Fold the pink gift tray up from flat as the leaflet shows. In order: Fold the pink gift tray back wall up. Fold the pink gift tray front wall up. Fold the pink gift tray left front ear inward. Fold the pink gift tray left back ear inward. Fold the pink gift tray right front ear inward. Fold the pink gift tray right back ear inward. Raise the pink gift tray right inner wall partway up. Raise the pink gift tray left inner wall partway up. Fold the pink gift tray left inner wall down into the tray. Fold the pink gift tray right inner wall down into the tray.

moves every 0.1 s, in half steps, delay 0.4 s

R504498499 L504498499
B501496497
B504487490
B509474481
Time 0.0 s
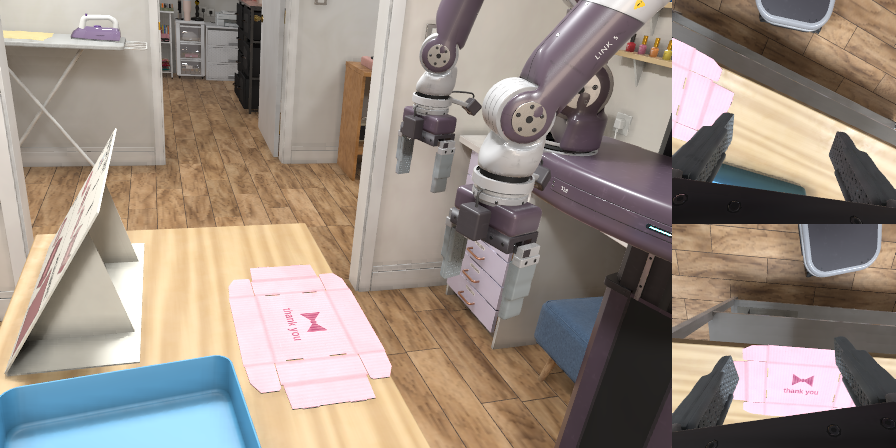C525 R545593507501600500552499415094e570471502 L549594410500600500553500415094e596485413

L495500509 B513462473
R491504510 B515452466
B517445460
B518441457
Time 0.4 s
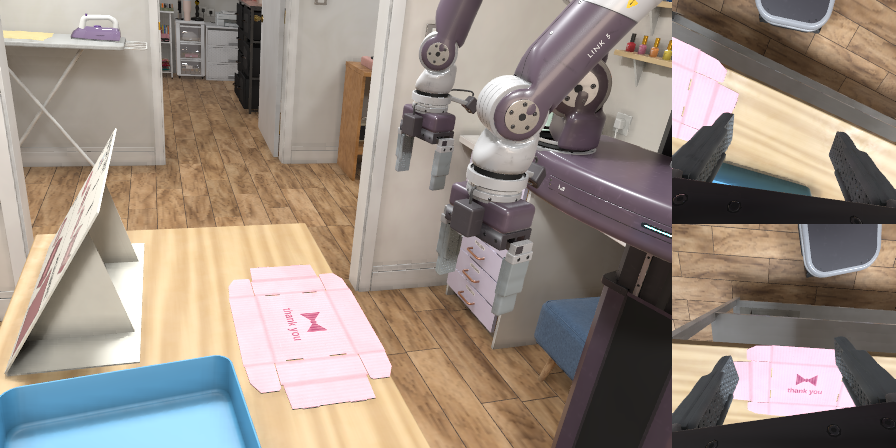C525 R544593510500600500550500413094e569471505 L547594413499600501551501414094e593485415

B518441457
B517444460
B515450464
B513459470
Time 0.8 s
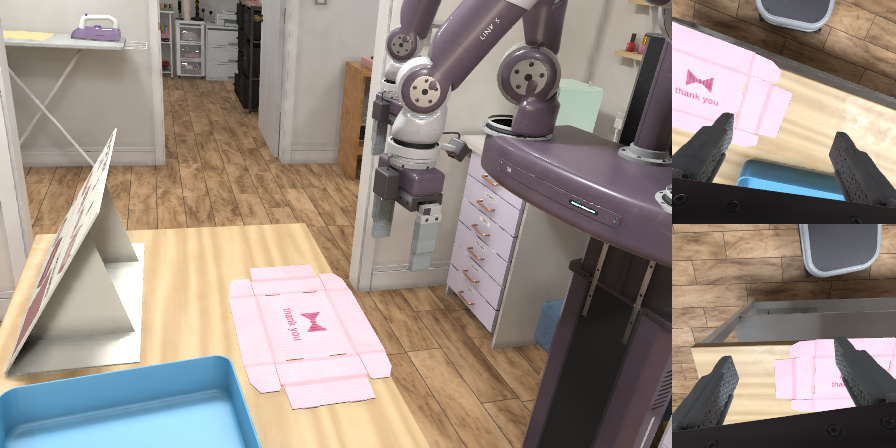C525 R531594537501600500540499409094e558471525 L524594440500600500541500409094e573485433

B509470478
B506483487
hold
hold
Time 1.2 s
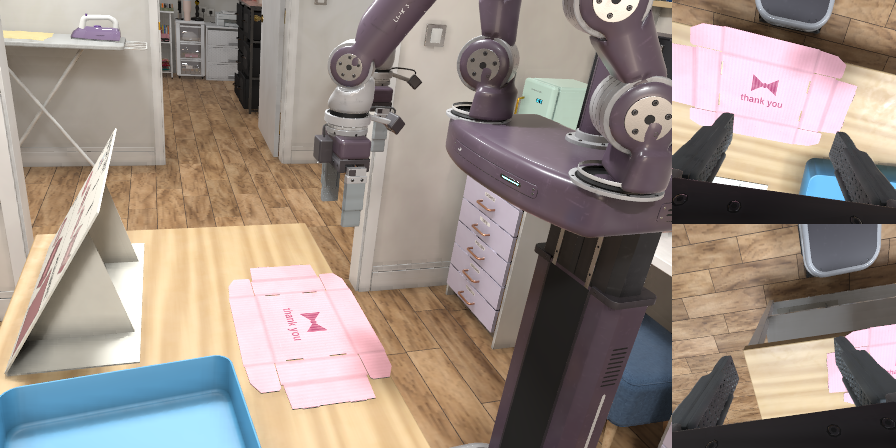C525 R523594562501600499531499405094e548471551 L506594467500600500532500405094e552485458

hold
hold
hold
hold
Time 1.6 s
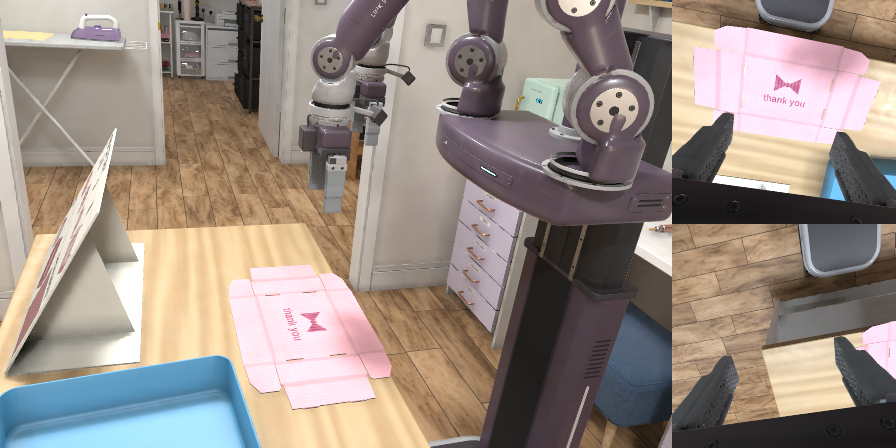C525 R521593573501600499527499404094e545471560 L499594478500600500527500404094e545484467

hold
hold
hold
hold
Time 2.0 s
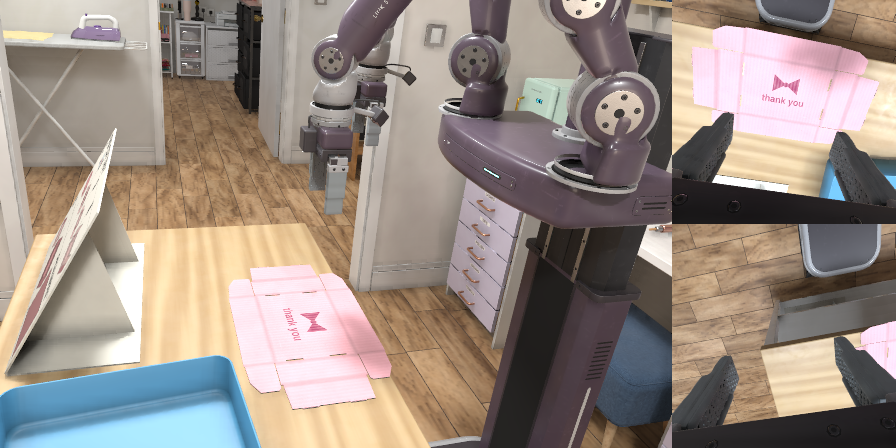C525 R521593572501600499527499404094e545471561 L499594478500600500527500404094e545485468

R503508480500488500460 L502510495
R504520457500472500460 L501526487
R505532431500456500460 L500542478
R505540412500444500460 L498552473
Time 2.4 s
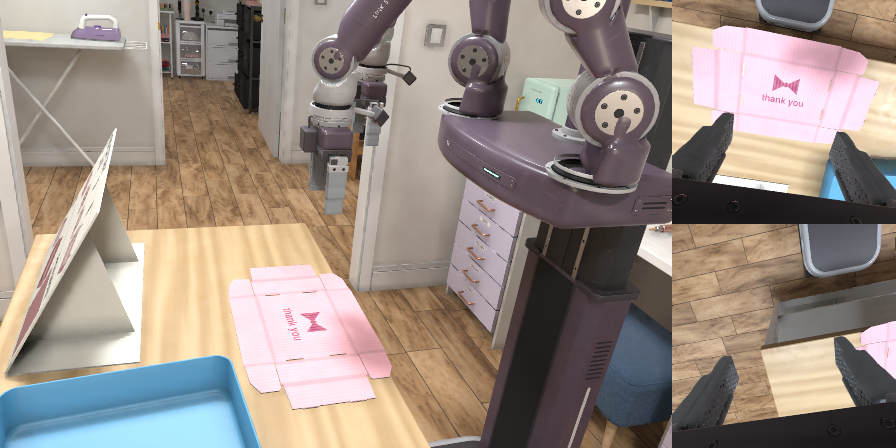C525 R521593572501600500527499404094e545471561 L500594478500600500527500404094e545485468

R505548399499438503467e465536445 L499562470e481520495
R505552395499434503500 L501564470
R508554396498432501500 L501566471
R508556397498434501500 L500566474
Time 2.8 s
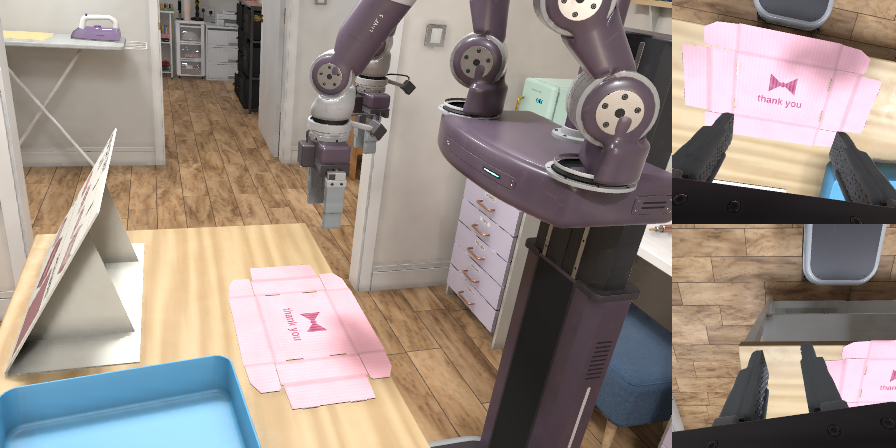C525 R522599562501600500549499413019e540473557 L499601475500600500527500404094e542488467

R510562397499434503500 L501568476
R508564402499436503500 L500566478
R508566406498438501500 L501568480
R508570408498440501500 L500568483
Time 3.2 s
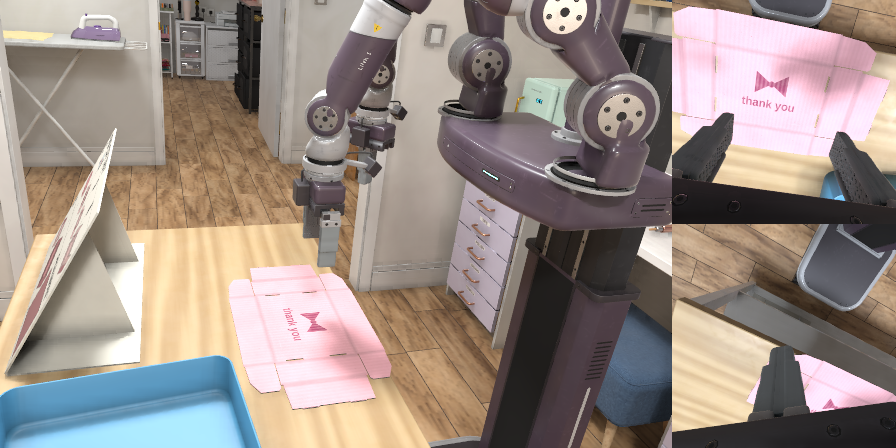C525 R522611540501600500584499446000e531482544 L498615469500600500527500404094e535497464

R507576415496444501500 L501568487
R506582424496450501500 L502568488
R504580440496460501500 L501562493
R503570460496472501500 L502550495
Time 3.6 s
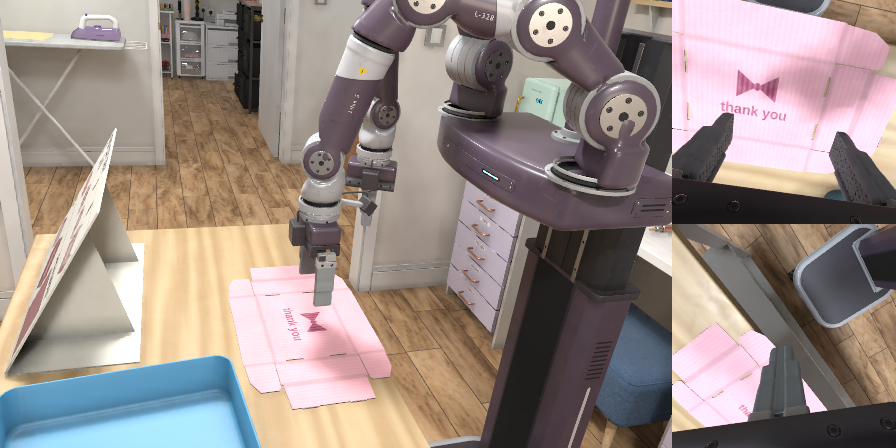C525 R524625519501600501599499490000e525496522 L498631464500600500528500404094e528509462

R504554479498484501500 L501536497
R503538490498494501500 L503522501
R501520497 L501510502
hold
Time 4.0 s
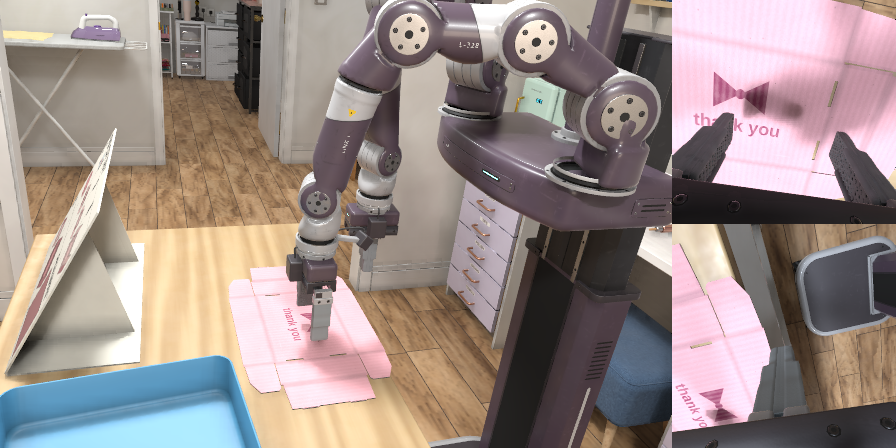C525 R524642504500600501597500523000e524513505 L498645462500600500527500404094e524522460

hold
hold
hold
L503498501
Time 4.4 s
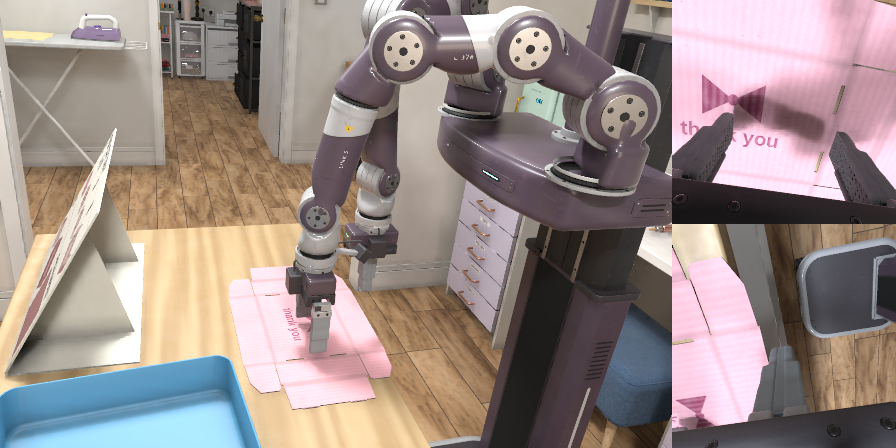C525 R524650503500600500596500528000e523522501 L498650462500600500527500404094e522527460

R503496501 L503496501
hold
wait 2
R496510500 L501506502
R493522499 L497514503
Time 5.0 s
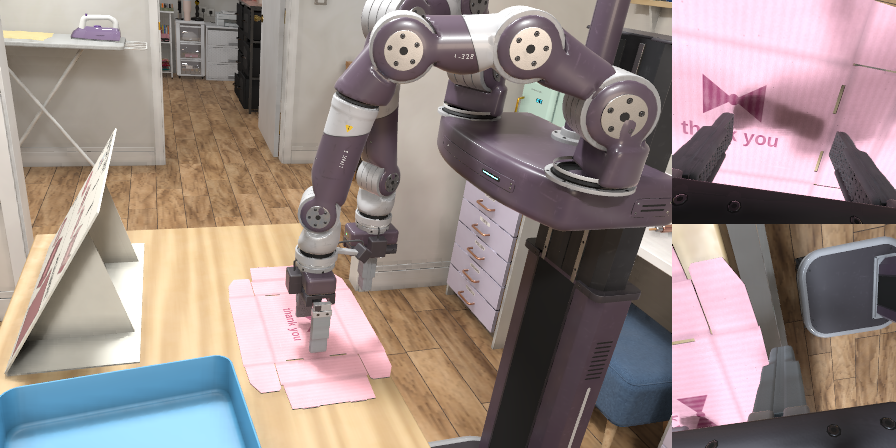C525 R524649503500600500596500528000e523522501 L498649462500600500527500404094e522527460

R494522500 L496516501
R497516499 L500510500500498500500
R502512499 L503508501
R503510501 L503506501
R503510501 L503506501
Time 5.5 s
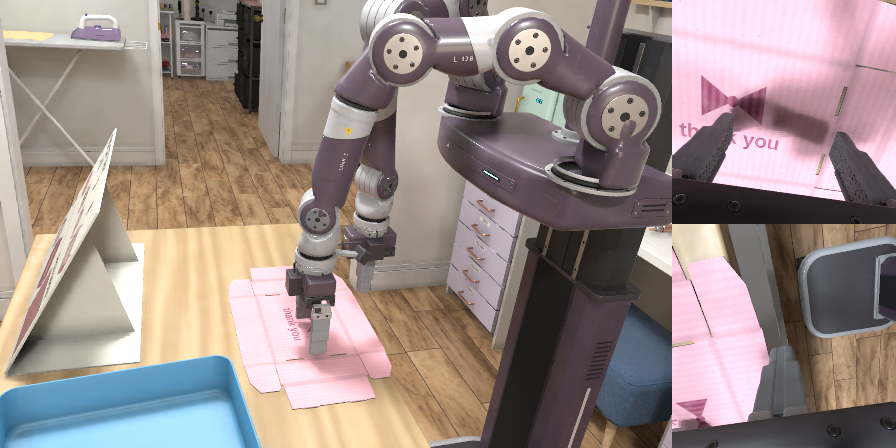C525 R524652502500600500596500528000e522524501 L497651462500600500528500404094e522529460

R500508500 L503508501
R496504500 L503510501
R491500499 L504514500
R488498496 L507518501
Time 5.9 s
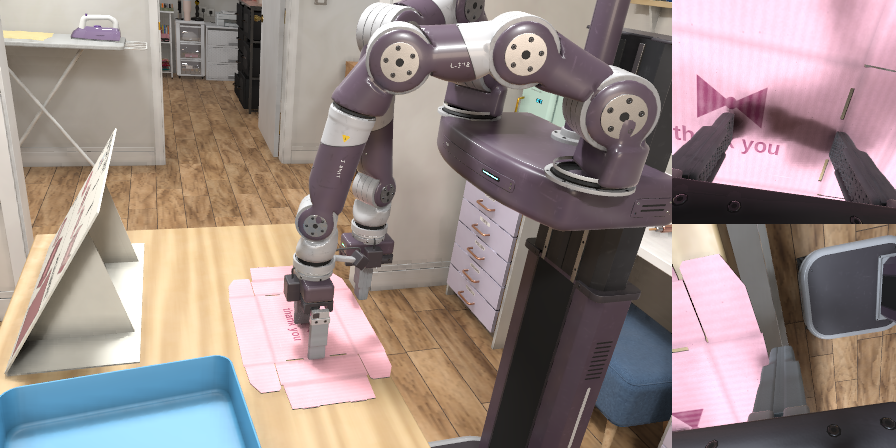C525 R523655502500600500596500528000e522528501 L497653462500600500528500404094e522531460

R488496496 L507520501
R490492496 L507522501
R490486496
R489482494
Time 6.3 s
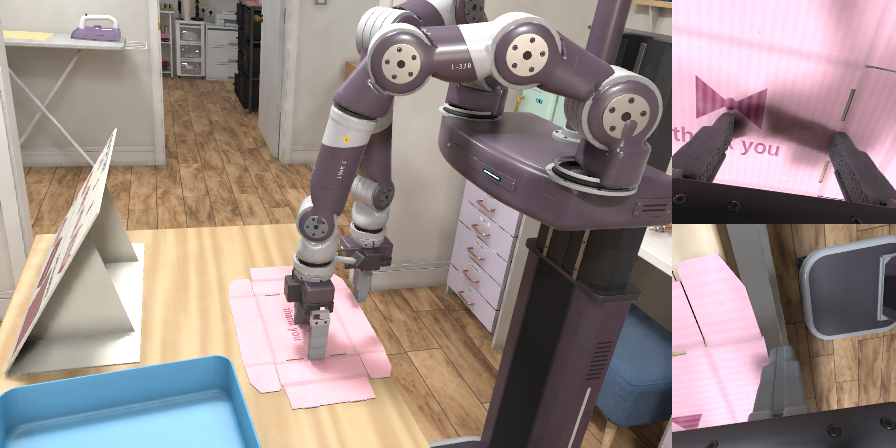C525 R522656502500600500596500528000e521529501 L497654462500600500528500404094e522532460

R489482494
R487480494
R484478493
R482478492
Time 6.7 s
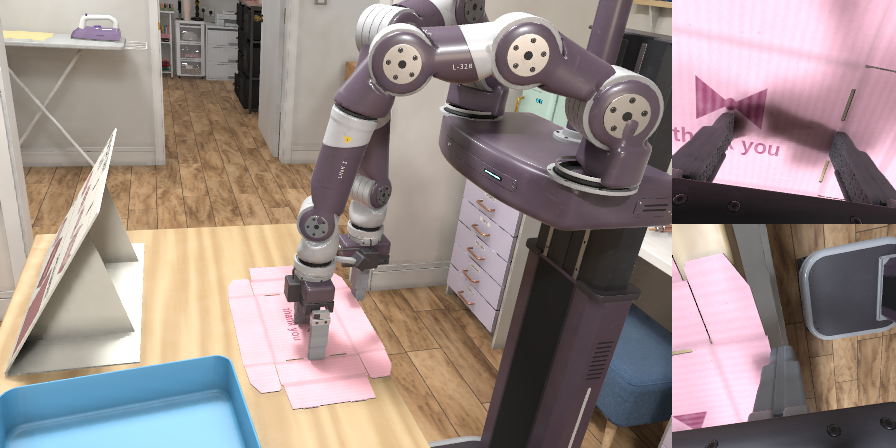C525 R522655502501600500596499528000e520528502 L497654462499600500529500404094e522532460

R479480491
R477482490
R474482489
R471484488
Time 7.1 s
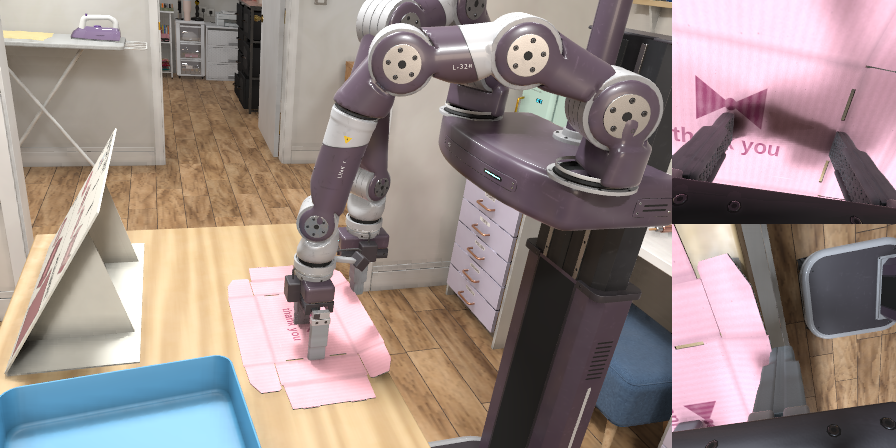C525 R520651502501600500596499528000e521524503 L497654462499600500529500404094e522532461

R468488489
R465492488
R465498488
R465498488
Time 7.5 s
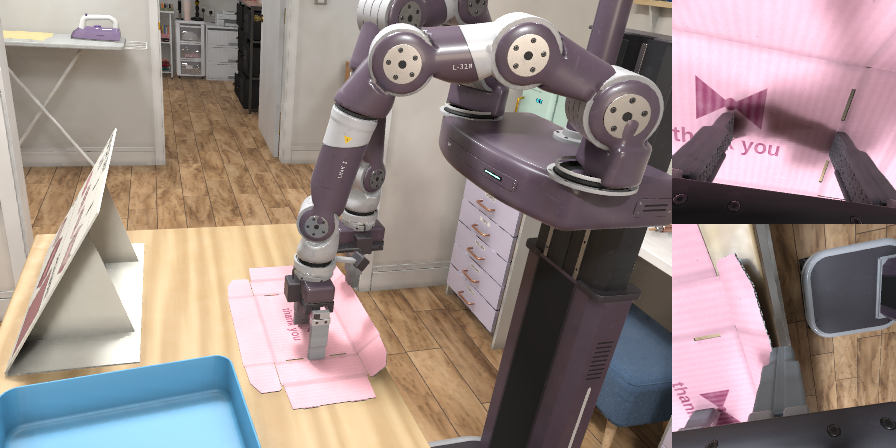C525 R517647501501600501596499528000e520520504 L497654462499600500529500404094e522532460

R468500489
R468504491
R470508490
R473514492
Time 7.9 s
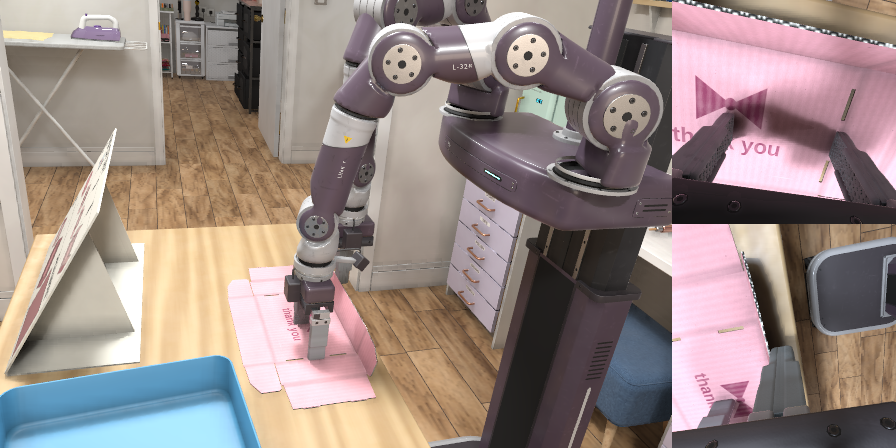C525 R512645499500600500596500528000e519518505 L497654462499600500529500404094e522532461

R475518493
R481518495
R485520495
R488520496
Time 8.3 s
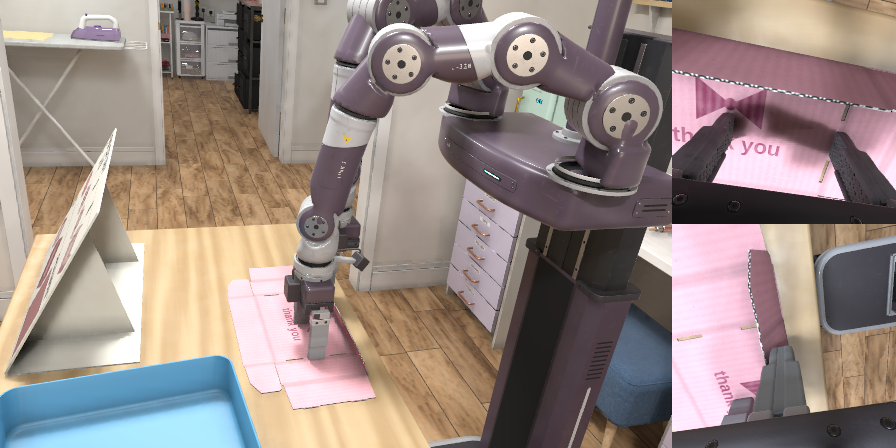C525 R505646497501600500596499528000e516520506 L497654462499600500529500404094e522532461

R490520497
hold
hold
hold
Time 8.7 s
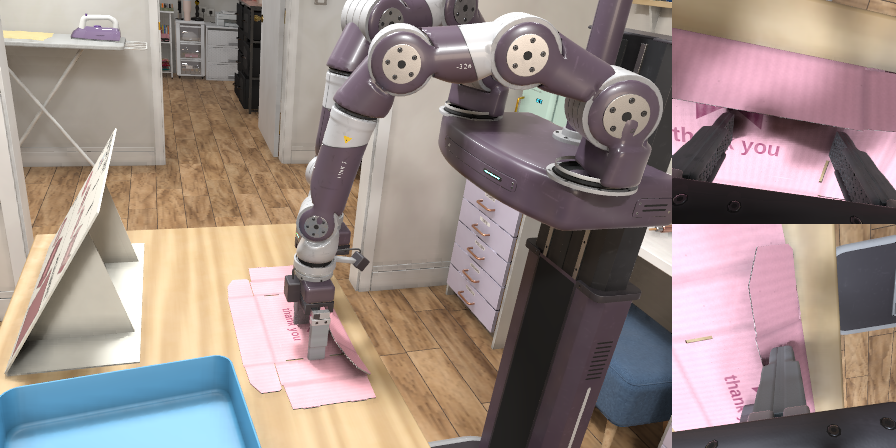C525 R501649496500600500596500528000e514524506 L497654462499600500529500404094e522532461

hold
hold
hold
hold
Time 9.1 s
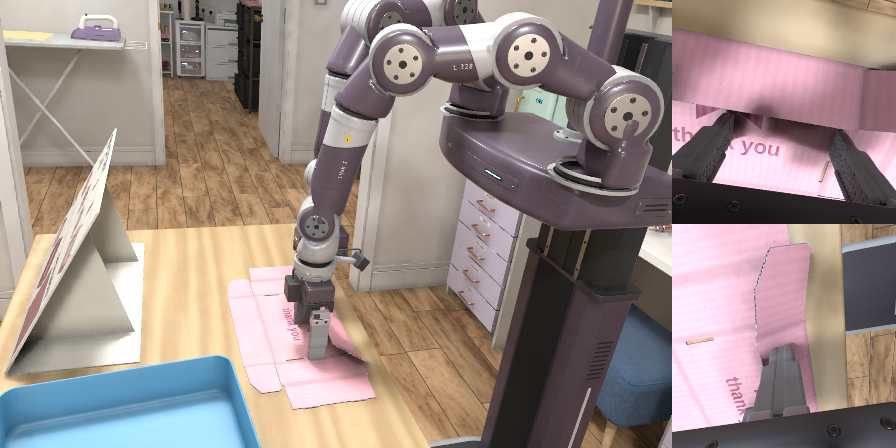C525 R501650496500600500596500528000e514525506 L497654462499600500529500404094e522532461

hold
hold
hold
R497508499
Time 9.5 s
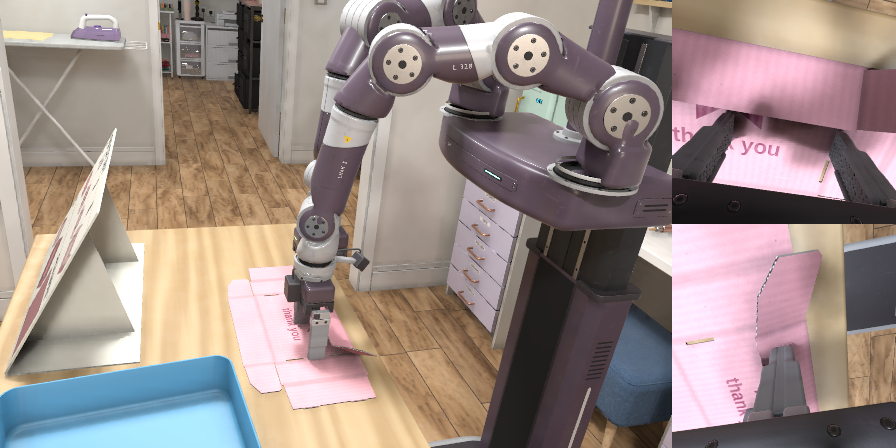C525 R501650496500600500596500528000e514526506 L497654462499600500529500404094e522532461

hold
hold
hold
hold
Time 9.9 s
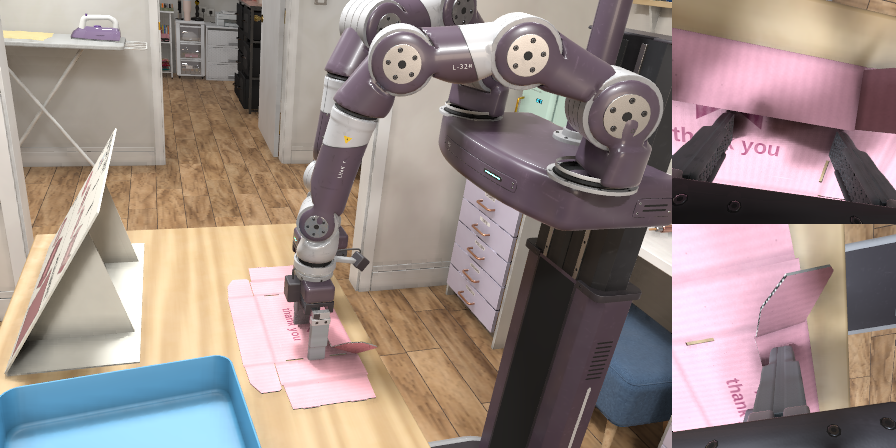C525 R500651496500600500596500528000e514526506 L497654462499600500529500404094e522532461

hold
hold
hold
hold
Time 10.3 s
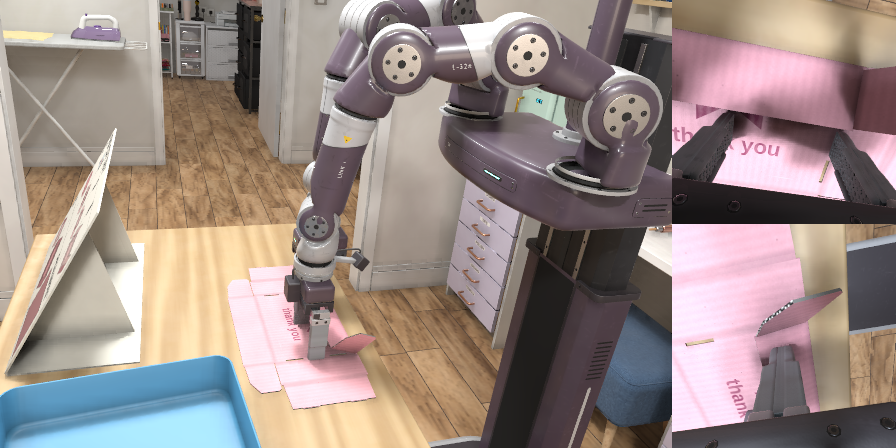C525 R500651496500600500596500528000e514526506 L497654462499600500529500404094e522532461

hold
hold
hold
hold
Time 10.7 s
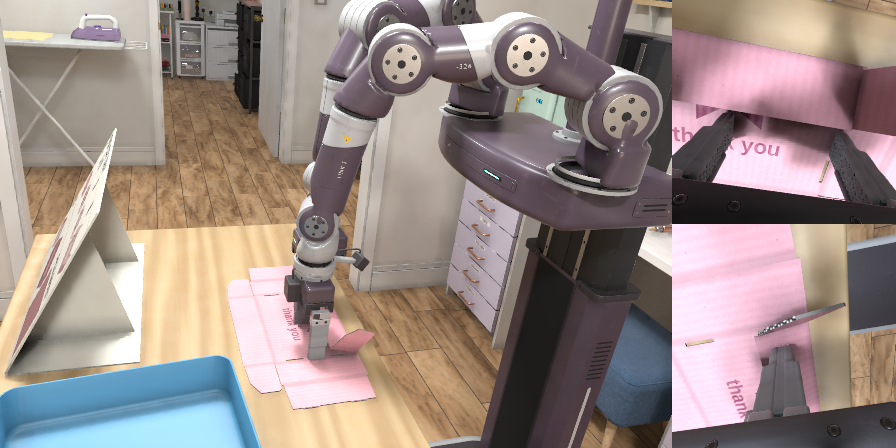C525 R500651496500600500596500528000e514526506 L497654462499600500529500404094e522532461

R505486502 L509520501
R512470504 L507518501
R519456505
R522448506
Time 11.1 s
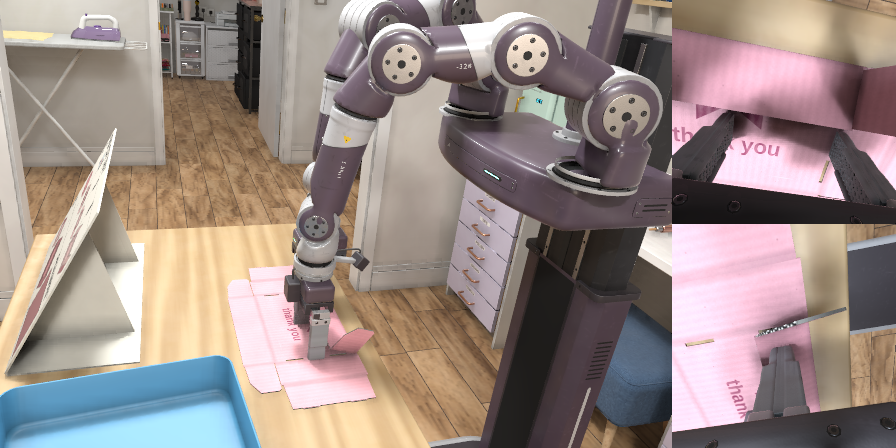C525 R500651496500600500596500528000e514526506 L497654462499600500529500404094e522532461

R517452506
R510462503
R490478496
R467490492
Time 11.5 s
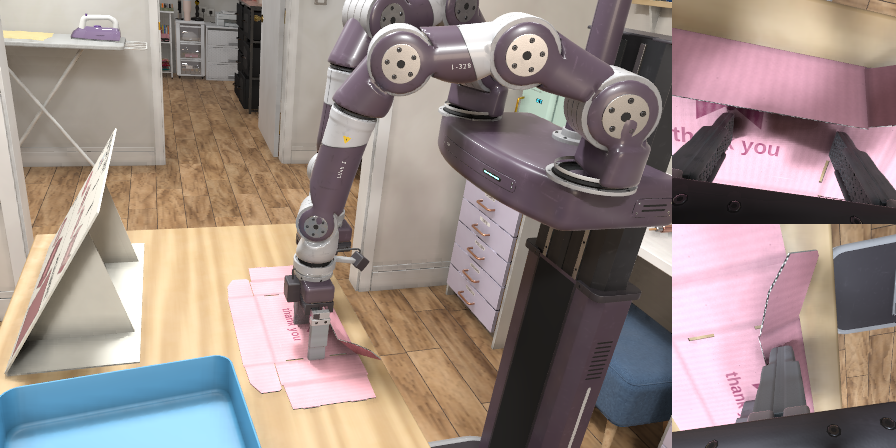C525 R502646496500600500596500528000e515520506 L497654462500600500529500404094e522532461

R442498485
R425498479
R415500476
R410502474
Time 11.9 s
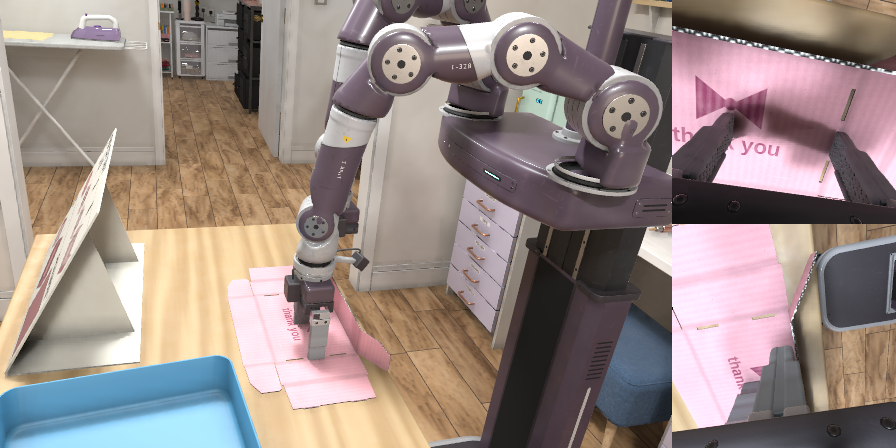C525 R503637497500600499596501528000e518513507 L497654462499600500529500404094e522532461

R410506474
R410510476501500502500
R412518475
R415526476
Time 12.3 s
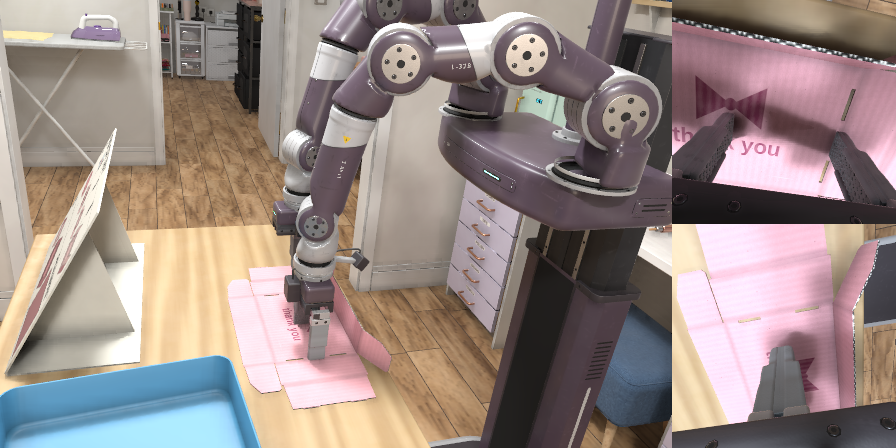C525 R488637492501600500596500528000e513517509 L497654462500600500529500404094e522531461

R432536480
R451540485
R473538492
R488532496
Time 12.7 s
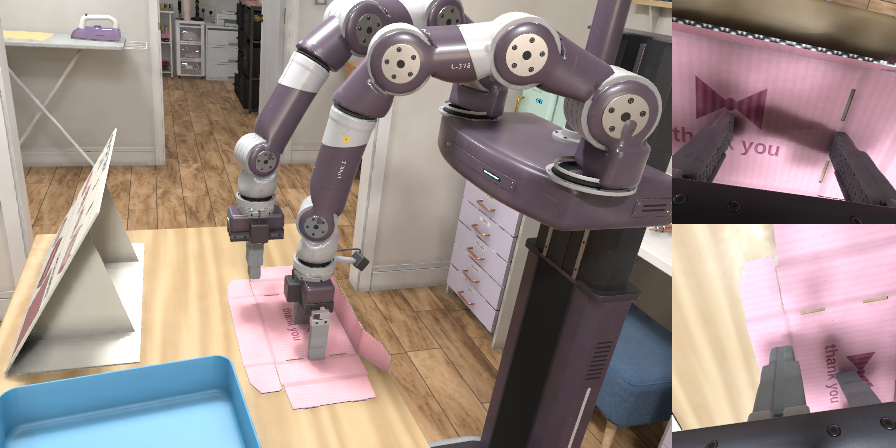C525 R469640487501600500596499528000e506529509 L497654462499600500529500404094e522531461

R497518499
hold
hold
R500500500
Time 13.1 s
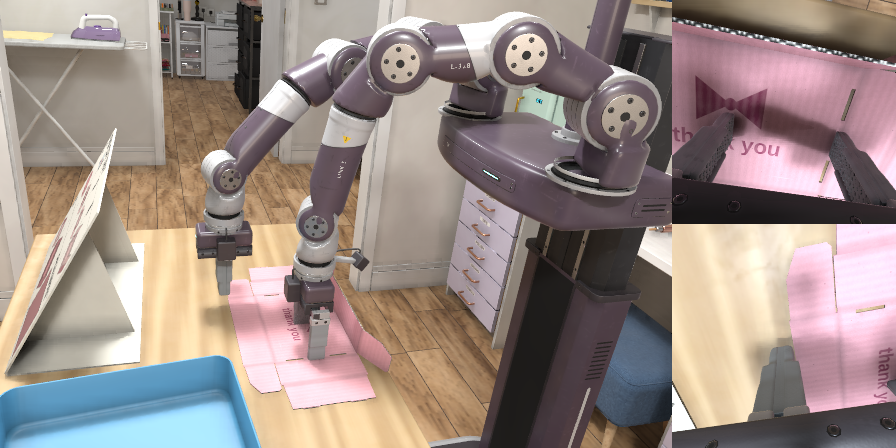C525 R457648483501600500596499528000e503546509 L497654462500600500529500404094e522531461

R500502500
R501508497500498500500
R501514497
R501516497
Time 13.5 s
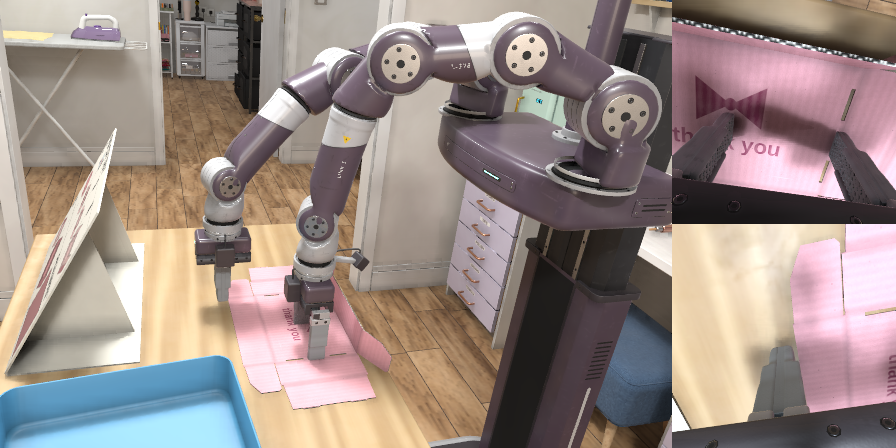C525 R457650483500600500596500528000e503548509 L497654462499600500529500404094e522531461

R502514499
R502510499
R501508502
R501508502
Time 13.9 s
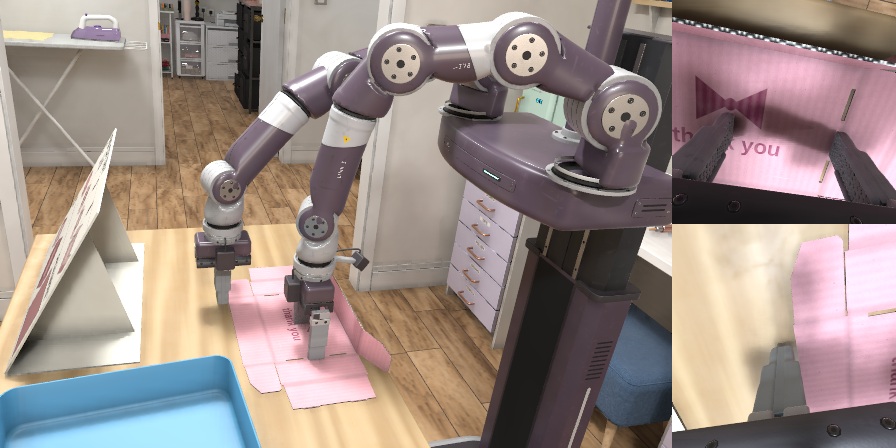C525 R457652483500600500596500529000e504550509 L497654462500600500529500404094e522531461

R500506500
R504504500
R510502503
R512502504
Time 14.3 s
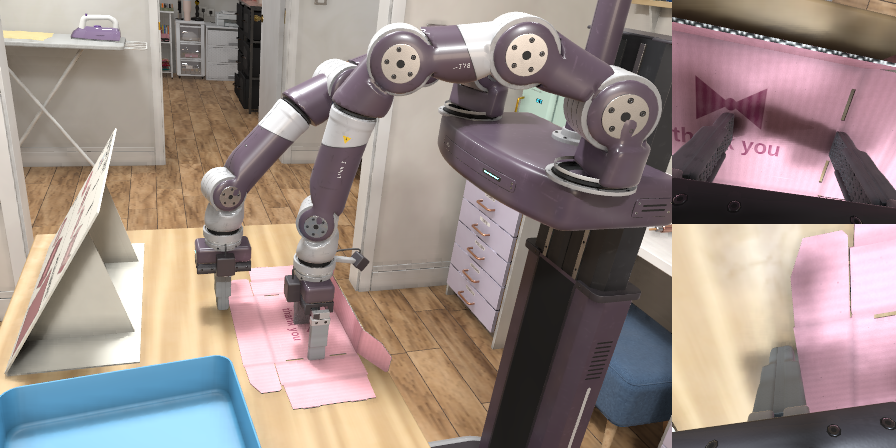C525 R457654483500600500596500529000e504553509 L497654462500600500529500404094e522531461

R515502505
R512496504
R512490504
R512486504
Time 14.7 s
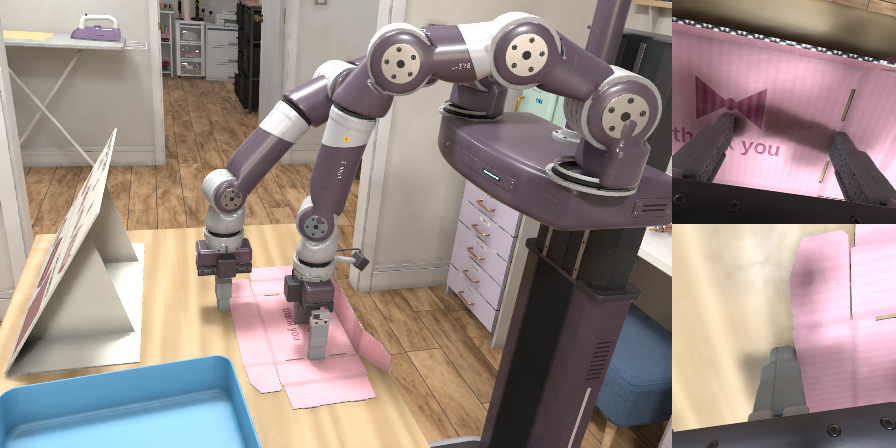C525 R458655483500600500596500529000e504553509 L497654462500600500529500404094e522531461

R512484504
R514484503
R517482504
R521482504
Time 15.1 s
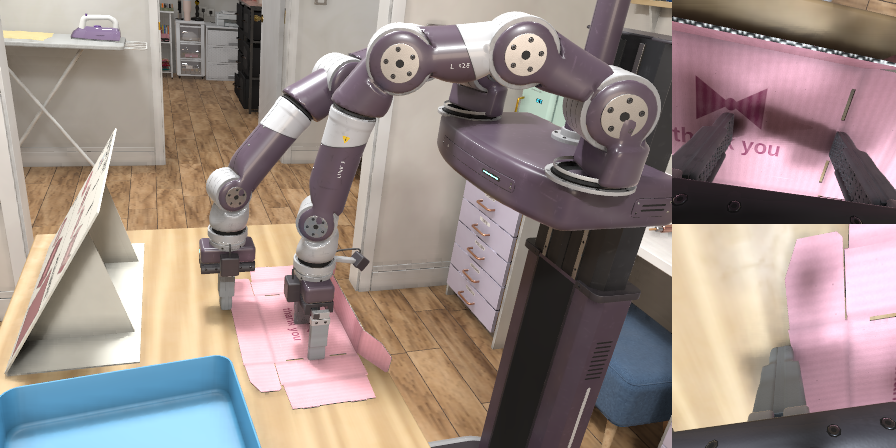C525 R459654483499600500596501529000e504549509 L497654462500600500528500404094e522531461

R524484506
R526486507
R531488507 L506518500
R533490508
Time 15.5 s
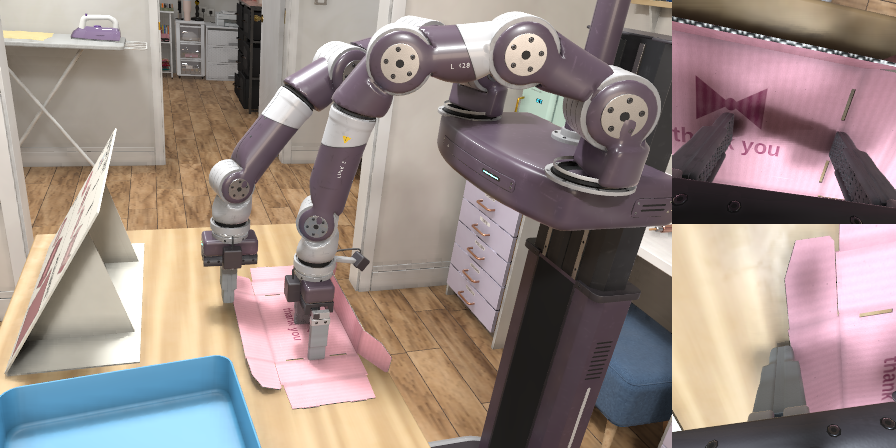C525 R460650484498600500596502529000e504544508 L497654462500600500528500404094e522531461

R536494509
R538500508
R539504510
R534502510
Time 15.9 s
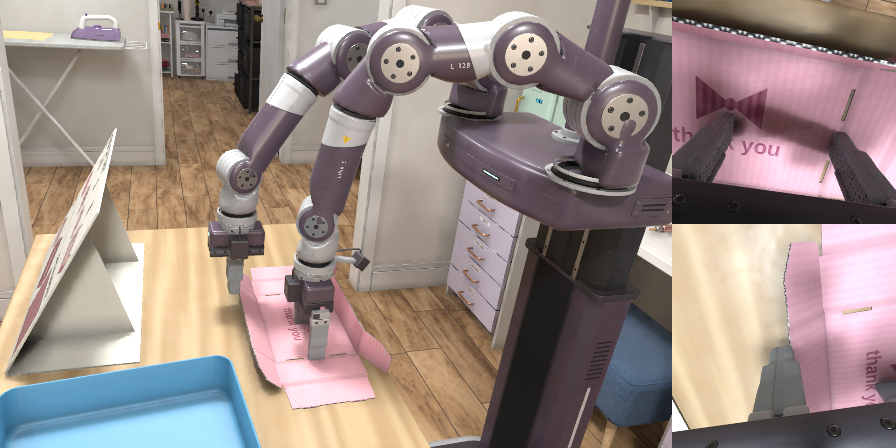C525 R463646485498600499596502528000e505537508 L497654462500600500528500404094e522531461

R532502509
R530506510
R530510510
R527514508
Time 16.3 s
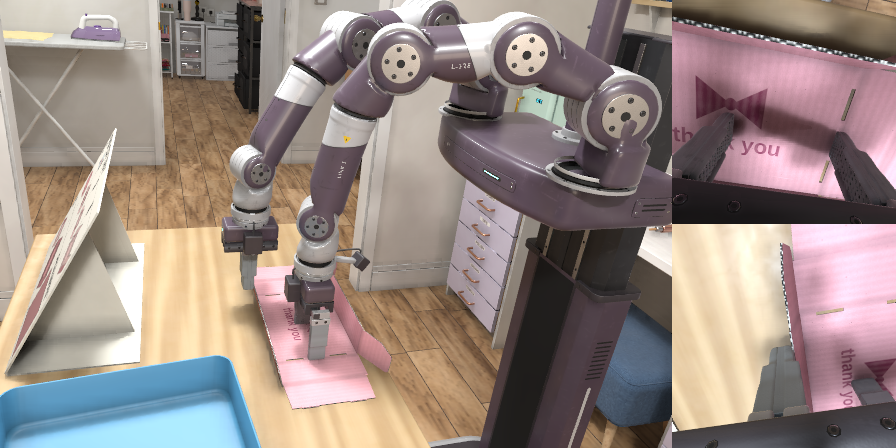C525 R469644486499600500596501528000e506532508 L497654462500600500528500404094e522531461

R525518507
R519520505
R515520505
R512520504
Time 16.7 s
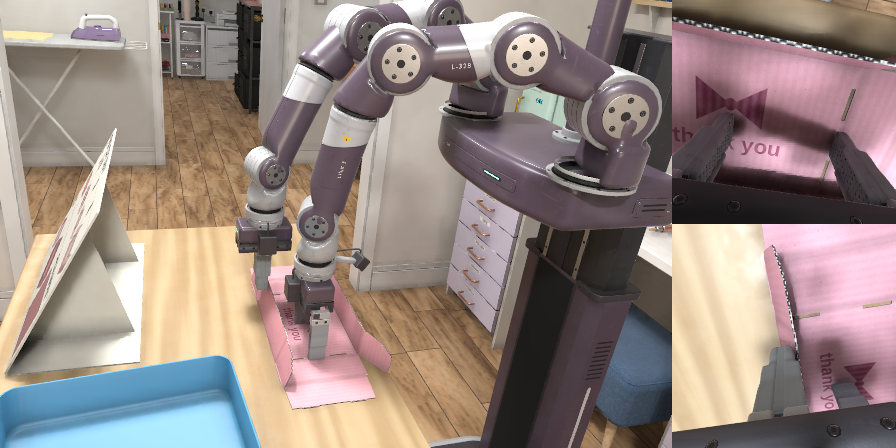C525 R475645488499600500596501529000e508529508 L497654462500600500528500404094e522531461

R510522504
hold
hold
R505514502
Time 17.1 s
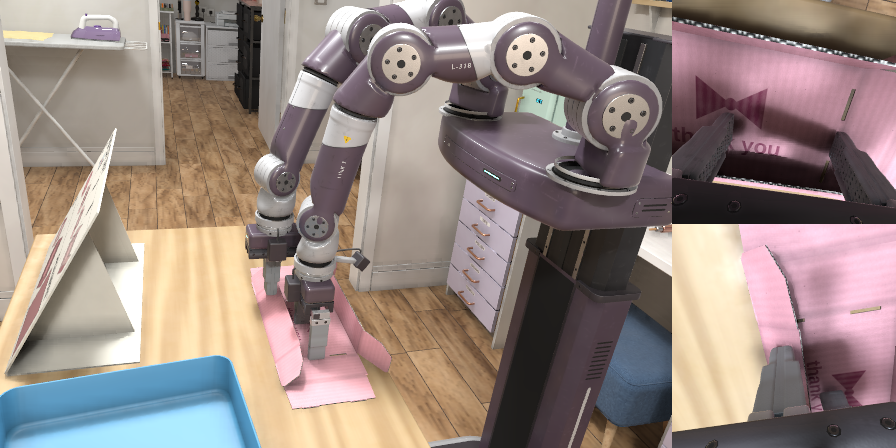C525 R479648489499600500596501528000e508531507 L497654462500600500528500404094e522532461

R505514502
hold
hold
hold
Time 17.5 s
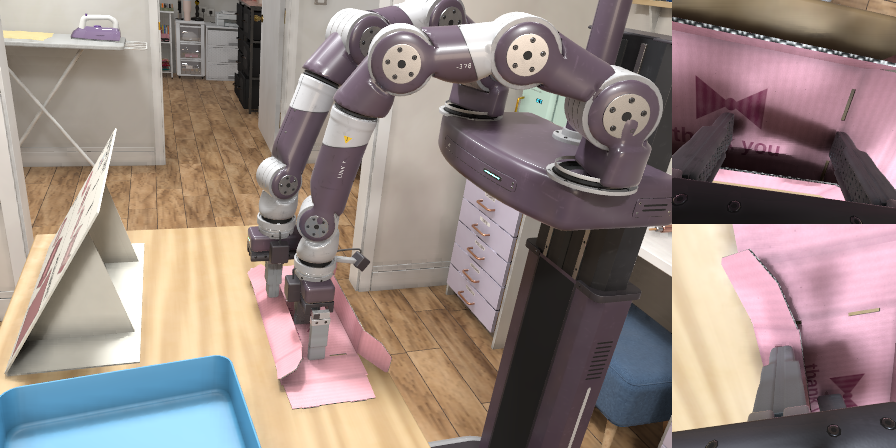C525 R480650490499600500596501529000e508531507 L497654462499600500528500404094e522532461

hold
hold
hold
hold
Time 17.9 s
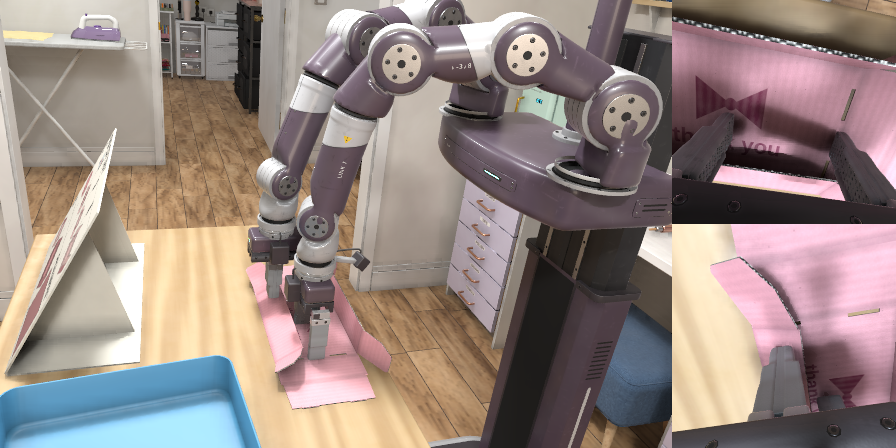C525 R480650490500600500596500529000e508532507 L497654462499600500528500404094e522532461

hold
hold
hold
hold
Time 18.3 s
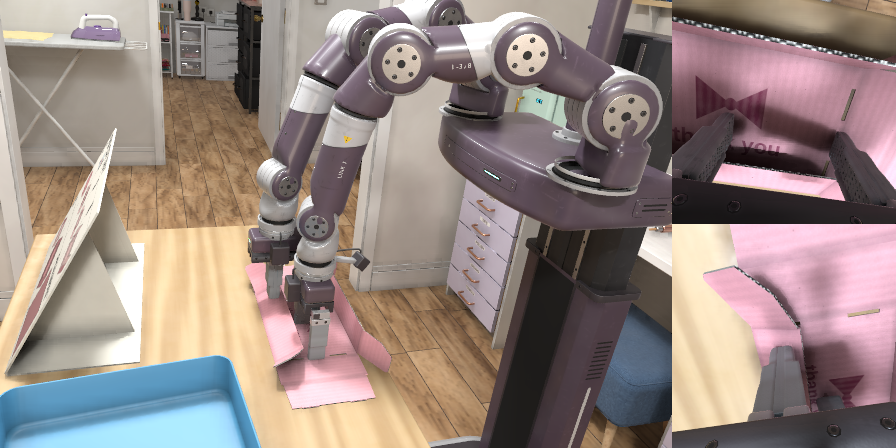C525 R480650490500600500596500529000e508532507 L497654462500600500528500404094e522532461

hold
hold
hold
hold
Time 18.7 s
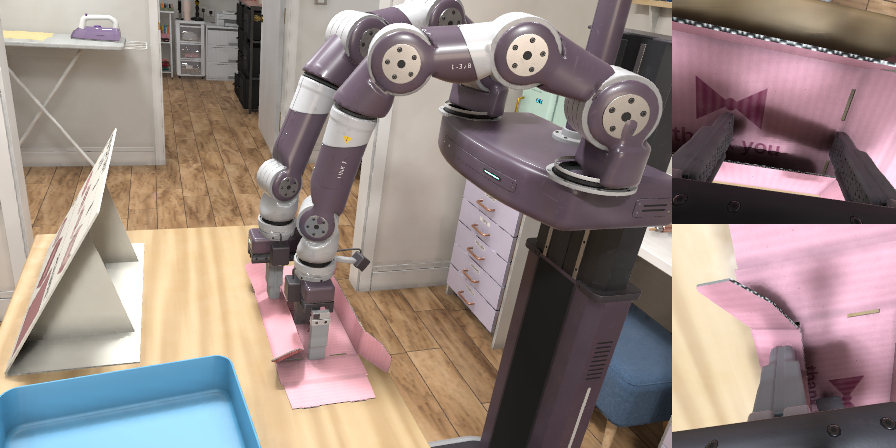C525 R480650490500600500596500529000e508532507 L497654462500600500528500404094e522532461

hold
hold
hold
hold
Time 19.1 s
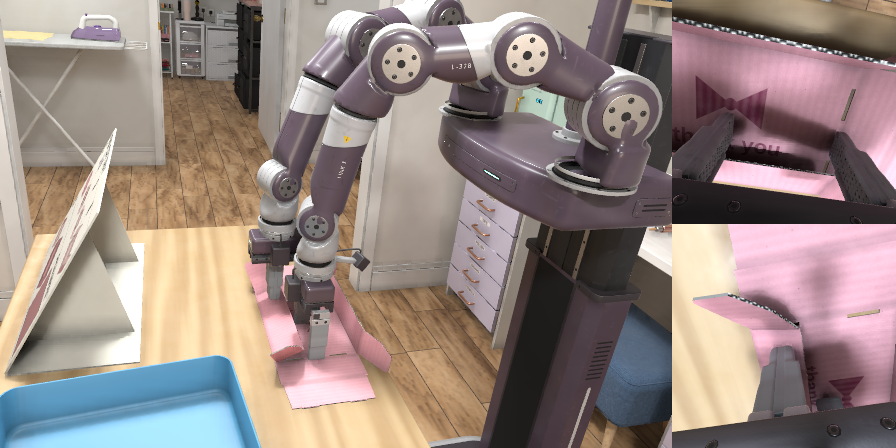C525 R480651490500600500596500529000e508532507 L497654462500600500528500404094e522532461

hold
hold
hold
hold
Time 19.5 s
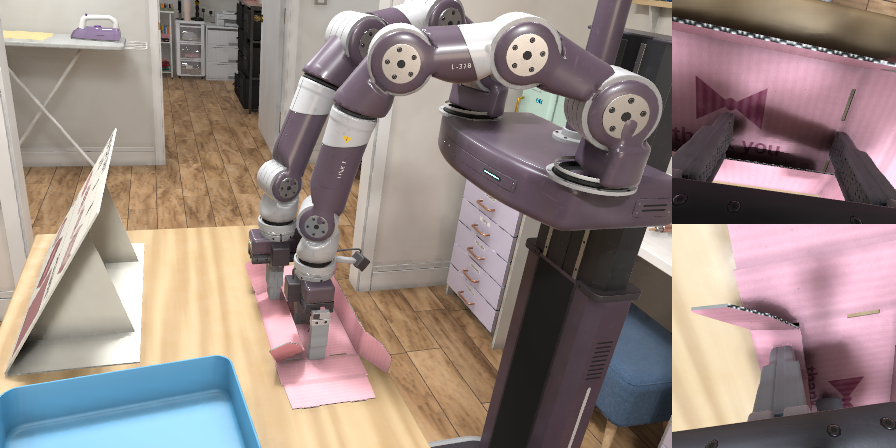C525 R480651490500600500596500529000e508532507 L497654462500600500528500404094e522532461

hold
hold
hold
R493484503
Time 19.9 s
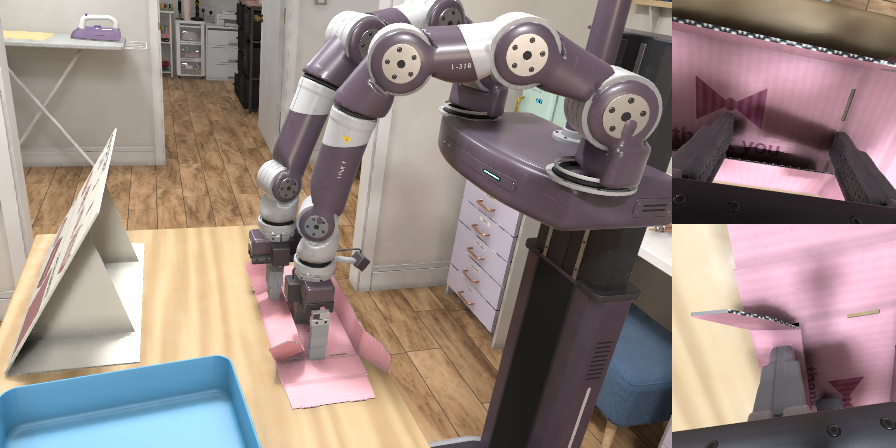C525 R480651490500600500596500529000e508532507 L497654462500600500528500404094e522532461

R484464504
R474448504500502500500
R462442502
R442454500
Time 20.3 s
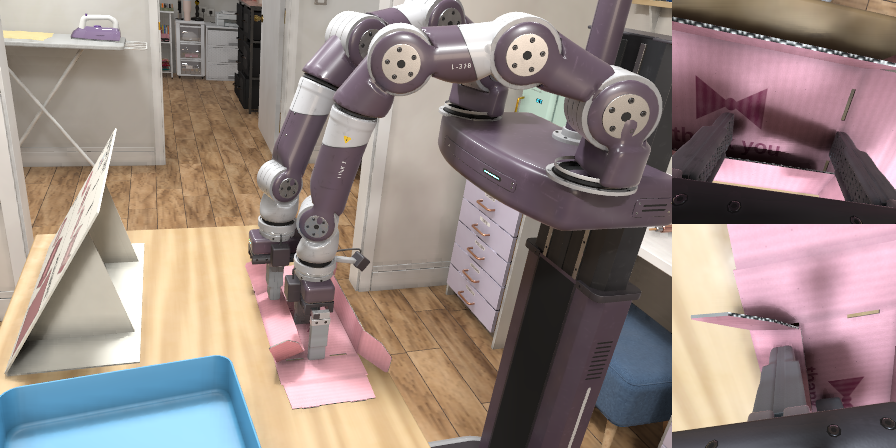C525 R480651490500600500596500529000e508532507 L497654462500600500528500404094e522532461

R425472496
R421496497
R429514496
R454534499
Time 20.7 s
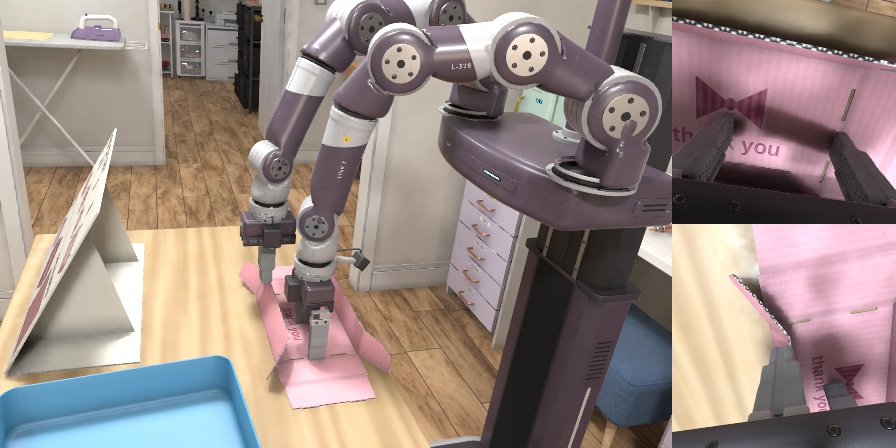C525 R476643490500600500596500528000e508525510 L497654462500600500528500404094e522532461

R477546507
R492540529
R501528551
R517512558
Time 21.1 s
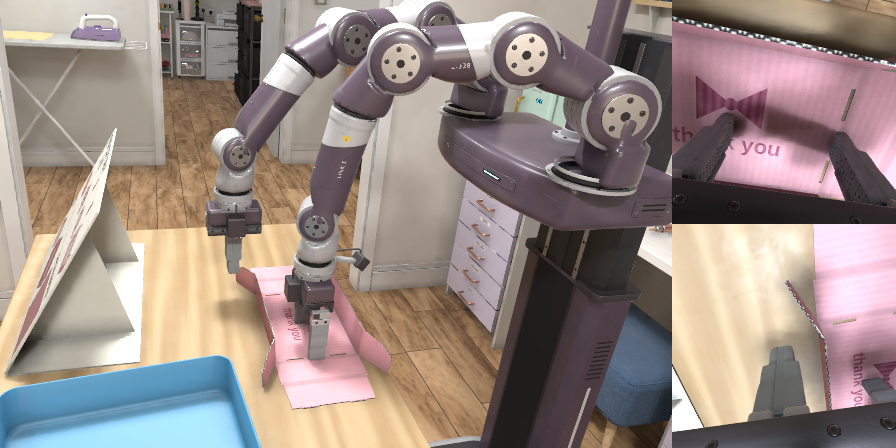C525 R459639490501600500596499528000e503533512 L497654462500600500528500404094e522531461

R532500552
R548496539
R564496526
R571496504
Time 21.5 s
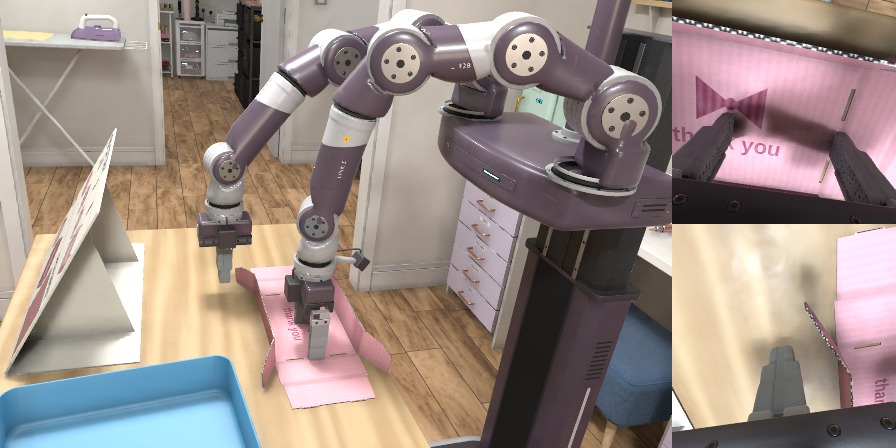C525 R456647496501600500596500528000e501541516 L497654462500600500528500404094e522531461

R570498481
R556500458
R545500445
R526500442
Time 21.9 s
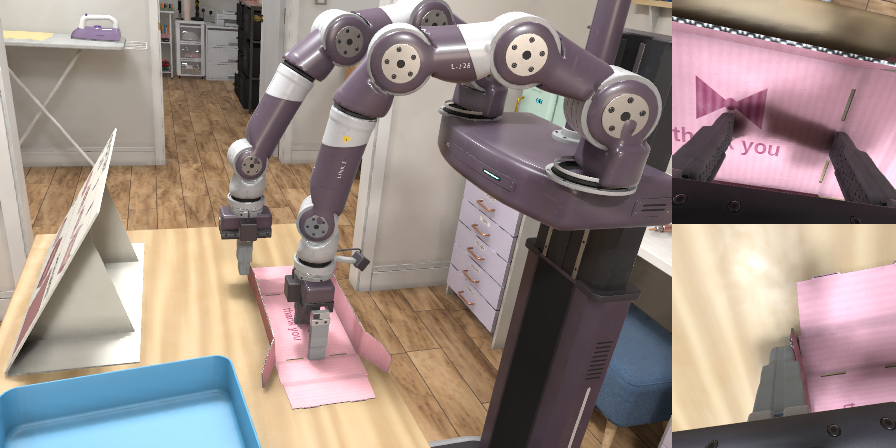C525 R466647505500600499596500528000e502532519 L497654462500600500528500404094e522531461

R514500449
R509496484
R512490523
R524482559
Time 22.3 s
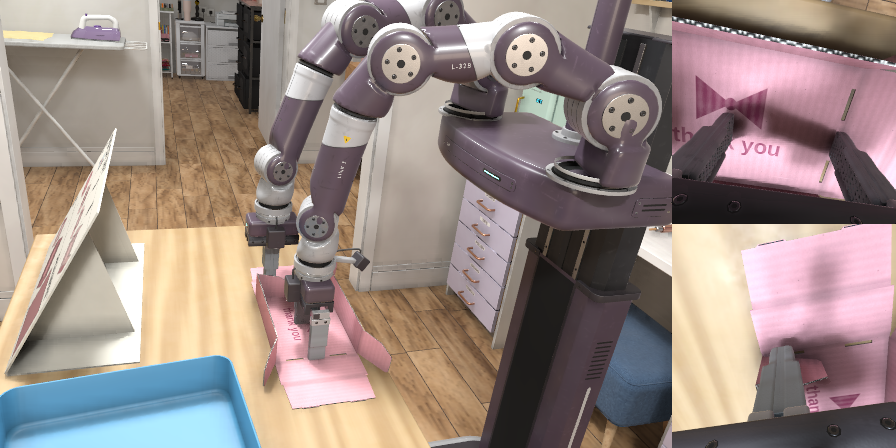C525 R478647497499600500596501528000e507528512 L497654462500600500528500404094e522531461

R540476579
R557472578
R573472563
R589478544
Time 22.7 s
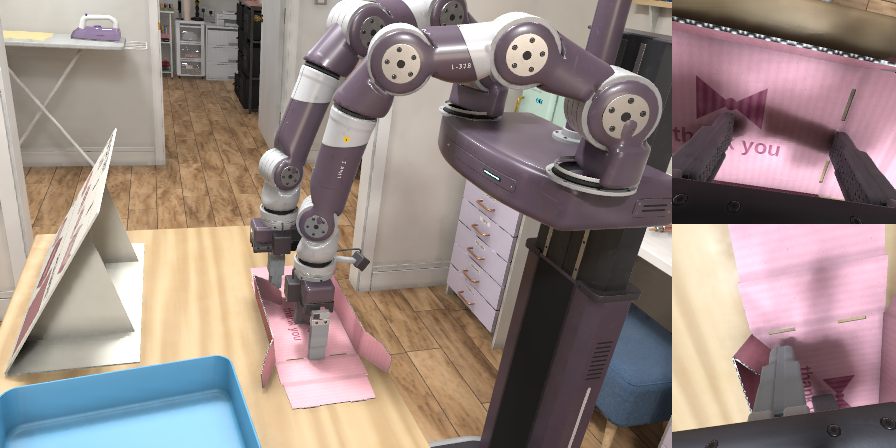C525 R481646494500600500596500528000e509527510 L497654462500600500528500404094e522531461

R599486531
R601498520
R596512513
R566530508
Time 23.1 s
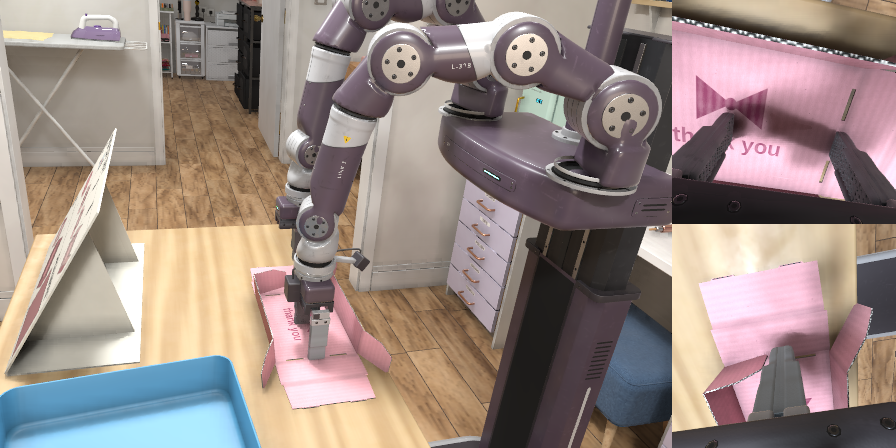C525 R493640509499600499596501528000e511516518 L497654462500600500528500404094e522532460

R525540507
R484536515
R452524519
R433510505
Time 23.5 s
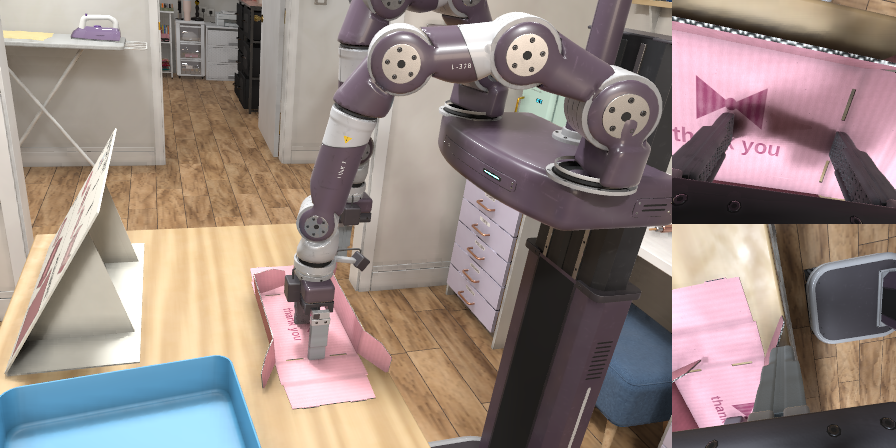C525 R514640514499600500596501528000e517513516 L497654462500600500528500404094e522532461

R431498485
R437496461
R452498444
R473498433
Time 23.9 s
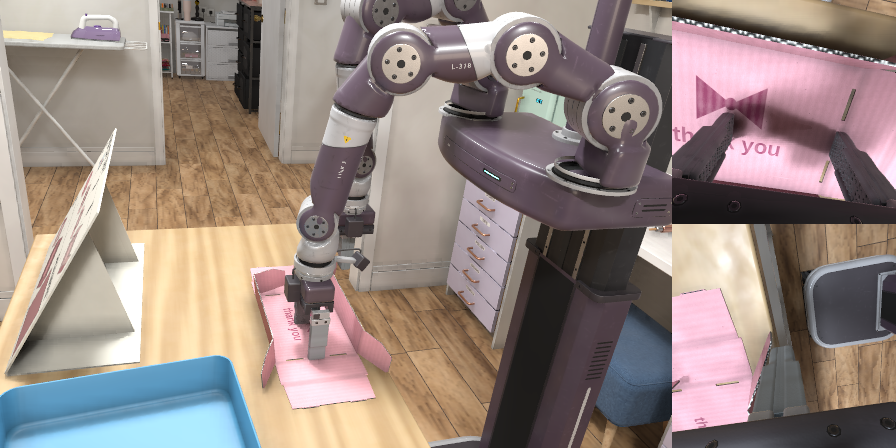C525 R512647517500600500596500528000e513520518 L497654462500600500528500404094e522531461

R492498432
R510498438
R520500447
R501500459
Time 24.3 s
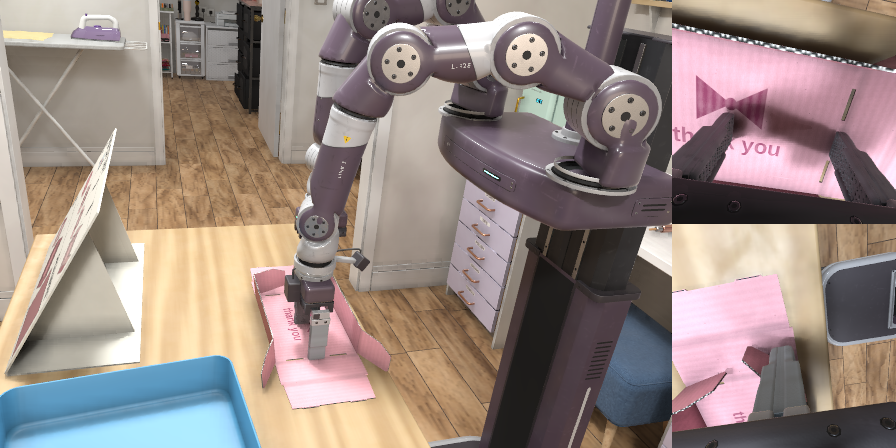C525 R499647510501600500596499528000e511521516 L497654462500600500528500404094e522531461

R477502468 L506516500
R462508464 L506506500
R461514456498500501540 L506490500499502498500
R479518459498500501540 L505458496500510500500
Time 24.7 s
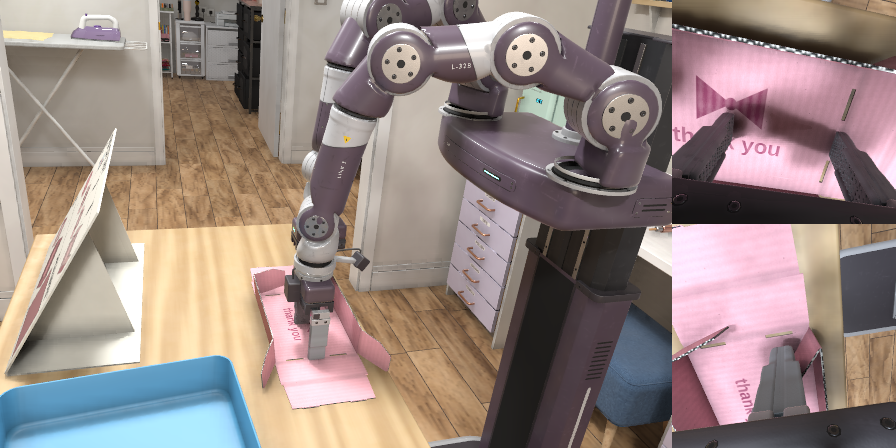C525 R500647497500600501596500528000e515522507 L497654462500600500528500404094e522532461

R500518468498500501540 L496424489500524500460
R508518482501500502540 L486414476500556500460
R508536499506500500540 L470404469505588502460
R497498497501500502473 L501500504503498501460
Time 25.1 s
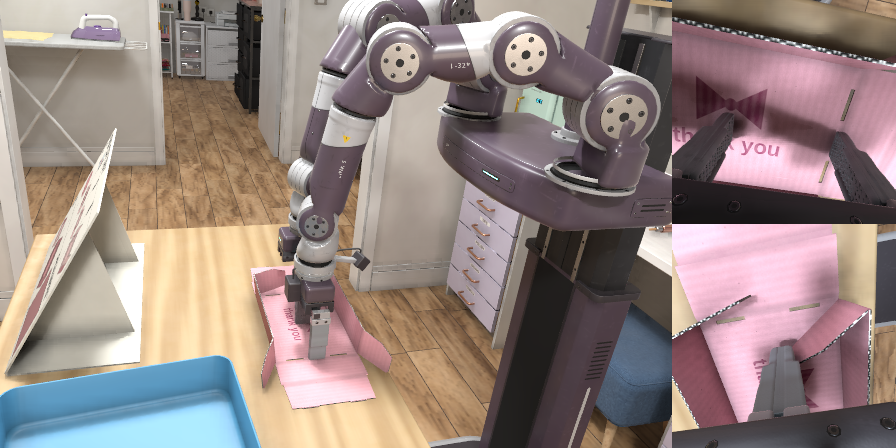C525 R493649489500600500596500528000e514527504 L498653462500600500528500404094e522531461

L501518497499500498460
L502508499500500500480
R504498500502500499500 L503498501501500502500
hold
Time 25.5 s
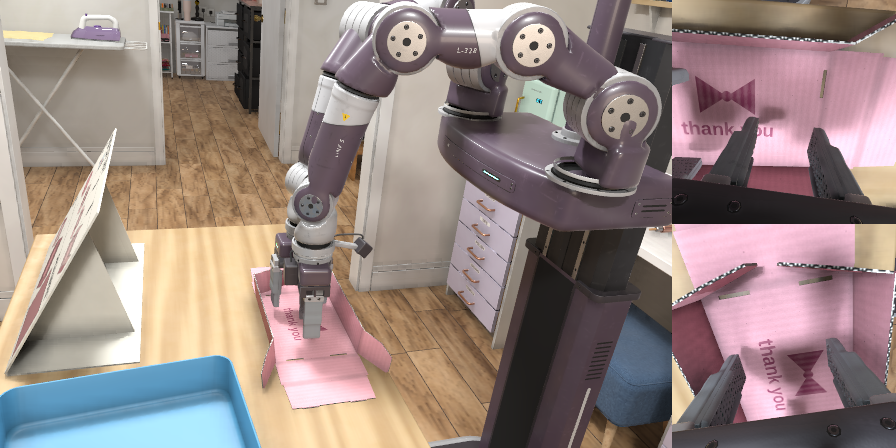C525 R493650484500600497596501528080e514529502 L497644460501600497516497401049e523523460

R504502505504500499540 L503494492501504502500
R506510510507500497540 L506488476504508505500
R508516514507502497540 L501474461507528506500
R506518510504502500522 L490454454505560502500
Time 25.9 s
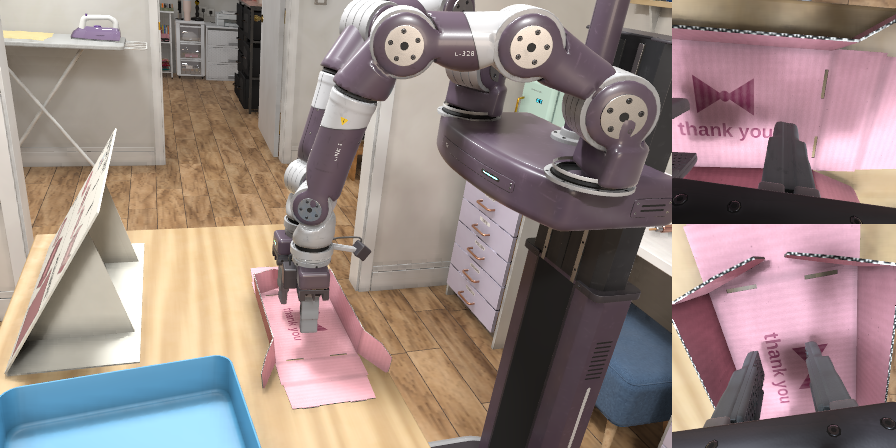C525 R492647483498600496596503528042e515526502 L497647459502600497516496401000e523525460

R507518506 L471448449502586499500
R506514504 L448458446500602500500
R501512502 L432478443498610501500
R500510500 L426496444498612501500
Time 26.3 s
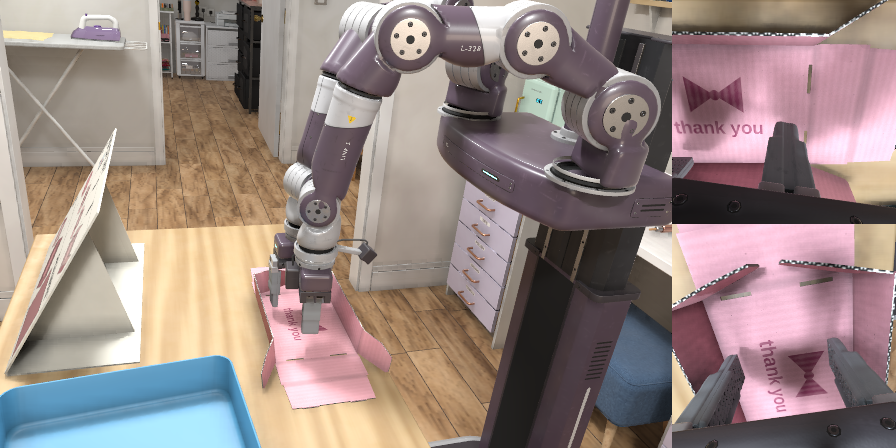C525 R492650484500600499596500528082e515528502 L497644455499600500506500400000e523522455

R501508502 L433506451498598501500
R503506501 L454510467498574501500
R503508501 L473510481498550501500
R503512503500500500500 L485508491498530501500
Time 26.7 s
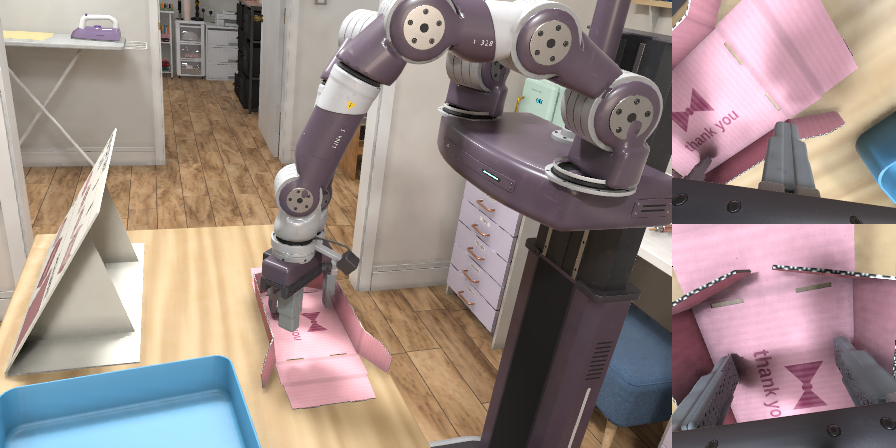C525 R493653485500600500596500528094e514531502 L487635443499600501439501420000e524519447

R505514502 L493504499500514500500
hold
hold
L500500500499500503500
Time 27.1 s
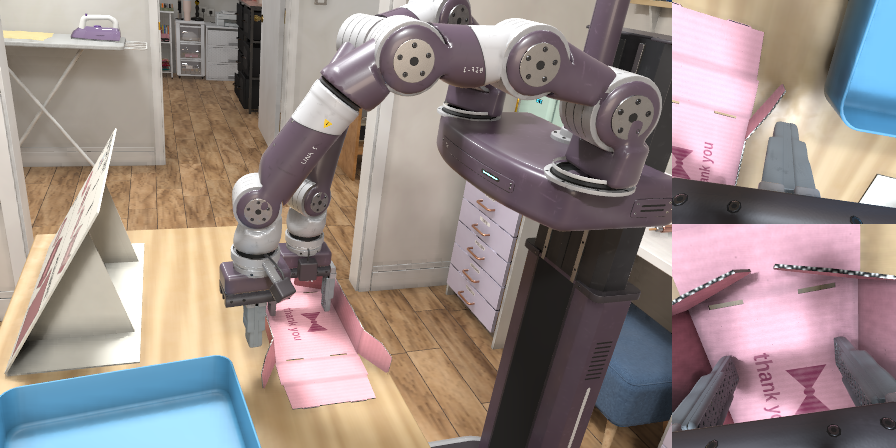C525 R493654485500600500596500528094e514532501 L476637436500600501407501464000e521528443

hold
hold
hold
R505514502 L499522498
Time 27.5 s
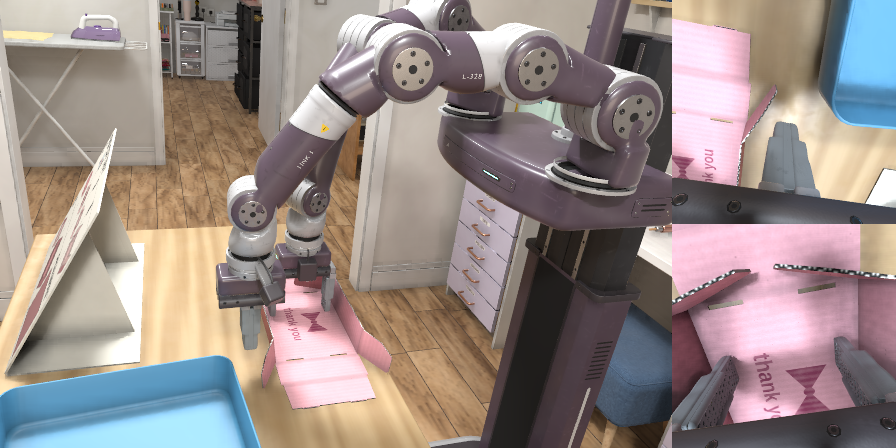C525 R493655485500600500596500528094e514533501 L475638435501600501404501473000e521530442

R505516502 L500544496
L519542488
L541524484
L557508497498500501500
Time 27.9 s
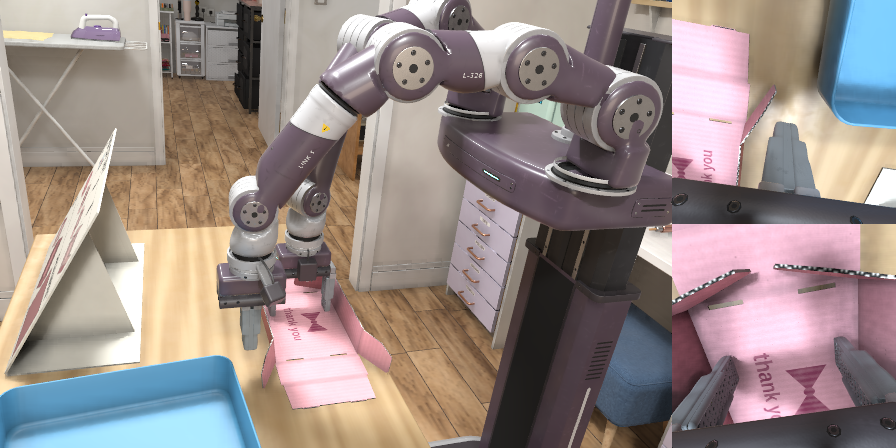C525 R493655485500600500596500528094e514533501 L475638435500600501404500473000e521530443

L564500515
L557498535
L547498552
L528498564
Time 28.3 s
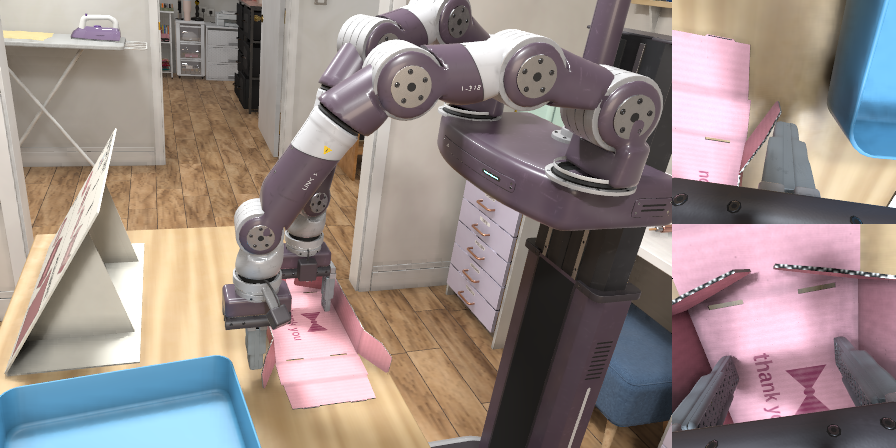C525 R493655485500600501596500528094e514533501 L478646433500600501404500473000e521534441

L511498569
L490500562
L483500550
L499496518
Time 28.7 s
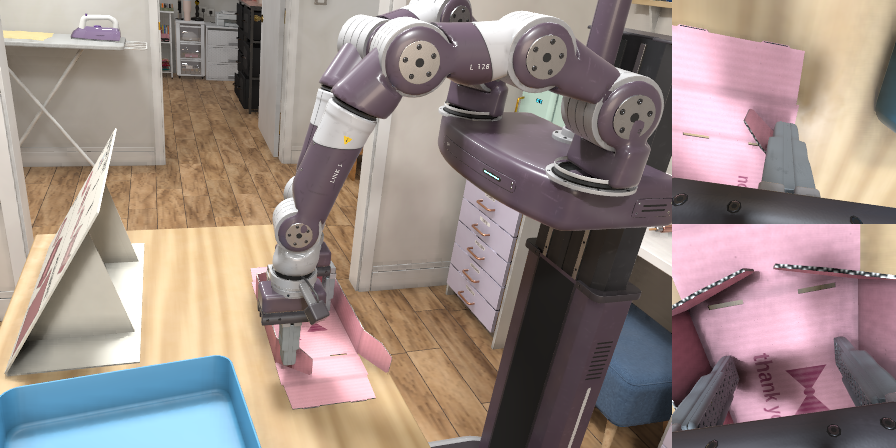C525 R493655485500600501596500528094e514533501 L491646439499600500404499473000e523527444

L524490486
L553480461
L575474455
L590470466
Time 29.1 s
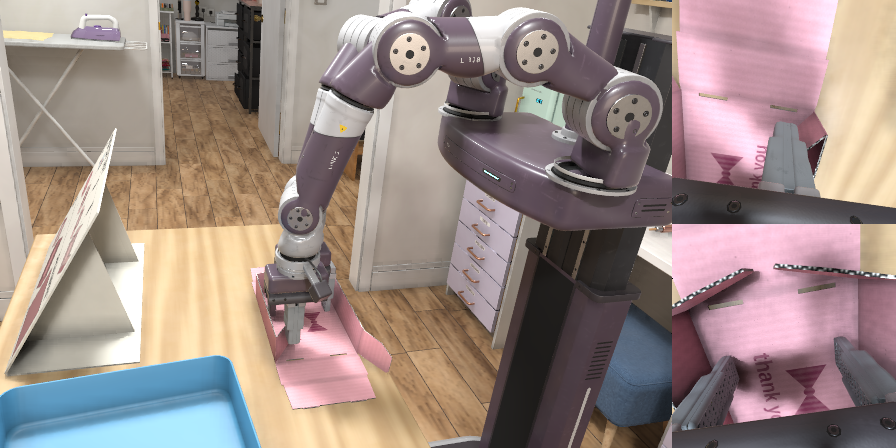C525 R493655485500600500596500528094e514533501 L490646452500600499404500473000e522527453

L597472485
L602476506
L601484526
L596496539
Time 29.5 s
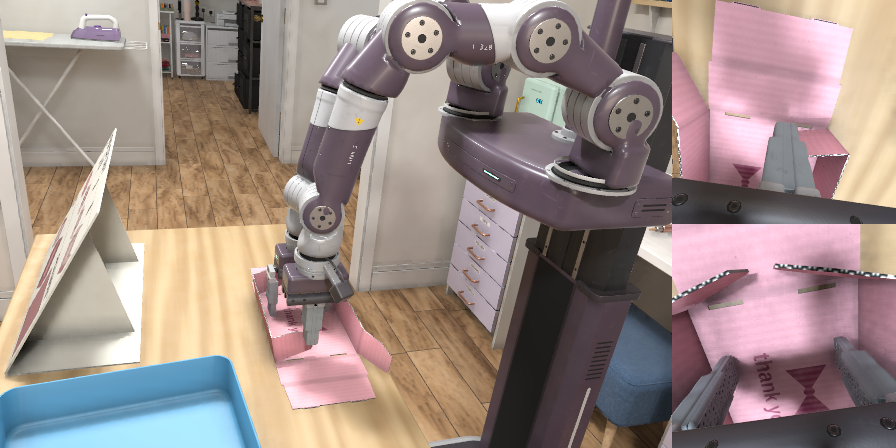C525 R493655485500600501596500528094e514533501 L500642446499600500404499473000e525520449

L587510540
L560528526
L526540507
L496536480
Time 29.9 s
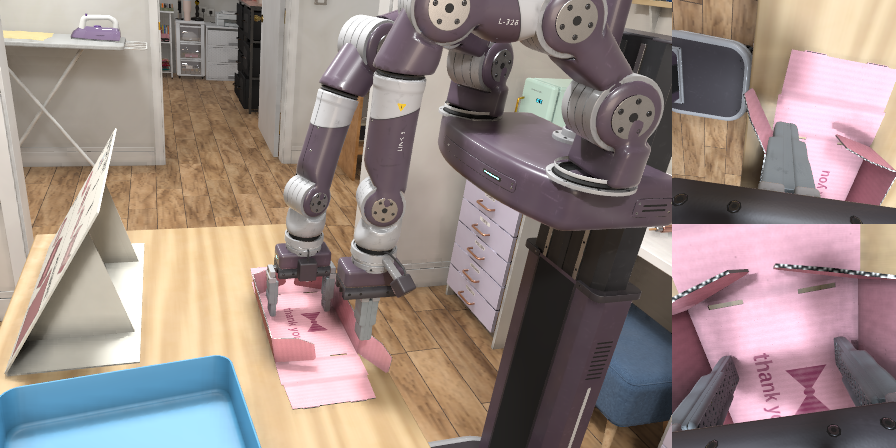C525 R493655485500600501596499528094e514533501 L521638447499600500404499473000e531512448

L471524460
L448510461
L434500475
L428496497
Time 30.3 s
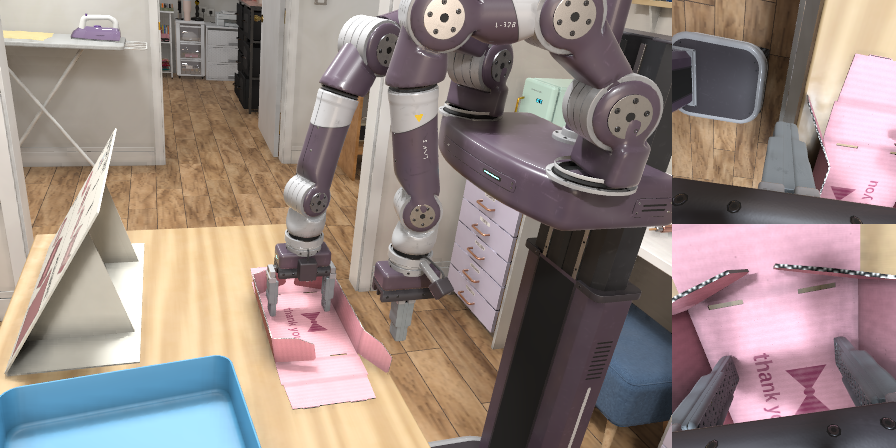C525 R493655485500600500596500528094e514533501 L534643452500600499404500473000e530517452

L432498519
L443498540
L457498554
L476498559
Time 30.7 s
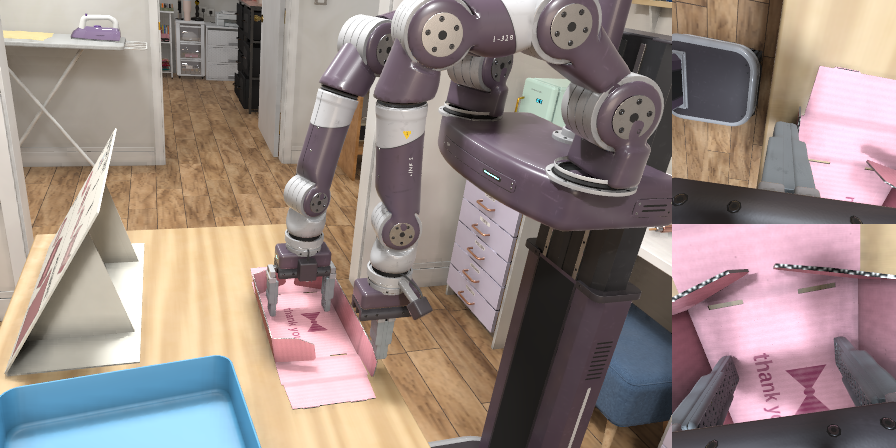C525 R493655485500600501596500528094e514533501 L524646445500600500404500473000e529520446

L489498552
L496500517
L497500475
L505502442
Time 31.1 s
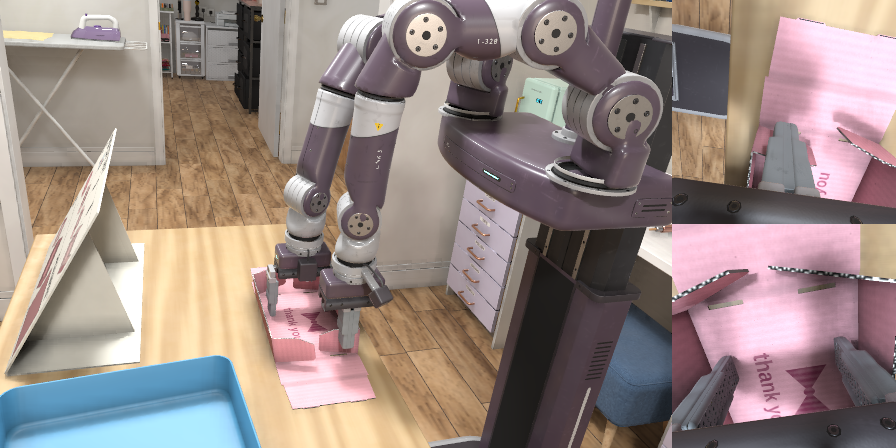C525 R493655485500600500596500528094e514533501 L512646452501600500404500473000e526521453

L520504425
L546506426
L567508430
L583514432
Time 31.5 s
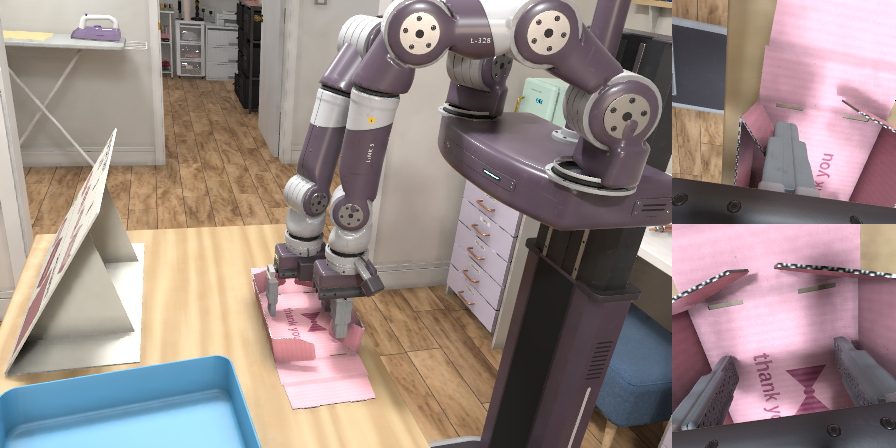C525 R493655485500600500596500528094e514533501 L510646456500600500404500473000e526521456

L585518438
L553518461
L520516485
L504512500
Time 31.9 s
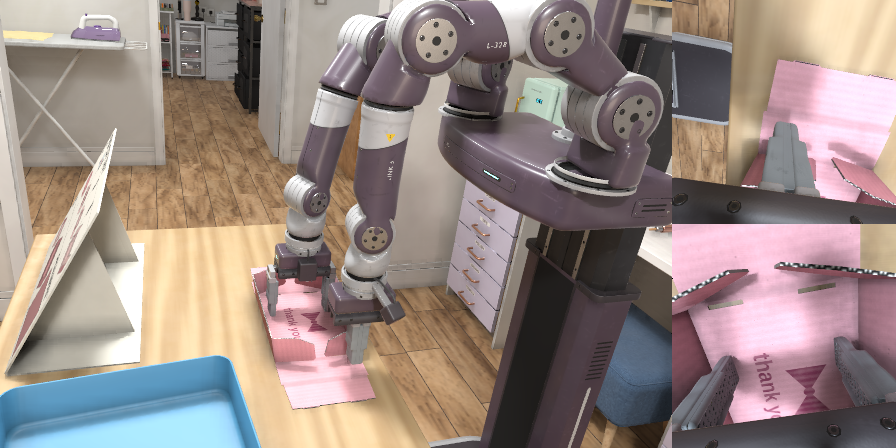C525 R493655485500600500596500528094e514533501 L518648440500600500404500473000e527521442

L501508502
L501506502
L503506501
L502508499
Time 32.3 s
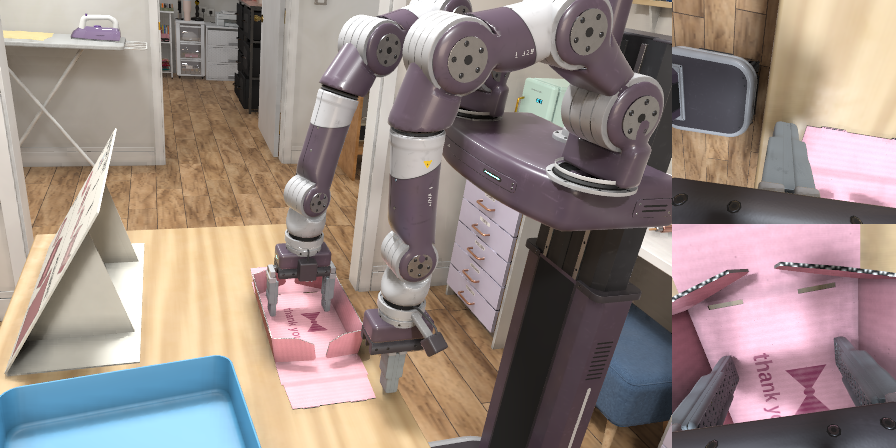C525 R493655485500600501596500528094e514533501 L530652431500600500404500473000e532525432

L500508500
hold
hold
L496500500
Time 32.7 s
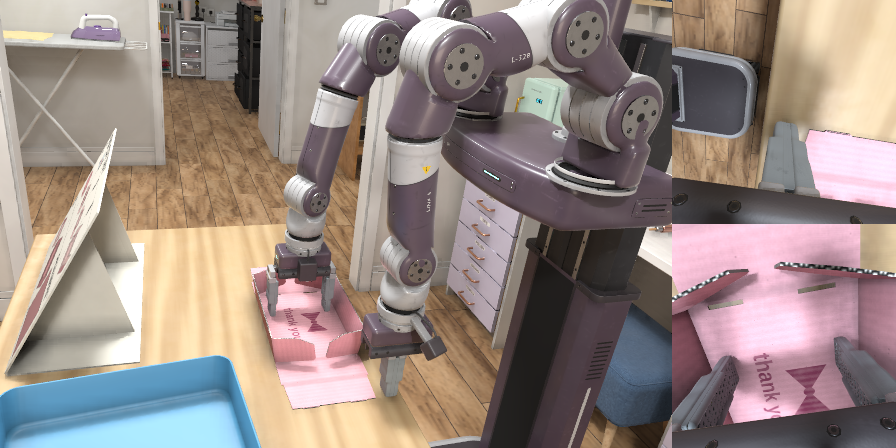C525 R493655485500600501596500528094e514533501 L530653431500600500404500473000e532527432

L490498496
L486498493
L491498495
hold
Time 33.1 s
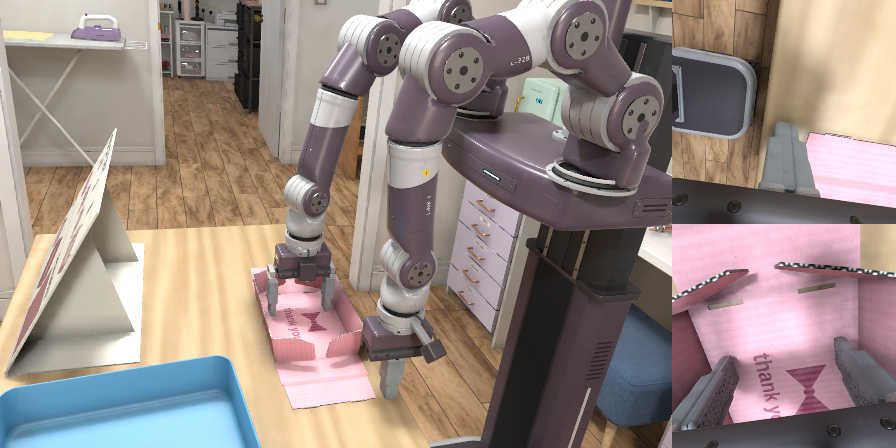C525 R493655485500600501596500528094e514533501 L530654431500600500404500473000e532528432

L497498499
L496498500
hold
L498498501
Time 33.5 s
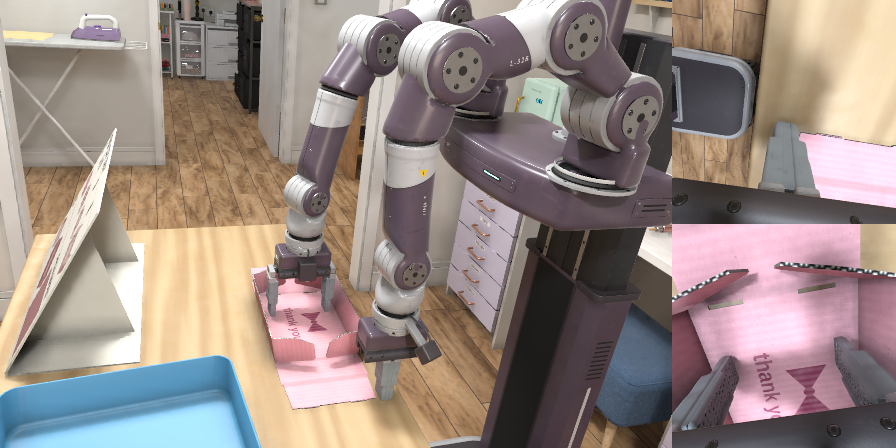C525 R493655485500600501596500528094e514533501 L528654430500600500404500473000e532528432

L498494501
L497490499
L496484500
L494476502
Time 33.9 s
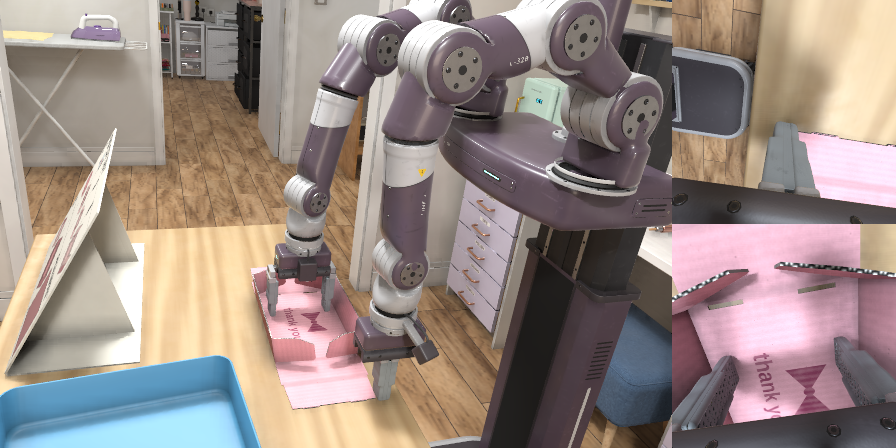C525 R493655485500600501596500528094e514533501 L527654430500600500404500473000e531527432

L493470505
L493464509
L491456515
L487454522
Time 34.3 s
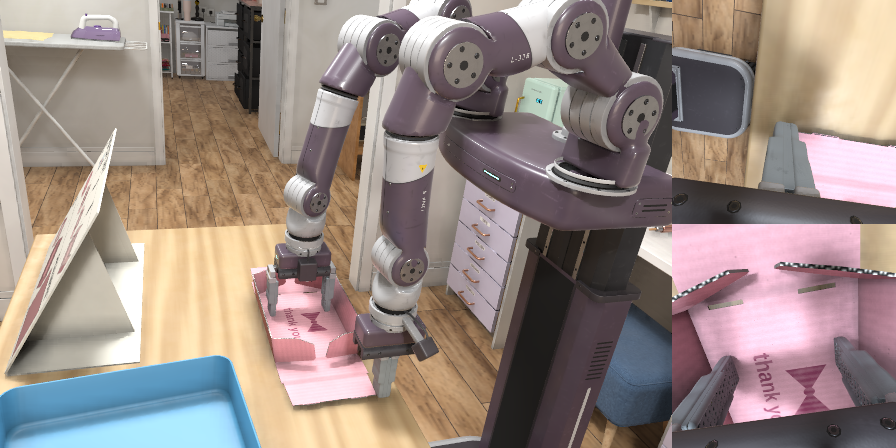C525 R493655485500600501596500528094e514533501 L527652430500600500404500473000e532526432

L485454532
L485458538
L485462543
L484470545
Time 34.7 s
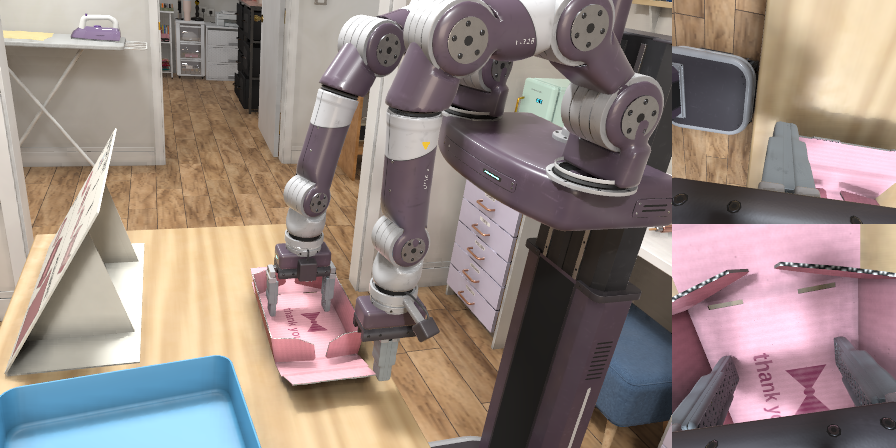C525 R493655485500600501596500527094e514533501 L526645432500600500404500473000e532518434

L484480545
L483488539
L485492532
L489496522
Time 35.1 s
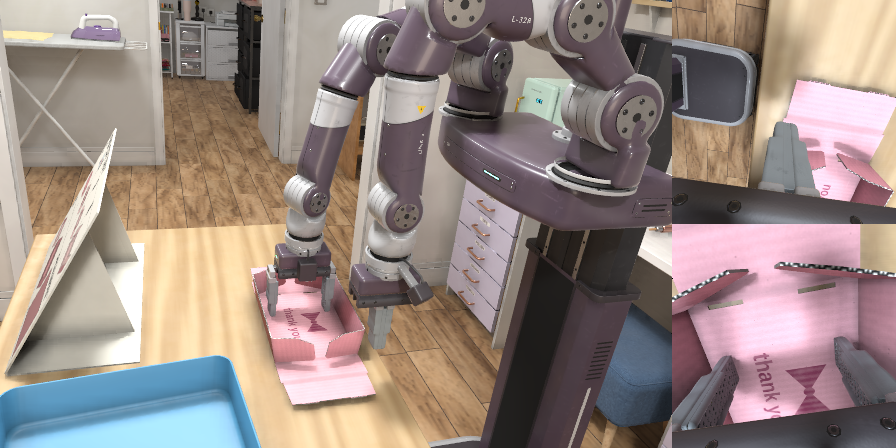C525 R493655485500600500596500527094e514533501 L523636440499600500404499473000e532509442

hold
hold
hold
L516500476
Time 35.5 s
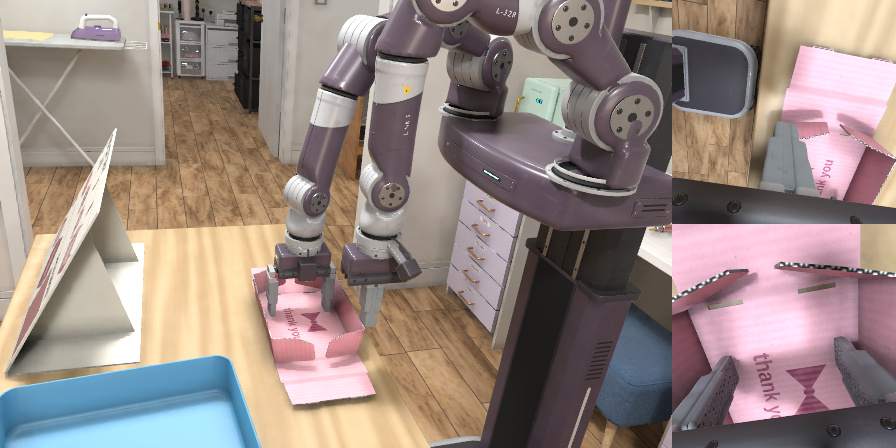C525 R493655485500600500596500527094e514533501 L520633449500600500404500473000e530507449

L533506454500502500500
L539524441
L538542435
L530558441
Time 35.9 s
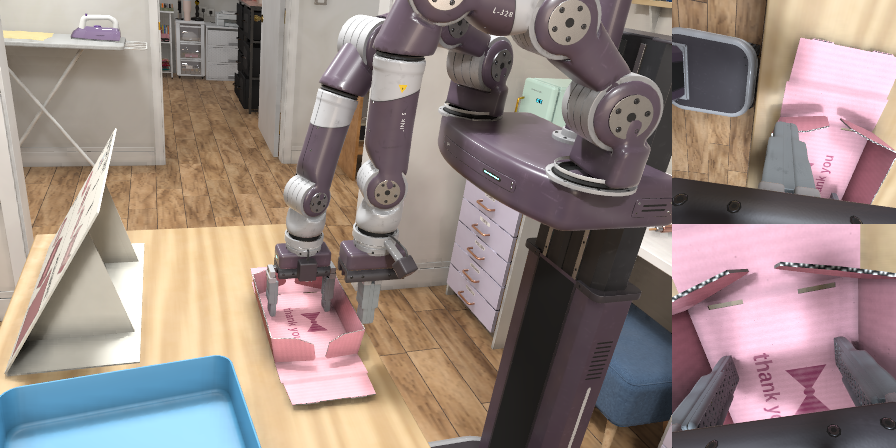C525 R493655485500600500596500527094e514533501 L519633450500600500404500473000e529507450

L517562452
L508556471
L501546487
L499532496
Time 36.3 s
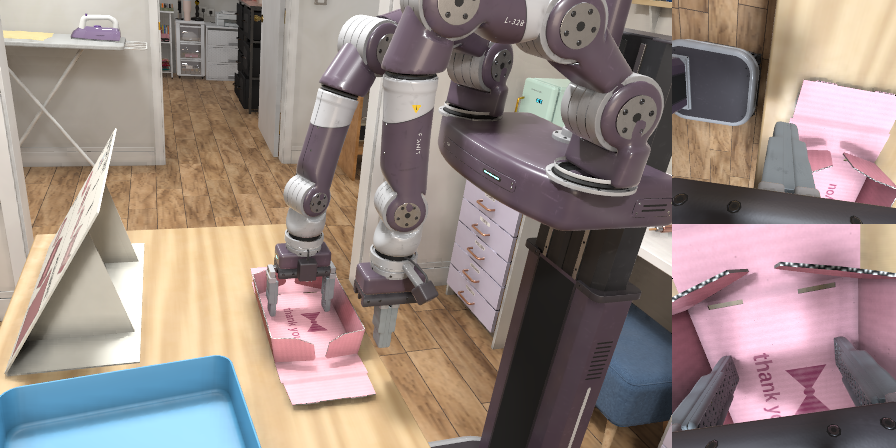C525 R493655485500600500596500527094e514533501 L527638438500600500404500474000e530511438

L497522499
L496512500
L496508500
L496506500
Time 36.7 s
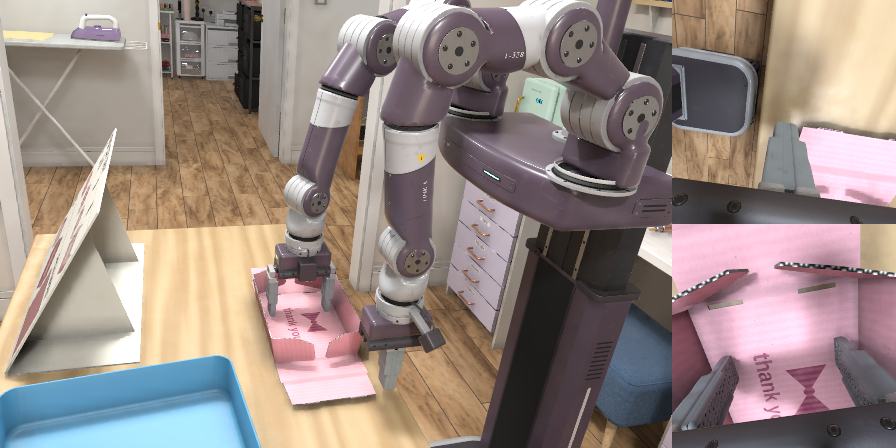C525 R493655485500600501596500527094e514533501 L529650430500600501403500474000e529523430

L493502499
L493500499
L495500498
hold
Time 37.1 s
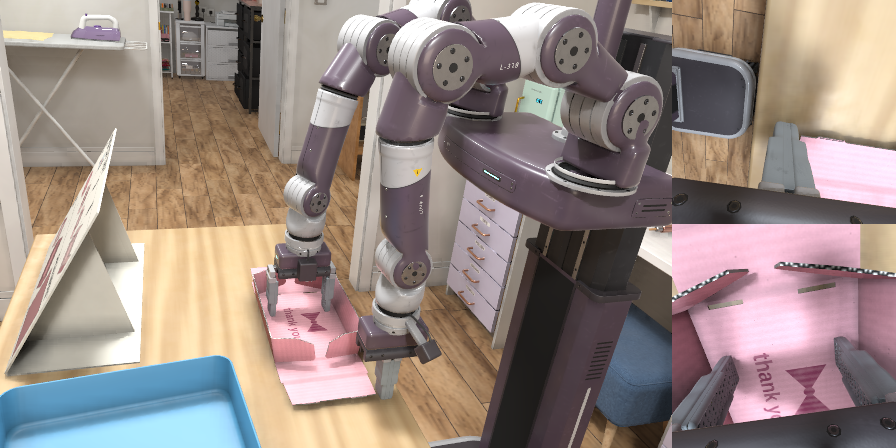C525 R493655485500600500596500527094e514533501 L528654430500600500404500474000e528527430

hold
L497498499
L496498495
L496498491
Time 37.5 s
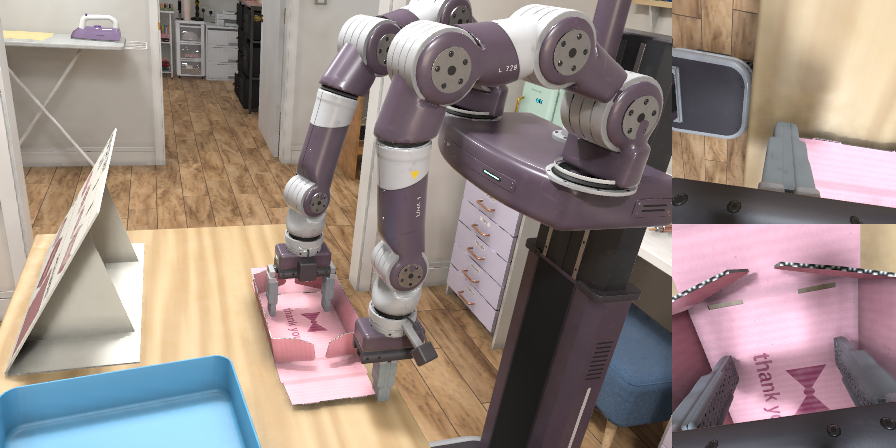C525 R493655485500600500596500527094e514533501 L527654430500600500403500474000e528528430

L496500491
L498498494
L499496496
L497494497
L496492500
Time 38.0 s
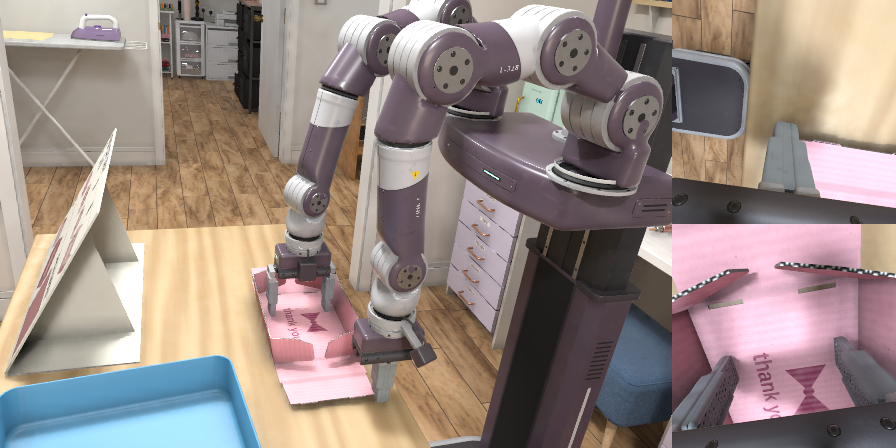C525 R493655485500600500596500527093e514533501 L526654428500600500403500474000e528527429

L494488500
L494484500
L494478502
L493474505
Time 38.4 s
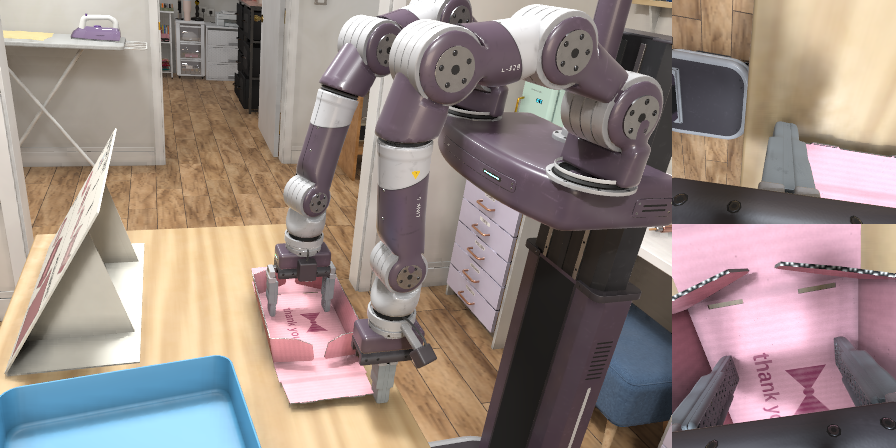C525 R493655485500600500596500527093e514533501 L526654428500600500403500474000e528527429

L493468509
L490464513
L488462518
L486460525
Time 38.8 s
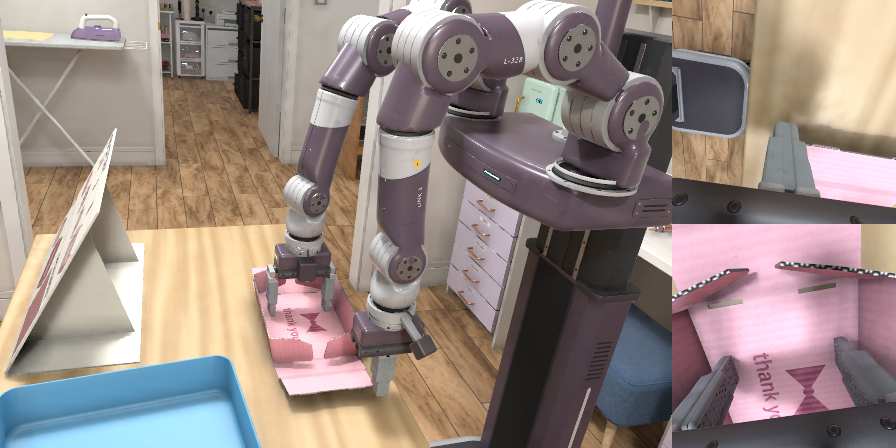C525 R493655485500600500596500527093e514533501 L526650428500600500403500474000e529524429

L486460529
L484464535
L483468539
L482474542
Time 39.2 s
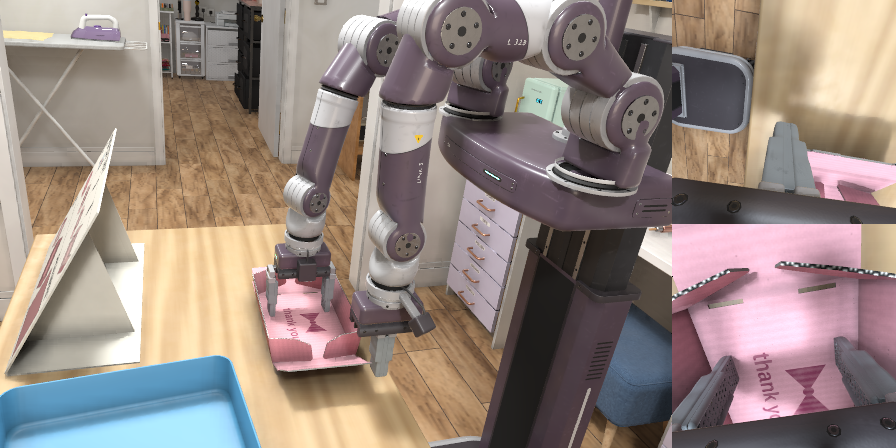C525 R493655485500600500596500526093e514533501 L524643432501600500403501474000e530517433

L482480542
L482486540
L482490535
L484494530
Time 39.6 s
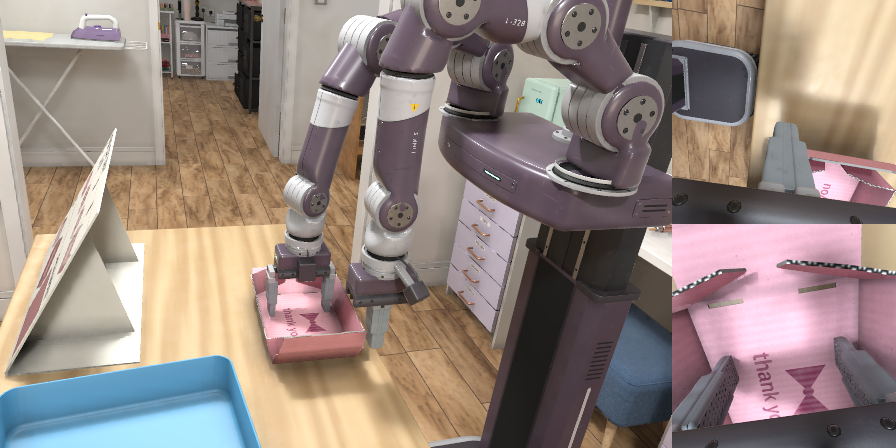C525 R493655485500600500596500526093e514533501 L522635439501600500403501474000e530510440

L487498520
L489498511
hold
hold
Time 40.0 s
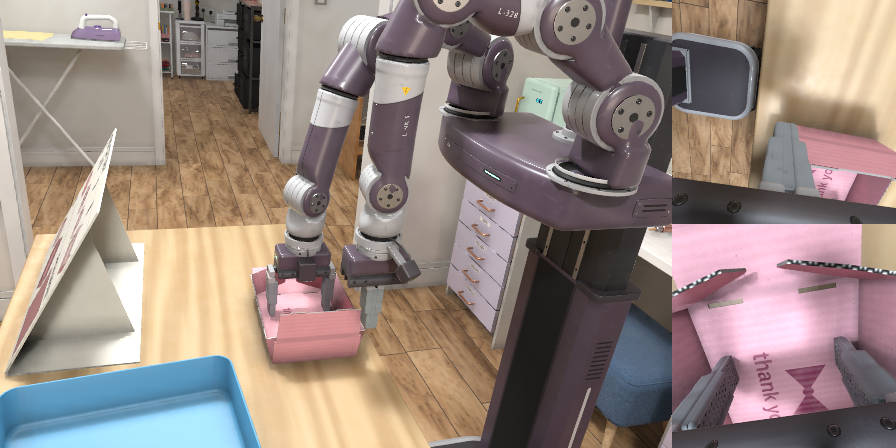C525 R493655485500600500596500526093e514533501 L520633447501600500403501474000e530507448

hold
R504512505 L512498502500502500500
R504506505 L518498508500504500500
R506498504 L501500523
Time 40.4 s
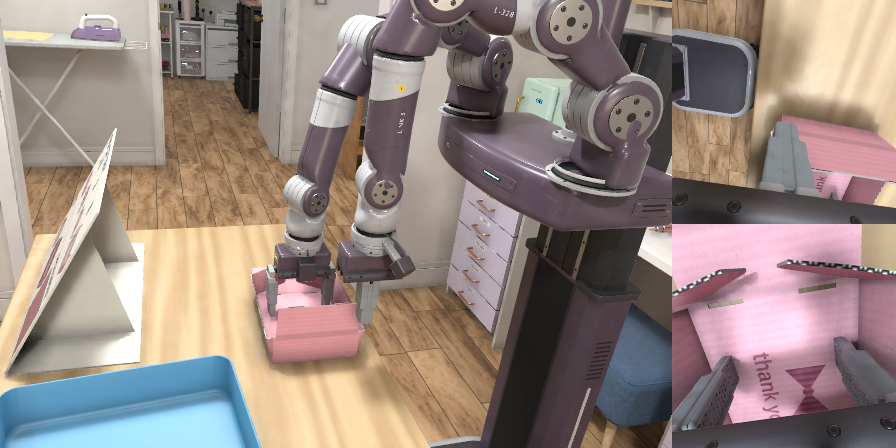C525 R493655485500600500596500526093e514533501 L519633449500600500403500474000e530507450

R505486507 L476504538
R503462512 L459510538
R503438523500498500460 L451516535
R508422540500500500460 L447520534
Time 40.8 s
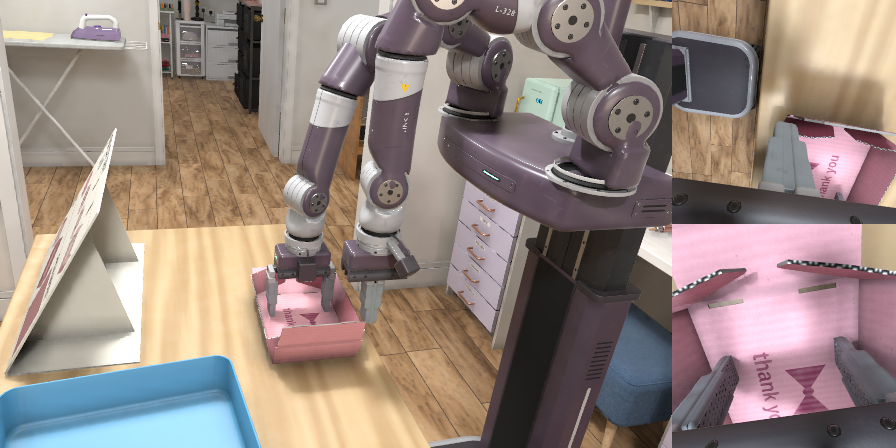C525 R493654485500600500596499527093e514533501 L521633450500600500403500475000e530506451

R514420557500502500460 L446524537499500503540
R522436575500502500460 L445530541499500503540
R528458592502502499460 L446534543501500502540
R530486600502502499476 L451536545501500502540
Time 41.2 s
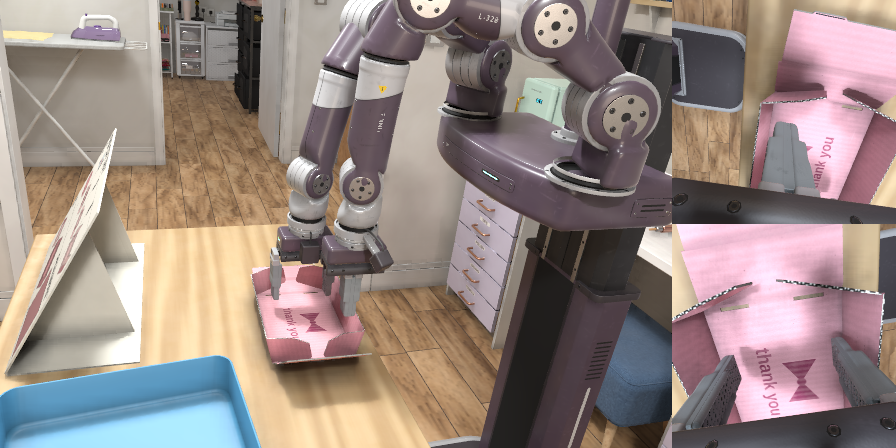C525 R494645488500600500596500528073e515525503 L511635458501600500403501476000e528510457

R530510602501502497500 L461538544501500502540
R528534597502502499500 L476536538501500502519
R524552587502502499500 L487530531
R518560571502502499500 L494524522
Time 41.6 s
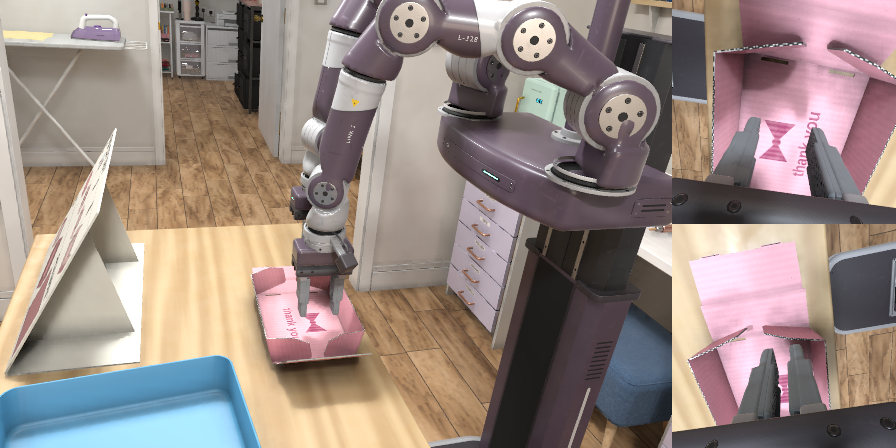C525 R498633505499600500597501526000e516509514 L499642467500600500403500475061e524519464

R510558552 L497520514
R502546532 L500514506
R500534517 L503510501
R502524506 L502506499
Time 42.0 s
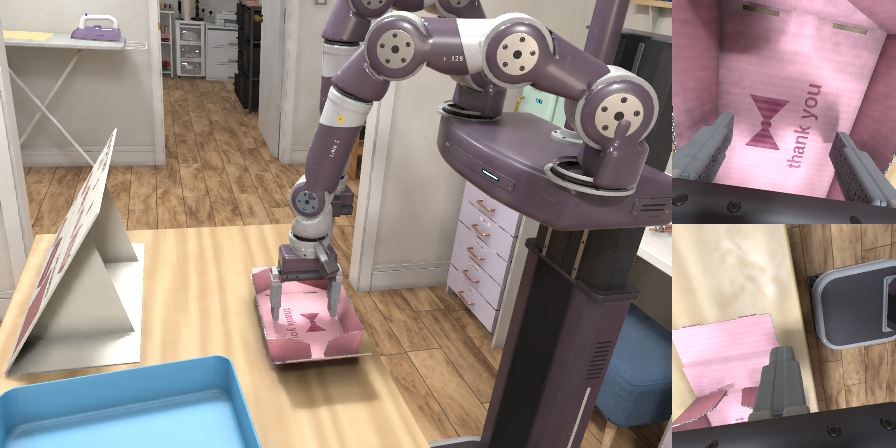C525 R504642525500600500597500525000e511513526 L494650475500600499403500475094e522528469

R503518501 L501506497
R503512501 L503506497
R502508499 L504508499
R502506499 L502510499
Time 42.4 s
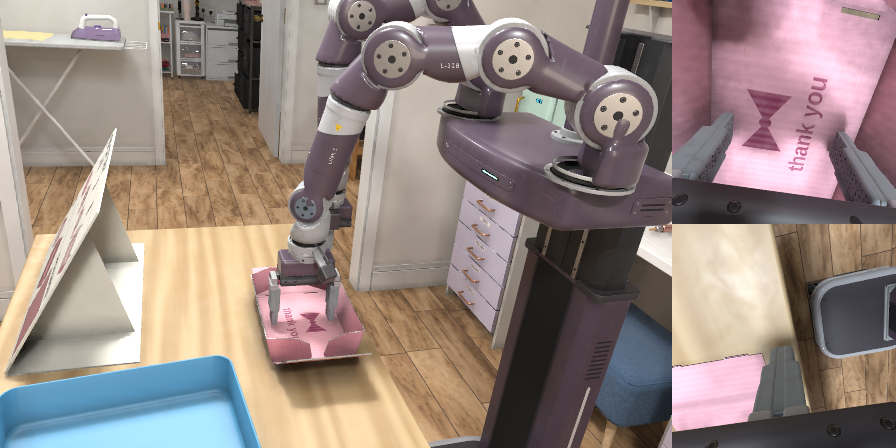C525 R504651531500600500597500525000e508523532 L493653476499600500403499475094e522532471

R502506499 L502514499
R502506499 L504516500
R499508498 L504518500
Re546510512 L504520500
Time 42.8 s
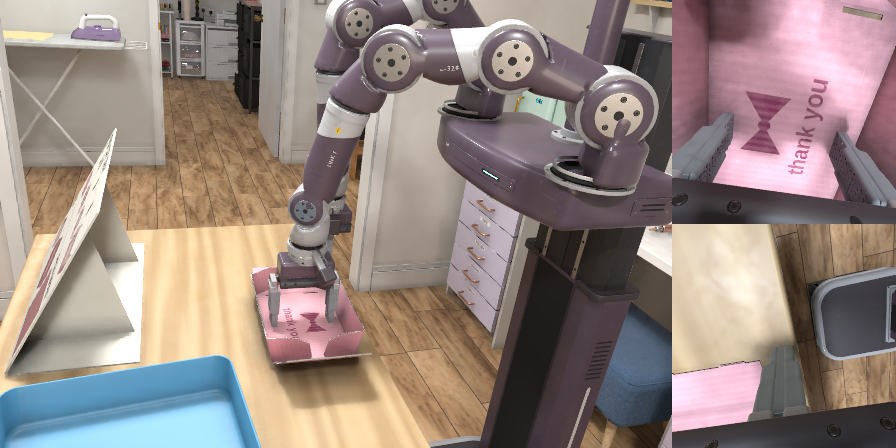C525 R504654531500600500597500525000e507526532 L493654476500600500403500475094e522533471

Re548508511
Re548508511
Re548508511
hold
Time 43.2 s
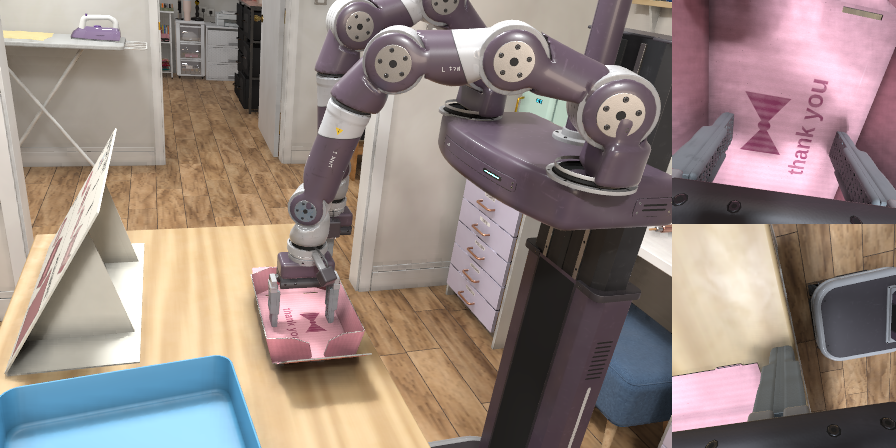C525 R504655531500600500597500524000e507528532 L493654476500600500403500475094e521533471

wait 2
R491500495
R484498491
R479496491
R483496494
R483498496
R486500497
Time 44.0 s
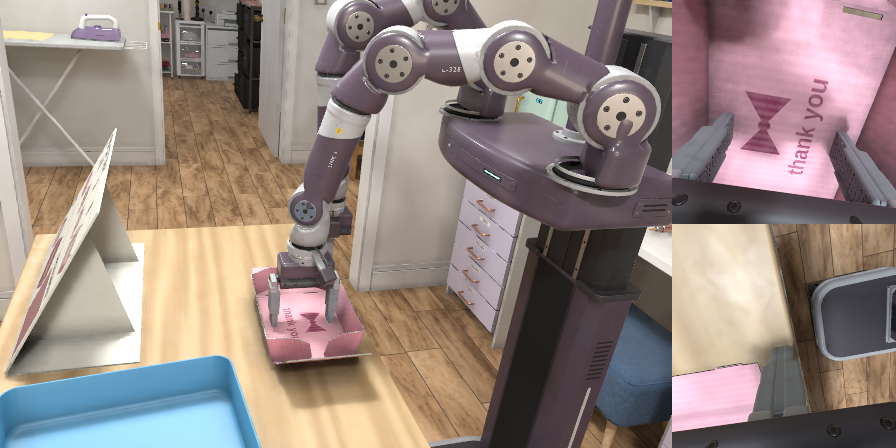C525 R504655531500600500597500525000e507528532 L493654476500600500403500475094e521533471

R483500496
hold
R493500499
R495500498
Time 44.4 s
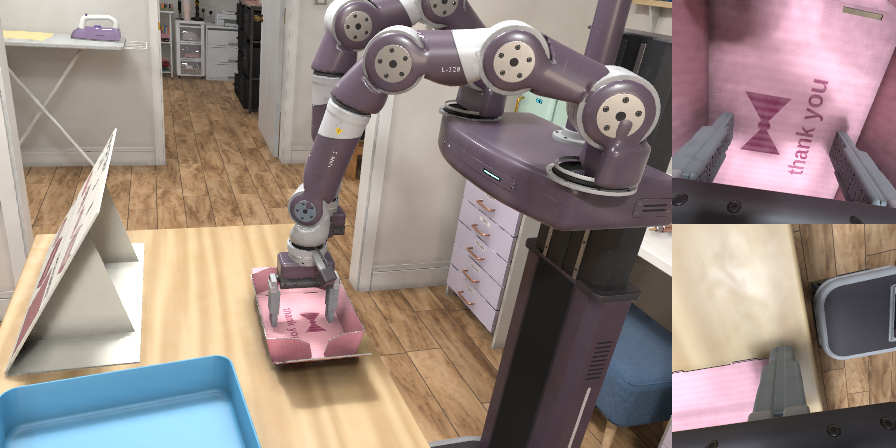C525 R500654530501600500597499525000e506528531 L493654476500600500403500475094e521533471

R496498500
R496494500
R492486497
R491482495
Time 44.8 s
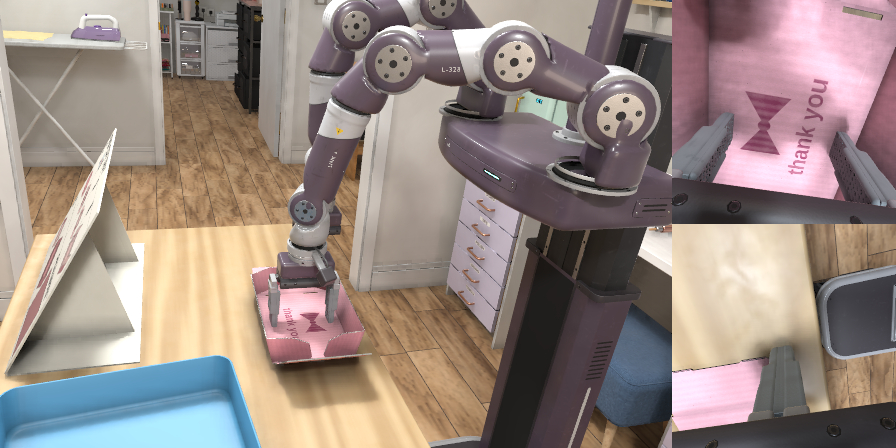C525 R498654529500600500597500525000e505528531 L493654476500600500403500475094e521533471

R493476494
R494470491
R495464487
R495462483
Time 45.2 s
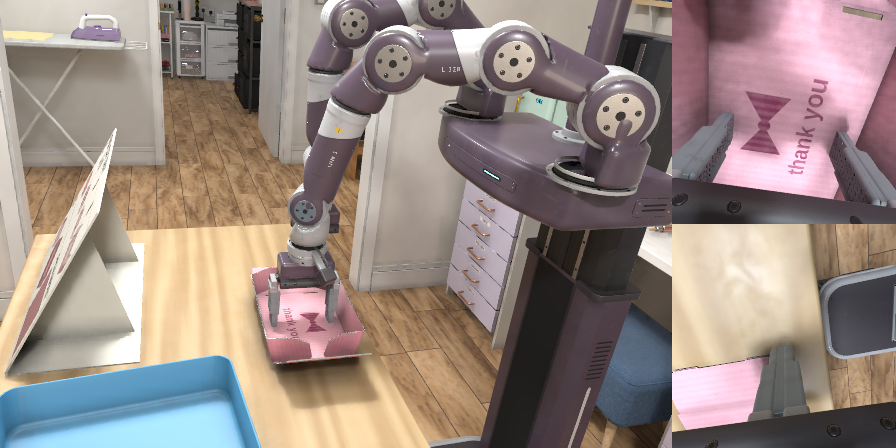C525 R497653529500600500597500524000e504526531 L493654476500600500403500475094e521533471

R497460477
R499458470
R500460463
R501464459
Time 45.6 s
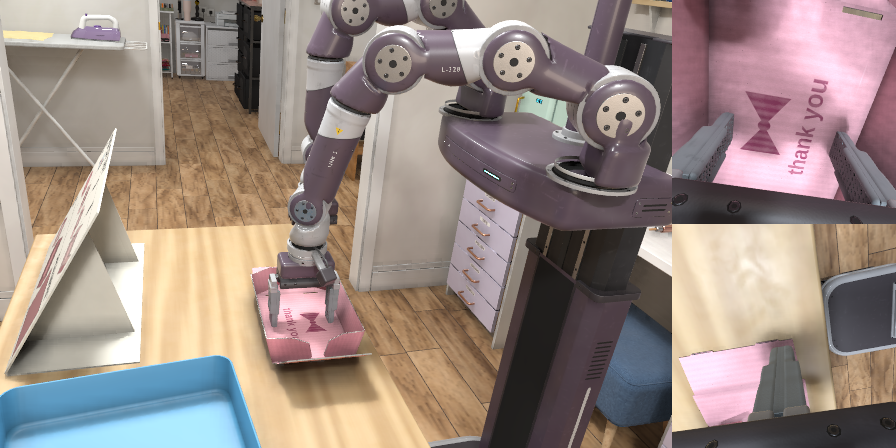C525 R496647527500600500597500524000e504520529 L493654476500600500403500475094e521533471

R502476467500500500500
hold
hold
hold
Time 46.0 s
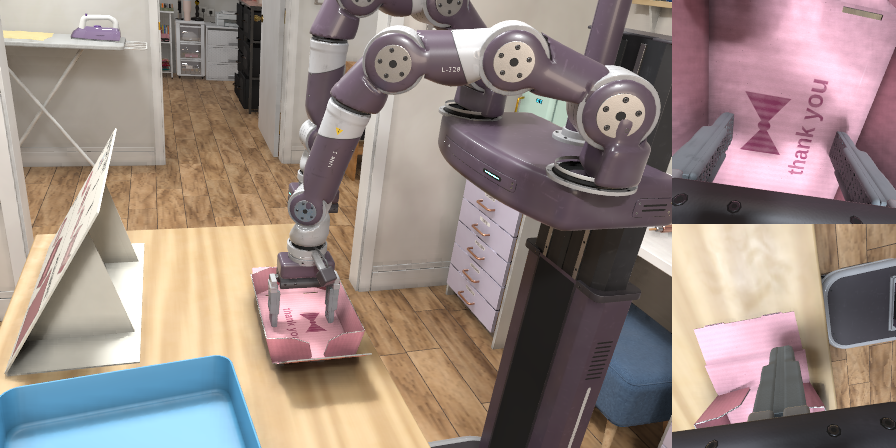C525 R496638521500600500597500524000e506512525 L493654476500600500403500475094e521533471

R513514523503500497500
R529530545508500493500
R530542553
R524548549
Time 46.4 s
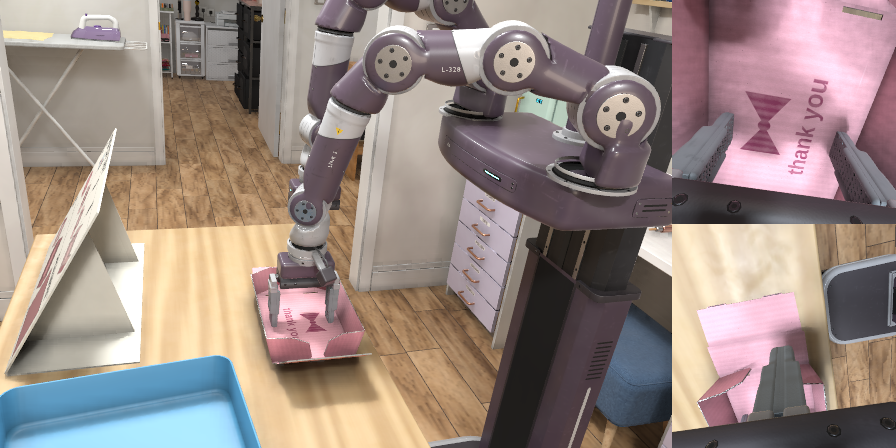C525 R496635517500600500597500525000e509509522 L493654476500600500403500475094e521533471

R517550536
R510548524
R502538510
R499526503
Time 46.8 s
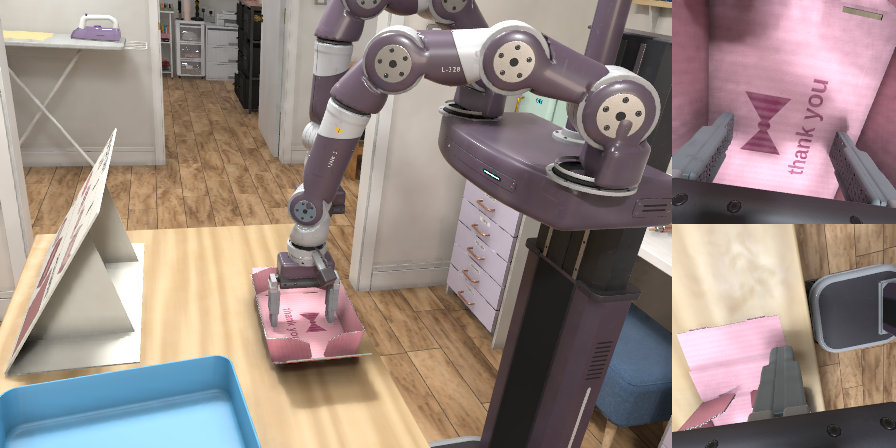C525 R500641524503600503597496525000e508514526 L493654476500600500403500475094e521533471

R496518500
R496512500
R497508499
R497506499
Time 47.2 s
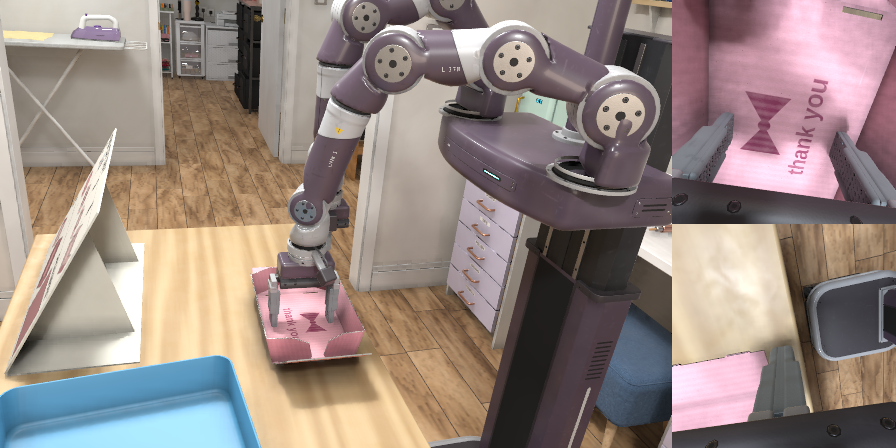C525 R503651530503600503597496525000e509524530 L493654476500600500403500475094e521533471

R497508499
R497508499
R493508499
R488508496
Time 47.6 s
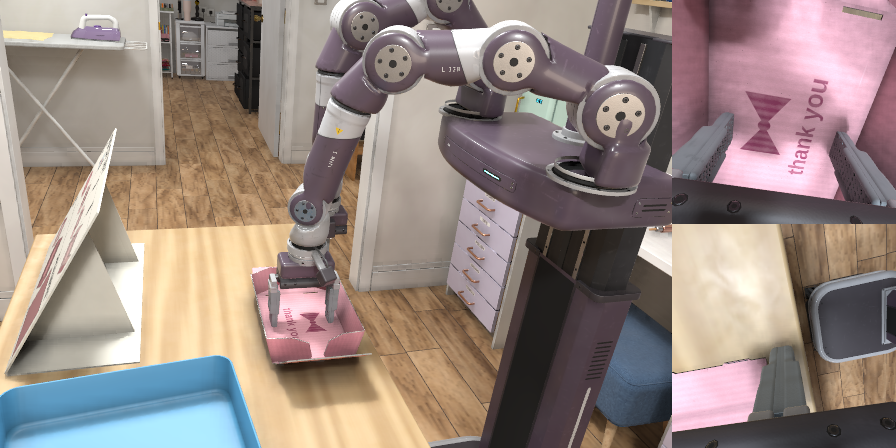C525 R502654530503600503597496524000e509528530 L493654476500600500403500475094e521533471

R485508495
R481508495
R478508494
R476508494
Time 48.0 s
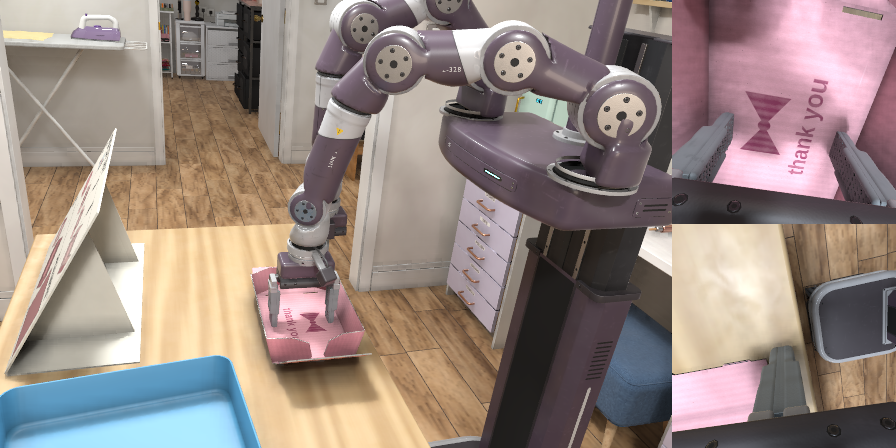C525 R502655530503600503597496525000e508528530 L493654476500600500403500475094e521533471

hold
hold
hold
R481506495
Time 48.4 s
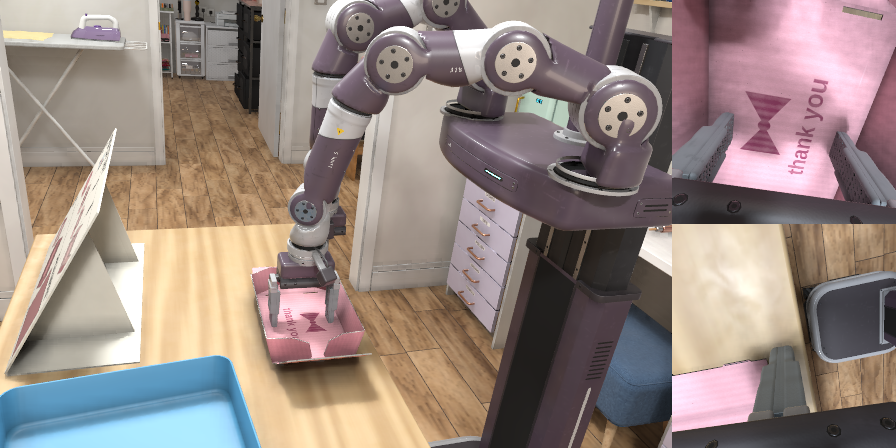C525 R502655530505600504597494525000e506528530 L493654476499600500403499475094e521534471

R478506494
R478504494
R483502496
hold
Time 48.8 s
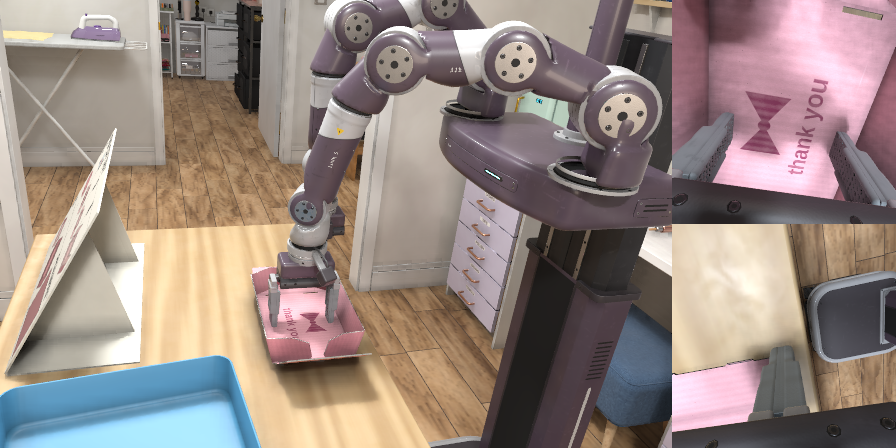C525 R501655530505600503597495525000e506528530 L493654476499600500403500475094e521534471

R481500495
hold
R486498497
R497500499500500500500 L497500499500500500500
hold
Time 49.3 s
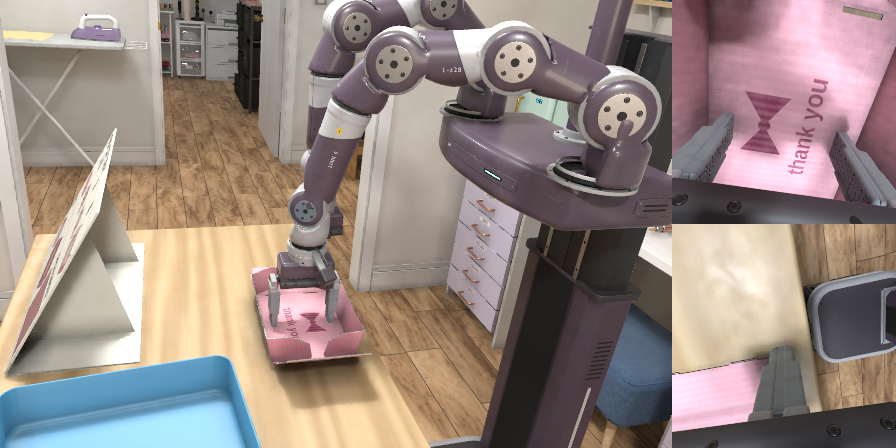C525 R501655530505600504597495525000e505528529 L493654476500600500403500475094e521534471

R502500499
hold
hold
hold
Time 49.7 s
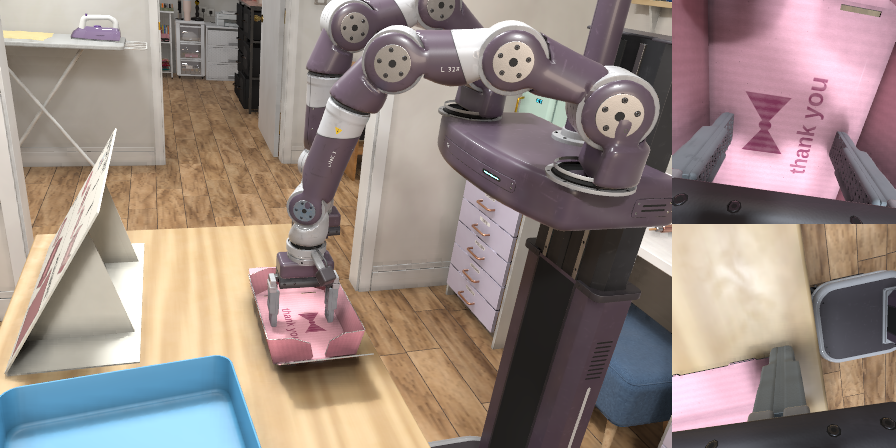C525 R499655529505600503597495525000e505528529 L493653476500600500403500475094e521533471

hold
L502504499
L502508499
L502510499
R500500500 L502514499
R497502499 L502516499
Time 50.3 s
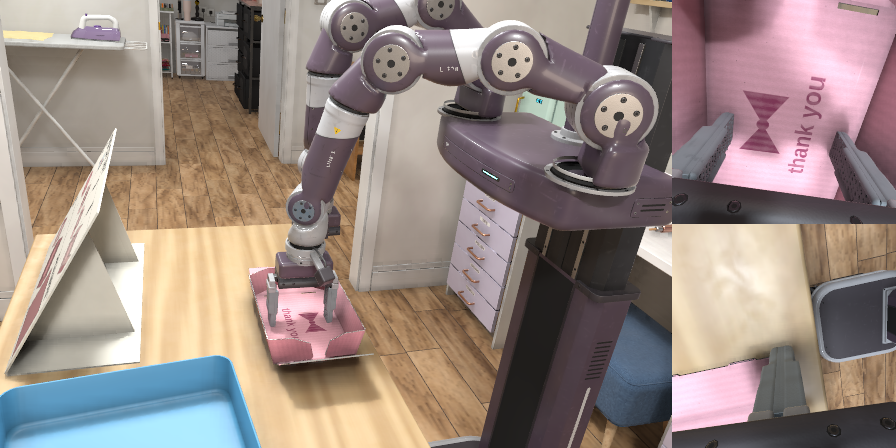C525 R499655529504600503597495525000e505528529 L493654476500600500403500475094e521533471

hold
R495502498 L504518499
hold
hold
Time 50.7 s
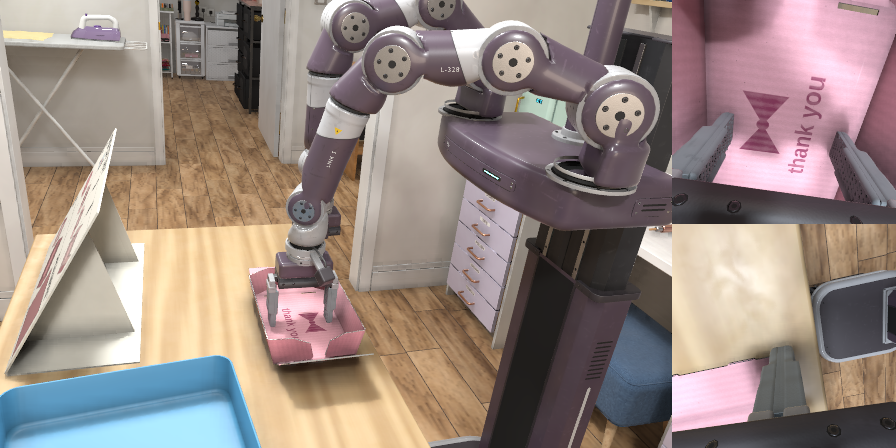C525 R499655529504600503597495525000e505528529 L493654476500600500403500475094e521533471

R495500498
R492500497
hold
R492498497
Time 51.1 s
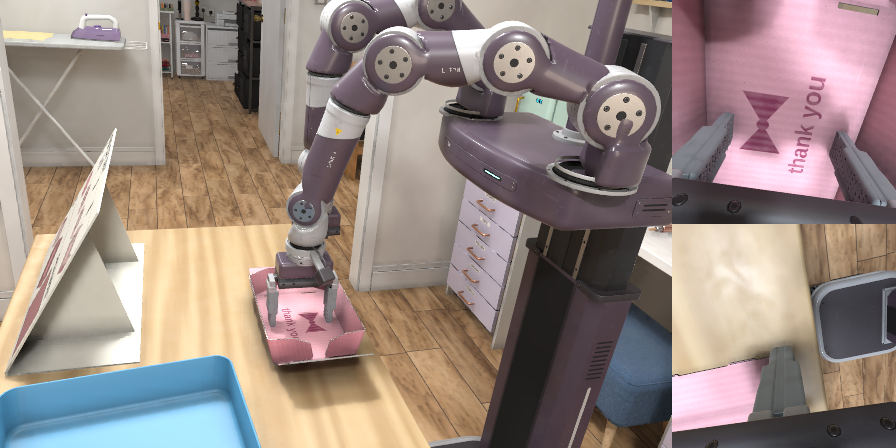C525 R499655529505600504597495525000e504528529 L493654476500600500403500475094e521534470

hold
R492498497
R492494497
R492492497
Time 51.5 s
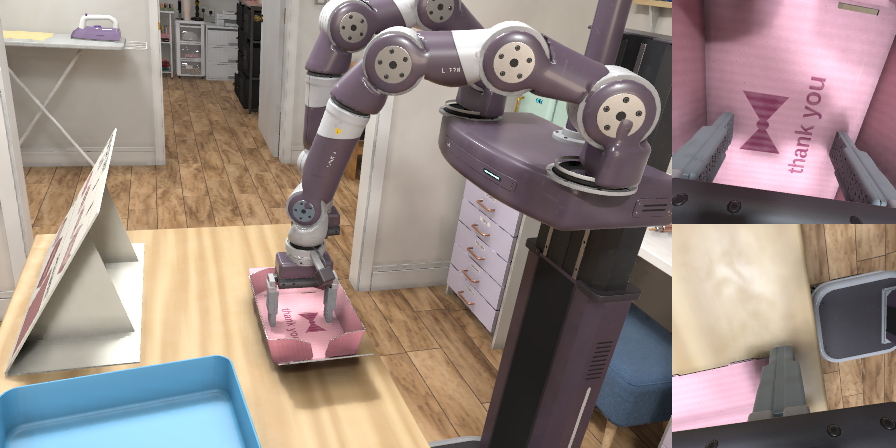C525 R499655529505600504597494525000e504528529 L493654476500600500403500475094e521534470

R492488497 L504518500
R492484497
R493480494
R494474491
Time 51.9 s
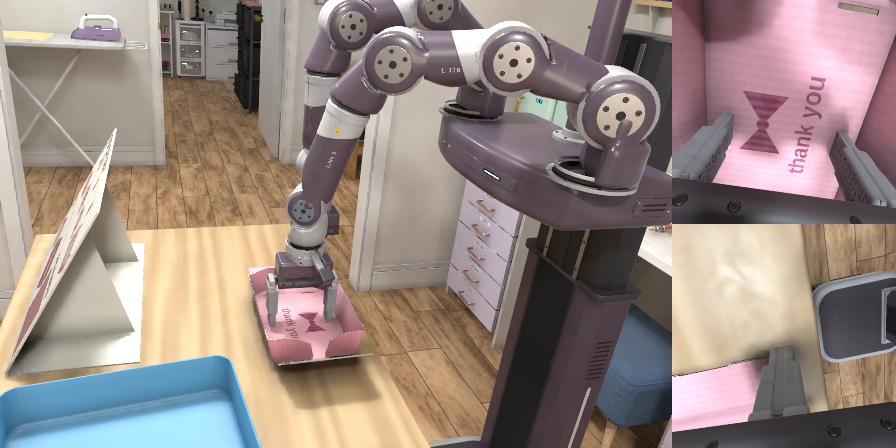C525 R499654529505600504597494525000e504528529 L493654476500600500403500475094e521534470

R495468487
R496462484
R497460477
R500458472
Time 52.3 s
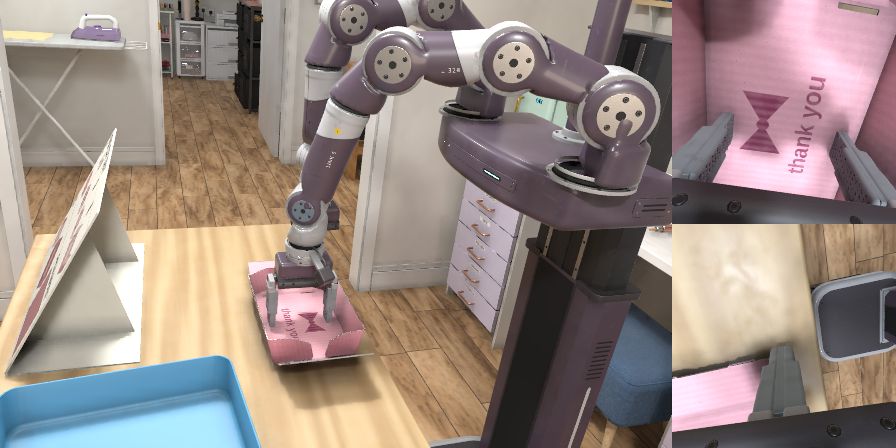C525 R498651529505600504597494525000e504525529 L492654476500600500403500475094e521534470

R501458465
R501504504500500500500 L497500499500500500500
R503522518
hold
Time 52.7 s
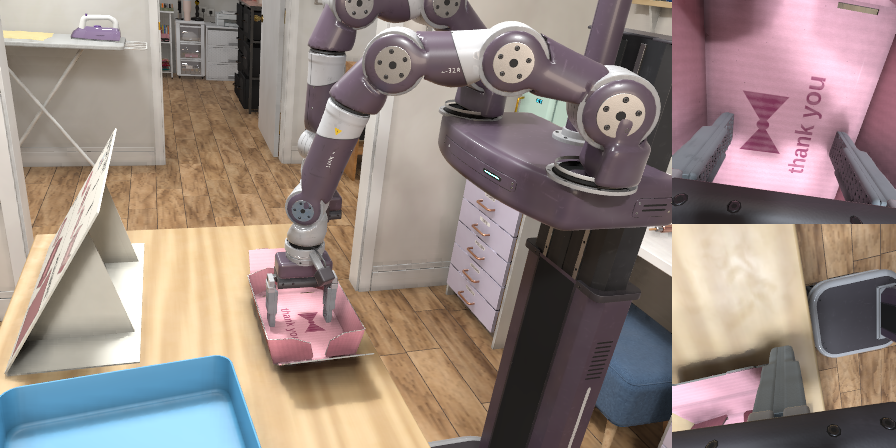C525 R499643526505600504597494525000e505518527 L492654476500600500403500474094e521534470

R503496501500500500500
hold
hold
R503508507498496505500 L502502499500500500500
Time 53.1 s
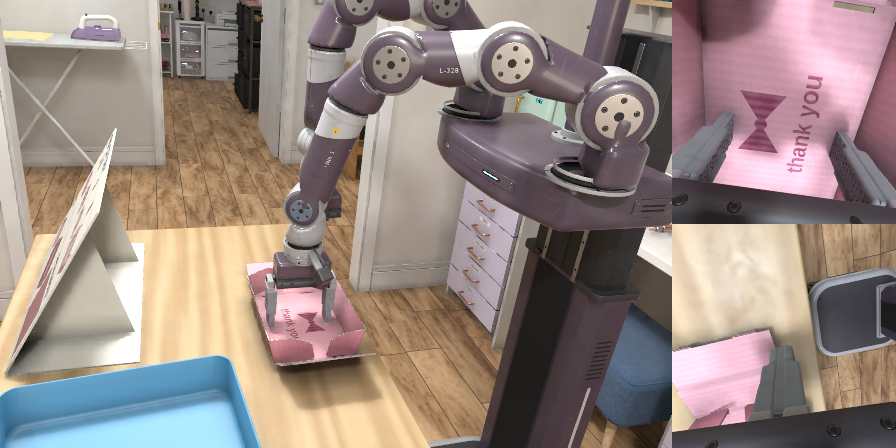C525 R498643525505600504597494525000e505516526 L492654476500600500403500474094e521533470

R507518517493490509500 L502504499
R508530520492492507500 L502508499
R504538520 L502510499
R499536513 L502512499
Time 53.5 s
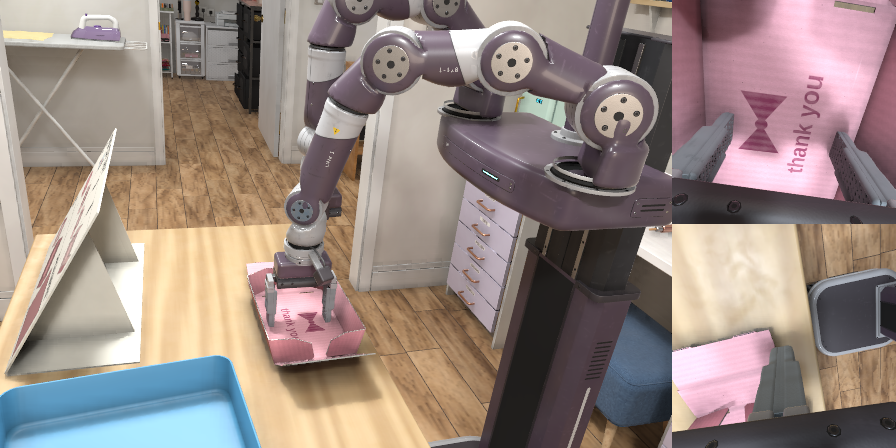C525 R499642526505600504597495525000e505516526 L492654476500600500403500474094e521533471

R496530506 L502514499
R494522500501500502500 L502514499501500502500
R495514498
R493506499
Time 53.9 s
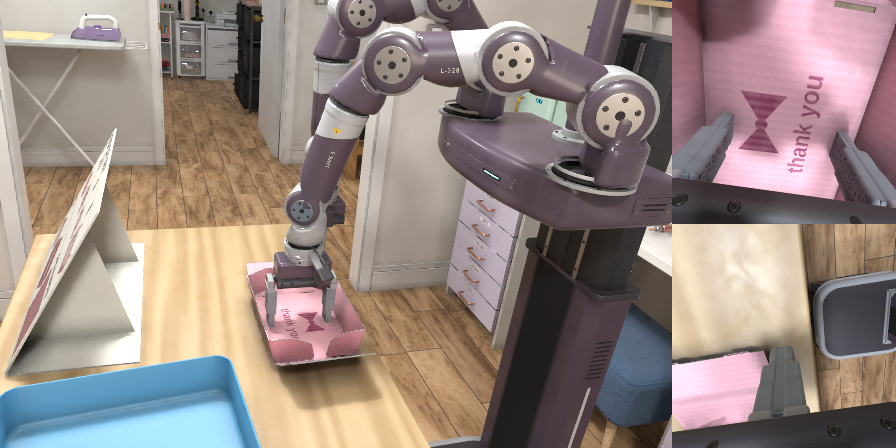C525 R500650530501600500596499530000e508522531 L492654476500600500403500474094e521534470

R493502499
R495500498
R497498497
R497498497
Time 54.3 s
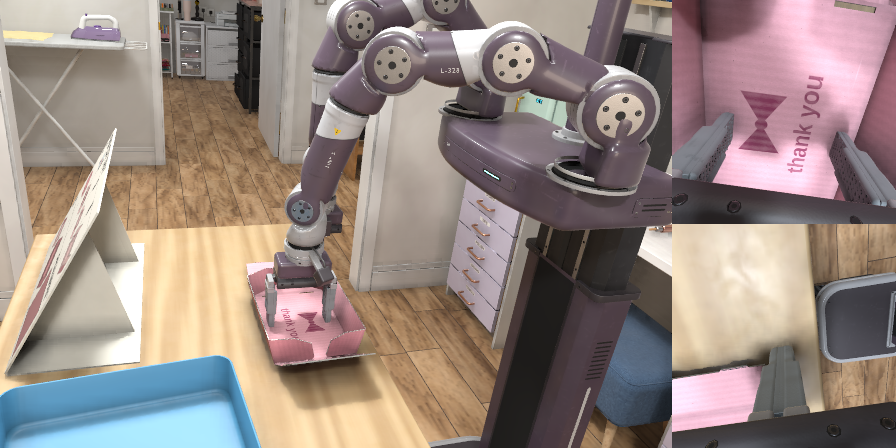C525 R499654530500600500596500530000e507527532 L492654476500600500403500474094e521534470

hold
hold
hold
hold
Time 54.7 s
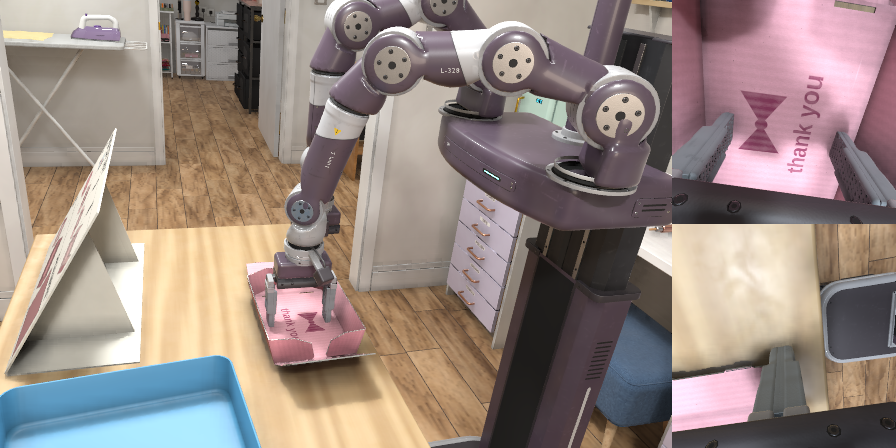C525 R498654530500600500596500530000e506528532 L492654476500600500403500474094e521534470

R497498499
R495498498
hold
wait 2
R497496497
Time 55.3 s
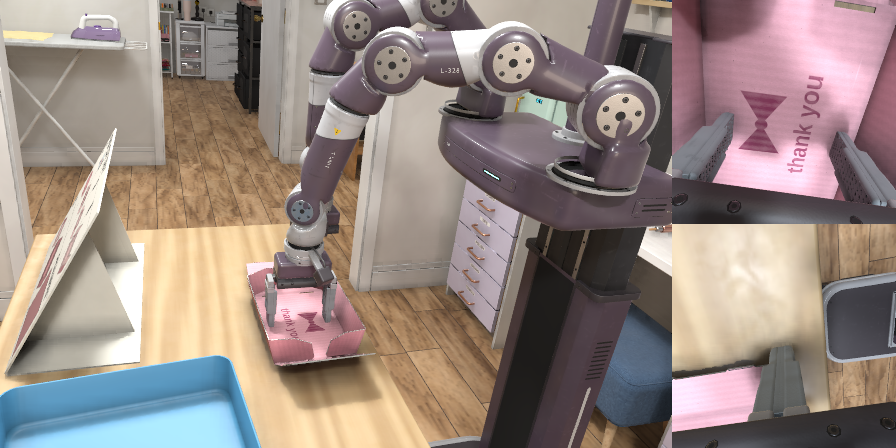C525 R497654530500600500596500530000e506528531 L492654476500600500403500474094e521534470

R497490497
R498484494
R498478494
R498474490
R499470487
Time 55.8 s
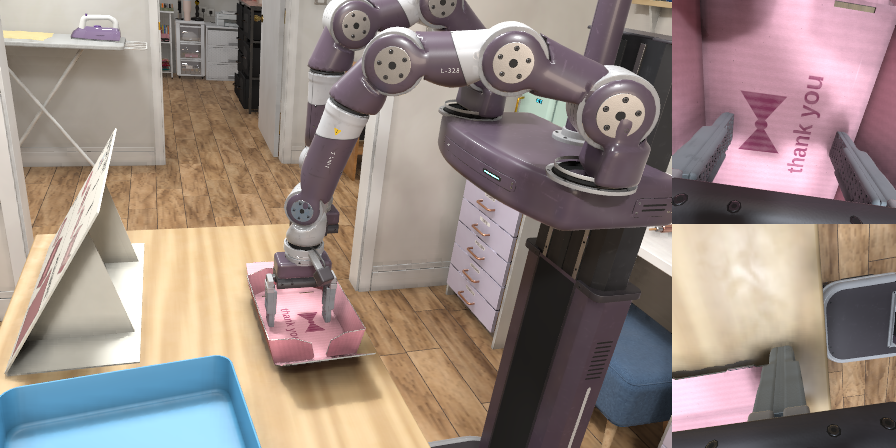C525 R497654530500600501595500530000e505527531 L492654476500600500403500474094e521534470

R501466482
R503464480
R505464474
R506466472
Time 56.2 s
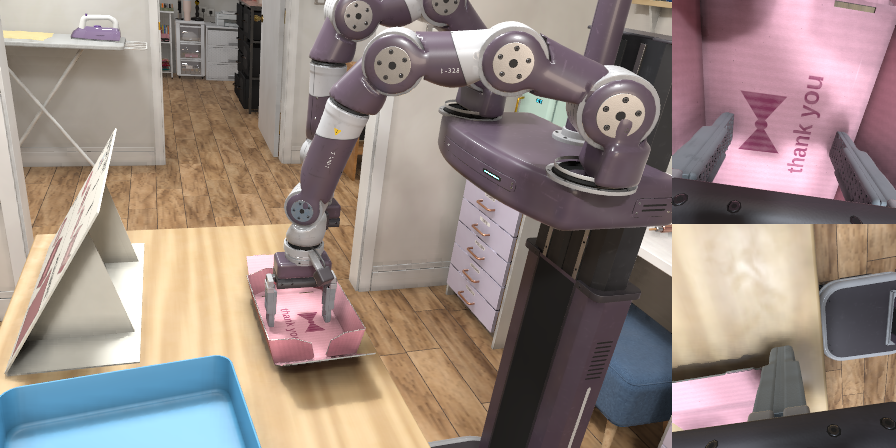C525 R497649528500600501595500530000e506523530 L492654476500600500403500474094e521534470

R506468467
R507472465
R508476462498500501500
R508480462
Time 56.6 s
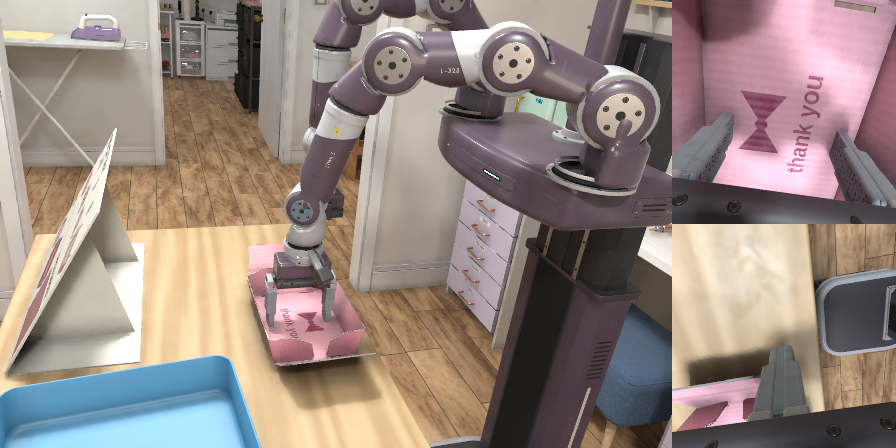C525 R499642524500600501596500530000e507516527 L492654476500600500403500474094e521534470

R509484464
R508488467
R507492469
R505496474
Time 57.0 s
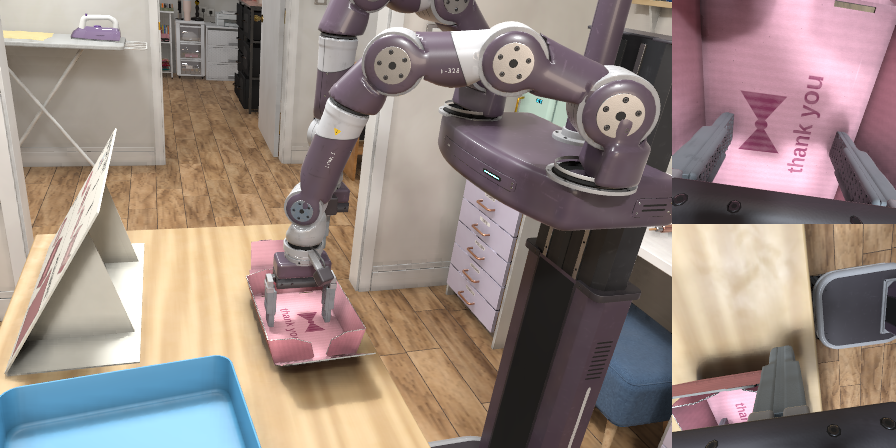C525 R501636517500600501595500530000e509510521 L492654476500600500404500474094e521534470

R503498486
hold
R502500499
hold
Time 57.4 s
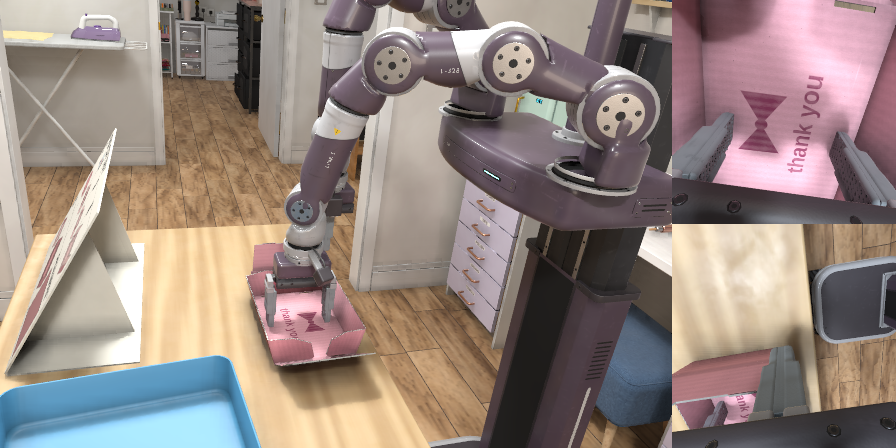C525 R502634511500600501595500530000e511507515 L492654476499600500404500474094e521534470

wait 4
Re511502506
R502498499e522504513
Re522504511
Re522504513
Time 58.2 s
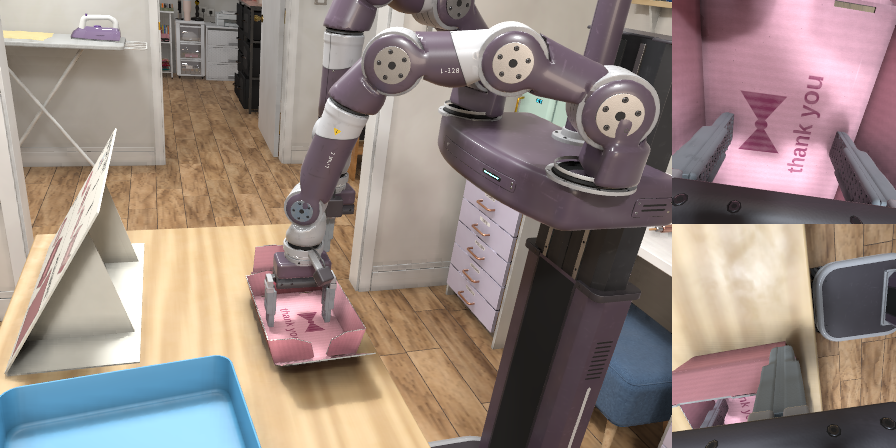C525 R502634510500600500595500530000e511507514 L492654476500600500404500474094e521534470

Re522504513
Re523504514
Re525504514
Re525504514
Re525502514
R510496504 L504510500
R523498508497498499500 L504506499
R538504508 L507498495
R547512505 L510490487
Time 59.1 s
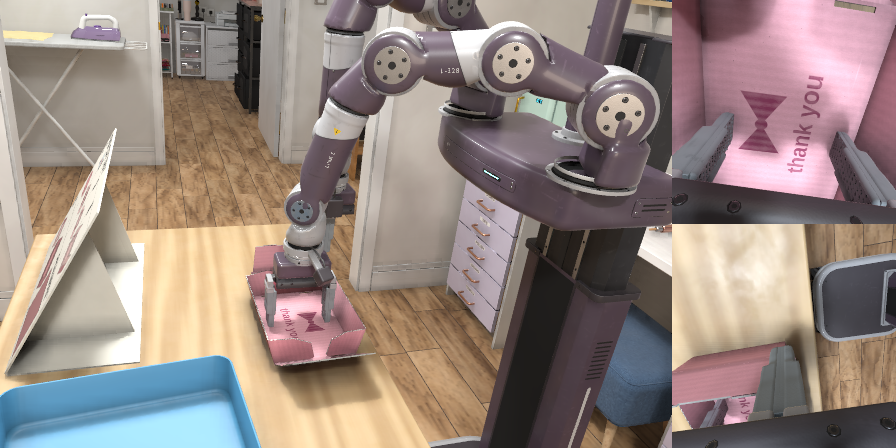C525 R503634510500600500595500530000e511507514 L492654476500600500404500474094e521534470

R549522498 L514486466498496501500
R543530489 L520486449500490500500
R531536475 L521494446
R519536462 L520504453
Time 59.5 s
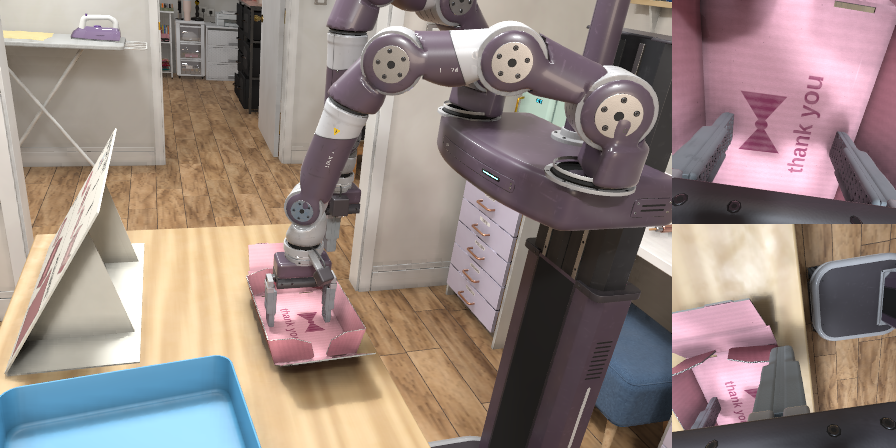C525 R506634511500600499595500530000e513507515 L492654476500600500403500474094e521533470

R510530459 L513508469
R503522464 L507508484
R494514474 L505508496
R487506484 L503508501
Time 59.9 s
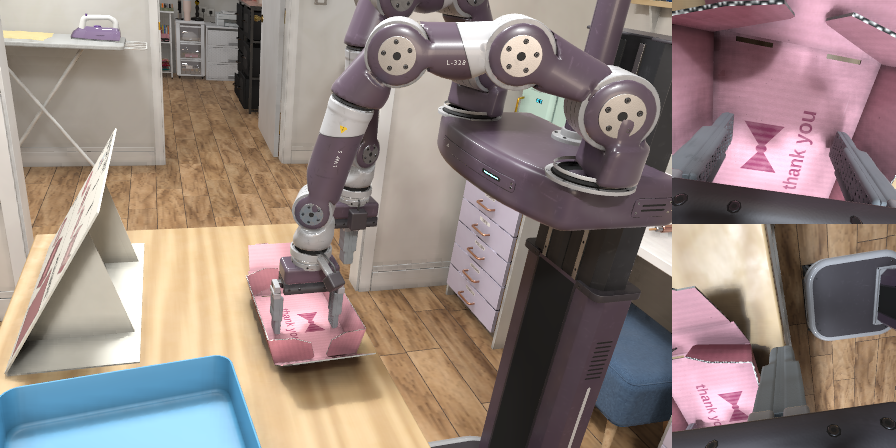C525 R515640508500600499595500531000e519513512 L496651467499600500405499470094e521529464

R483502490 L503510501
R480500493 L501512502
R481500495
R481500495
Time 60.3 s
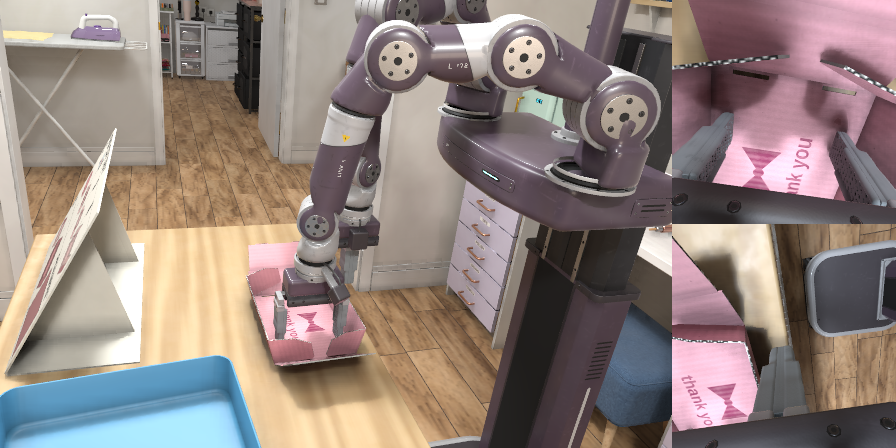C525 R515646500500600500595500531000e520519505 L497653462500600500405500470094e521531461

R483500494
R485498495
Re520504518
R497496499e527502519
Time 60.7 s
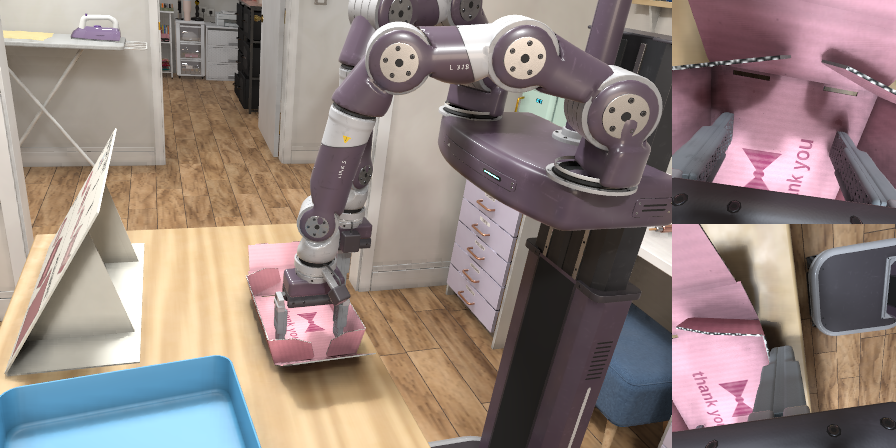C525 R511646498500600500595500531000e517519503 L497654462500600500405500470094e521531461

R510488503
R515476505
R510460504
R496452500
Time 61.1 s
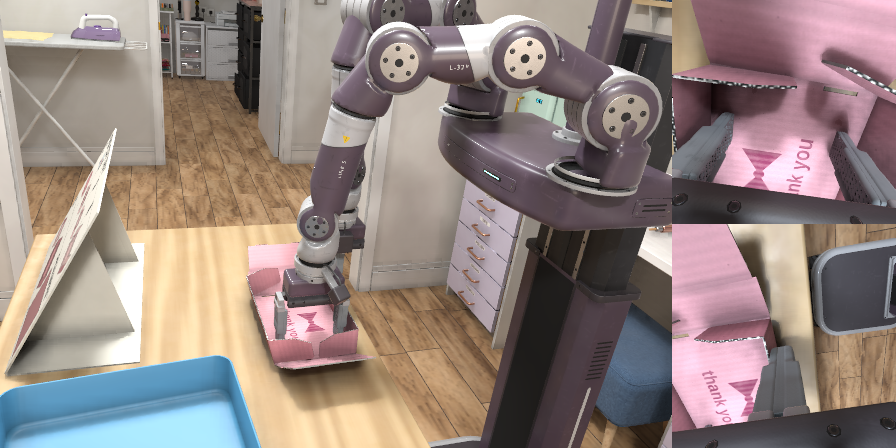C525 R508646498500600500595500531000e514519503 L497654462500600500405500470094e521531461

R454458486
R416472473
R399482468
R391490466
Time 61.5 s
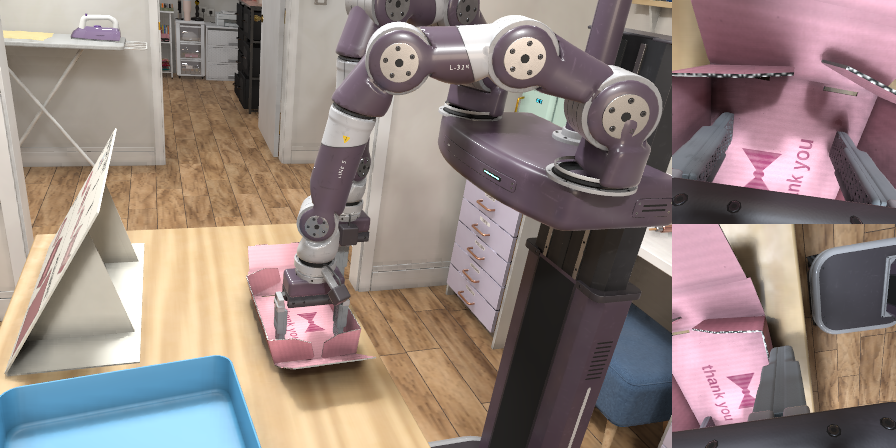C525 R510641498500600499595500531000e516514503 L497654462500600500405500470094e521531461

R392498468
R396508466501500502500
R397518468
R406528471
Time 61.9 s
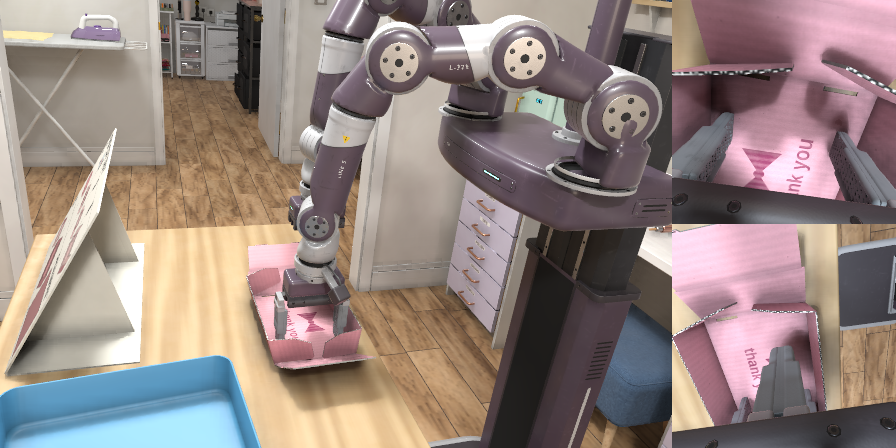C525 R495634493501600499595500531000e512510505 L497654462500600500405500470094e521531461

R433536479
R461540490
R488536496
R507528501
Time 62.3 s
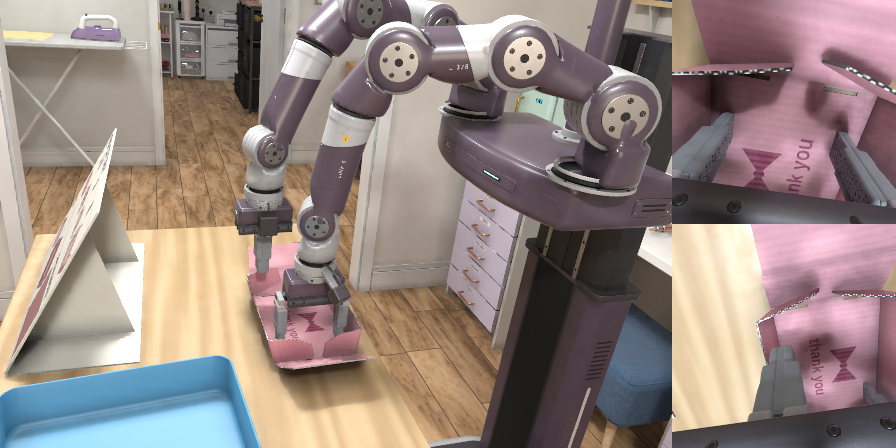C525 R472636486501600500595499531000e505522507 L497654462500600500405500470094e521531461

R519516505
R525506507
R527502508
R523500508
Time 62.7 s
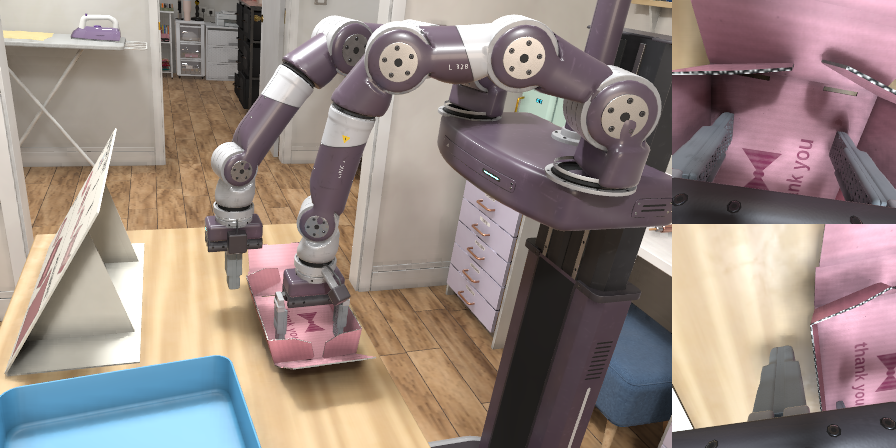C525 R462644483501600500595499531000e503535507 L497654462500600500405500470094e521531461

R518500508 L503512501
R515500505
R510500503
hold
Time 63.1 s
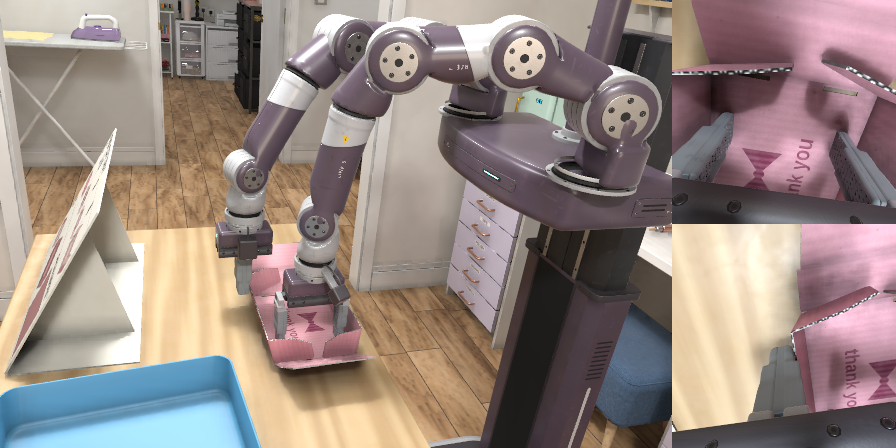C525 R467646484500600499595500531000e503533506 L497654462500600500405500470094e521531461

R503500501
hold
hold
R493490499
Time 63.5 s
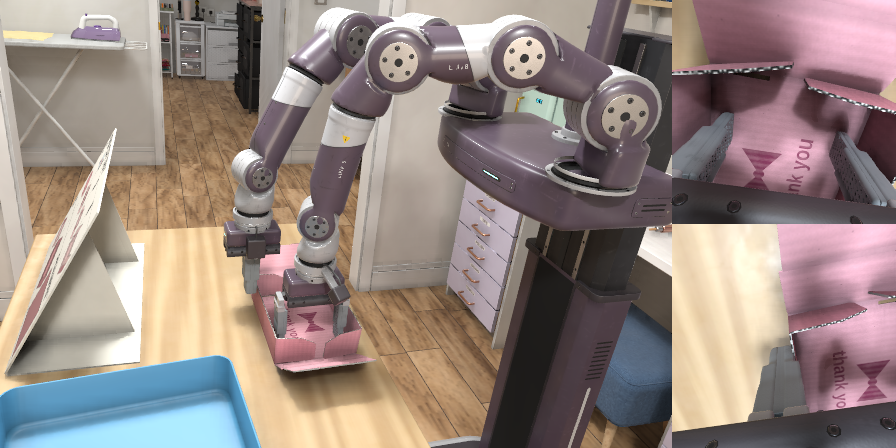C525 R470646485500600499595500531000e504531506 L497654462500600500405500470094e521531461

R486478497
R484460504
R489450515500502500540
R492450540500500500540
R495456569500500500540
R506468595502500499540
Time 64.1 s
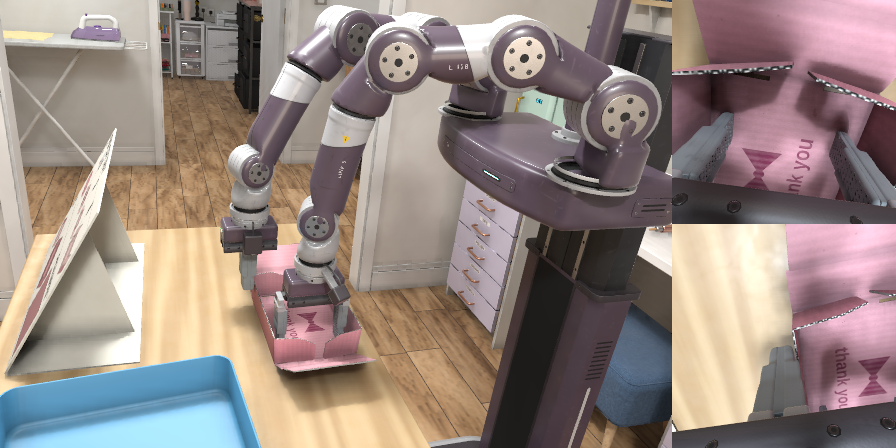C525 R468643485500600500595500531000e504530506 L497654462500600500405500470094e521531461

R519480611502500499540
R530498617502500499522
R537514612
R542530593
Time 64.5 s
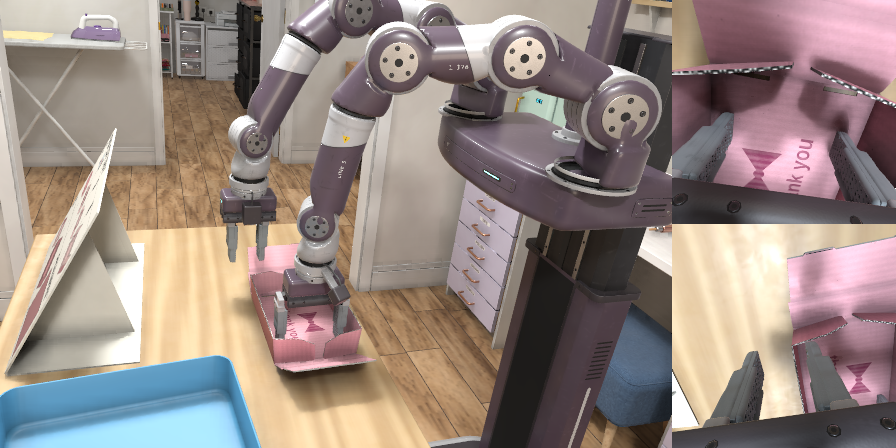C525 R466633496499600499595501530057e503520512 L497654462500600500405500470094e521531461

R540540566
R531544533
R520538507
R516520487
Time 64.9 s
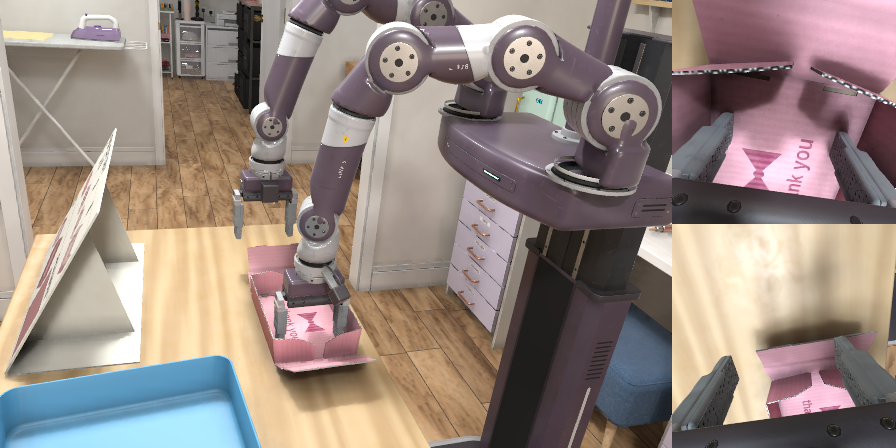C525 R473633520500600499595501530094e501512526 L497654462500600500405500470094e521531461

R513498473500500500500
R511482468
R511472468
R511468468
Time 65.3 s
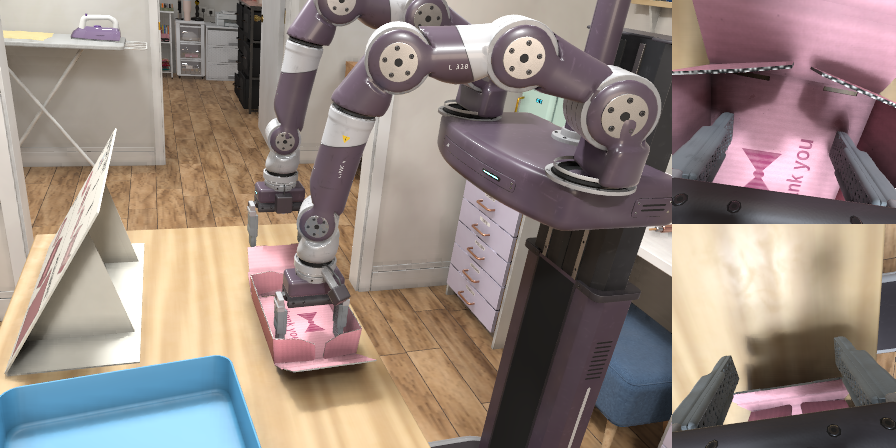C525 R479642526500600500595500530094e499517531 L497654462500600500405500470094e521531461

R511464463
R514466455
R516468448
R519476445
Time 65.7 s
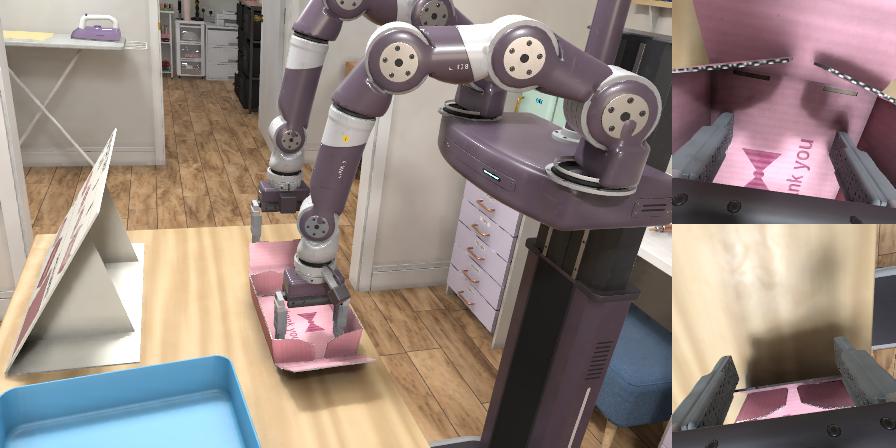C525 R481637519500600500595500530094e501514526 L497654462500600500405500470094e521531461

R519486445
R517498450
R516508453
R515518457
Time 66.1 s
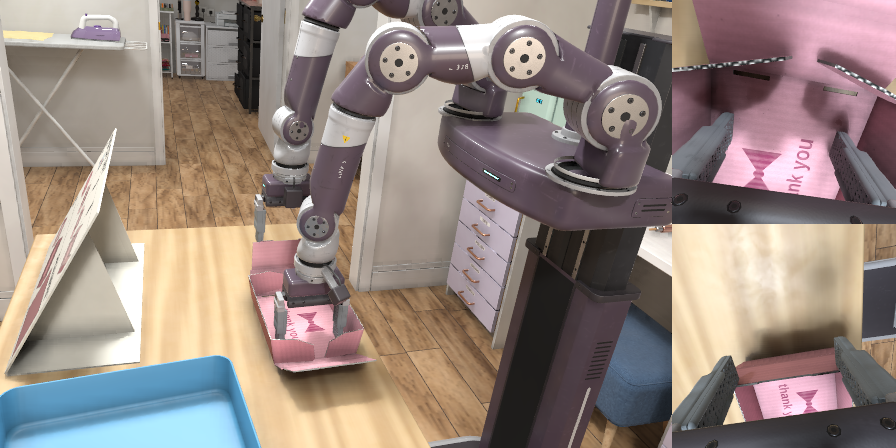C525 R484631509500600500595500530094e505508520 L497654462500600500405500470094e521531461

R513526462
R510528472
R507528480
R504524490
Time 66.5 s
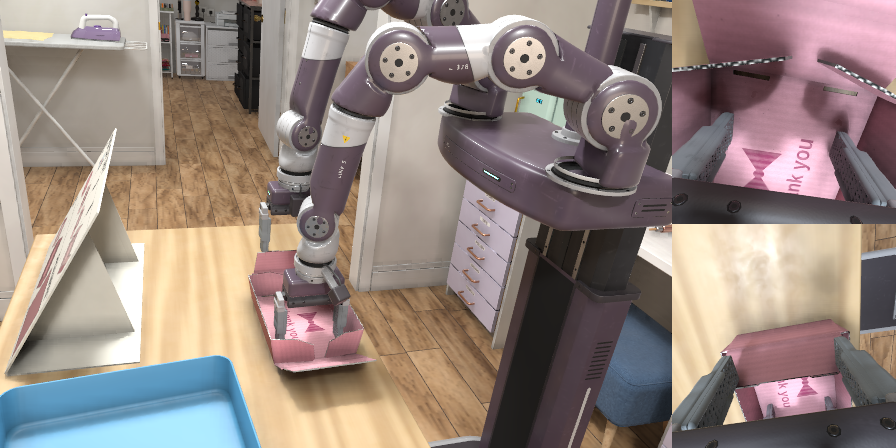C525 R487631499500600500595500530094e509508512 L497654462500600500405500470094e521531461

R503522497
R501520497
R501520497
R500518496
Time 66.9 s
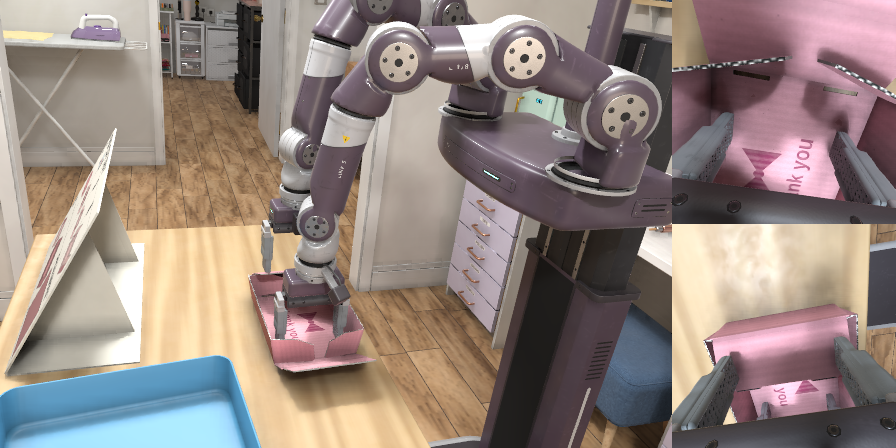C525 R489637493500600500595500530094e510514507 L497654462500600500405500470094e521531461

R500516496
hold
R501508497
hold
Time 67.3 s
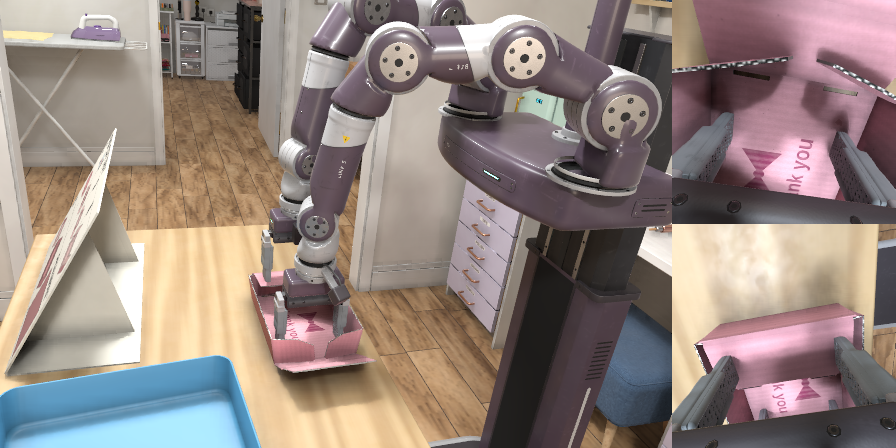C525 R489641492500600500595500530094e509518506 L497654462500600500405500470094e521531461

hold
R501506497 L502508499
R502510495 L502504499
R501512493 L504498494
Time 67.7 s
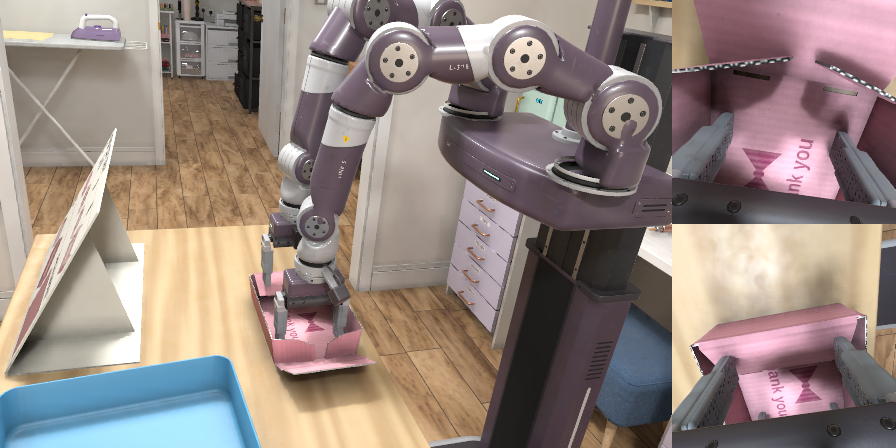C525 R489643492501600500595499530094e509520505 L497654462500600500405500470094e521531461

R503512492 L504492490
R503512492 L507490484
R504512494 L510494481
R505514496 L507500486
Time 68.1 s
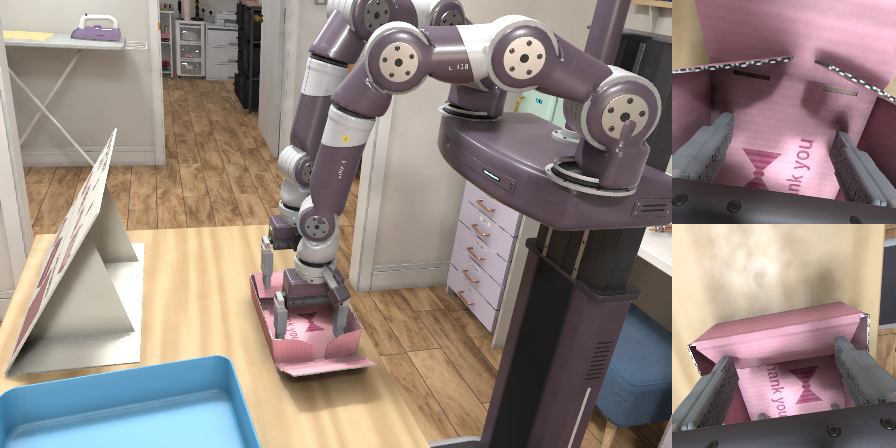C525 R489644491501600500595499530094e509520504 L497654462500600500405500470094e521531461

R503516497 L503504492
R502518499501498502500 L503508497
R501518502503498503500 L502508499
R500516506505500502500 L503508501
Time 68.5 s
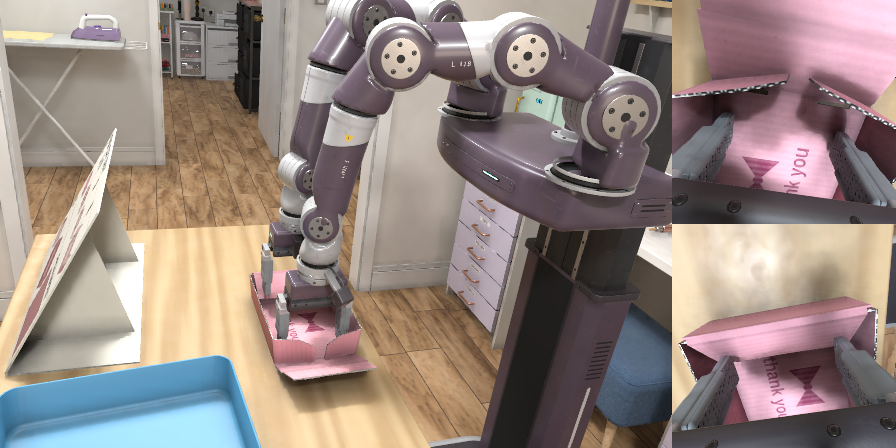C525 R490647490500600500595500530094e509523503 L499653459499600500405499470094e521529458

R499514509508500503500 L503512501
R496512512510500504500 L503514501
R496508517512500504500
R493502516510500503500
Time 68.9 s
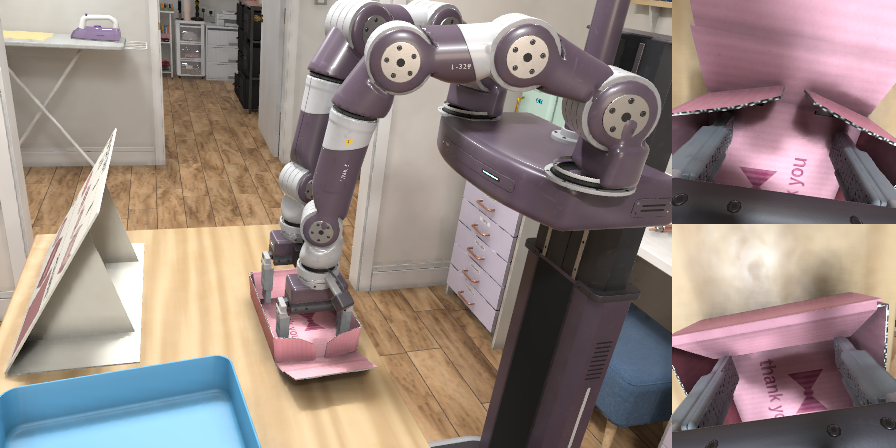C525 R490650490500600502595500531094e509526502 L499654458500600500405500470094e521530457

R493498514505500502500
R496498510
R499498509
R499498507
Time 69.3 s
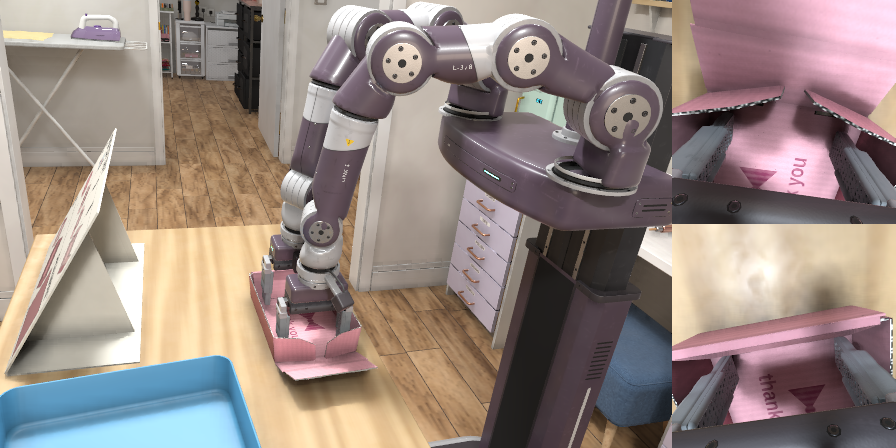C525 R489653492497600509595500531094e509530501 L499654458500600500405500470094e521531457

R499498507
hold
hold
hold
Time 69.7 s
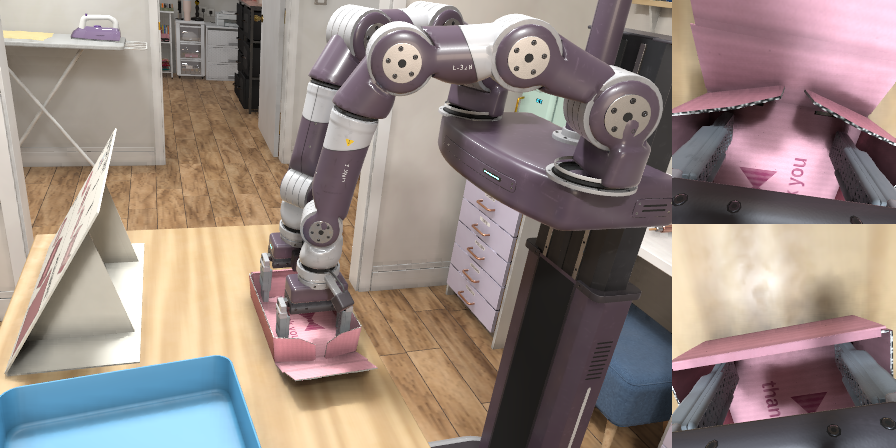C525 R488652494496599510595500531094e509529501 L499654458500600500405500470094e521531457

R500500504
R499500507
hold
R499500507
R499500507502498499500
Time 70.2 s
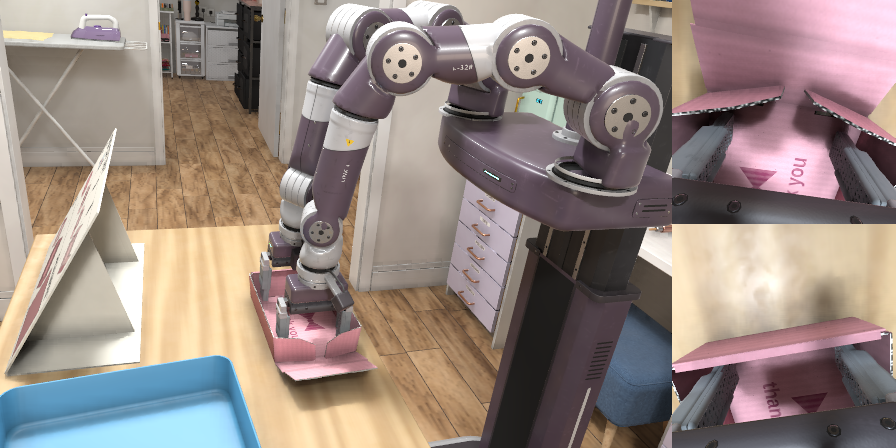C525 R488652494496599510595500531094e509529502 L499654458500600500405500470094e521531457

R499500507
hold
R500500506
hold
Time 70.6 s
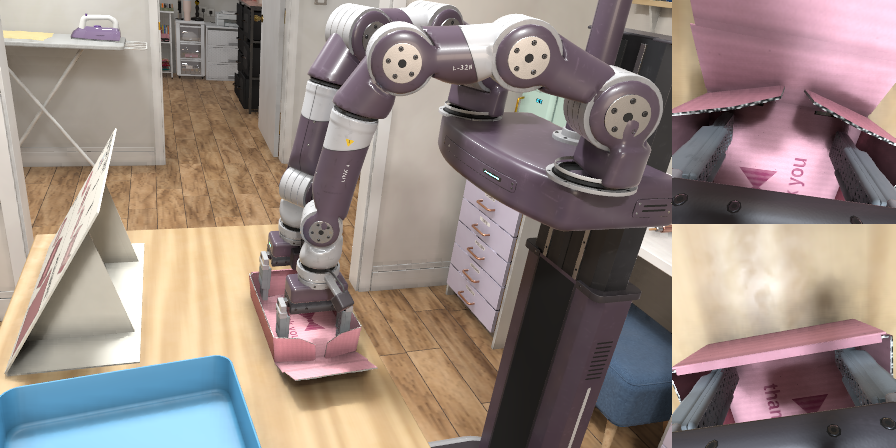C525 R488652495497599510595500531094e508529502 L499654458500600500405500470094e521531457

hold
R499500503
hold
hold
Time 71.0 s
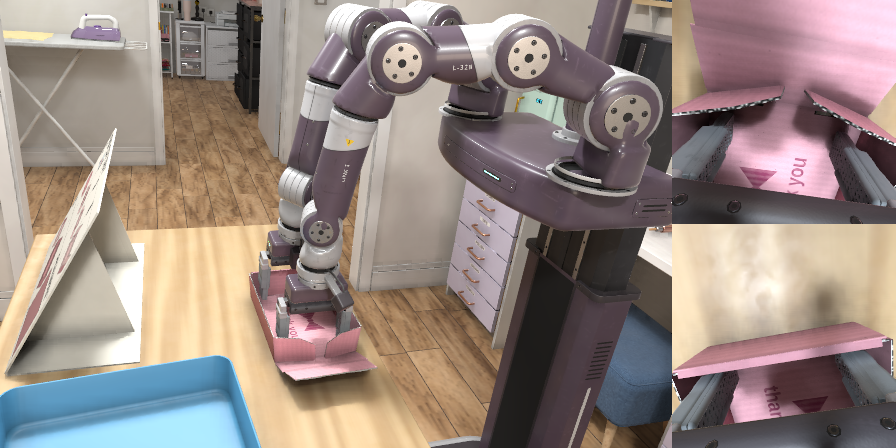C525 R488652496497599511595500531094e508529503 L499654458500600500405500470094e521531457

R500500504
R499496507502500499500
R500480504507504486500
R502464499511506470500
R502456499512502461500
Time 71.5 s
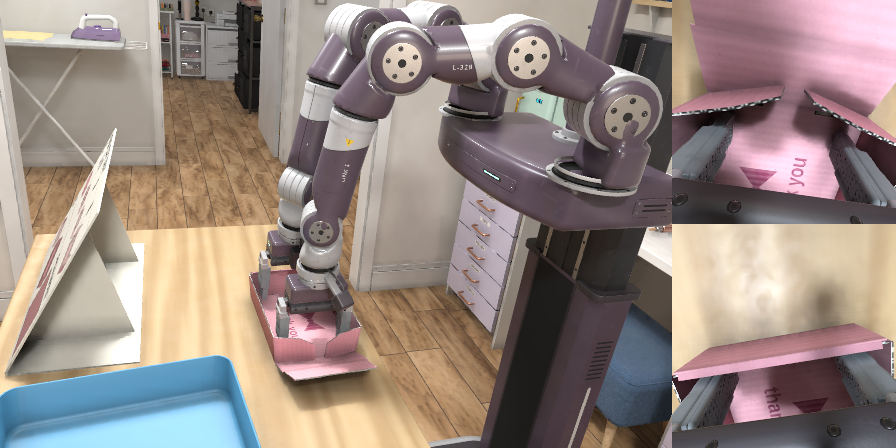C525 R488652496497599511595500531094e508529503 L499654458500600500405500470094e521531457

R501454502511496463500
R499470507507482480500
R495490515503470492500
R496504512500476500500
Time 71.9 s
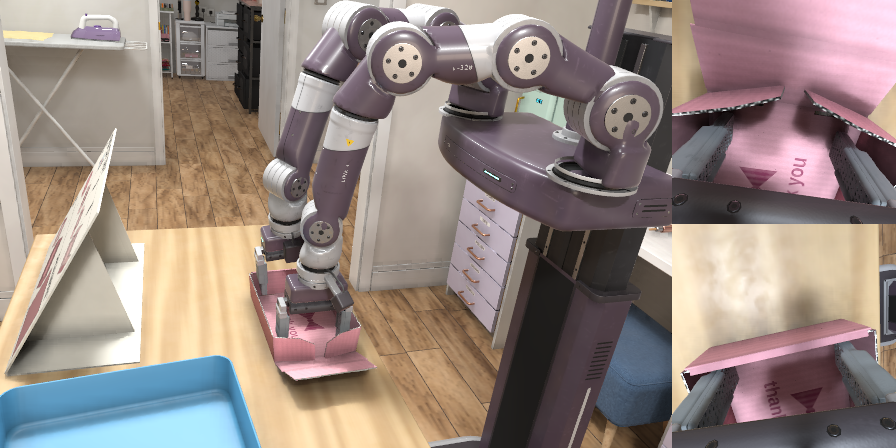C525 R488647496511598516594484529094e507528503 L499654458499600500405500470094e521531457

R499510507500488504500
R500512504
R499510503
R499510503
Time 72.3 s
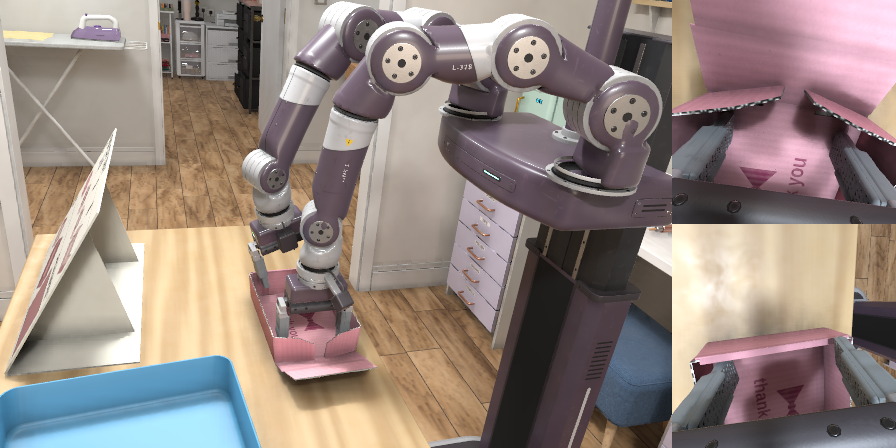C525 R487642498521595523586471542094e506529504 L499654458500600500405500470094e521531457

R501512502
R501516502
R501518502
R501518502
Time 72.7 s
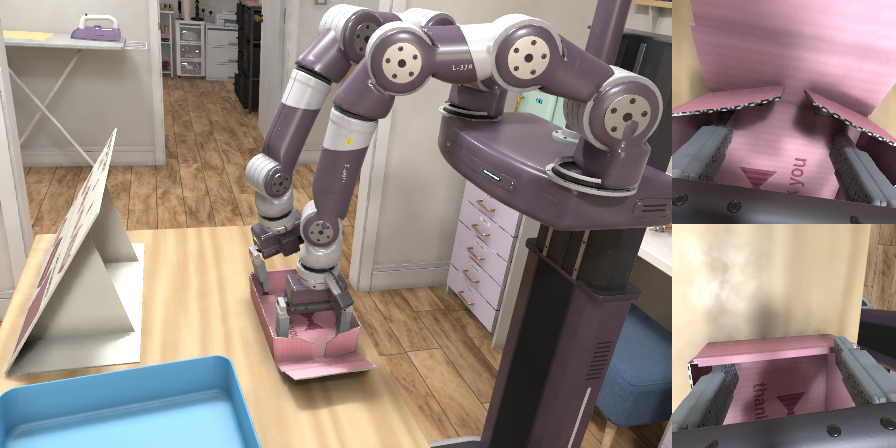C525 R487644498519595523585472545094e506530504 L499654458500600500405500470094e521531457

hold
hold
hold
R503498497495508504500 L504510499
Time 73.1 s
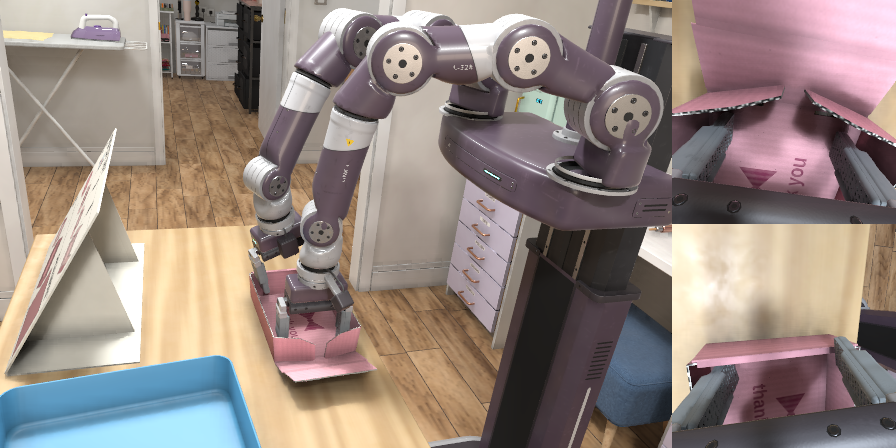C525 R487645498520595524584471545094e506531504 L499654458499600500405500470094e521531457

R506482489493514505500 L504506499
R508488477487520510500 L504500499
R511506470481522516500 L504492499
R511522474476520520500 L504468499
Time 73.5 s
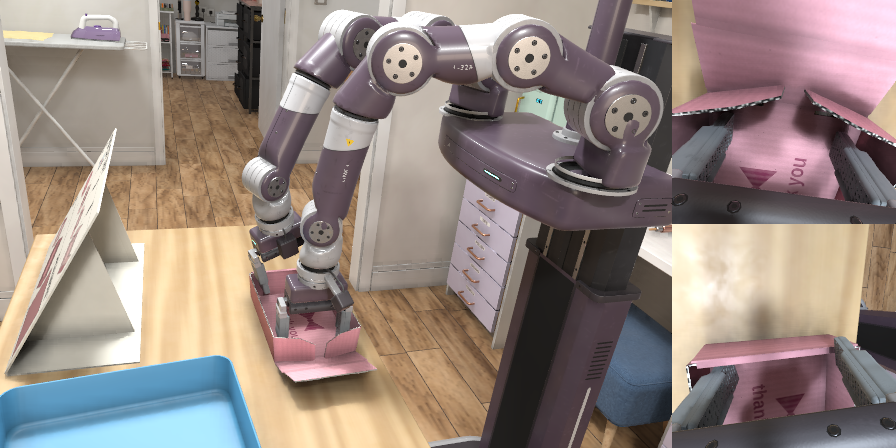C525 R487645498521595524584470544094e505532504 L499654458500600500405500470094e521531457

R507528484476514525500 L504442494
R502530495482508525500 L507424484
R499530498489502520500 L511420474
R499522498 L516426459
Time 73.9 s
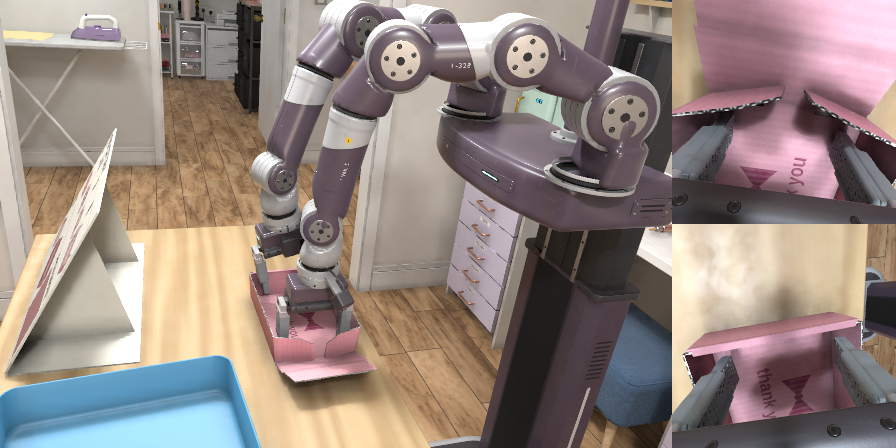C525 R489645493516598511592481534094e506527504 L499653458500600500405500470094e521530457

R503516501 L519436445
R503512501 L525450434
R502510499 L528466424
R500506500 L531488421
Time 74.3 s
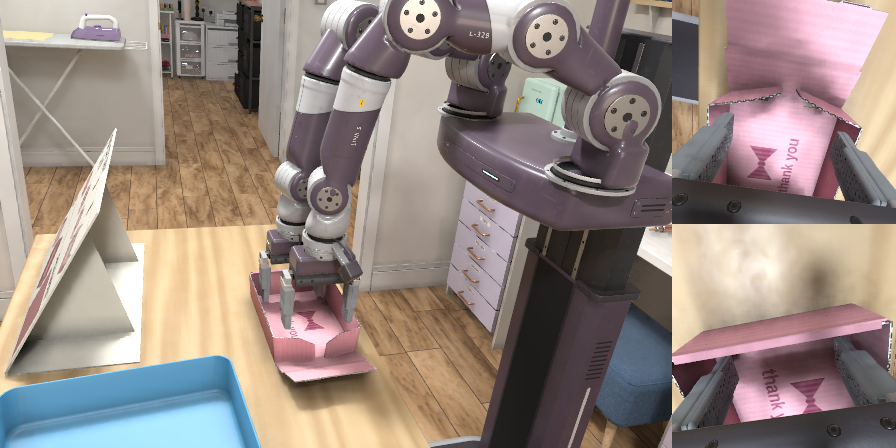C525 R489652492501600500595499531094e507527504 L500637453499600500405499470094e525516455

R501506502 L531510421
R501510502 L526536431499498498500
R503514501 L521556444
R503516501 L512562465
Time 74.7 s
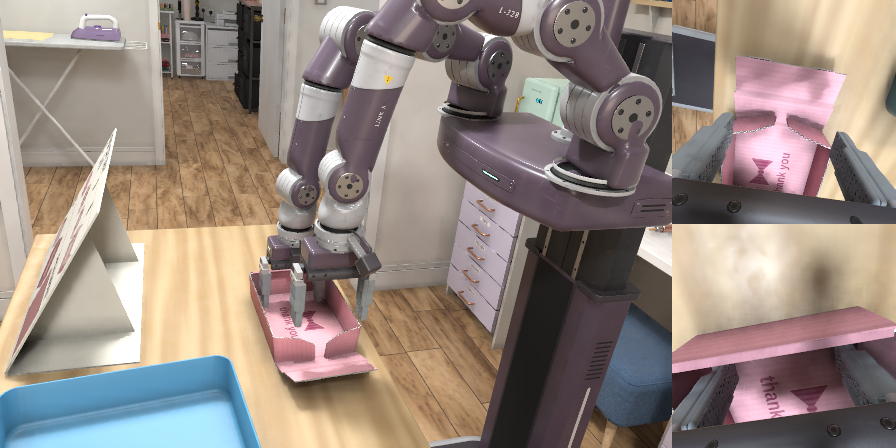C525 R489654492501600500595499531094e507530504 L504628441499600501405499470094e530506445

L506558483
L500534504
L494506522
L490484530
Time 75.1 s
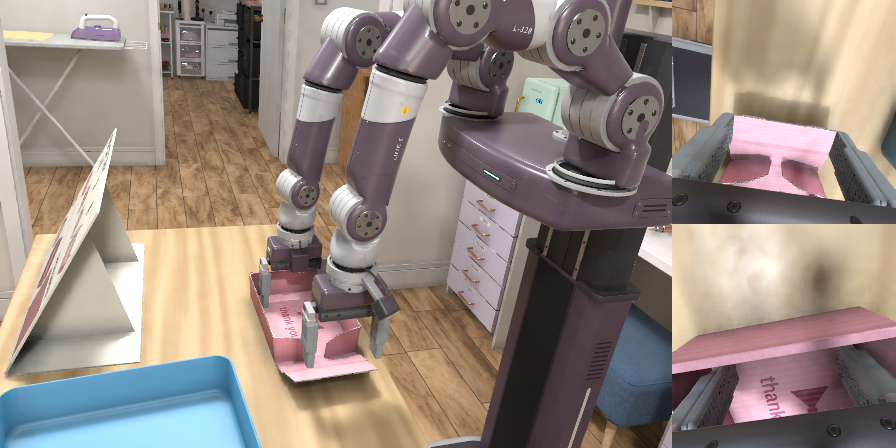C525 R489654492501600500595499531094e507531504 L510636425500600501405500469094e531511433

L490468530
L488460535
L485458543
L482460552
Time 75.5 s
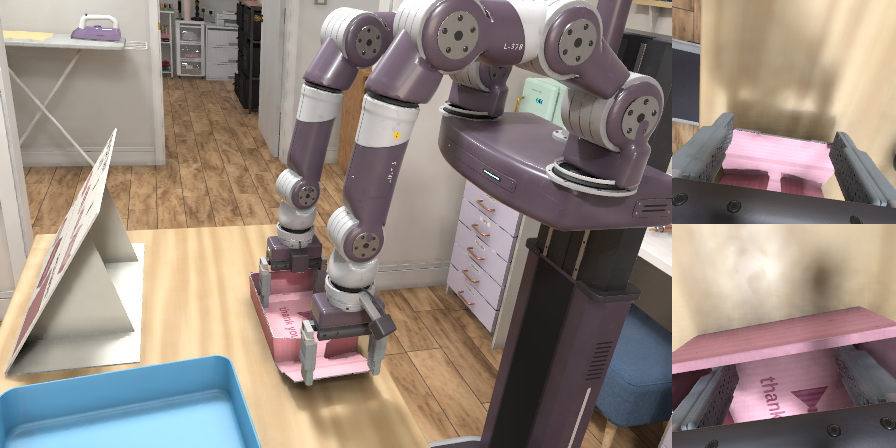C525 R489655492501600500595499531094e507531504 L510642427500600500405500469094e529518432

L480466558
L482476557
L483486554
L482498551
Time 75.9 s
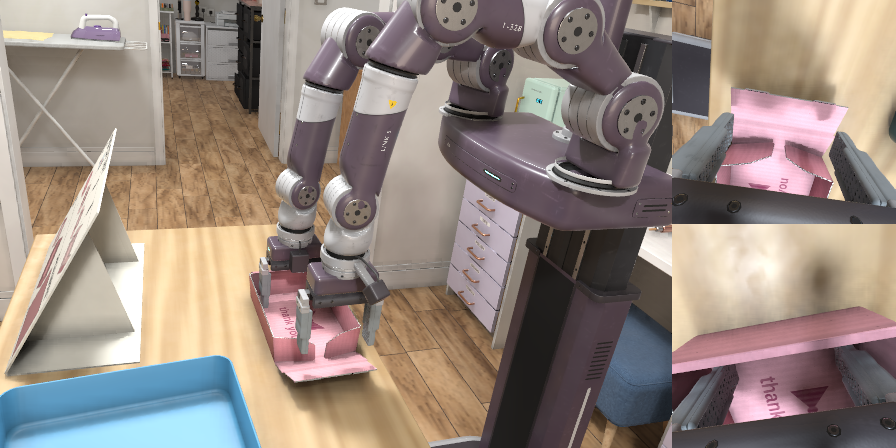C525 R489655492501600500595499531094e507531504 L507633435500600500405500469094e529511439

L483508548
L487518542
L489526537
L492528527
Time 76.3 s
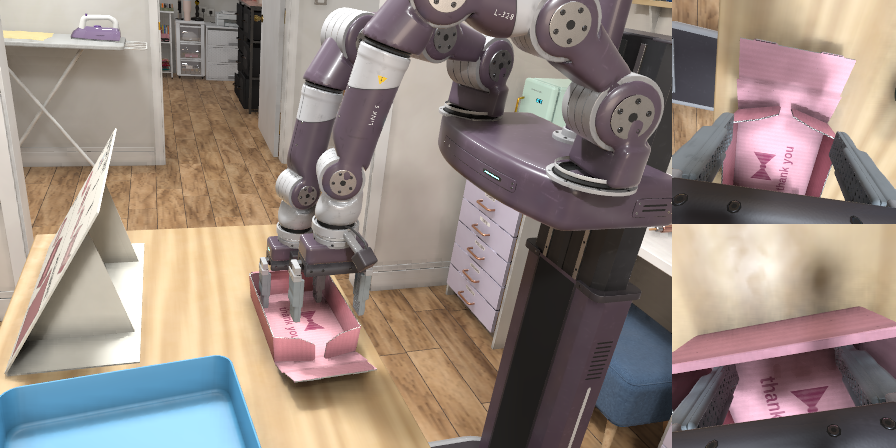C525 R489655492501600500595499531094e507531504 L503629447500600500405500469094e529507448

L494526517
L497524510
L500522504
L500520504
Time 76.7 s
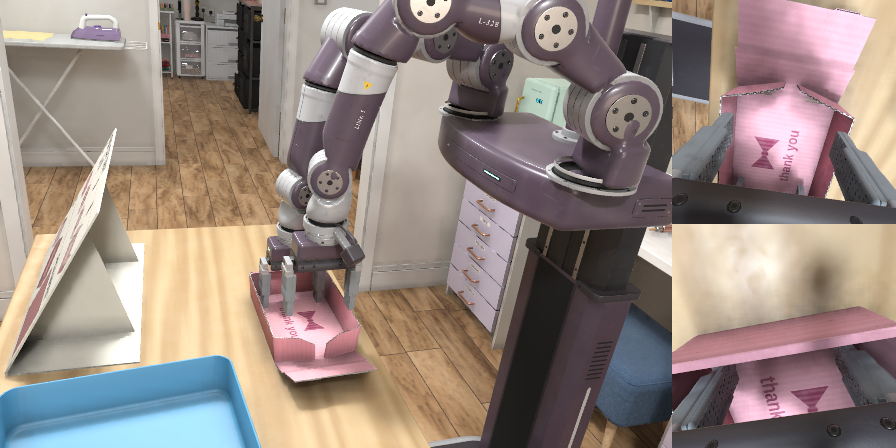C525 R489655492501600500595499531094e507531504 L500633456500600500405500469094e527511455

L500518504
L500516504
L499514503
L499508503
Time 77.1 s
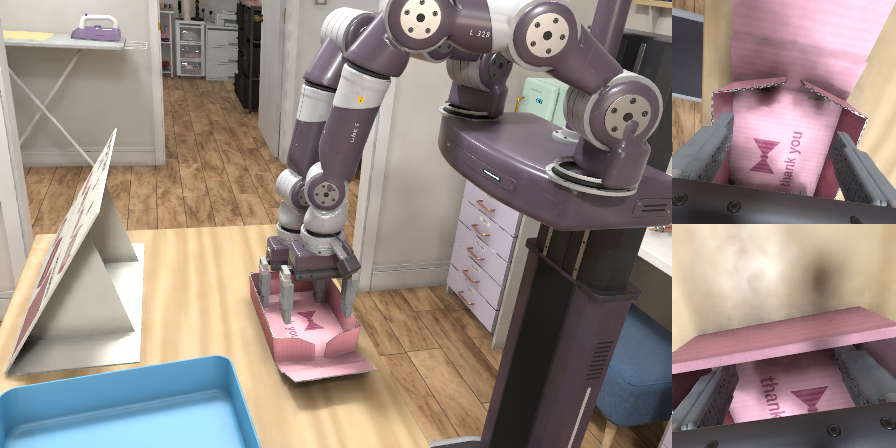C525 R489655492501600500595499531094e507531504 L500639457500600500405500469094e525516457

hold
hold
hold
L501482493500500500466
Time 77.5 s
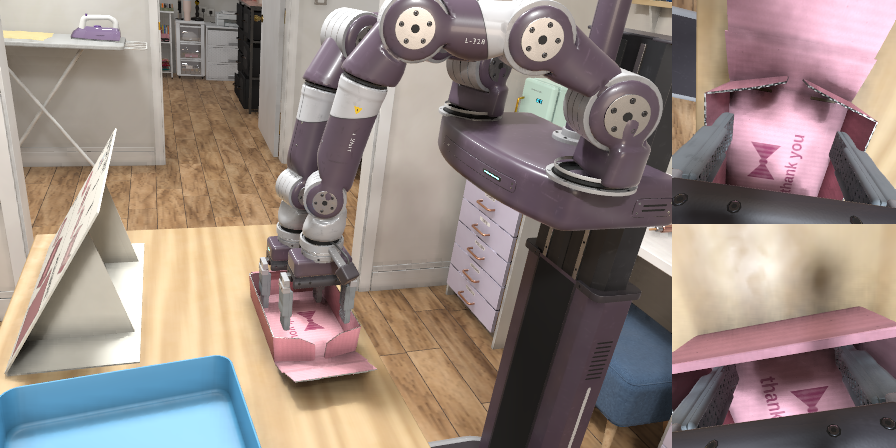C525 R489655492501600500595499531094e507531504 L499642458500600500405500469094e524520457

L502466484
L509468464
L516480444
L518500437
L519518441
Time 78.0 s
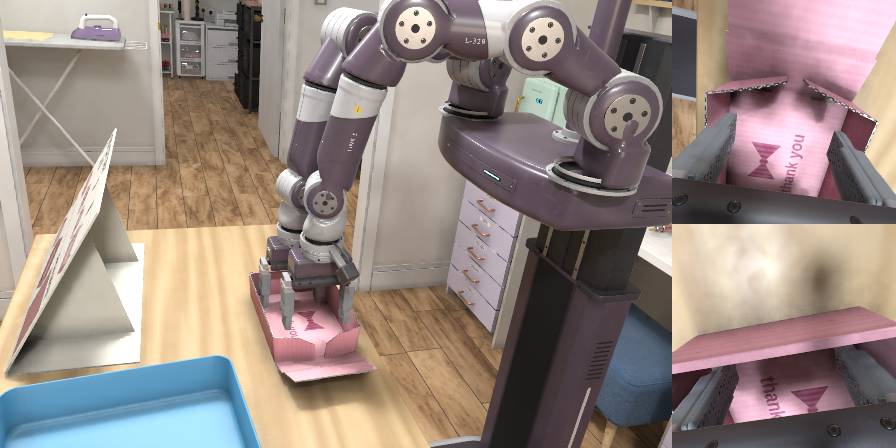C525 R489655492501600500595499531094e507531504 L499641458500600500405500469074e524519457

L515534457
L510542477
L501534497
L496522517
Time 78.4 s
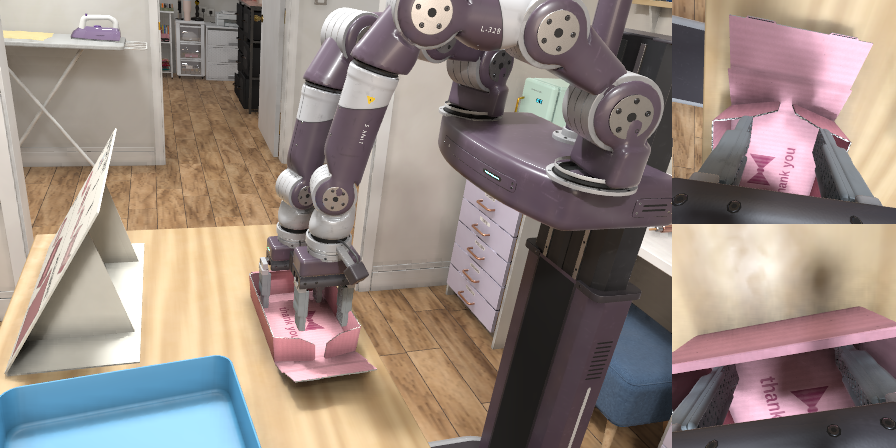C525 R489655492501600500595499531094e507531504 L502637447500600501405500469060e526514449

L488512535498500501500
L484504545
L484500547
L486500545
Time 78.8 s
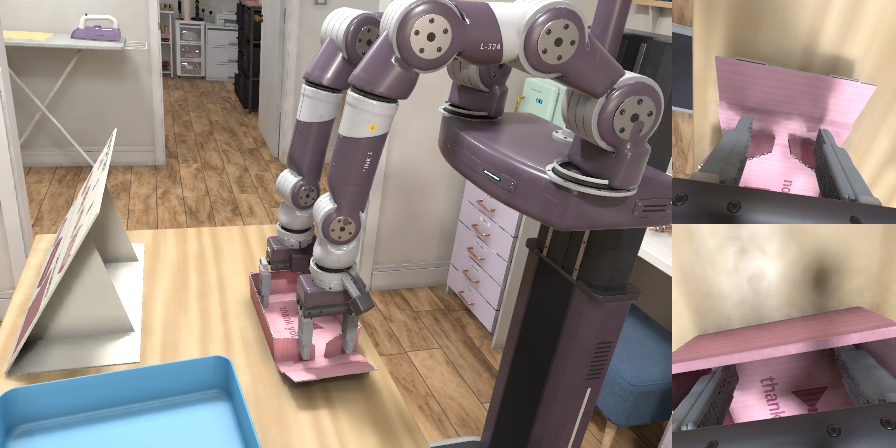C525 R489655492501600500595499531094e507531504 L504644442500600501405500469060e525521444

L489500537
L493498526
L498484505
L505470485500500500534
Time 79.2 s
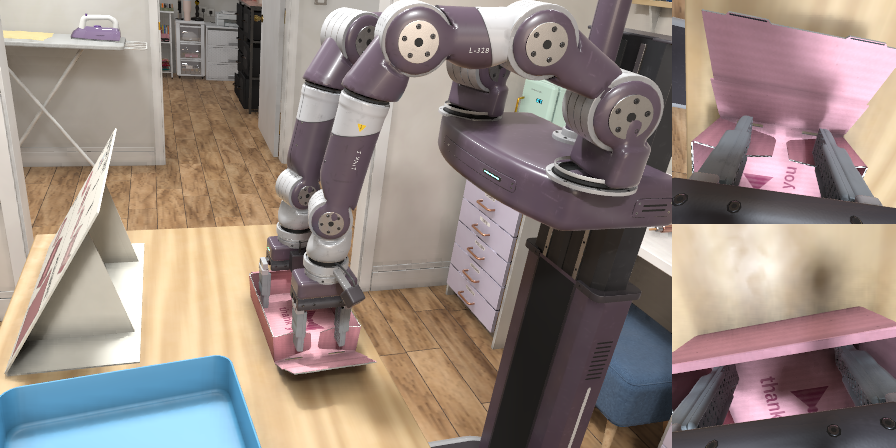C525 R489655492501600500595499531094e507531504 L501646449500600500405500469060e523523452

L511456470
L513448458
L520446442
L526452425
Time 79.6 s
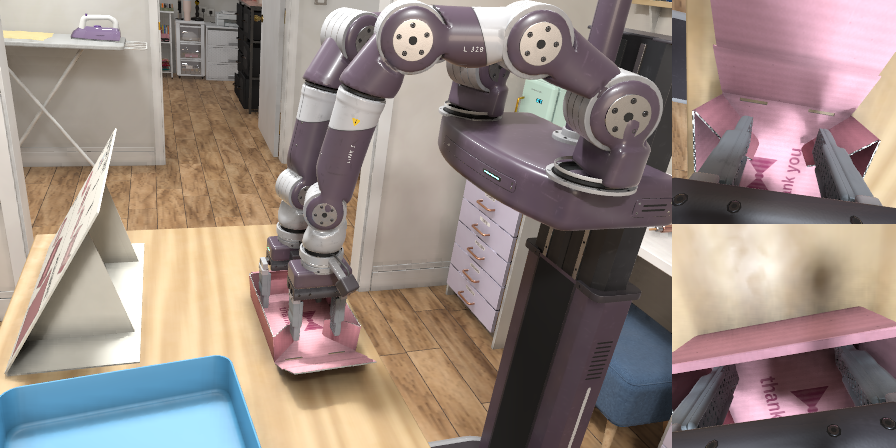C525 R489655492501600500595499531094e507531504 L500645455500600500405500469060e523522455

L530470415
L531488412
L529506422
L522518437
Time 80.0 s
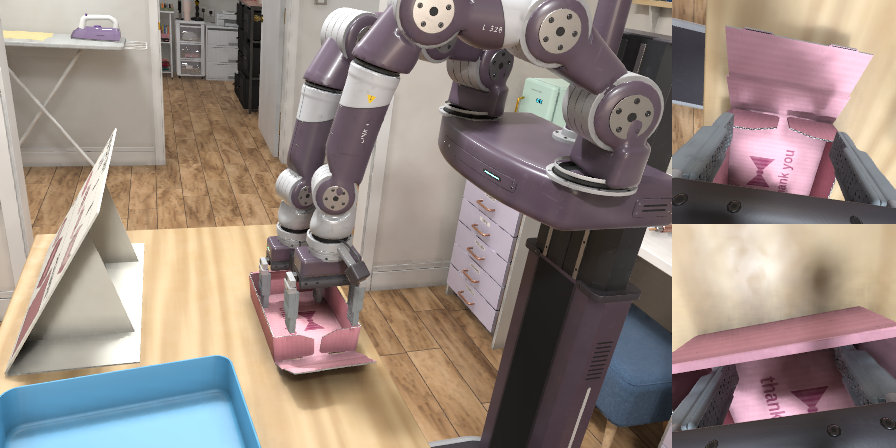C525 R489655492501600500595499531094e507531504 L503634446500600500405500469094e527512449

L515524457
L508522477
L505514491
L501504497
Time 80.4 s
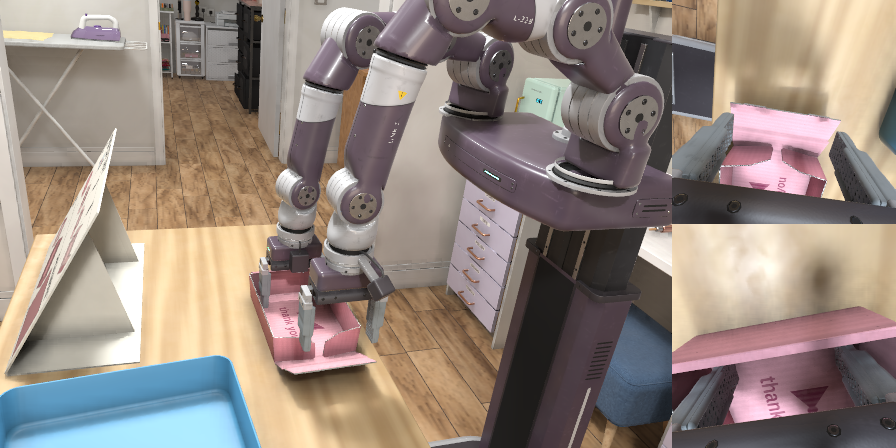C525 R489655492501600500595499531094e507531504 L509631428500600500405500469094e532509435

hold
hold
hold
hold
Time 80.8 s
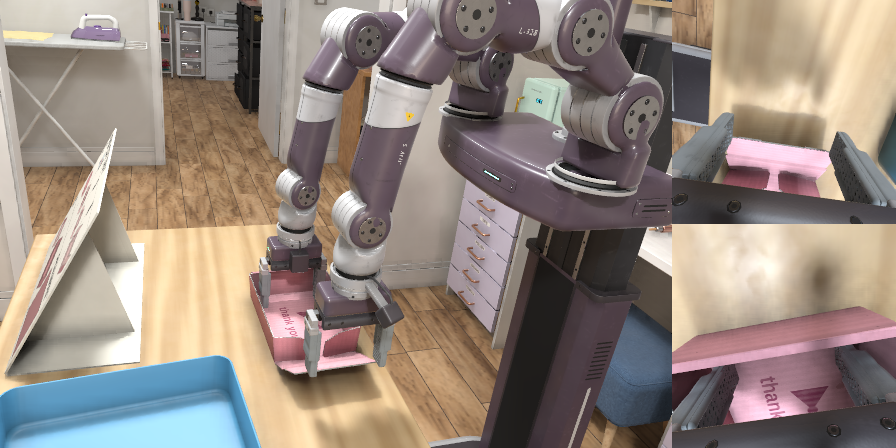C525 R489655492501600500595499531094e507531504 L511635422500600500405500469094e532512430

L498500501
hold
hold
hold
L501520502502498499500
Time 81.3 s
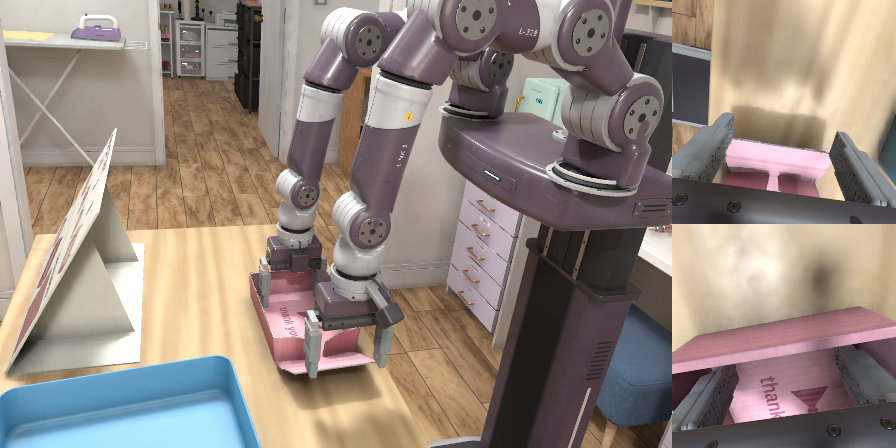C525 R489655492501600500595499531094e507531504 L511635422500600499405500469094e532512430

L501540504
L500542504
L497532510
L495516515
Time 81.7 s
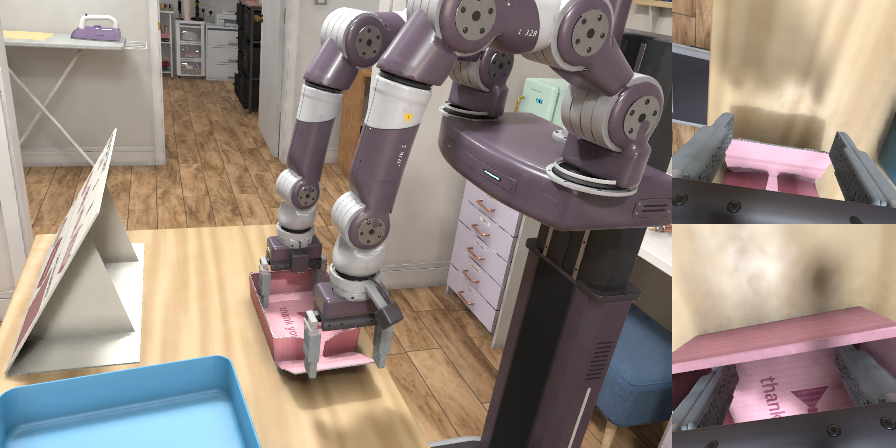C525 R489655492501600500595499531094e507531504 L511636422500600500405500469094e532513430

L495502519
L493488520
L494482522501500502500
L493476525
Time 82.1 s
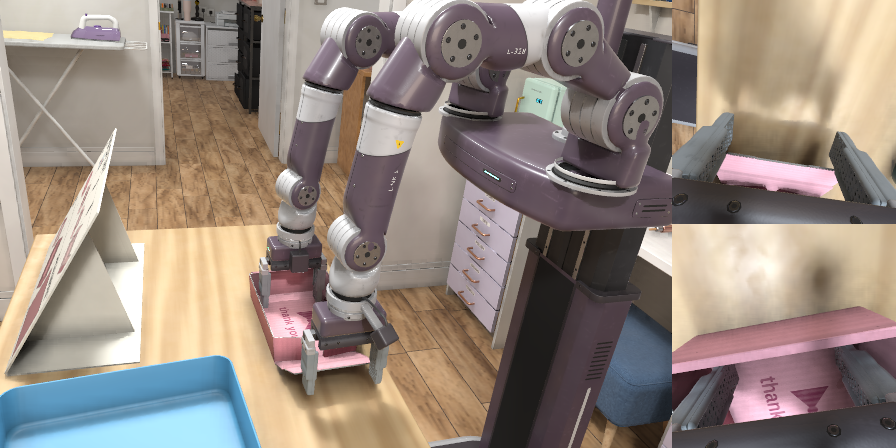C525 R489655492501600500595499531094e507531504 L511644423501600500405501468094e529520430

L492470527
L489466532
L485466538
L483466548
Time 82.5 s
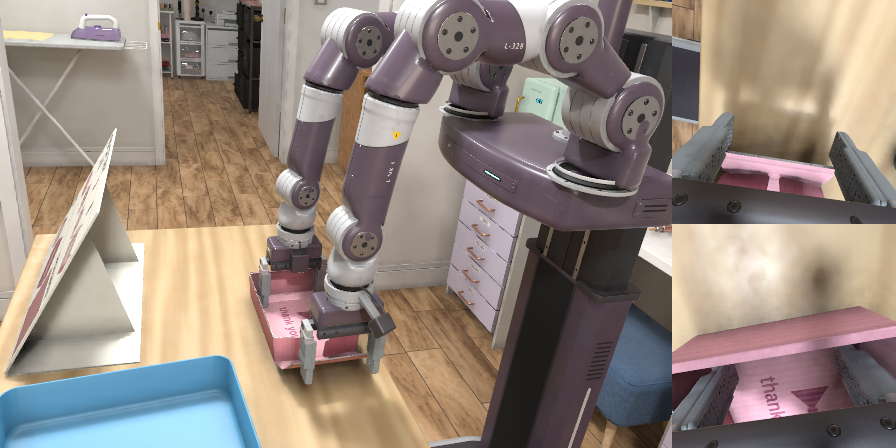C525 R489655492501600500595499531094e507531504 L510641427500600500405500468094e529519433

L481466555
L481472555
L482482552
L483492550
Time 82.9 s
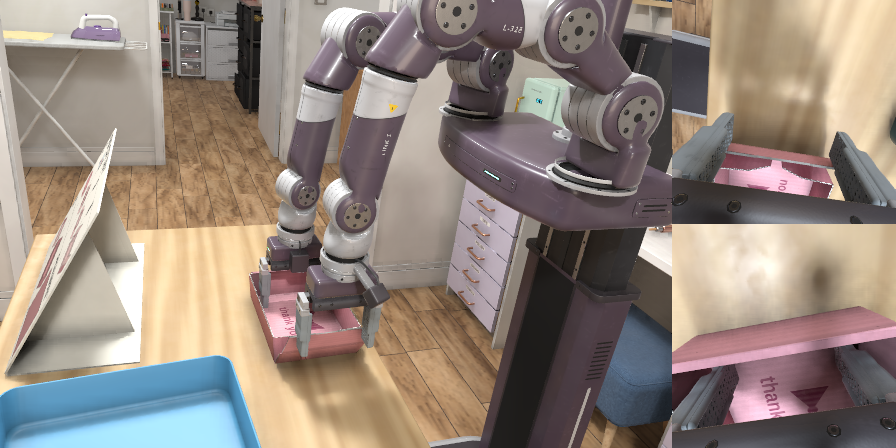C525 R489655492501600500595499531094e507531504 L507634435500600500405500468094e529512439

L484504547
L485516543
L487524538
L492528529
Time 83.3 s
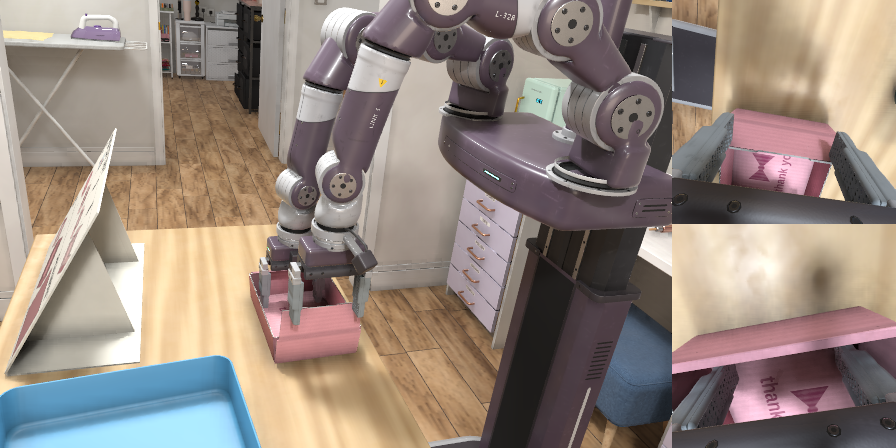C525 R489655492501600500595499531094e507531504 L503629446500600500405500468094e529508448

L495528519
L497524510
L500522504
L500522504
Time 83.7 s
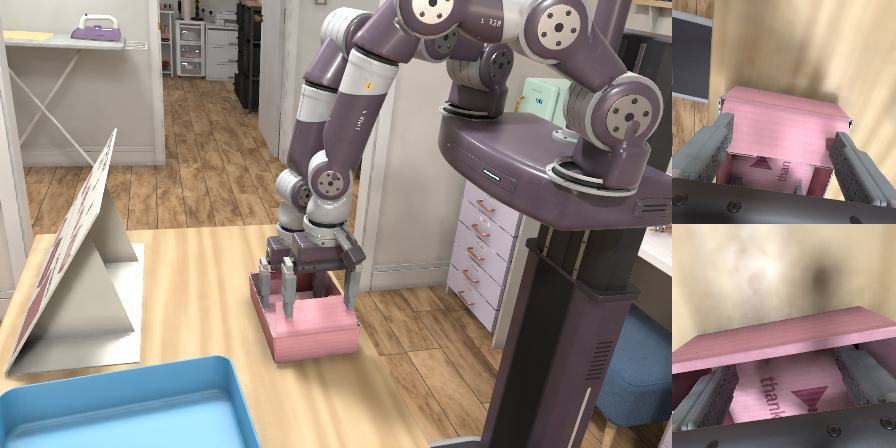C525 R489655492501600500595499531094e507531504 L500633455500600500405500468094e527511454

L500520504
L500518504
L500514504
hold
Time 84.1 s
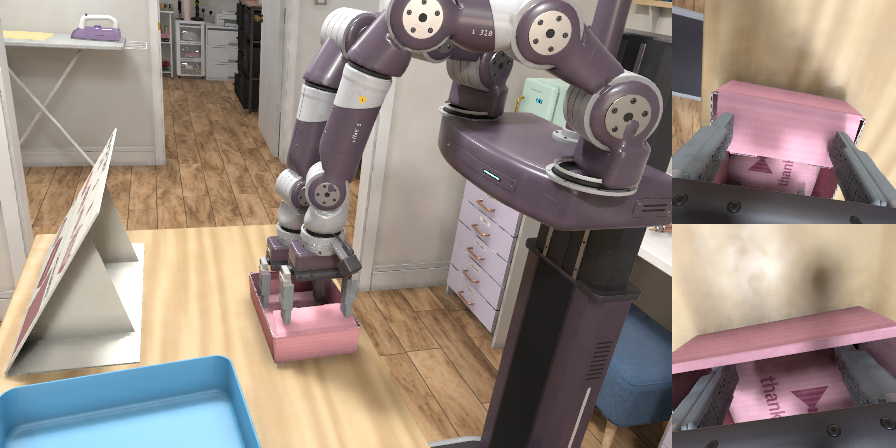C525 R489654492501600500595499531094e507531504 L499638457500600501405500468094e525516456

L500504500
hold
hold
L499508503
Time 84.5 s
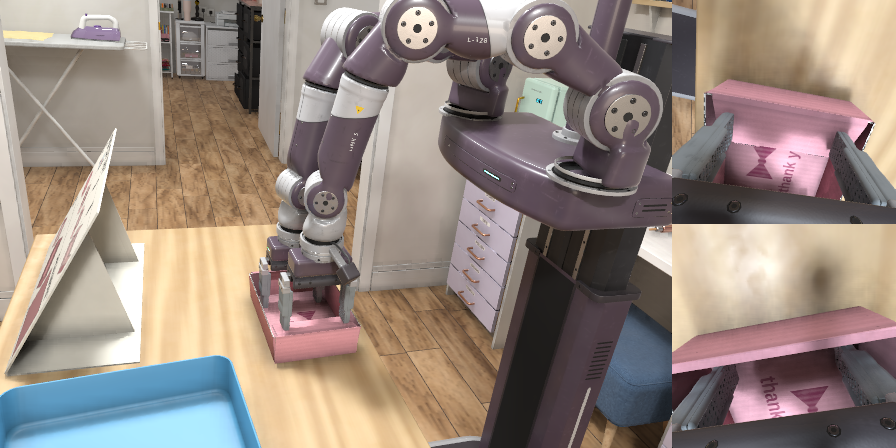C525 R489655492501600500595499531094e507531504 L499642458499600501405500468094e524520457

L499514507
L497520510
L497522510
L497524508497500499500
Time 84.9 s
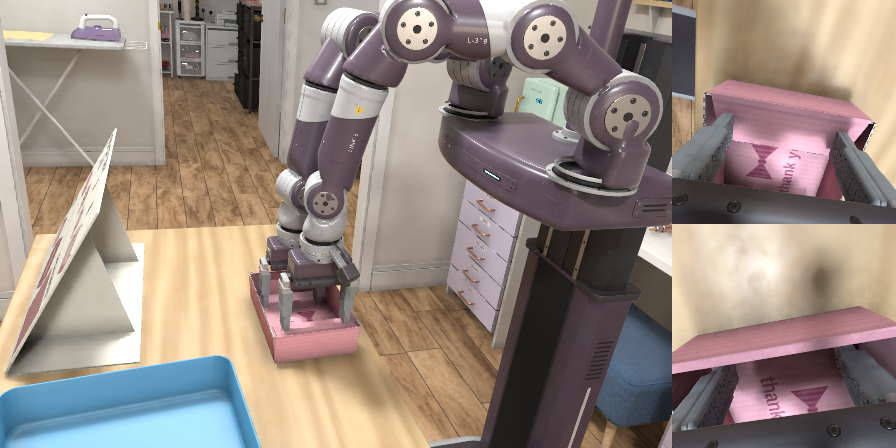C525 R489655492501600500595499531094e507531504 L499642458500600501405500468094e524520457

L500526504
L502526499495500498500
L504524494492500497500
L504516488490500496500
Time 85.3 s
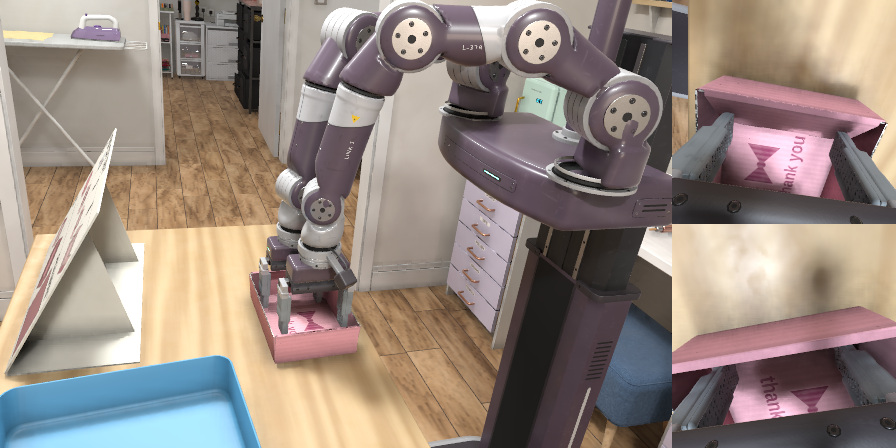C525 R489654492501600500595499531094e507531504 L499646460500600500405500468094e523523458

L508508482488500496500
Re499514503 L506502483490500497500e494502502
L507502484493500499500
R503516503501500502500 L509502484
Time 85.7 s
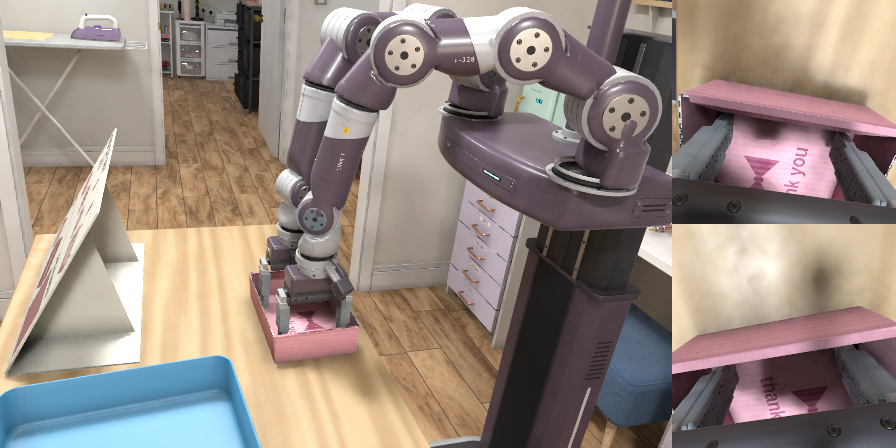C525 R489655492501600500595499531094e507531504 L499651459502600495405501468094e522529460

L509502484
L507500486
L507500491
hold
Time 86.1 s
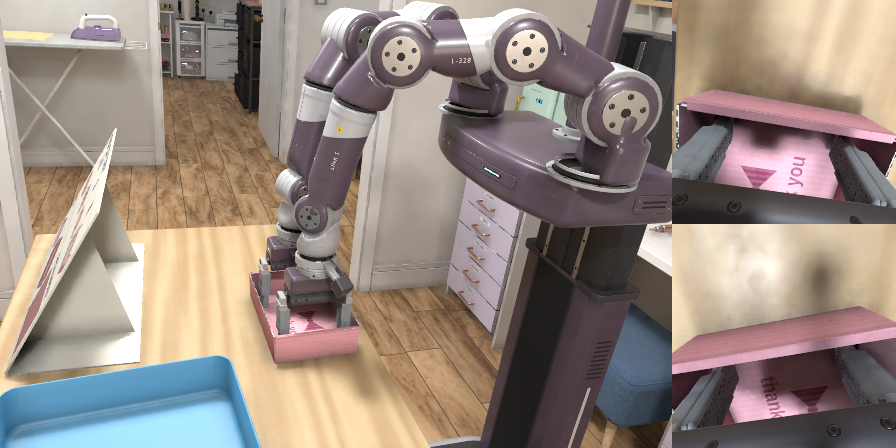C525 R489654492501600499595500531094e507531504 L499651457503599490405499468094e522529461

hold
L502498495
L501496493499500496500
L502480495503496481500
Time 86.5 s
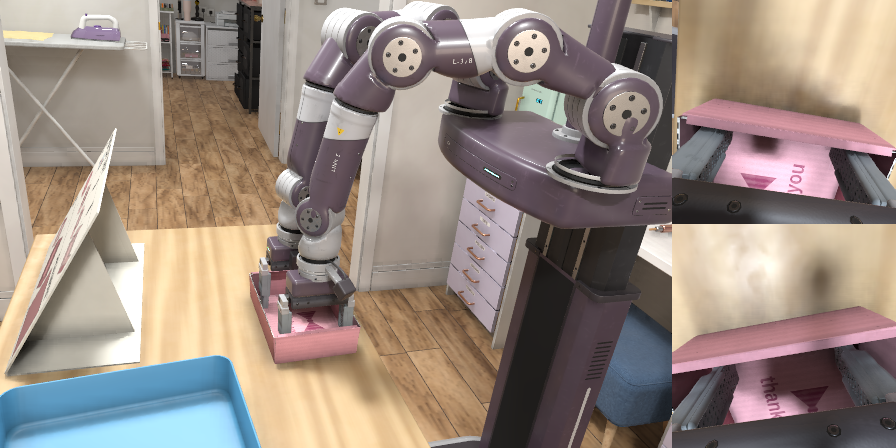C525 R489655492501600500595500531094e507531504 L500651455503599489405500468094e522529460

L500464500509494468500
L503456501513496462500
L502454499512504465500
L504470490506518478500
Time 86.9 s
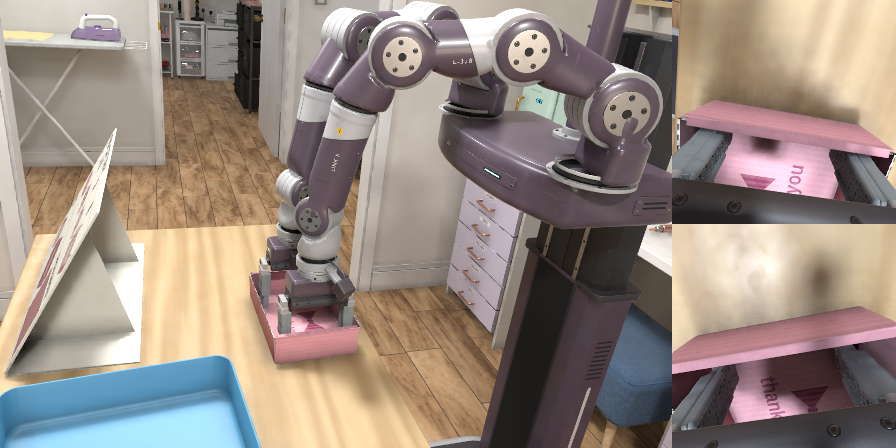C525 R489655492501600500595500531094e507531504 L500651455506599490405502468094e522529460

L507490484503530490500
L506504487500524500500
L503512492499510503500
L502514495498502501500
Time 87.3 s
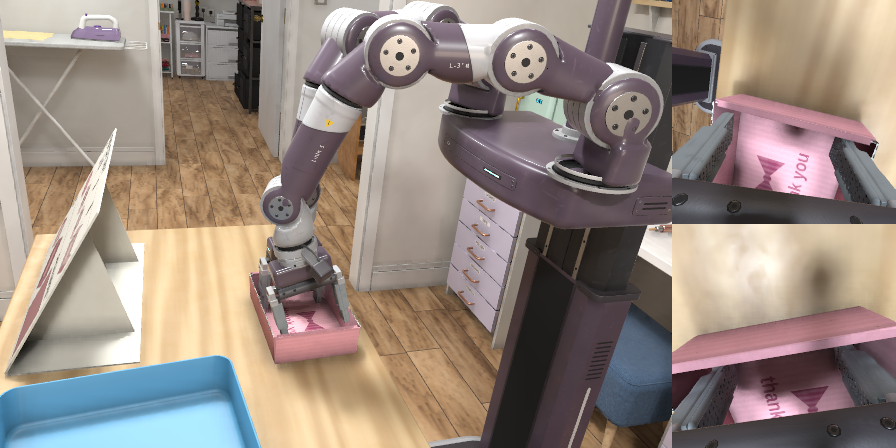C525 R489655492501600500595500531094e507531504 L500642455529596497408527471094e520528456

L503512497
L503510497
L503512497
L503516497
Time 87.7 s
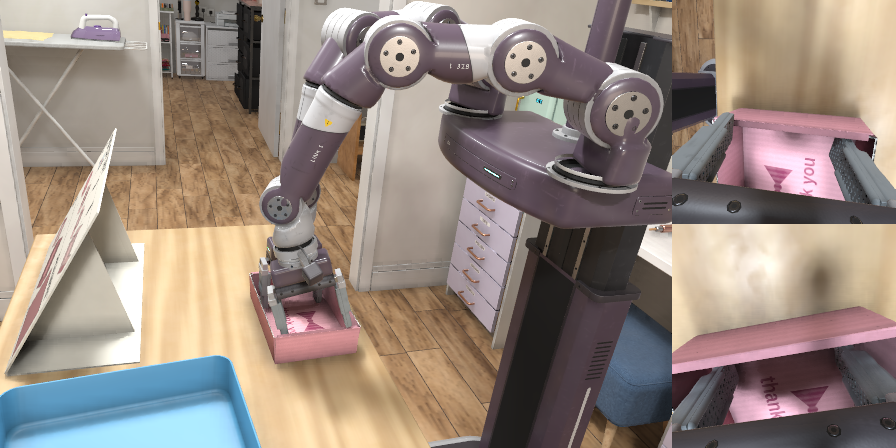C525 R489655492501600500595500531094e507531504 L501643453529596493405527485094e520529456

L503518497
L503518497
hold
hold
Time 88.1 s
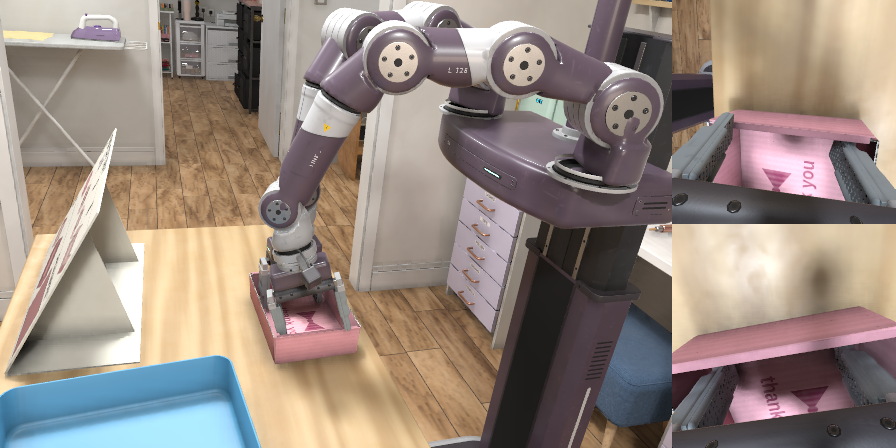C525 R489655492501600500595500531094e507531504 L500644453529595493405528485094e520531456

hold
R501512504 L501502502
R501508504 L500486506
R501500504 L500464506
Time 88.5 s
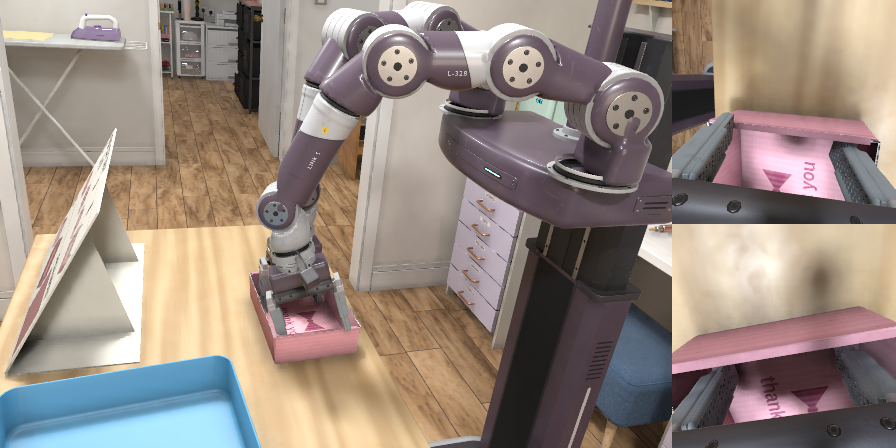C525 R489655492501600500595500531094e507531504 L501644453531595493406530485094e519532456

R502486506 L500446504500498506500
R502444506 L505436502501496508500
R505400507 L511432500502494510500
R510378513 L518430497504490516500
R512380523 L522434495504488520500
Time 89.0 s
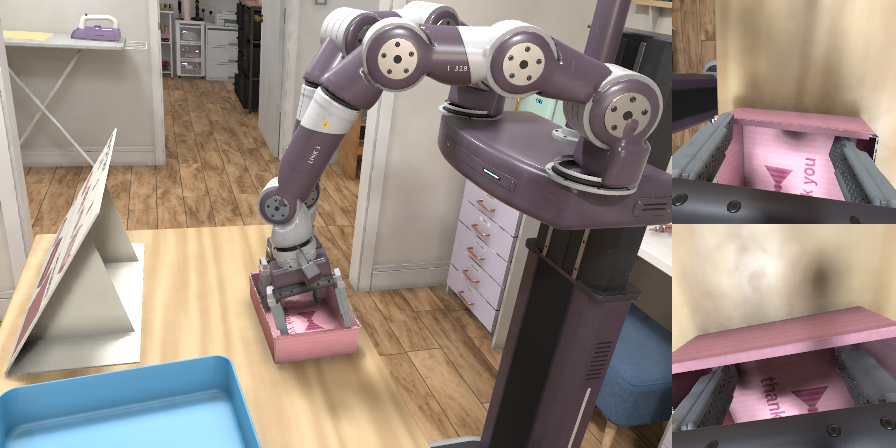C525 R489654492501600500595499531094e507531504 L500641453530595493405529484094e520528457

R512396534 L524444495503486525500
R515420542 L526458496504484526500
R515446542 L524470495505486522500
R512472534 L517482495502492514500
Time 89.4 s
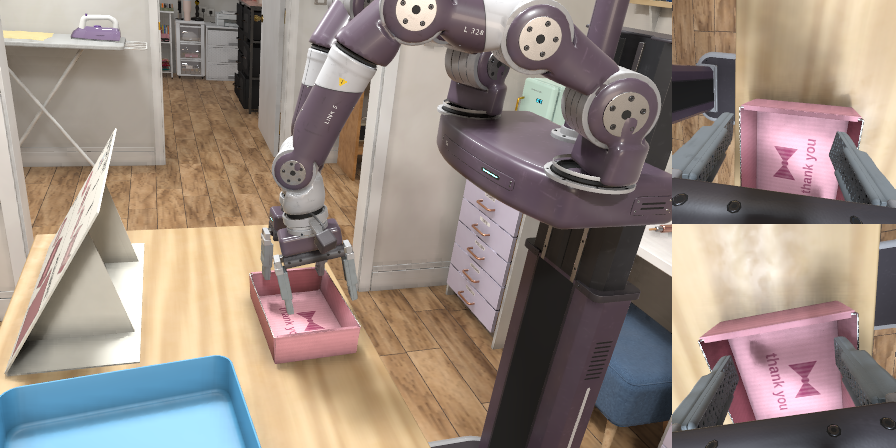C525 R489637493499600499595501531094e510513507 L502627453522598496404520480094e525511456

R507488519 L509492496501496508500
R503496507
hold
hold
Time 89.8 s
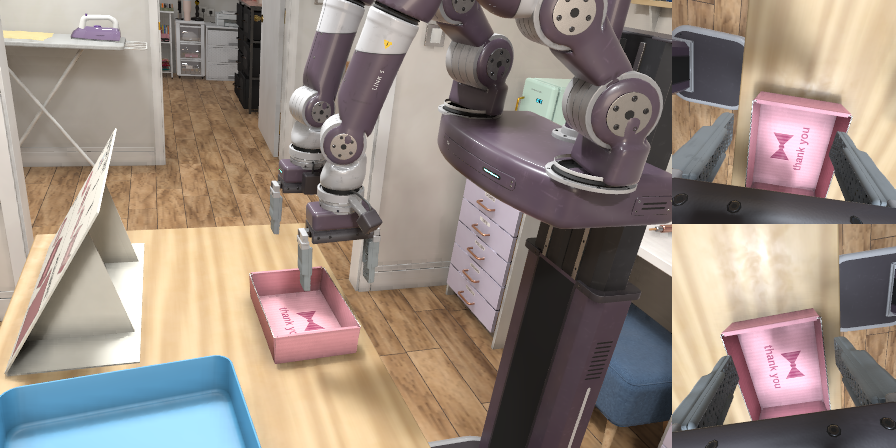C525 R492619501499600499595501531094e515497515 L507618452503600500405503470094e534497453

R502498499500498500500
hold
L503498503
R503500501 L505498502
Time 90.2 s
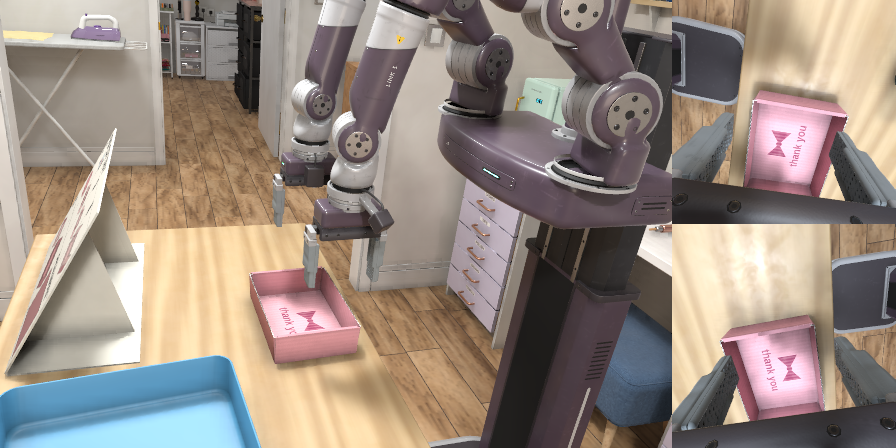C525 R492617504500600500595500531094e516495516 L508617452500600501405500469094e535495453

hold
hold
hold
hold
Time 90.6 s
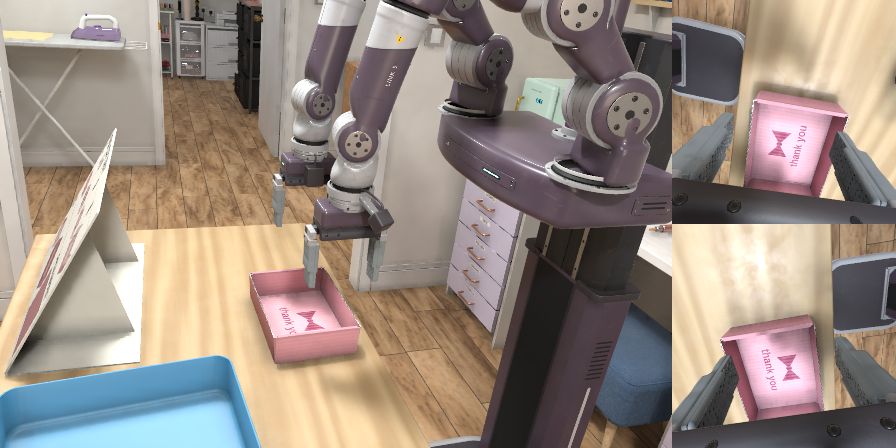C525 R492617503500600500595500532094e516495516 L508617452500600501405500469094e535495453

hold
hold
hold
hold
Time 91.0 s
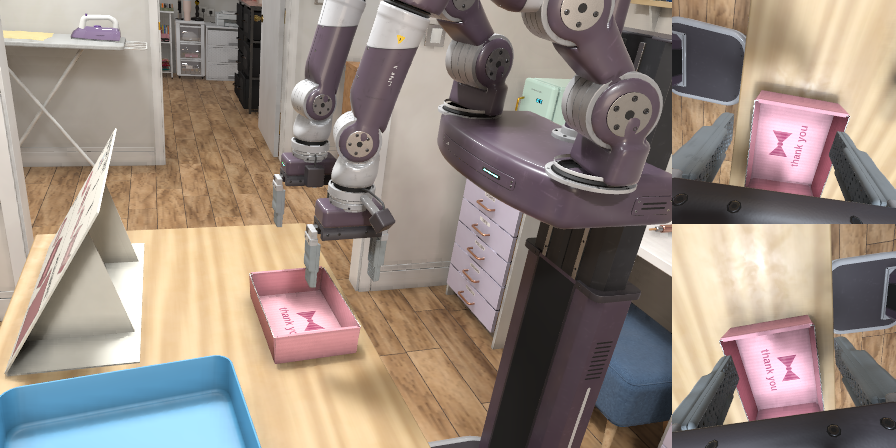C525 R492617504500600500595500532094e516495516 L509617452500600501405500469094e535495453

hold
hold
hold
hold
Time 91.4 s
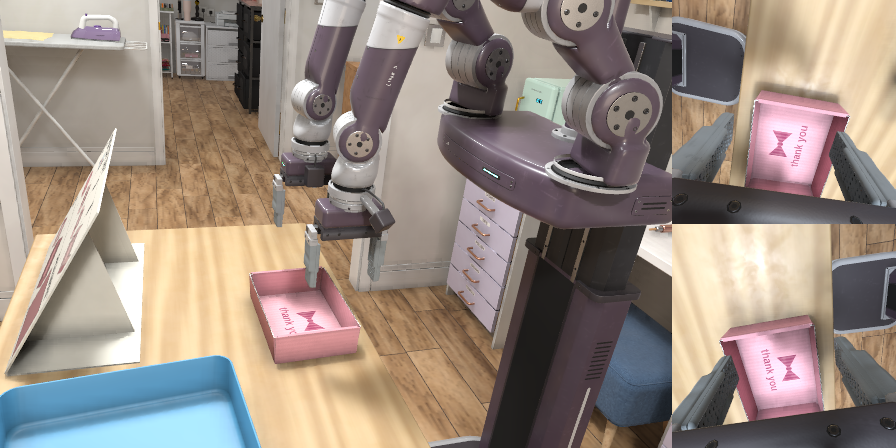C525 R492617504500600500595500532094e516495516 L509617452500600501405500469094e535495453

done
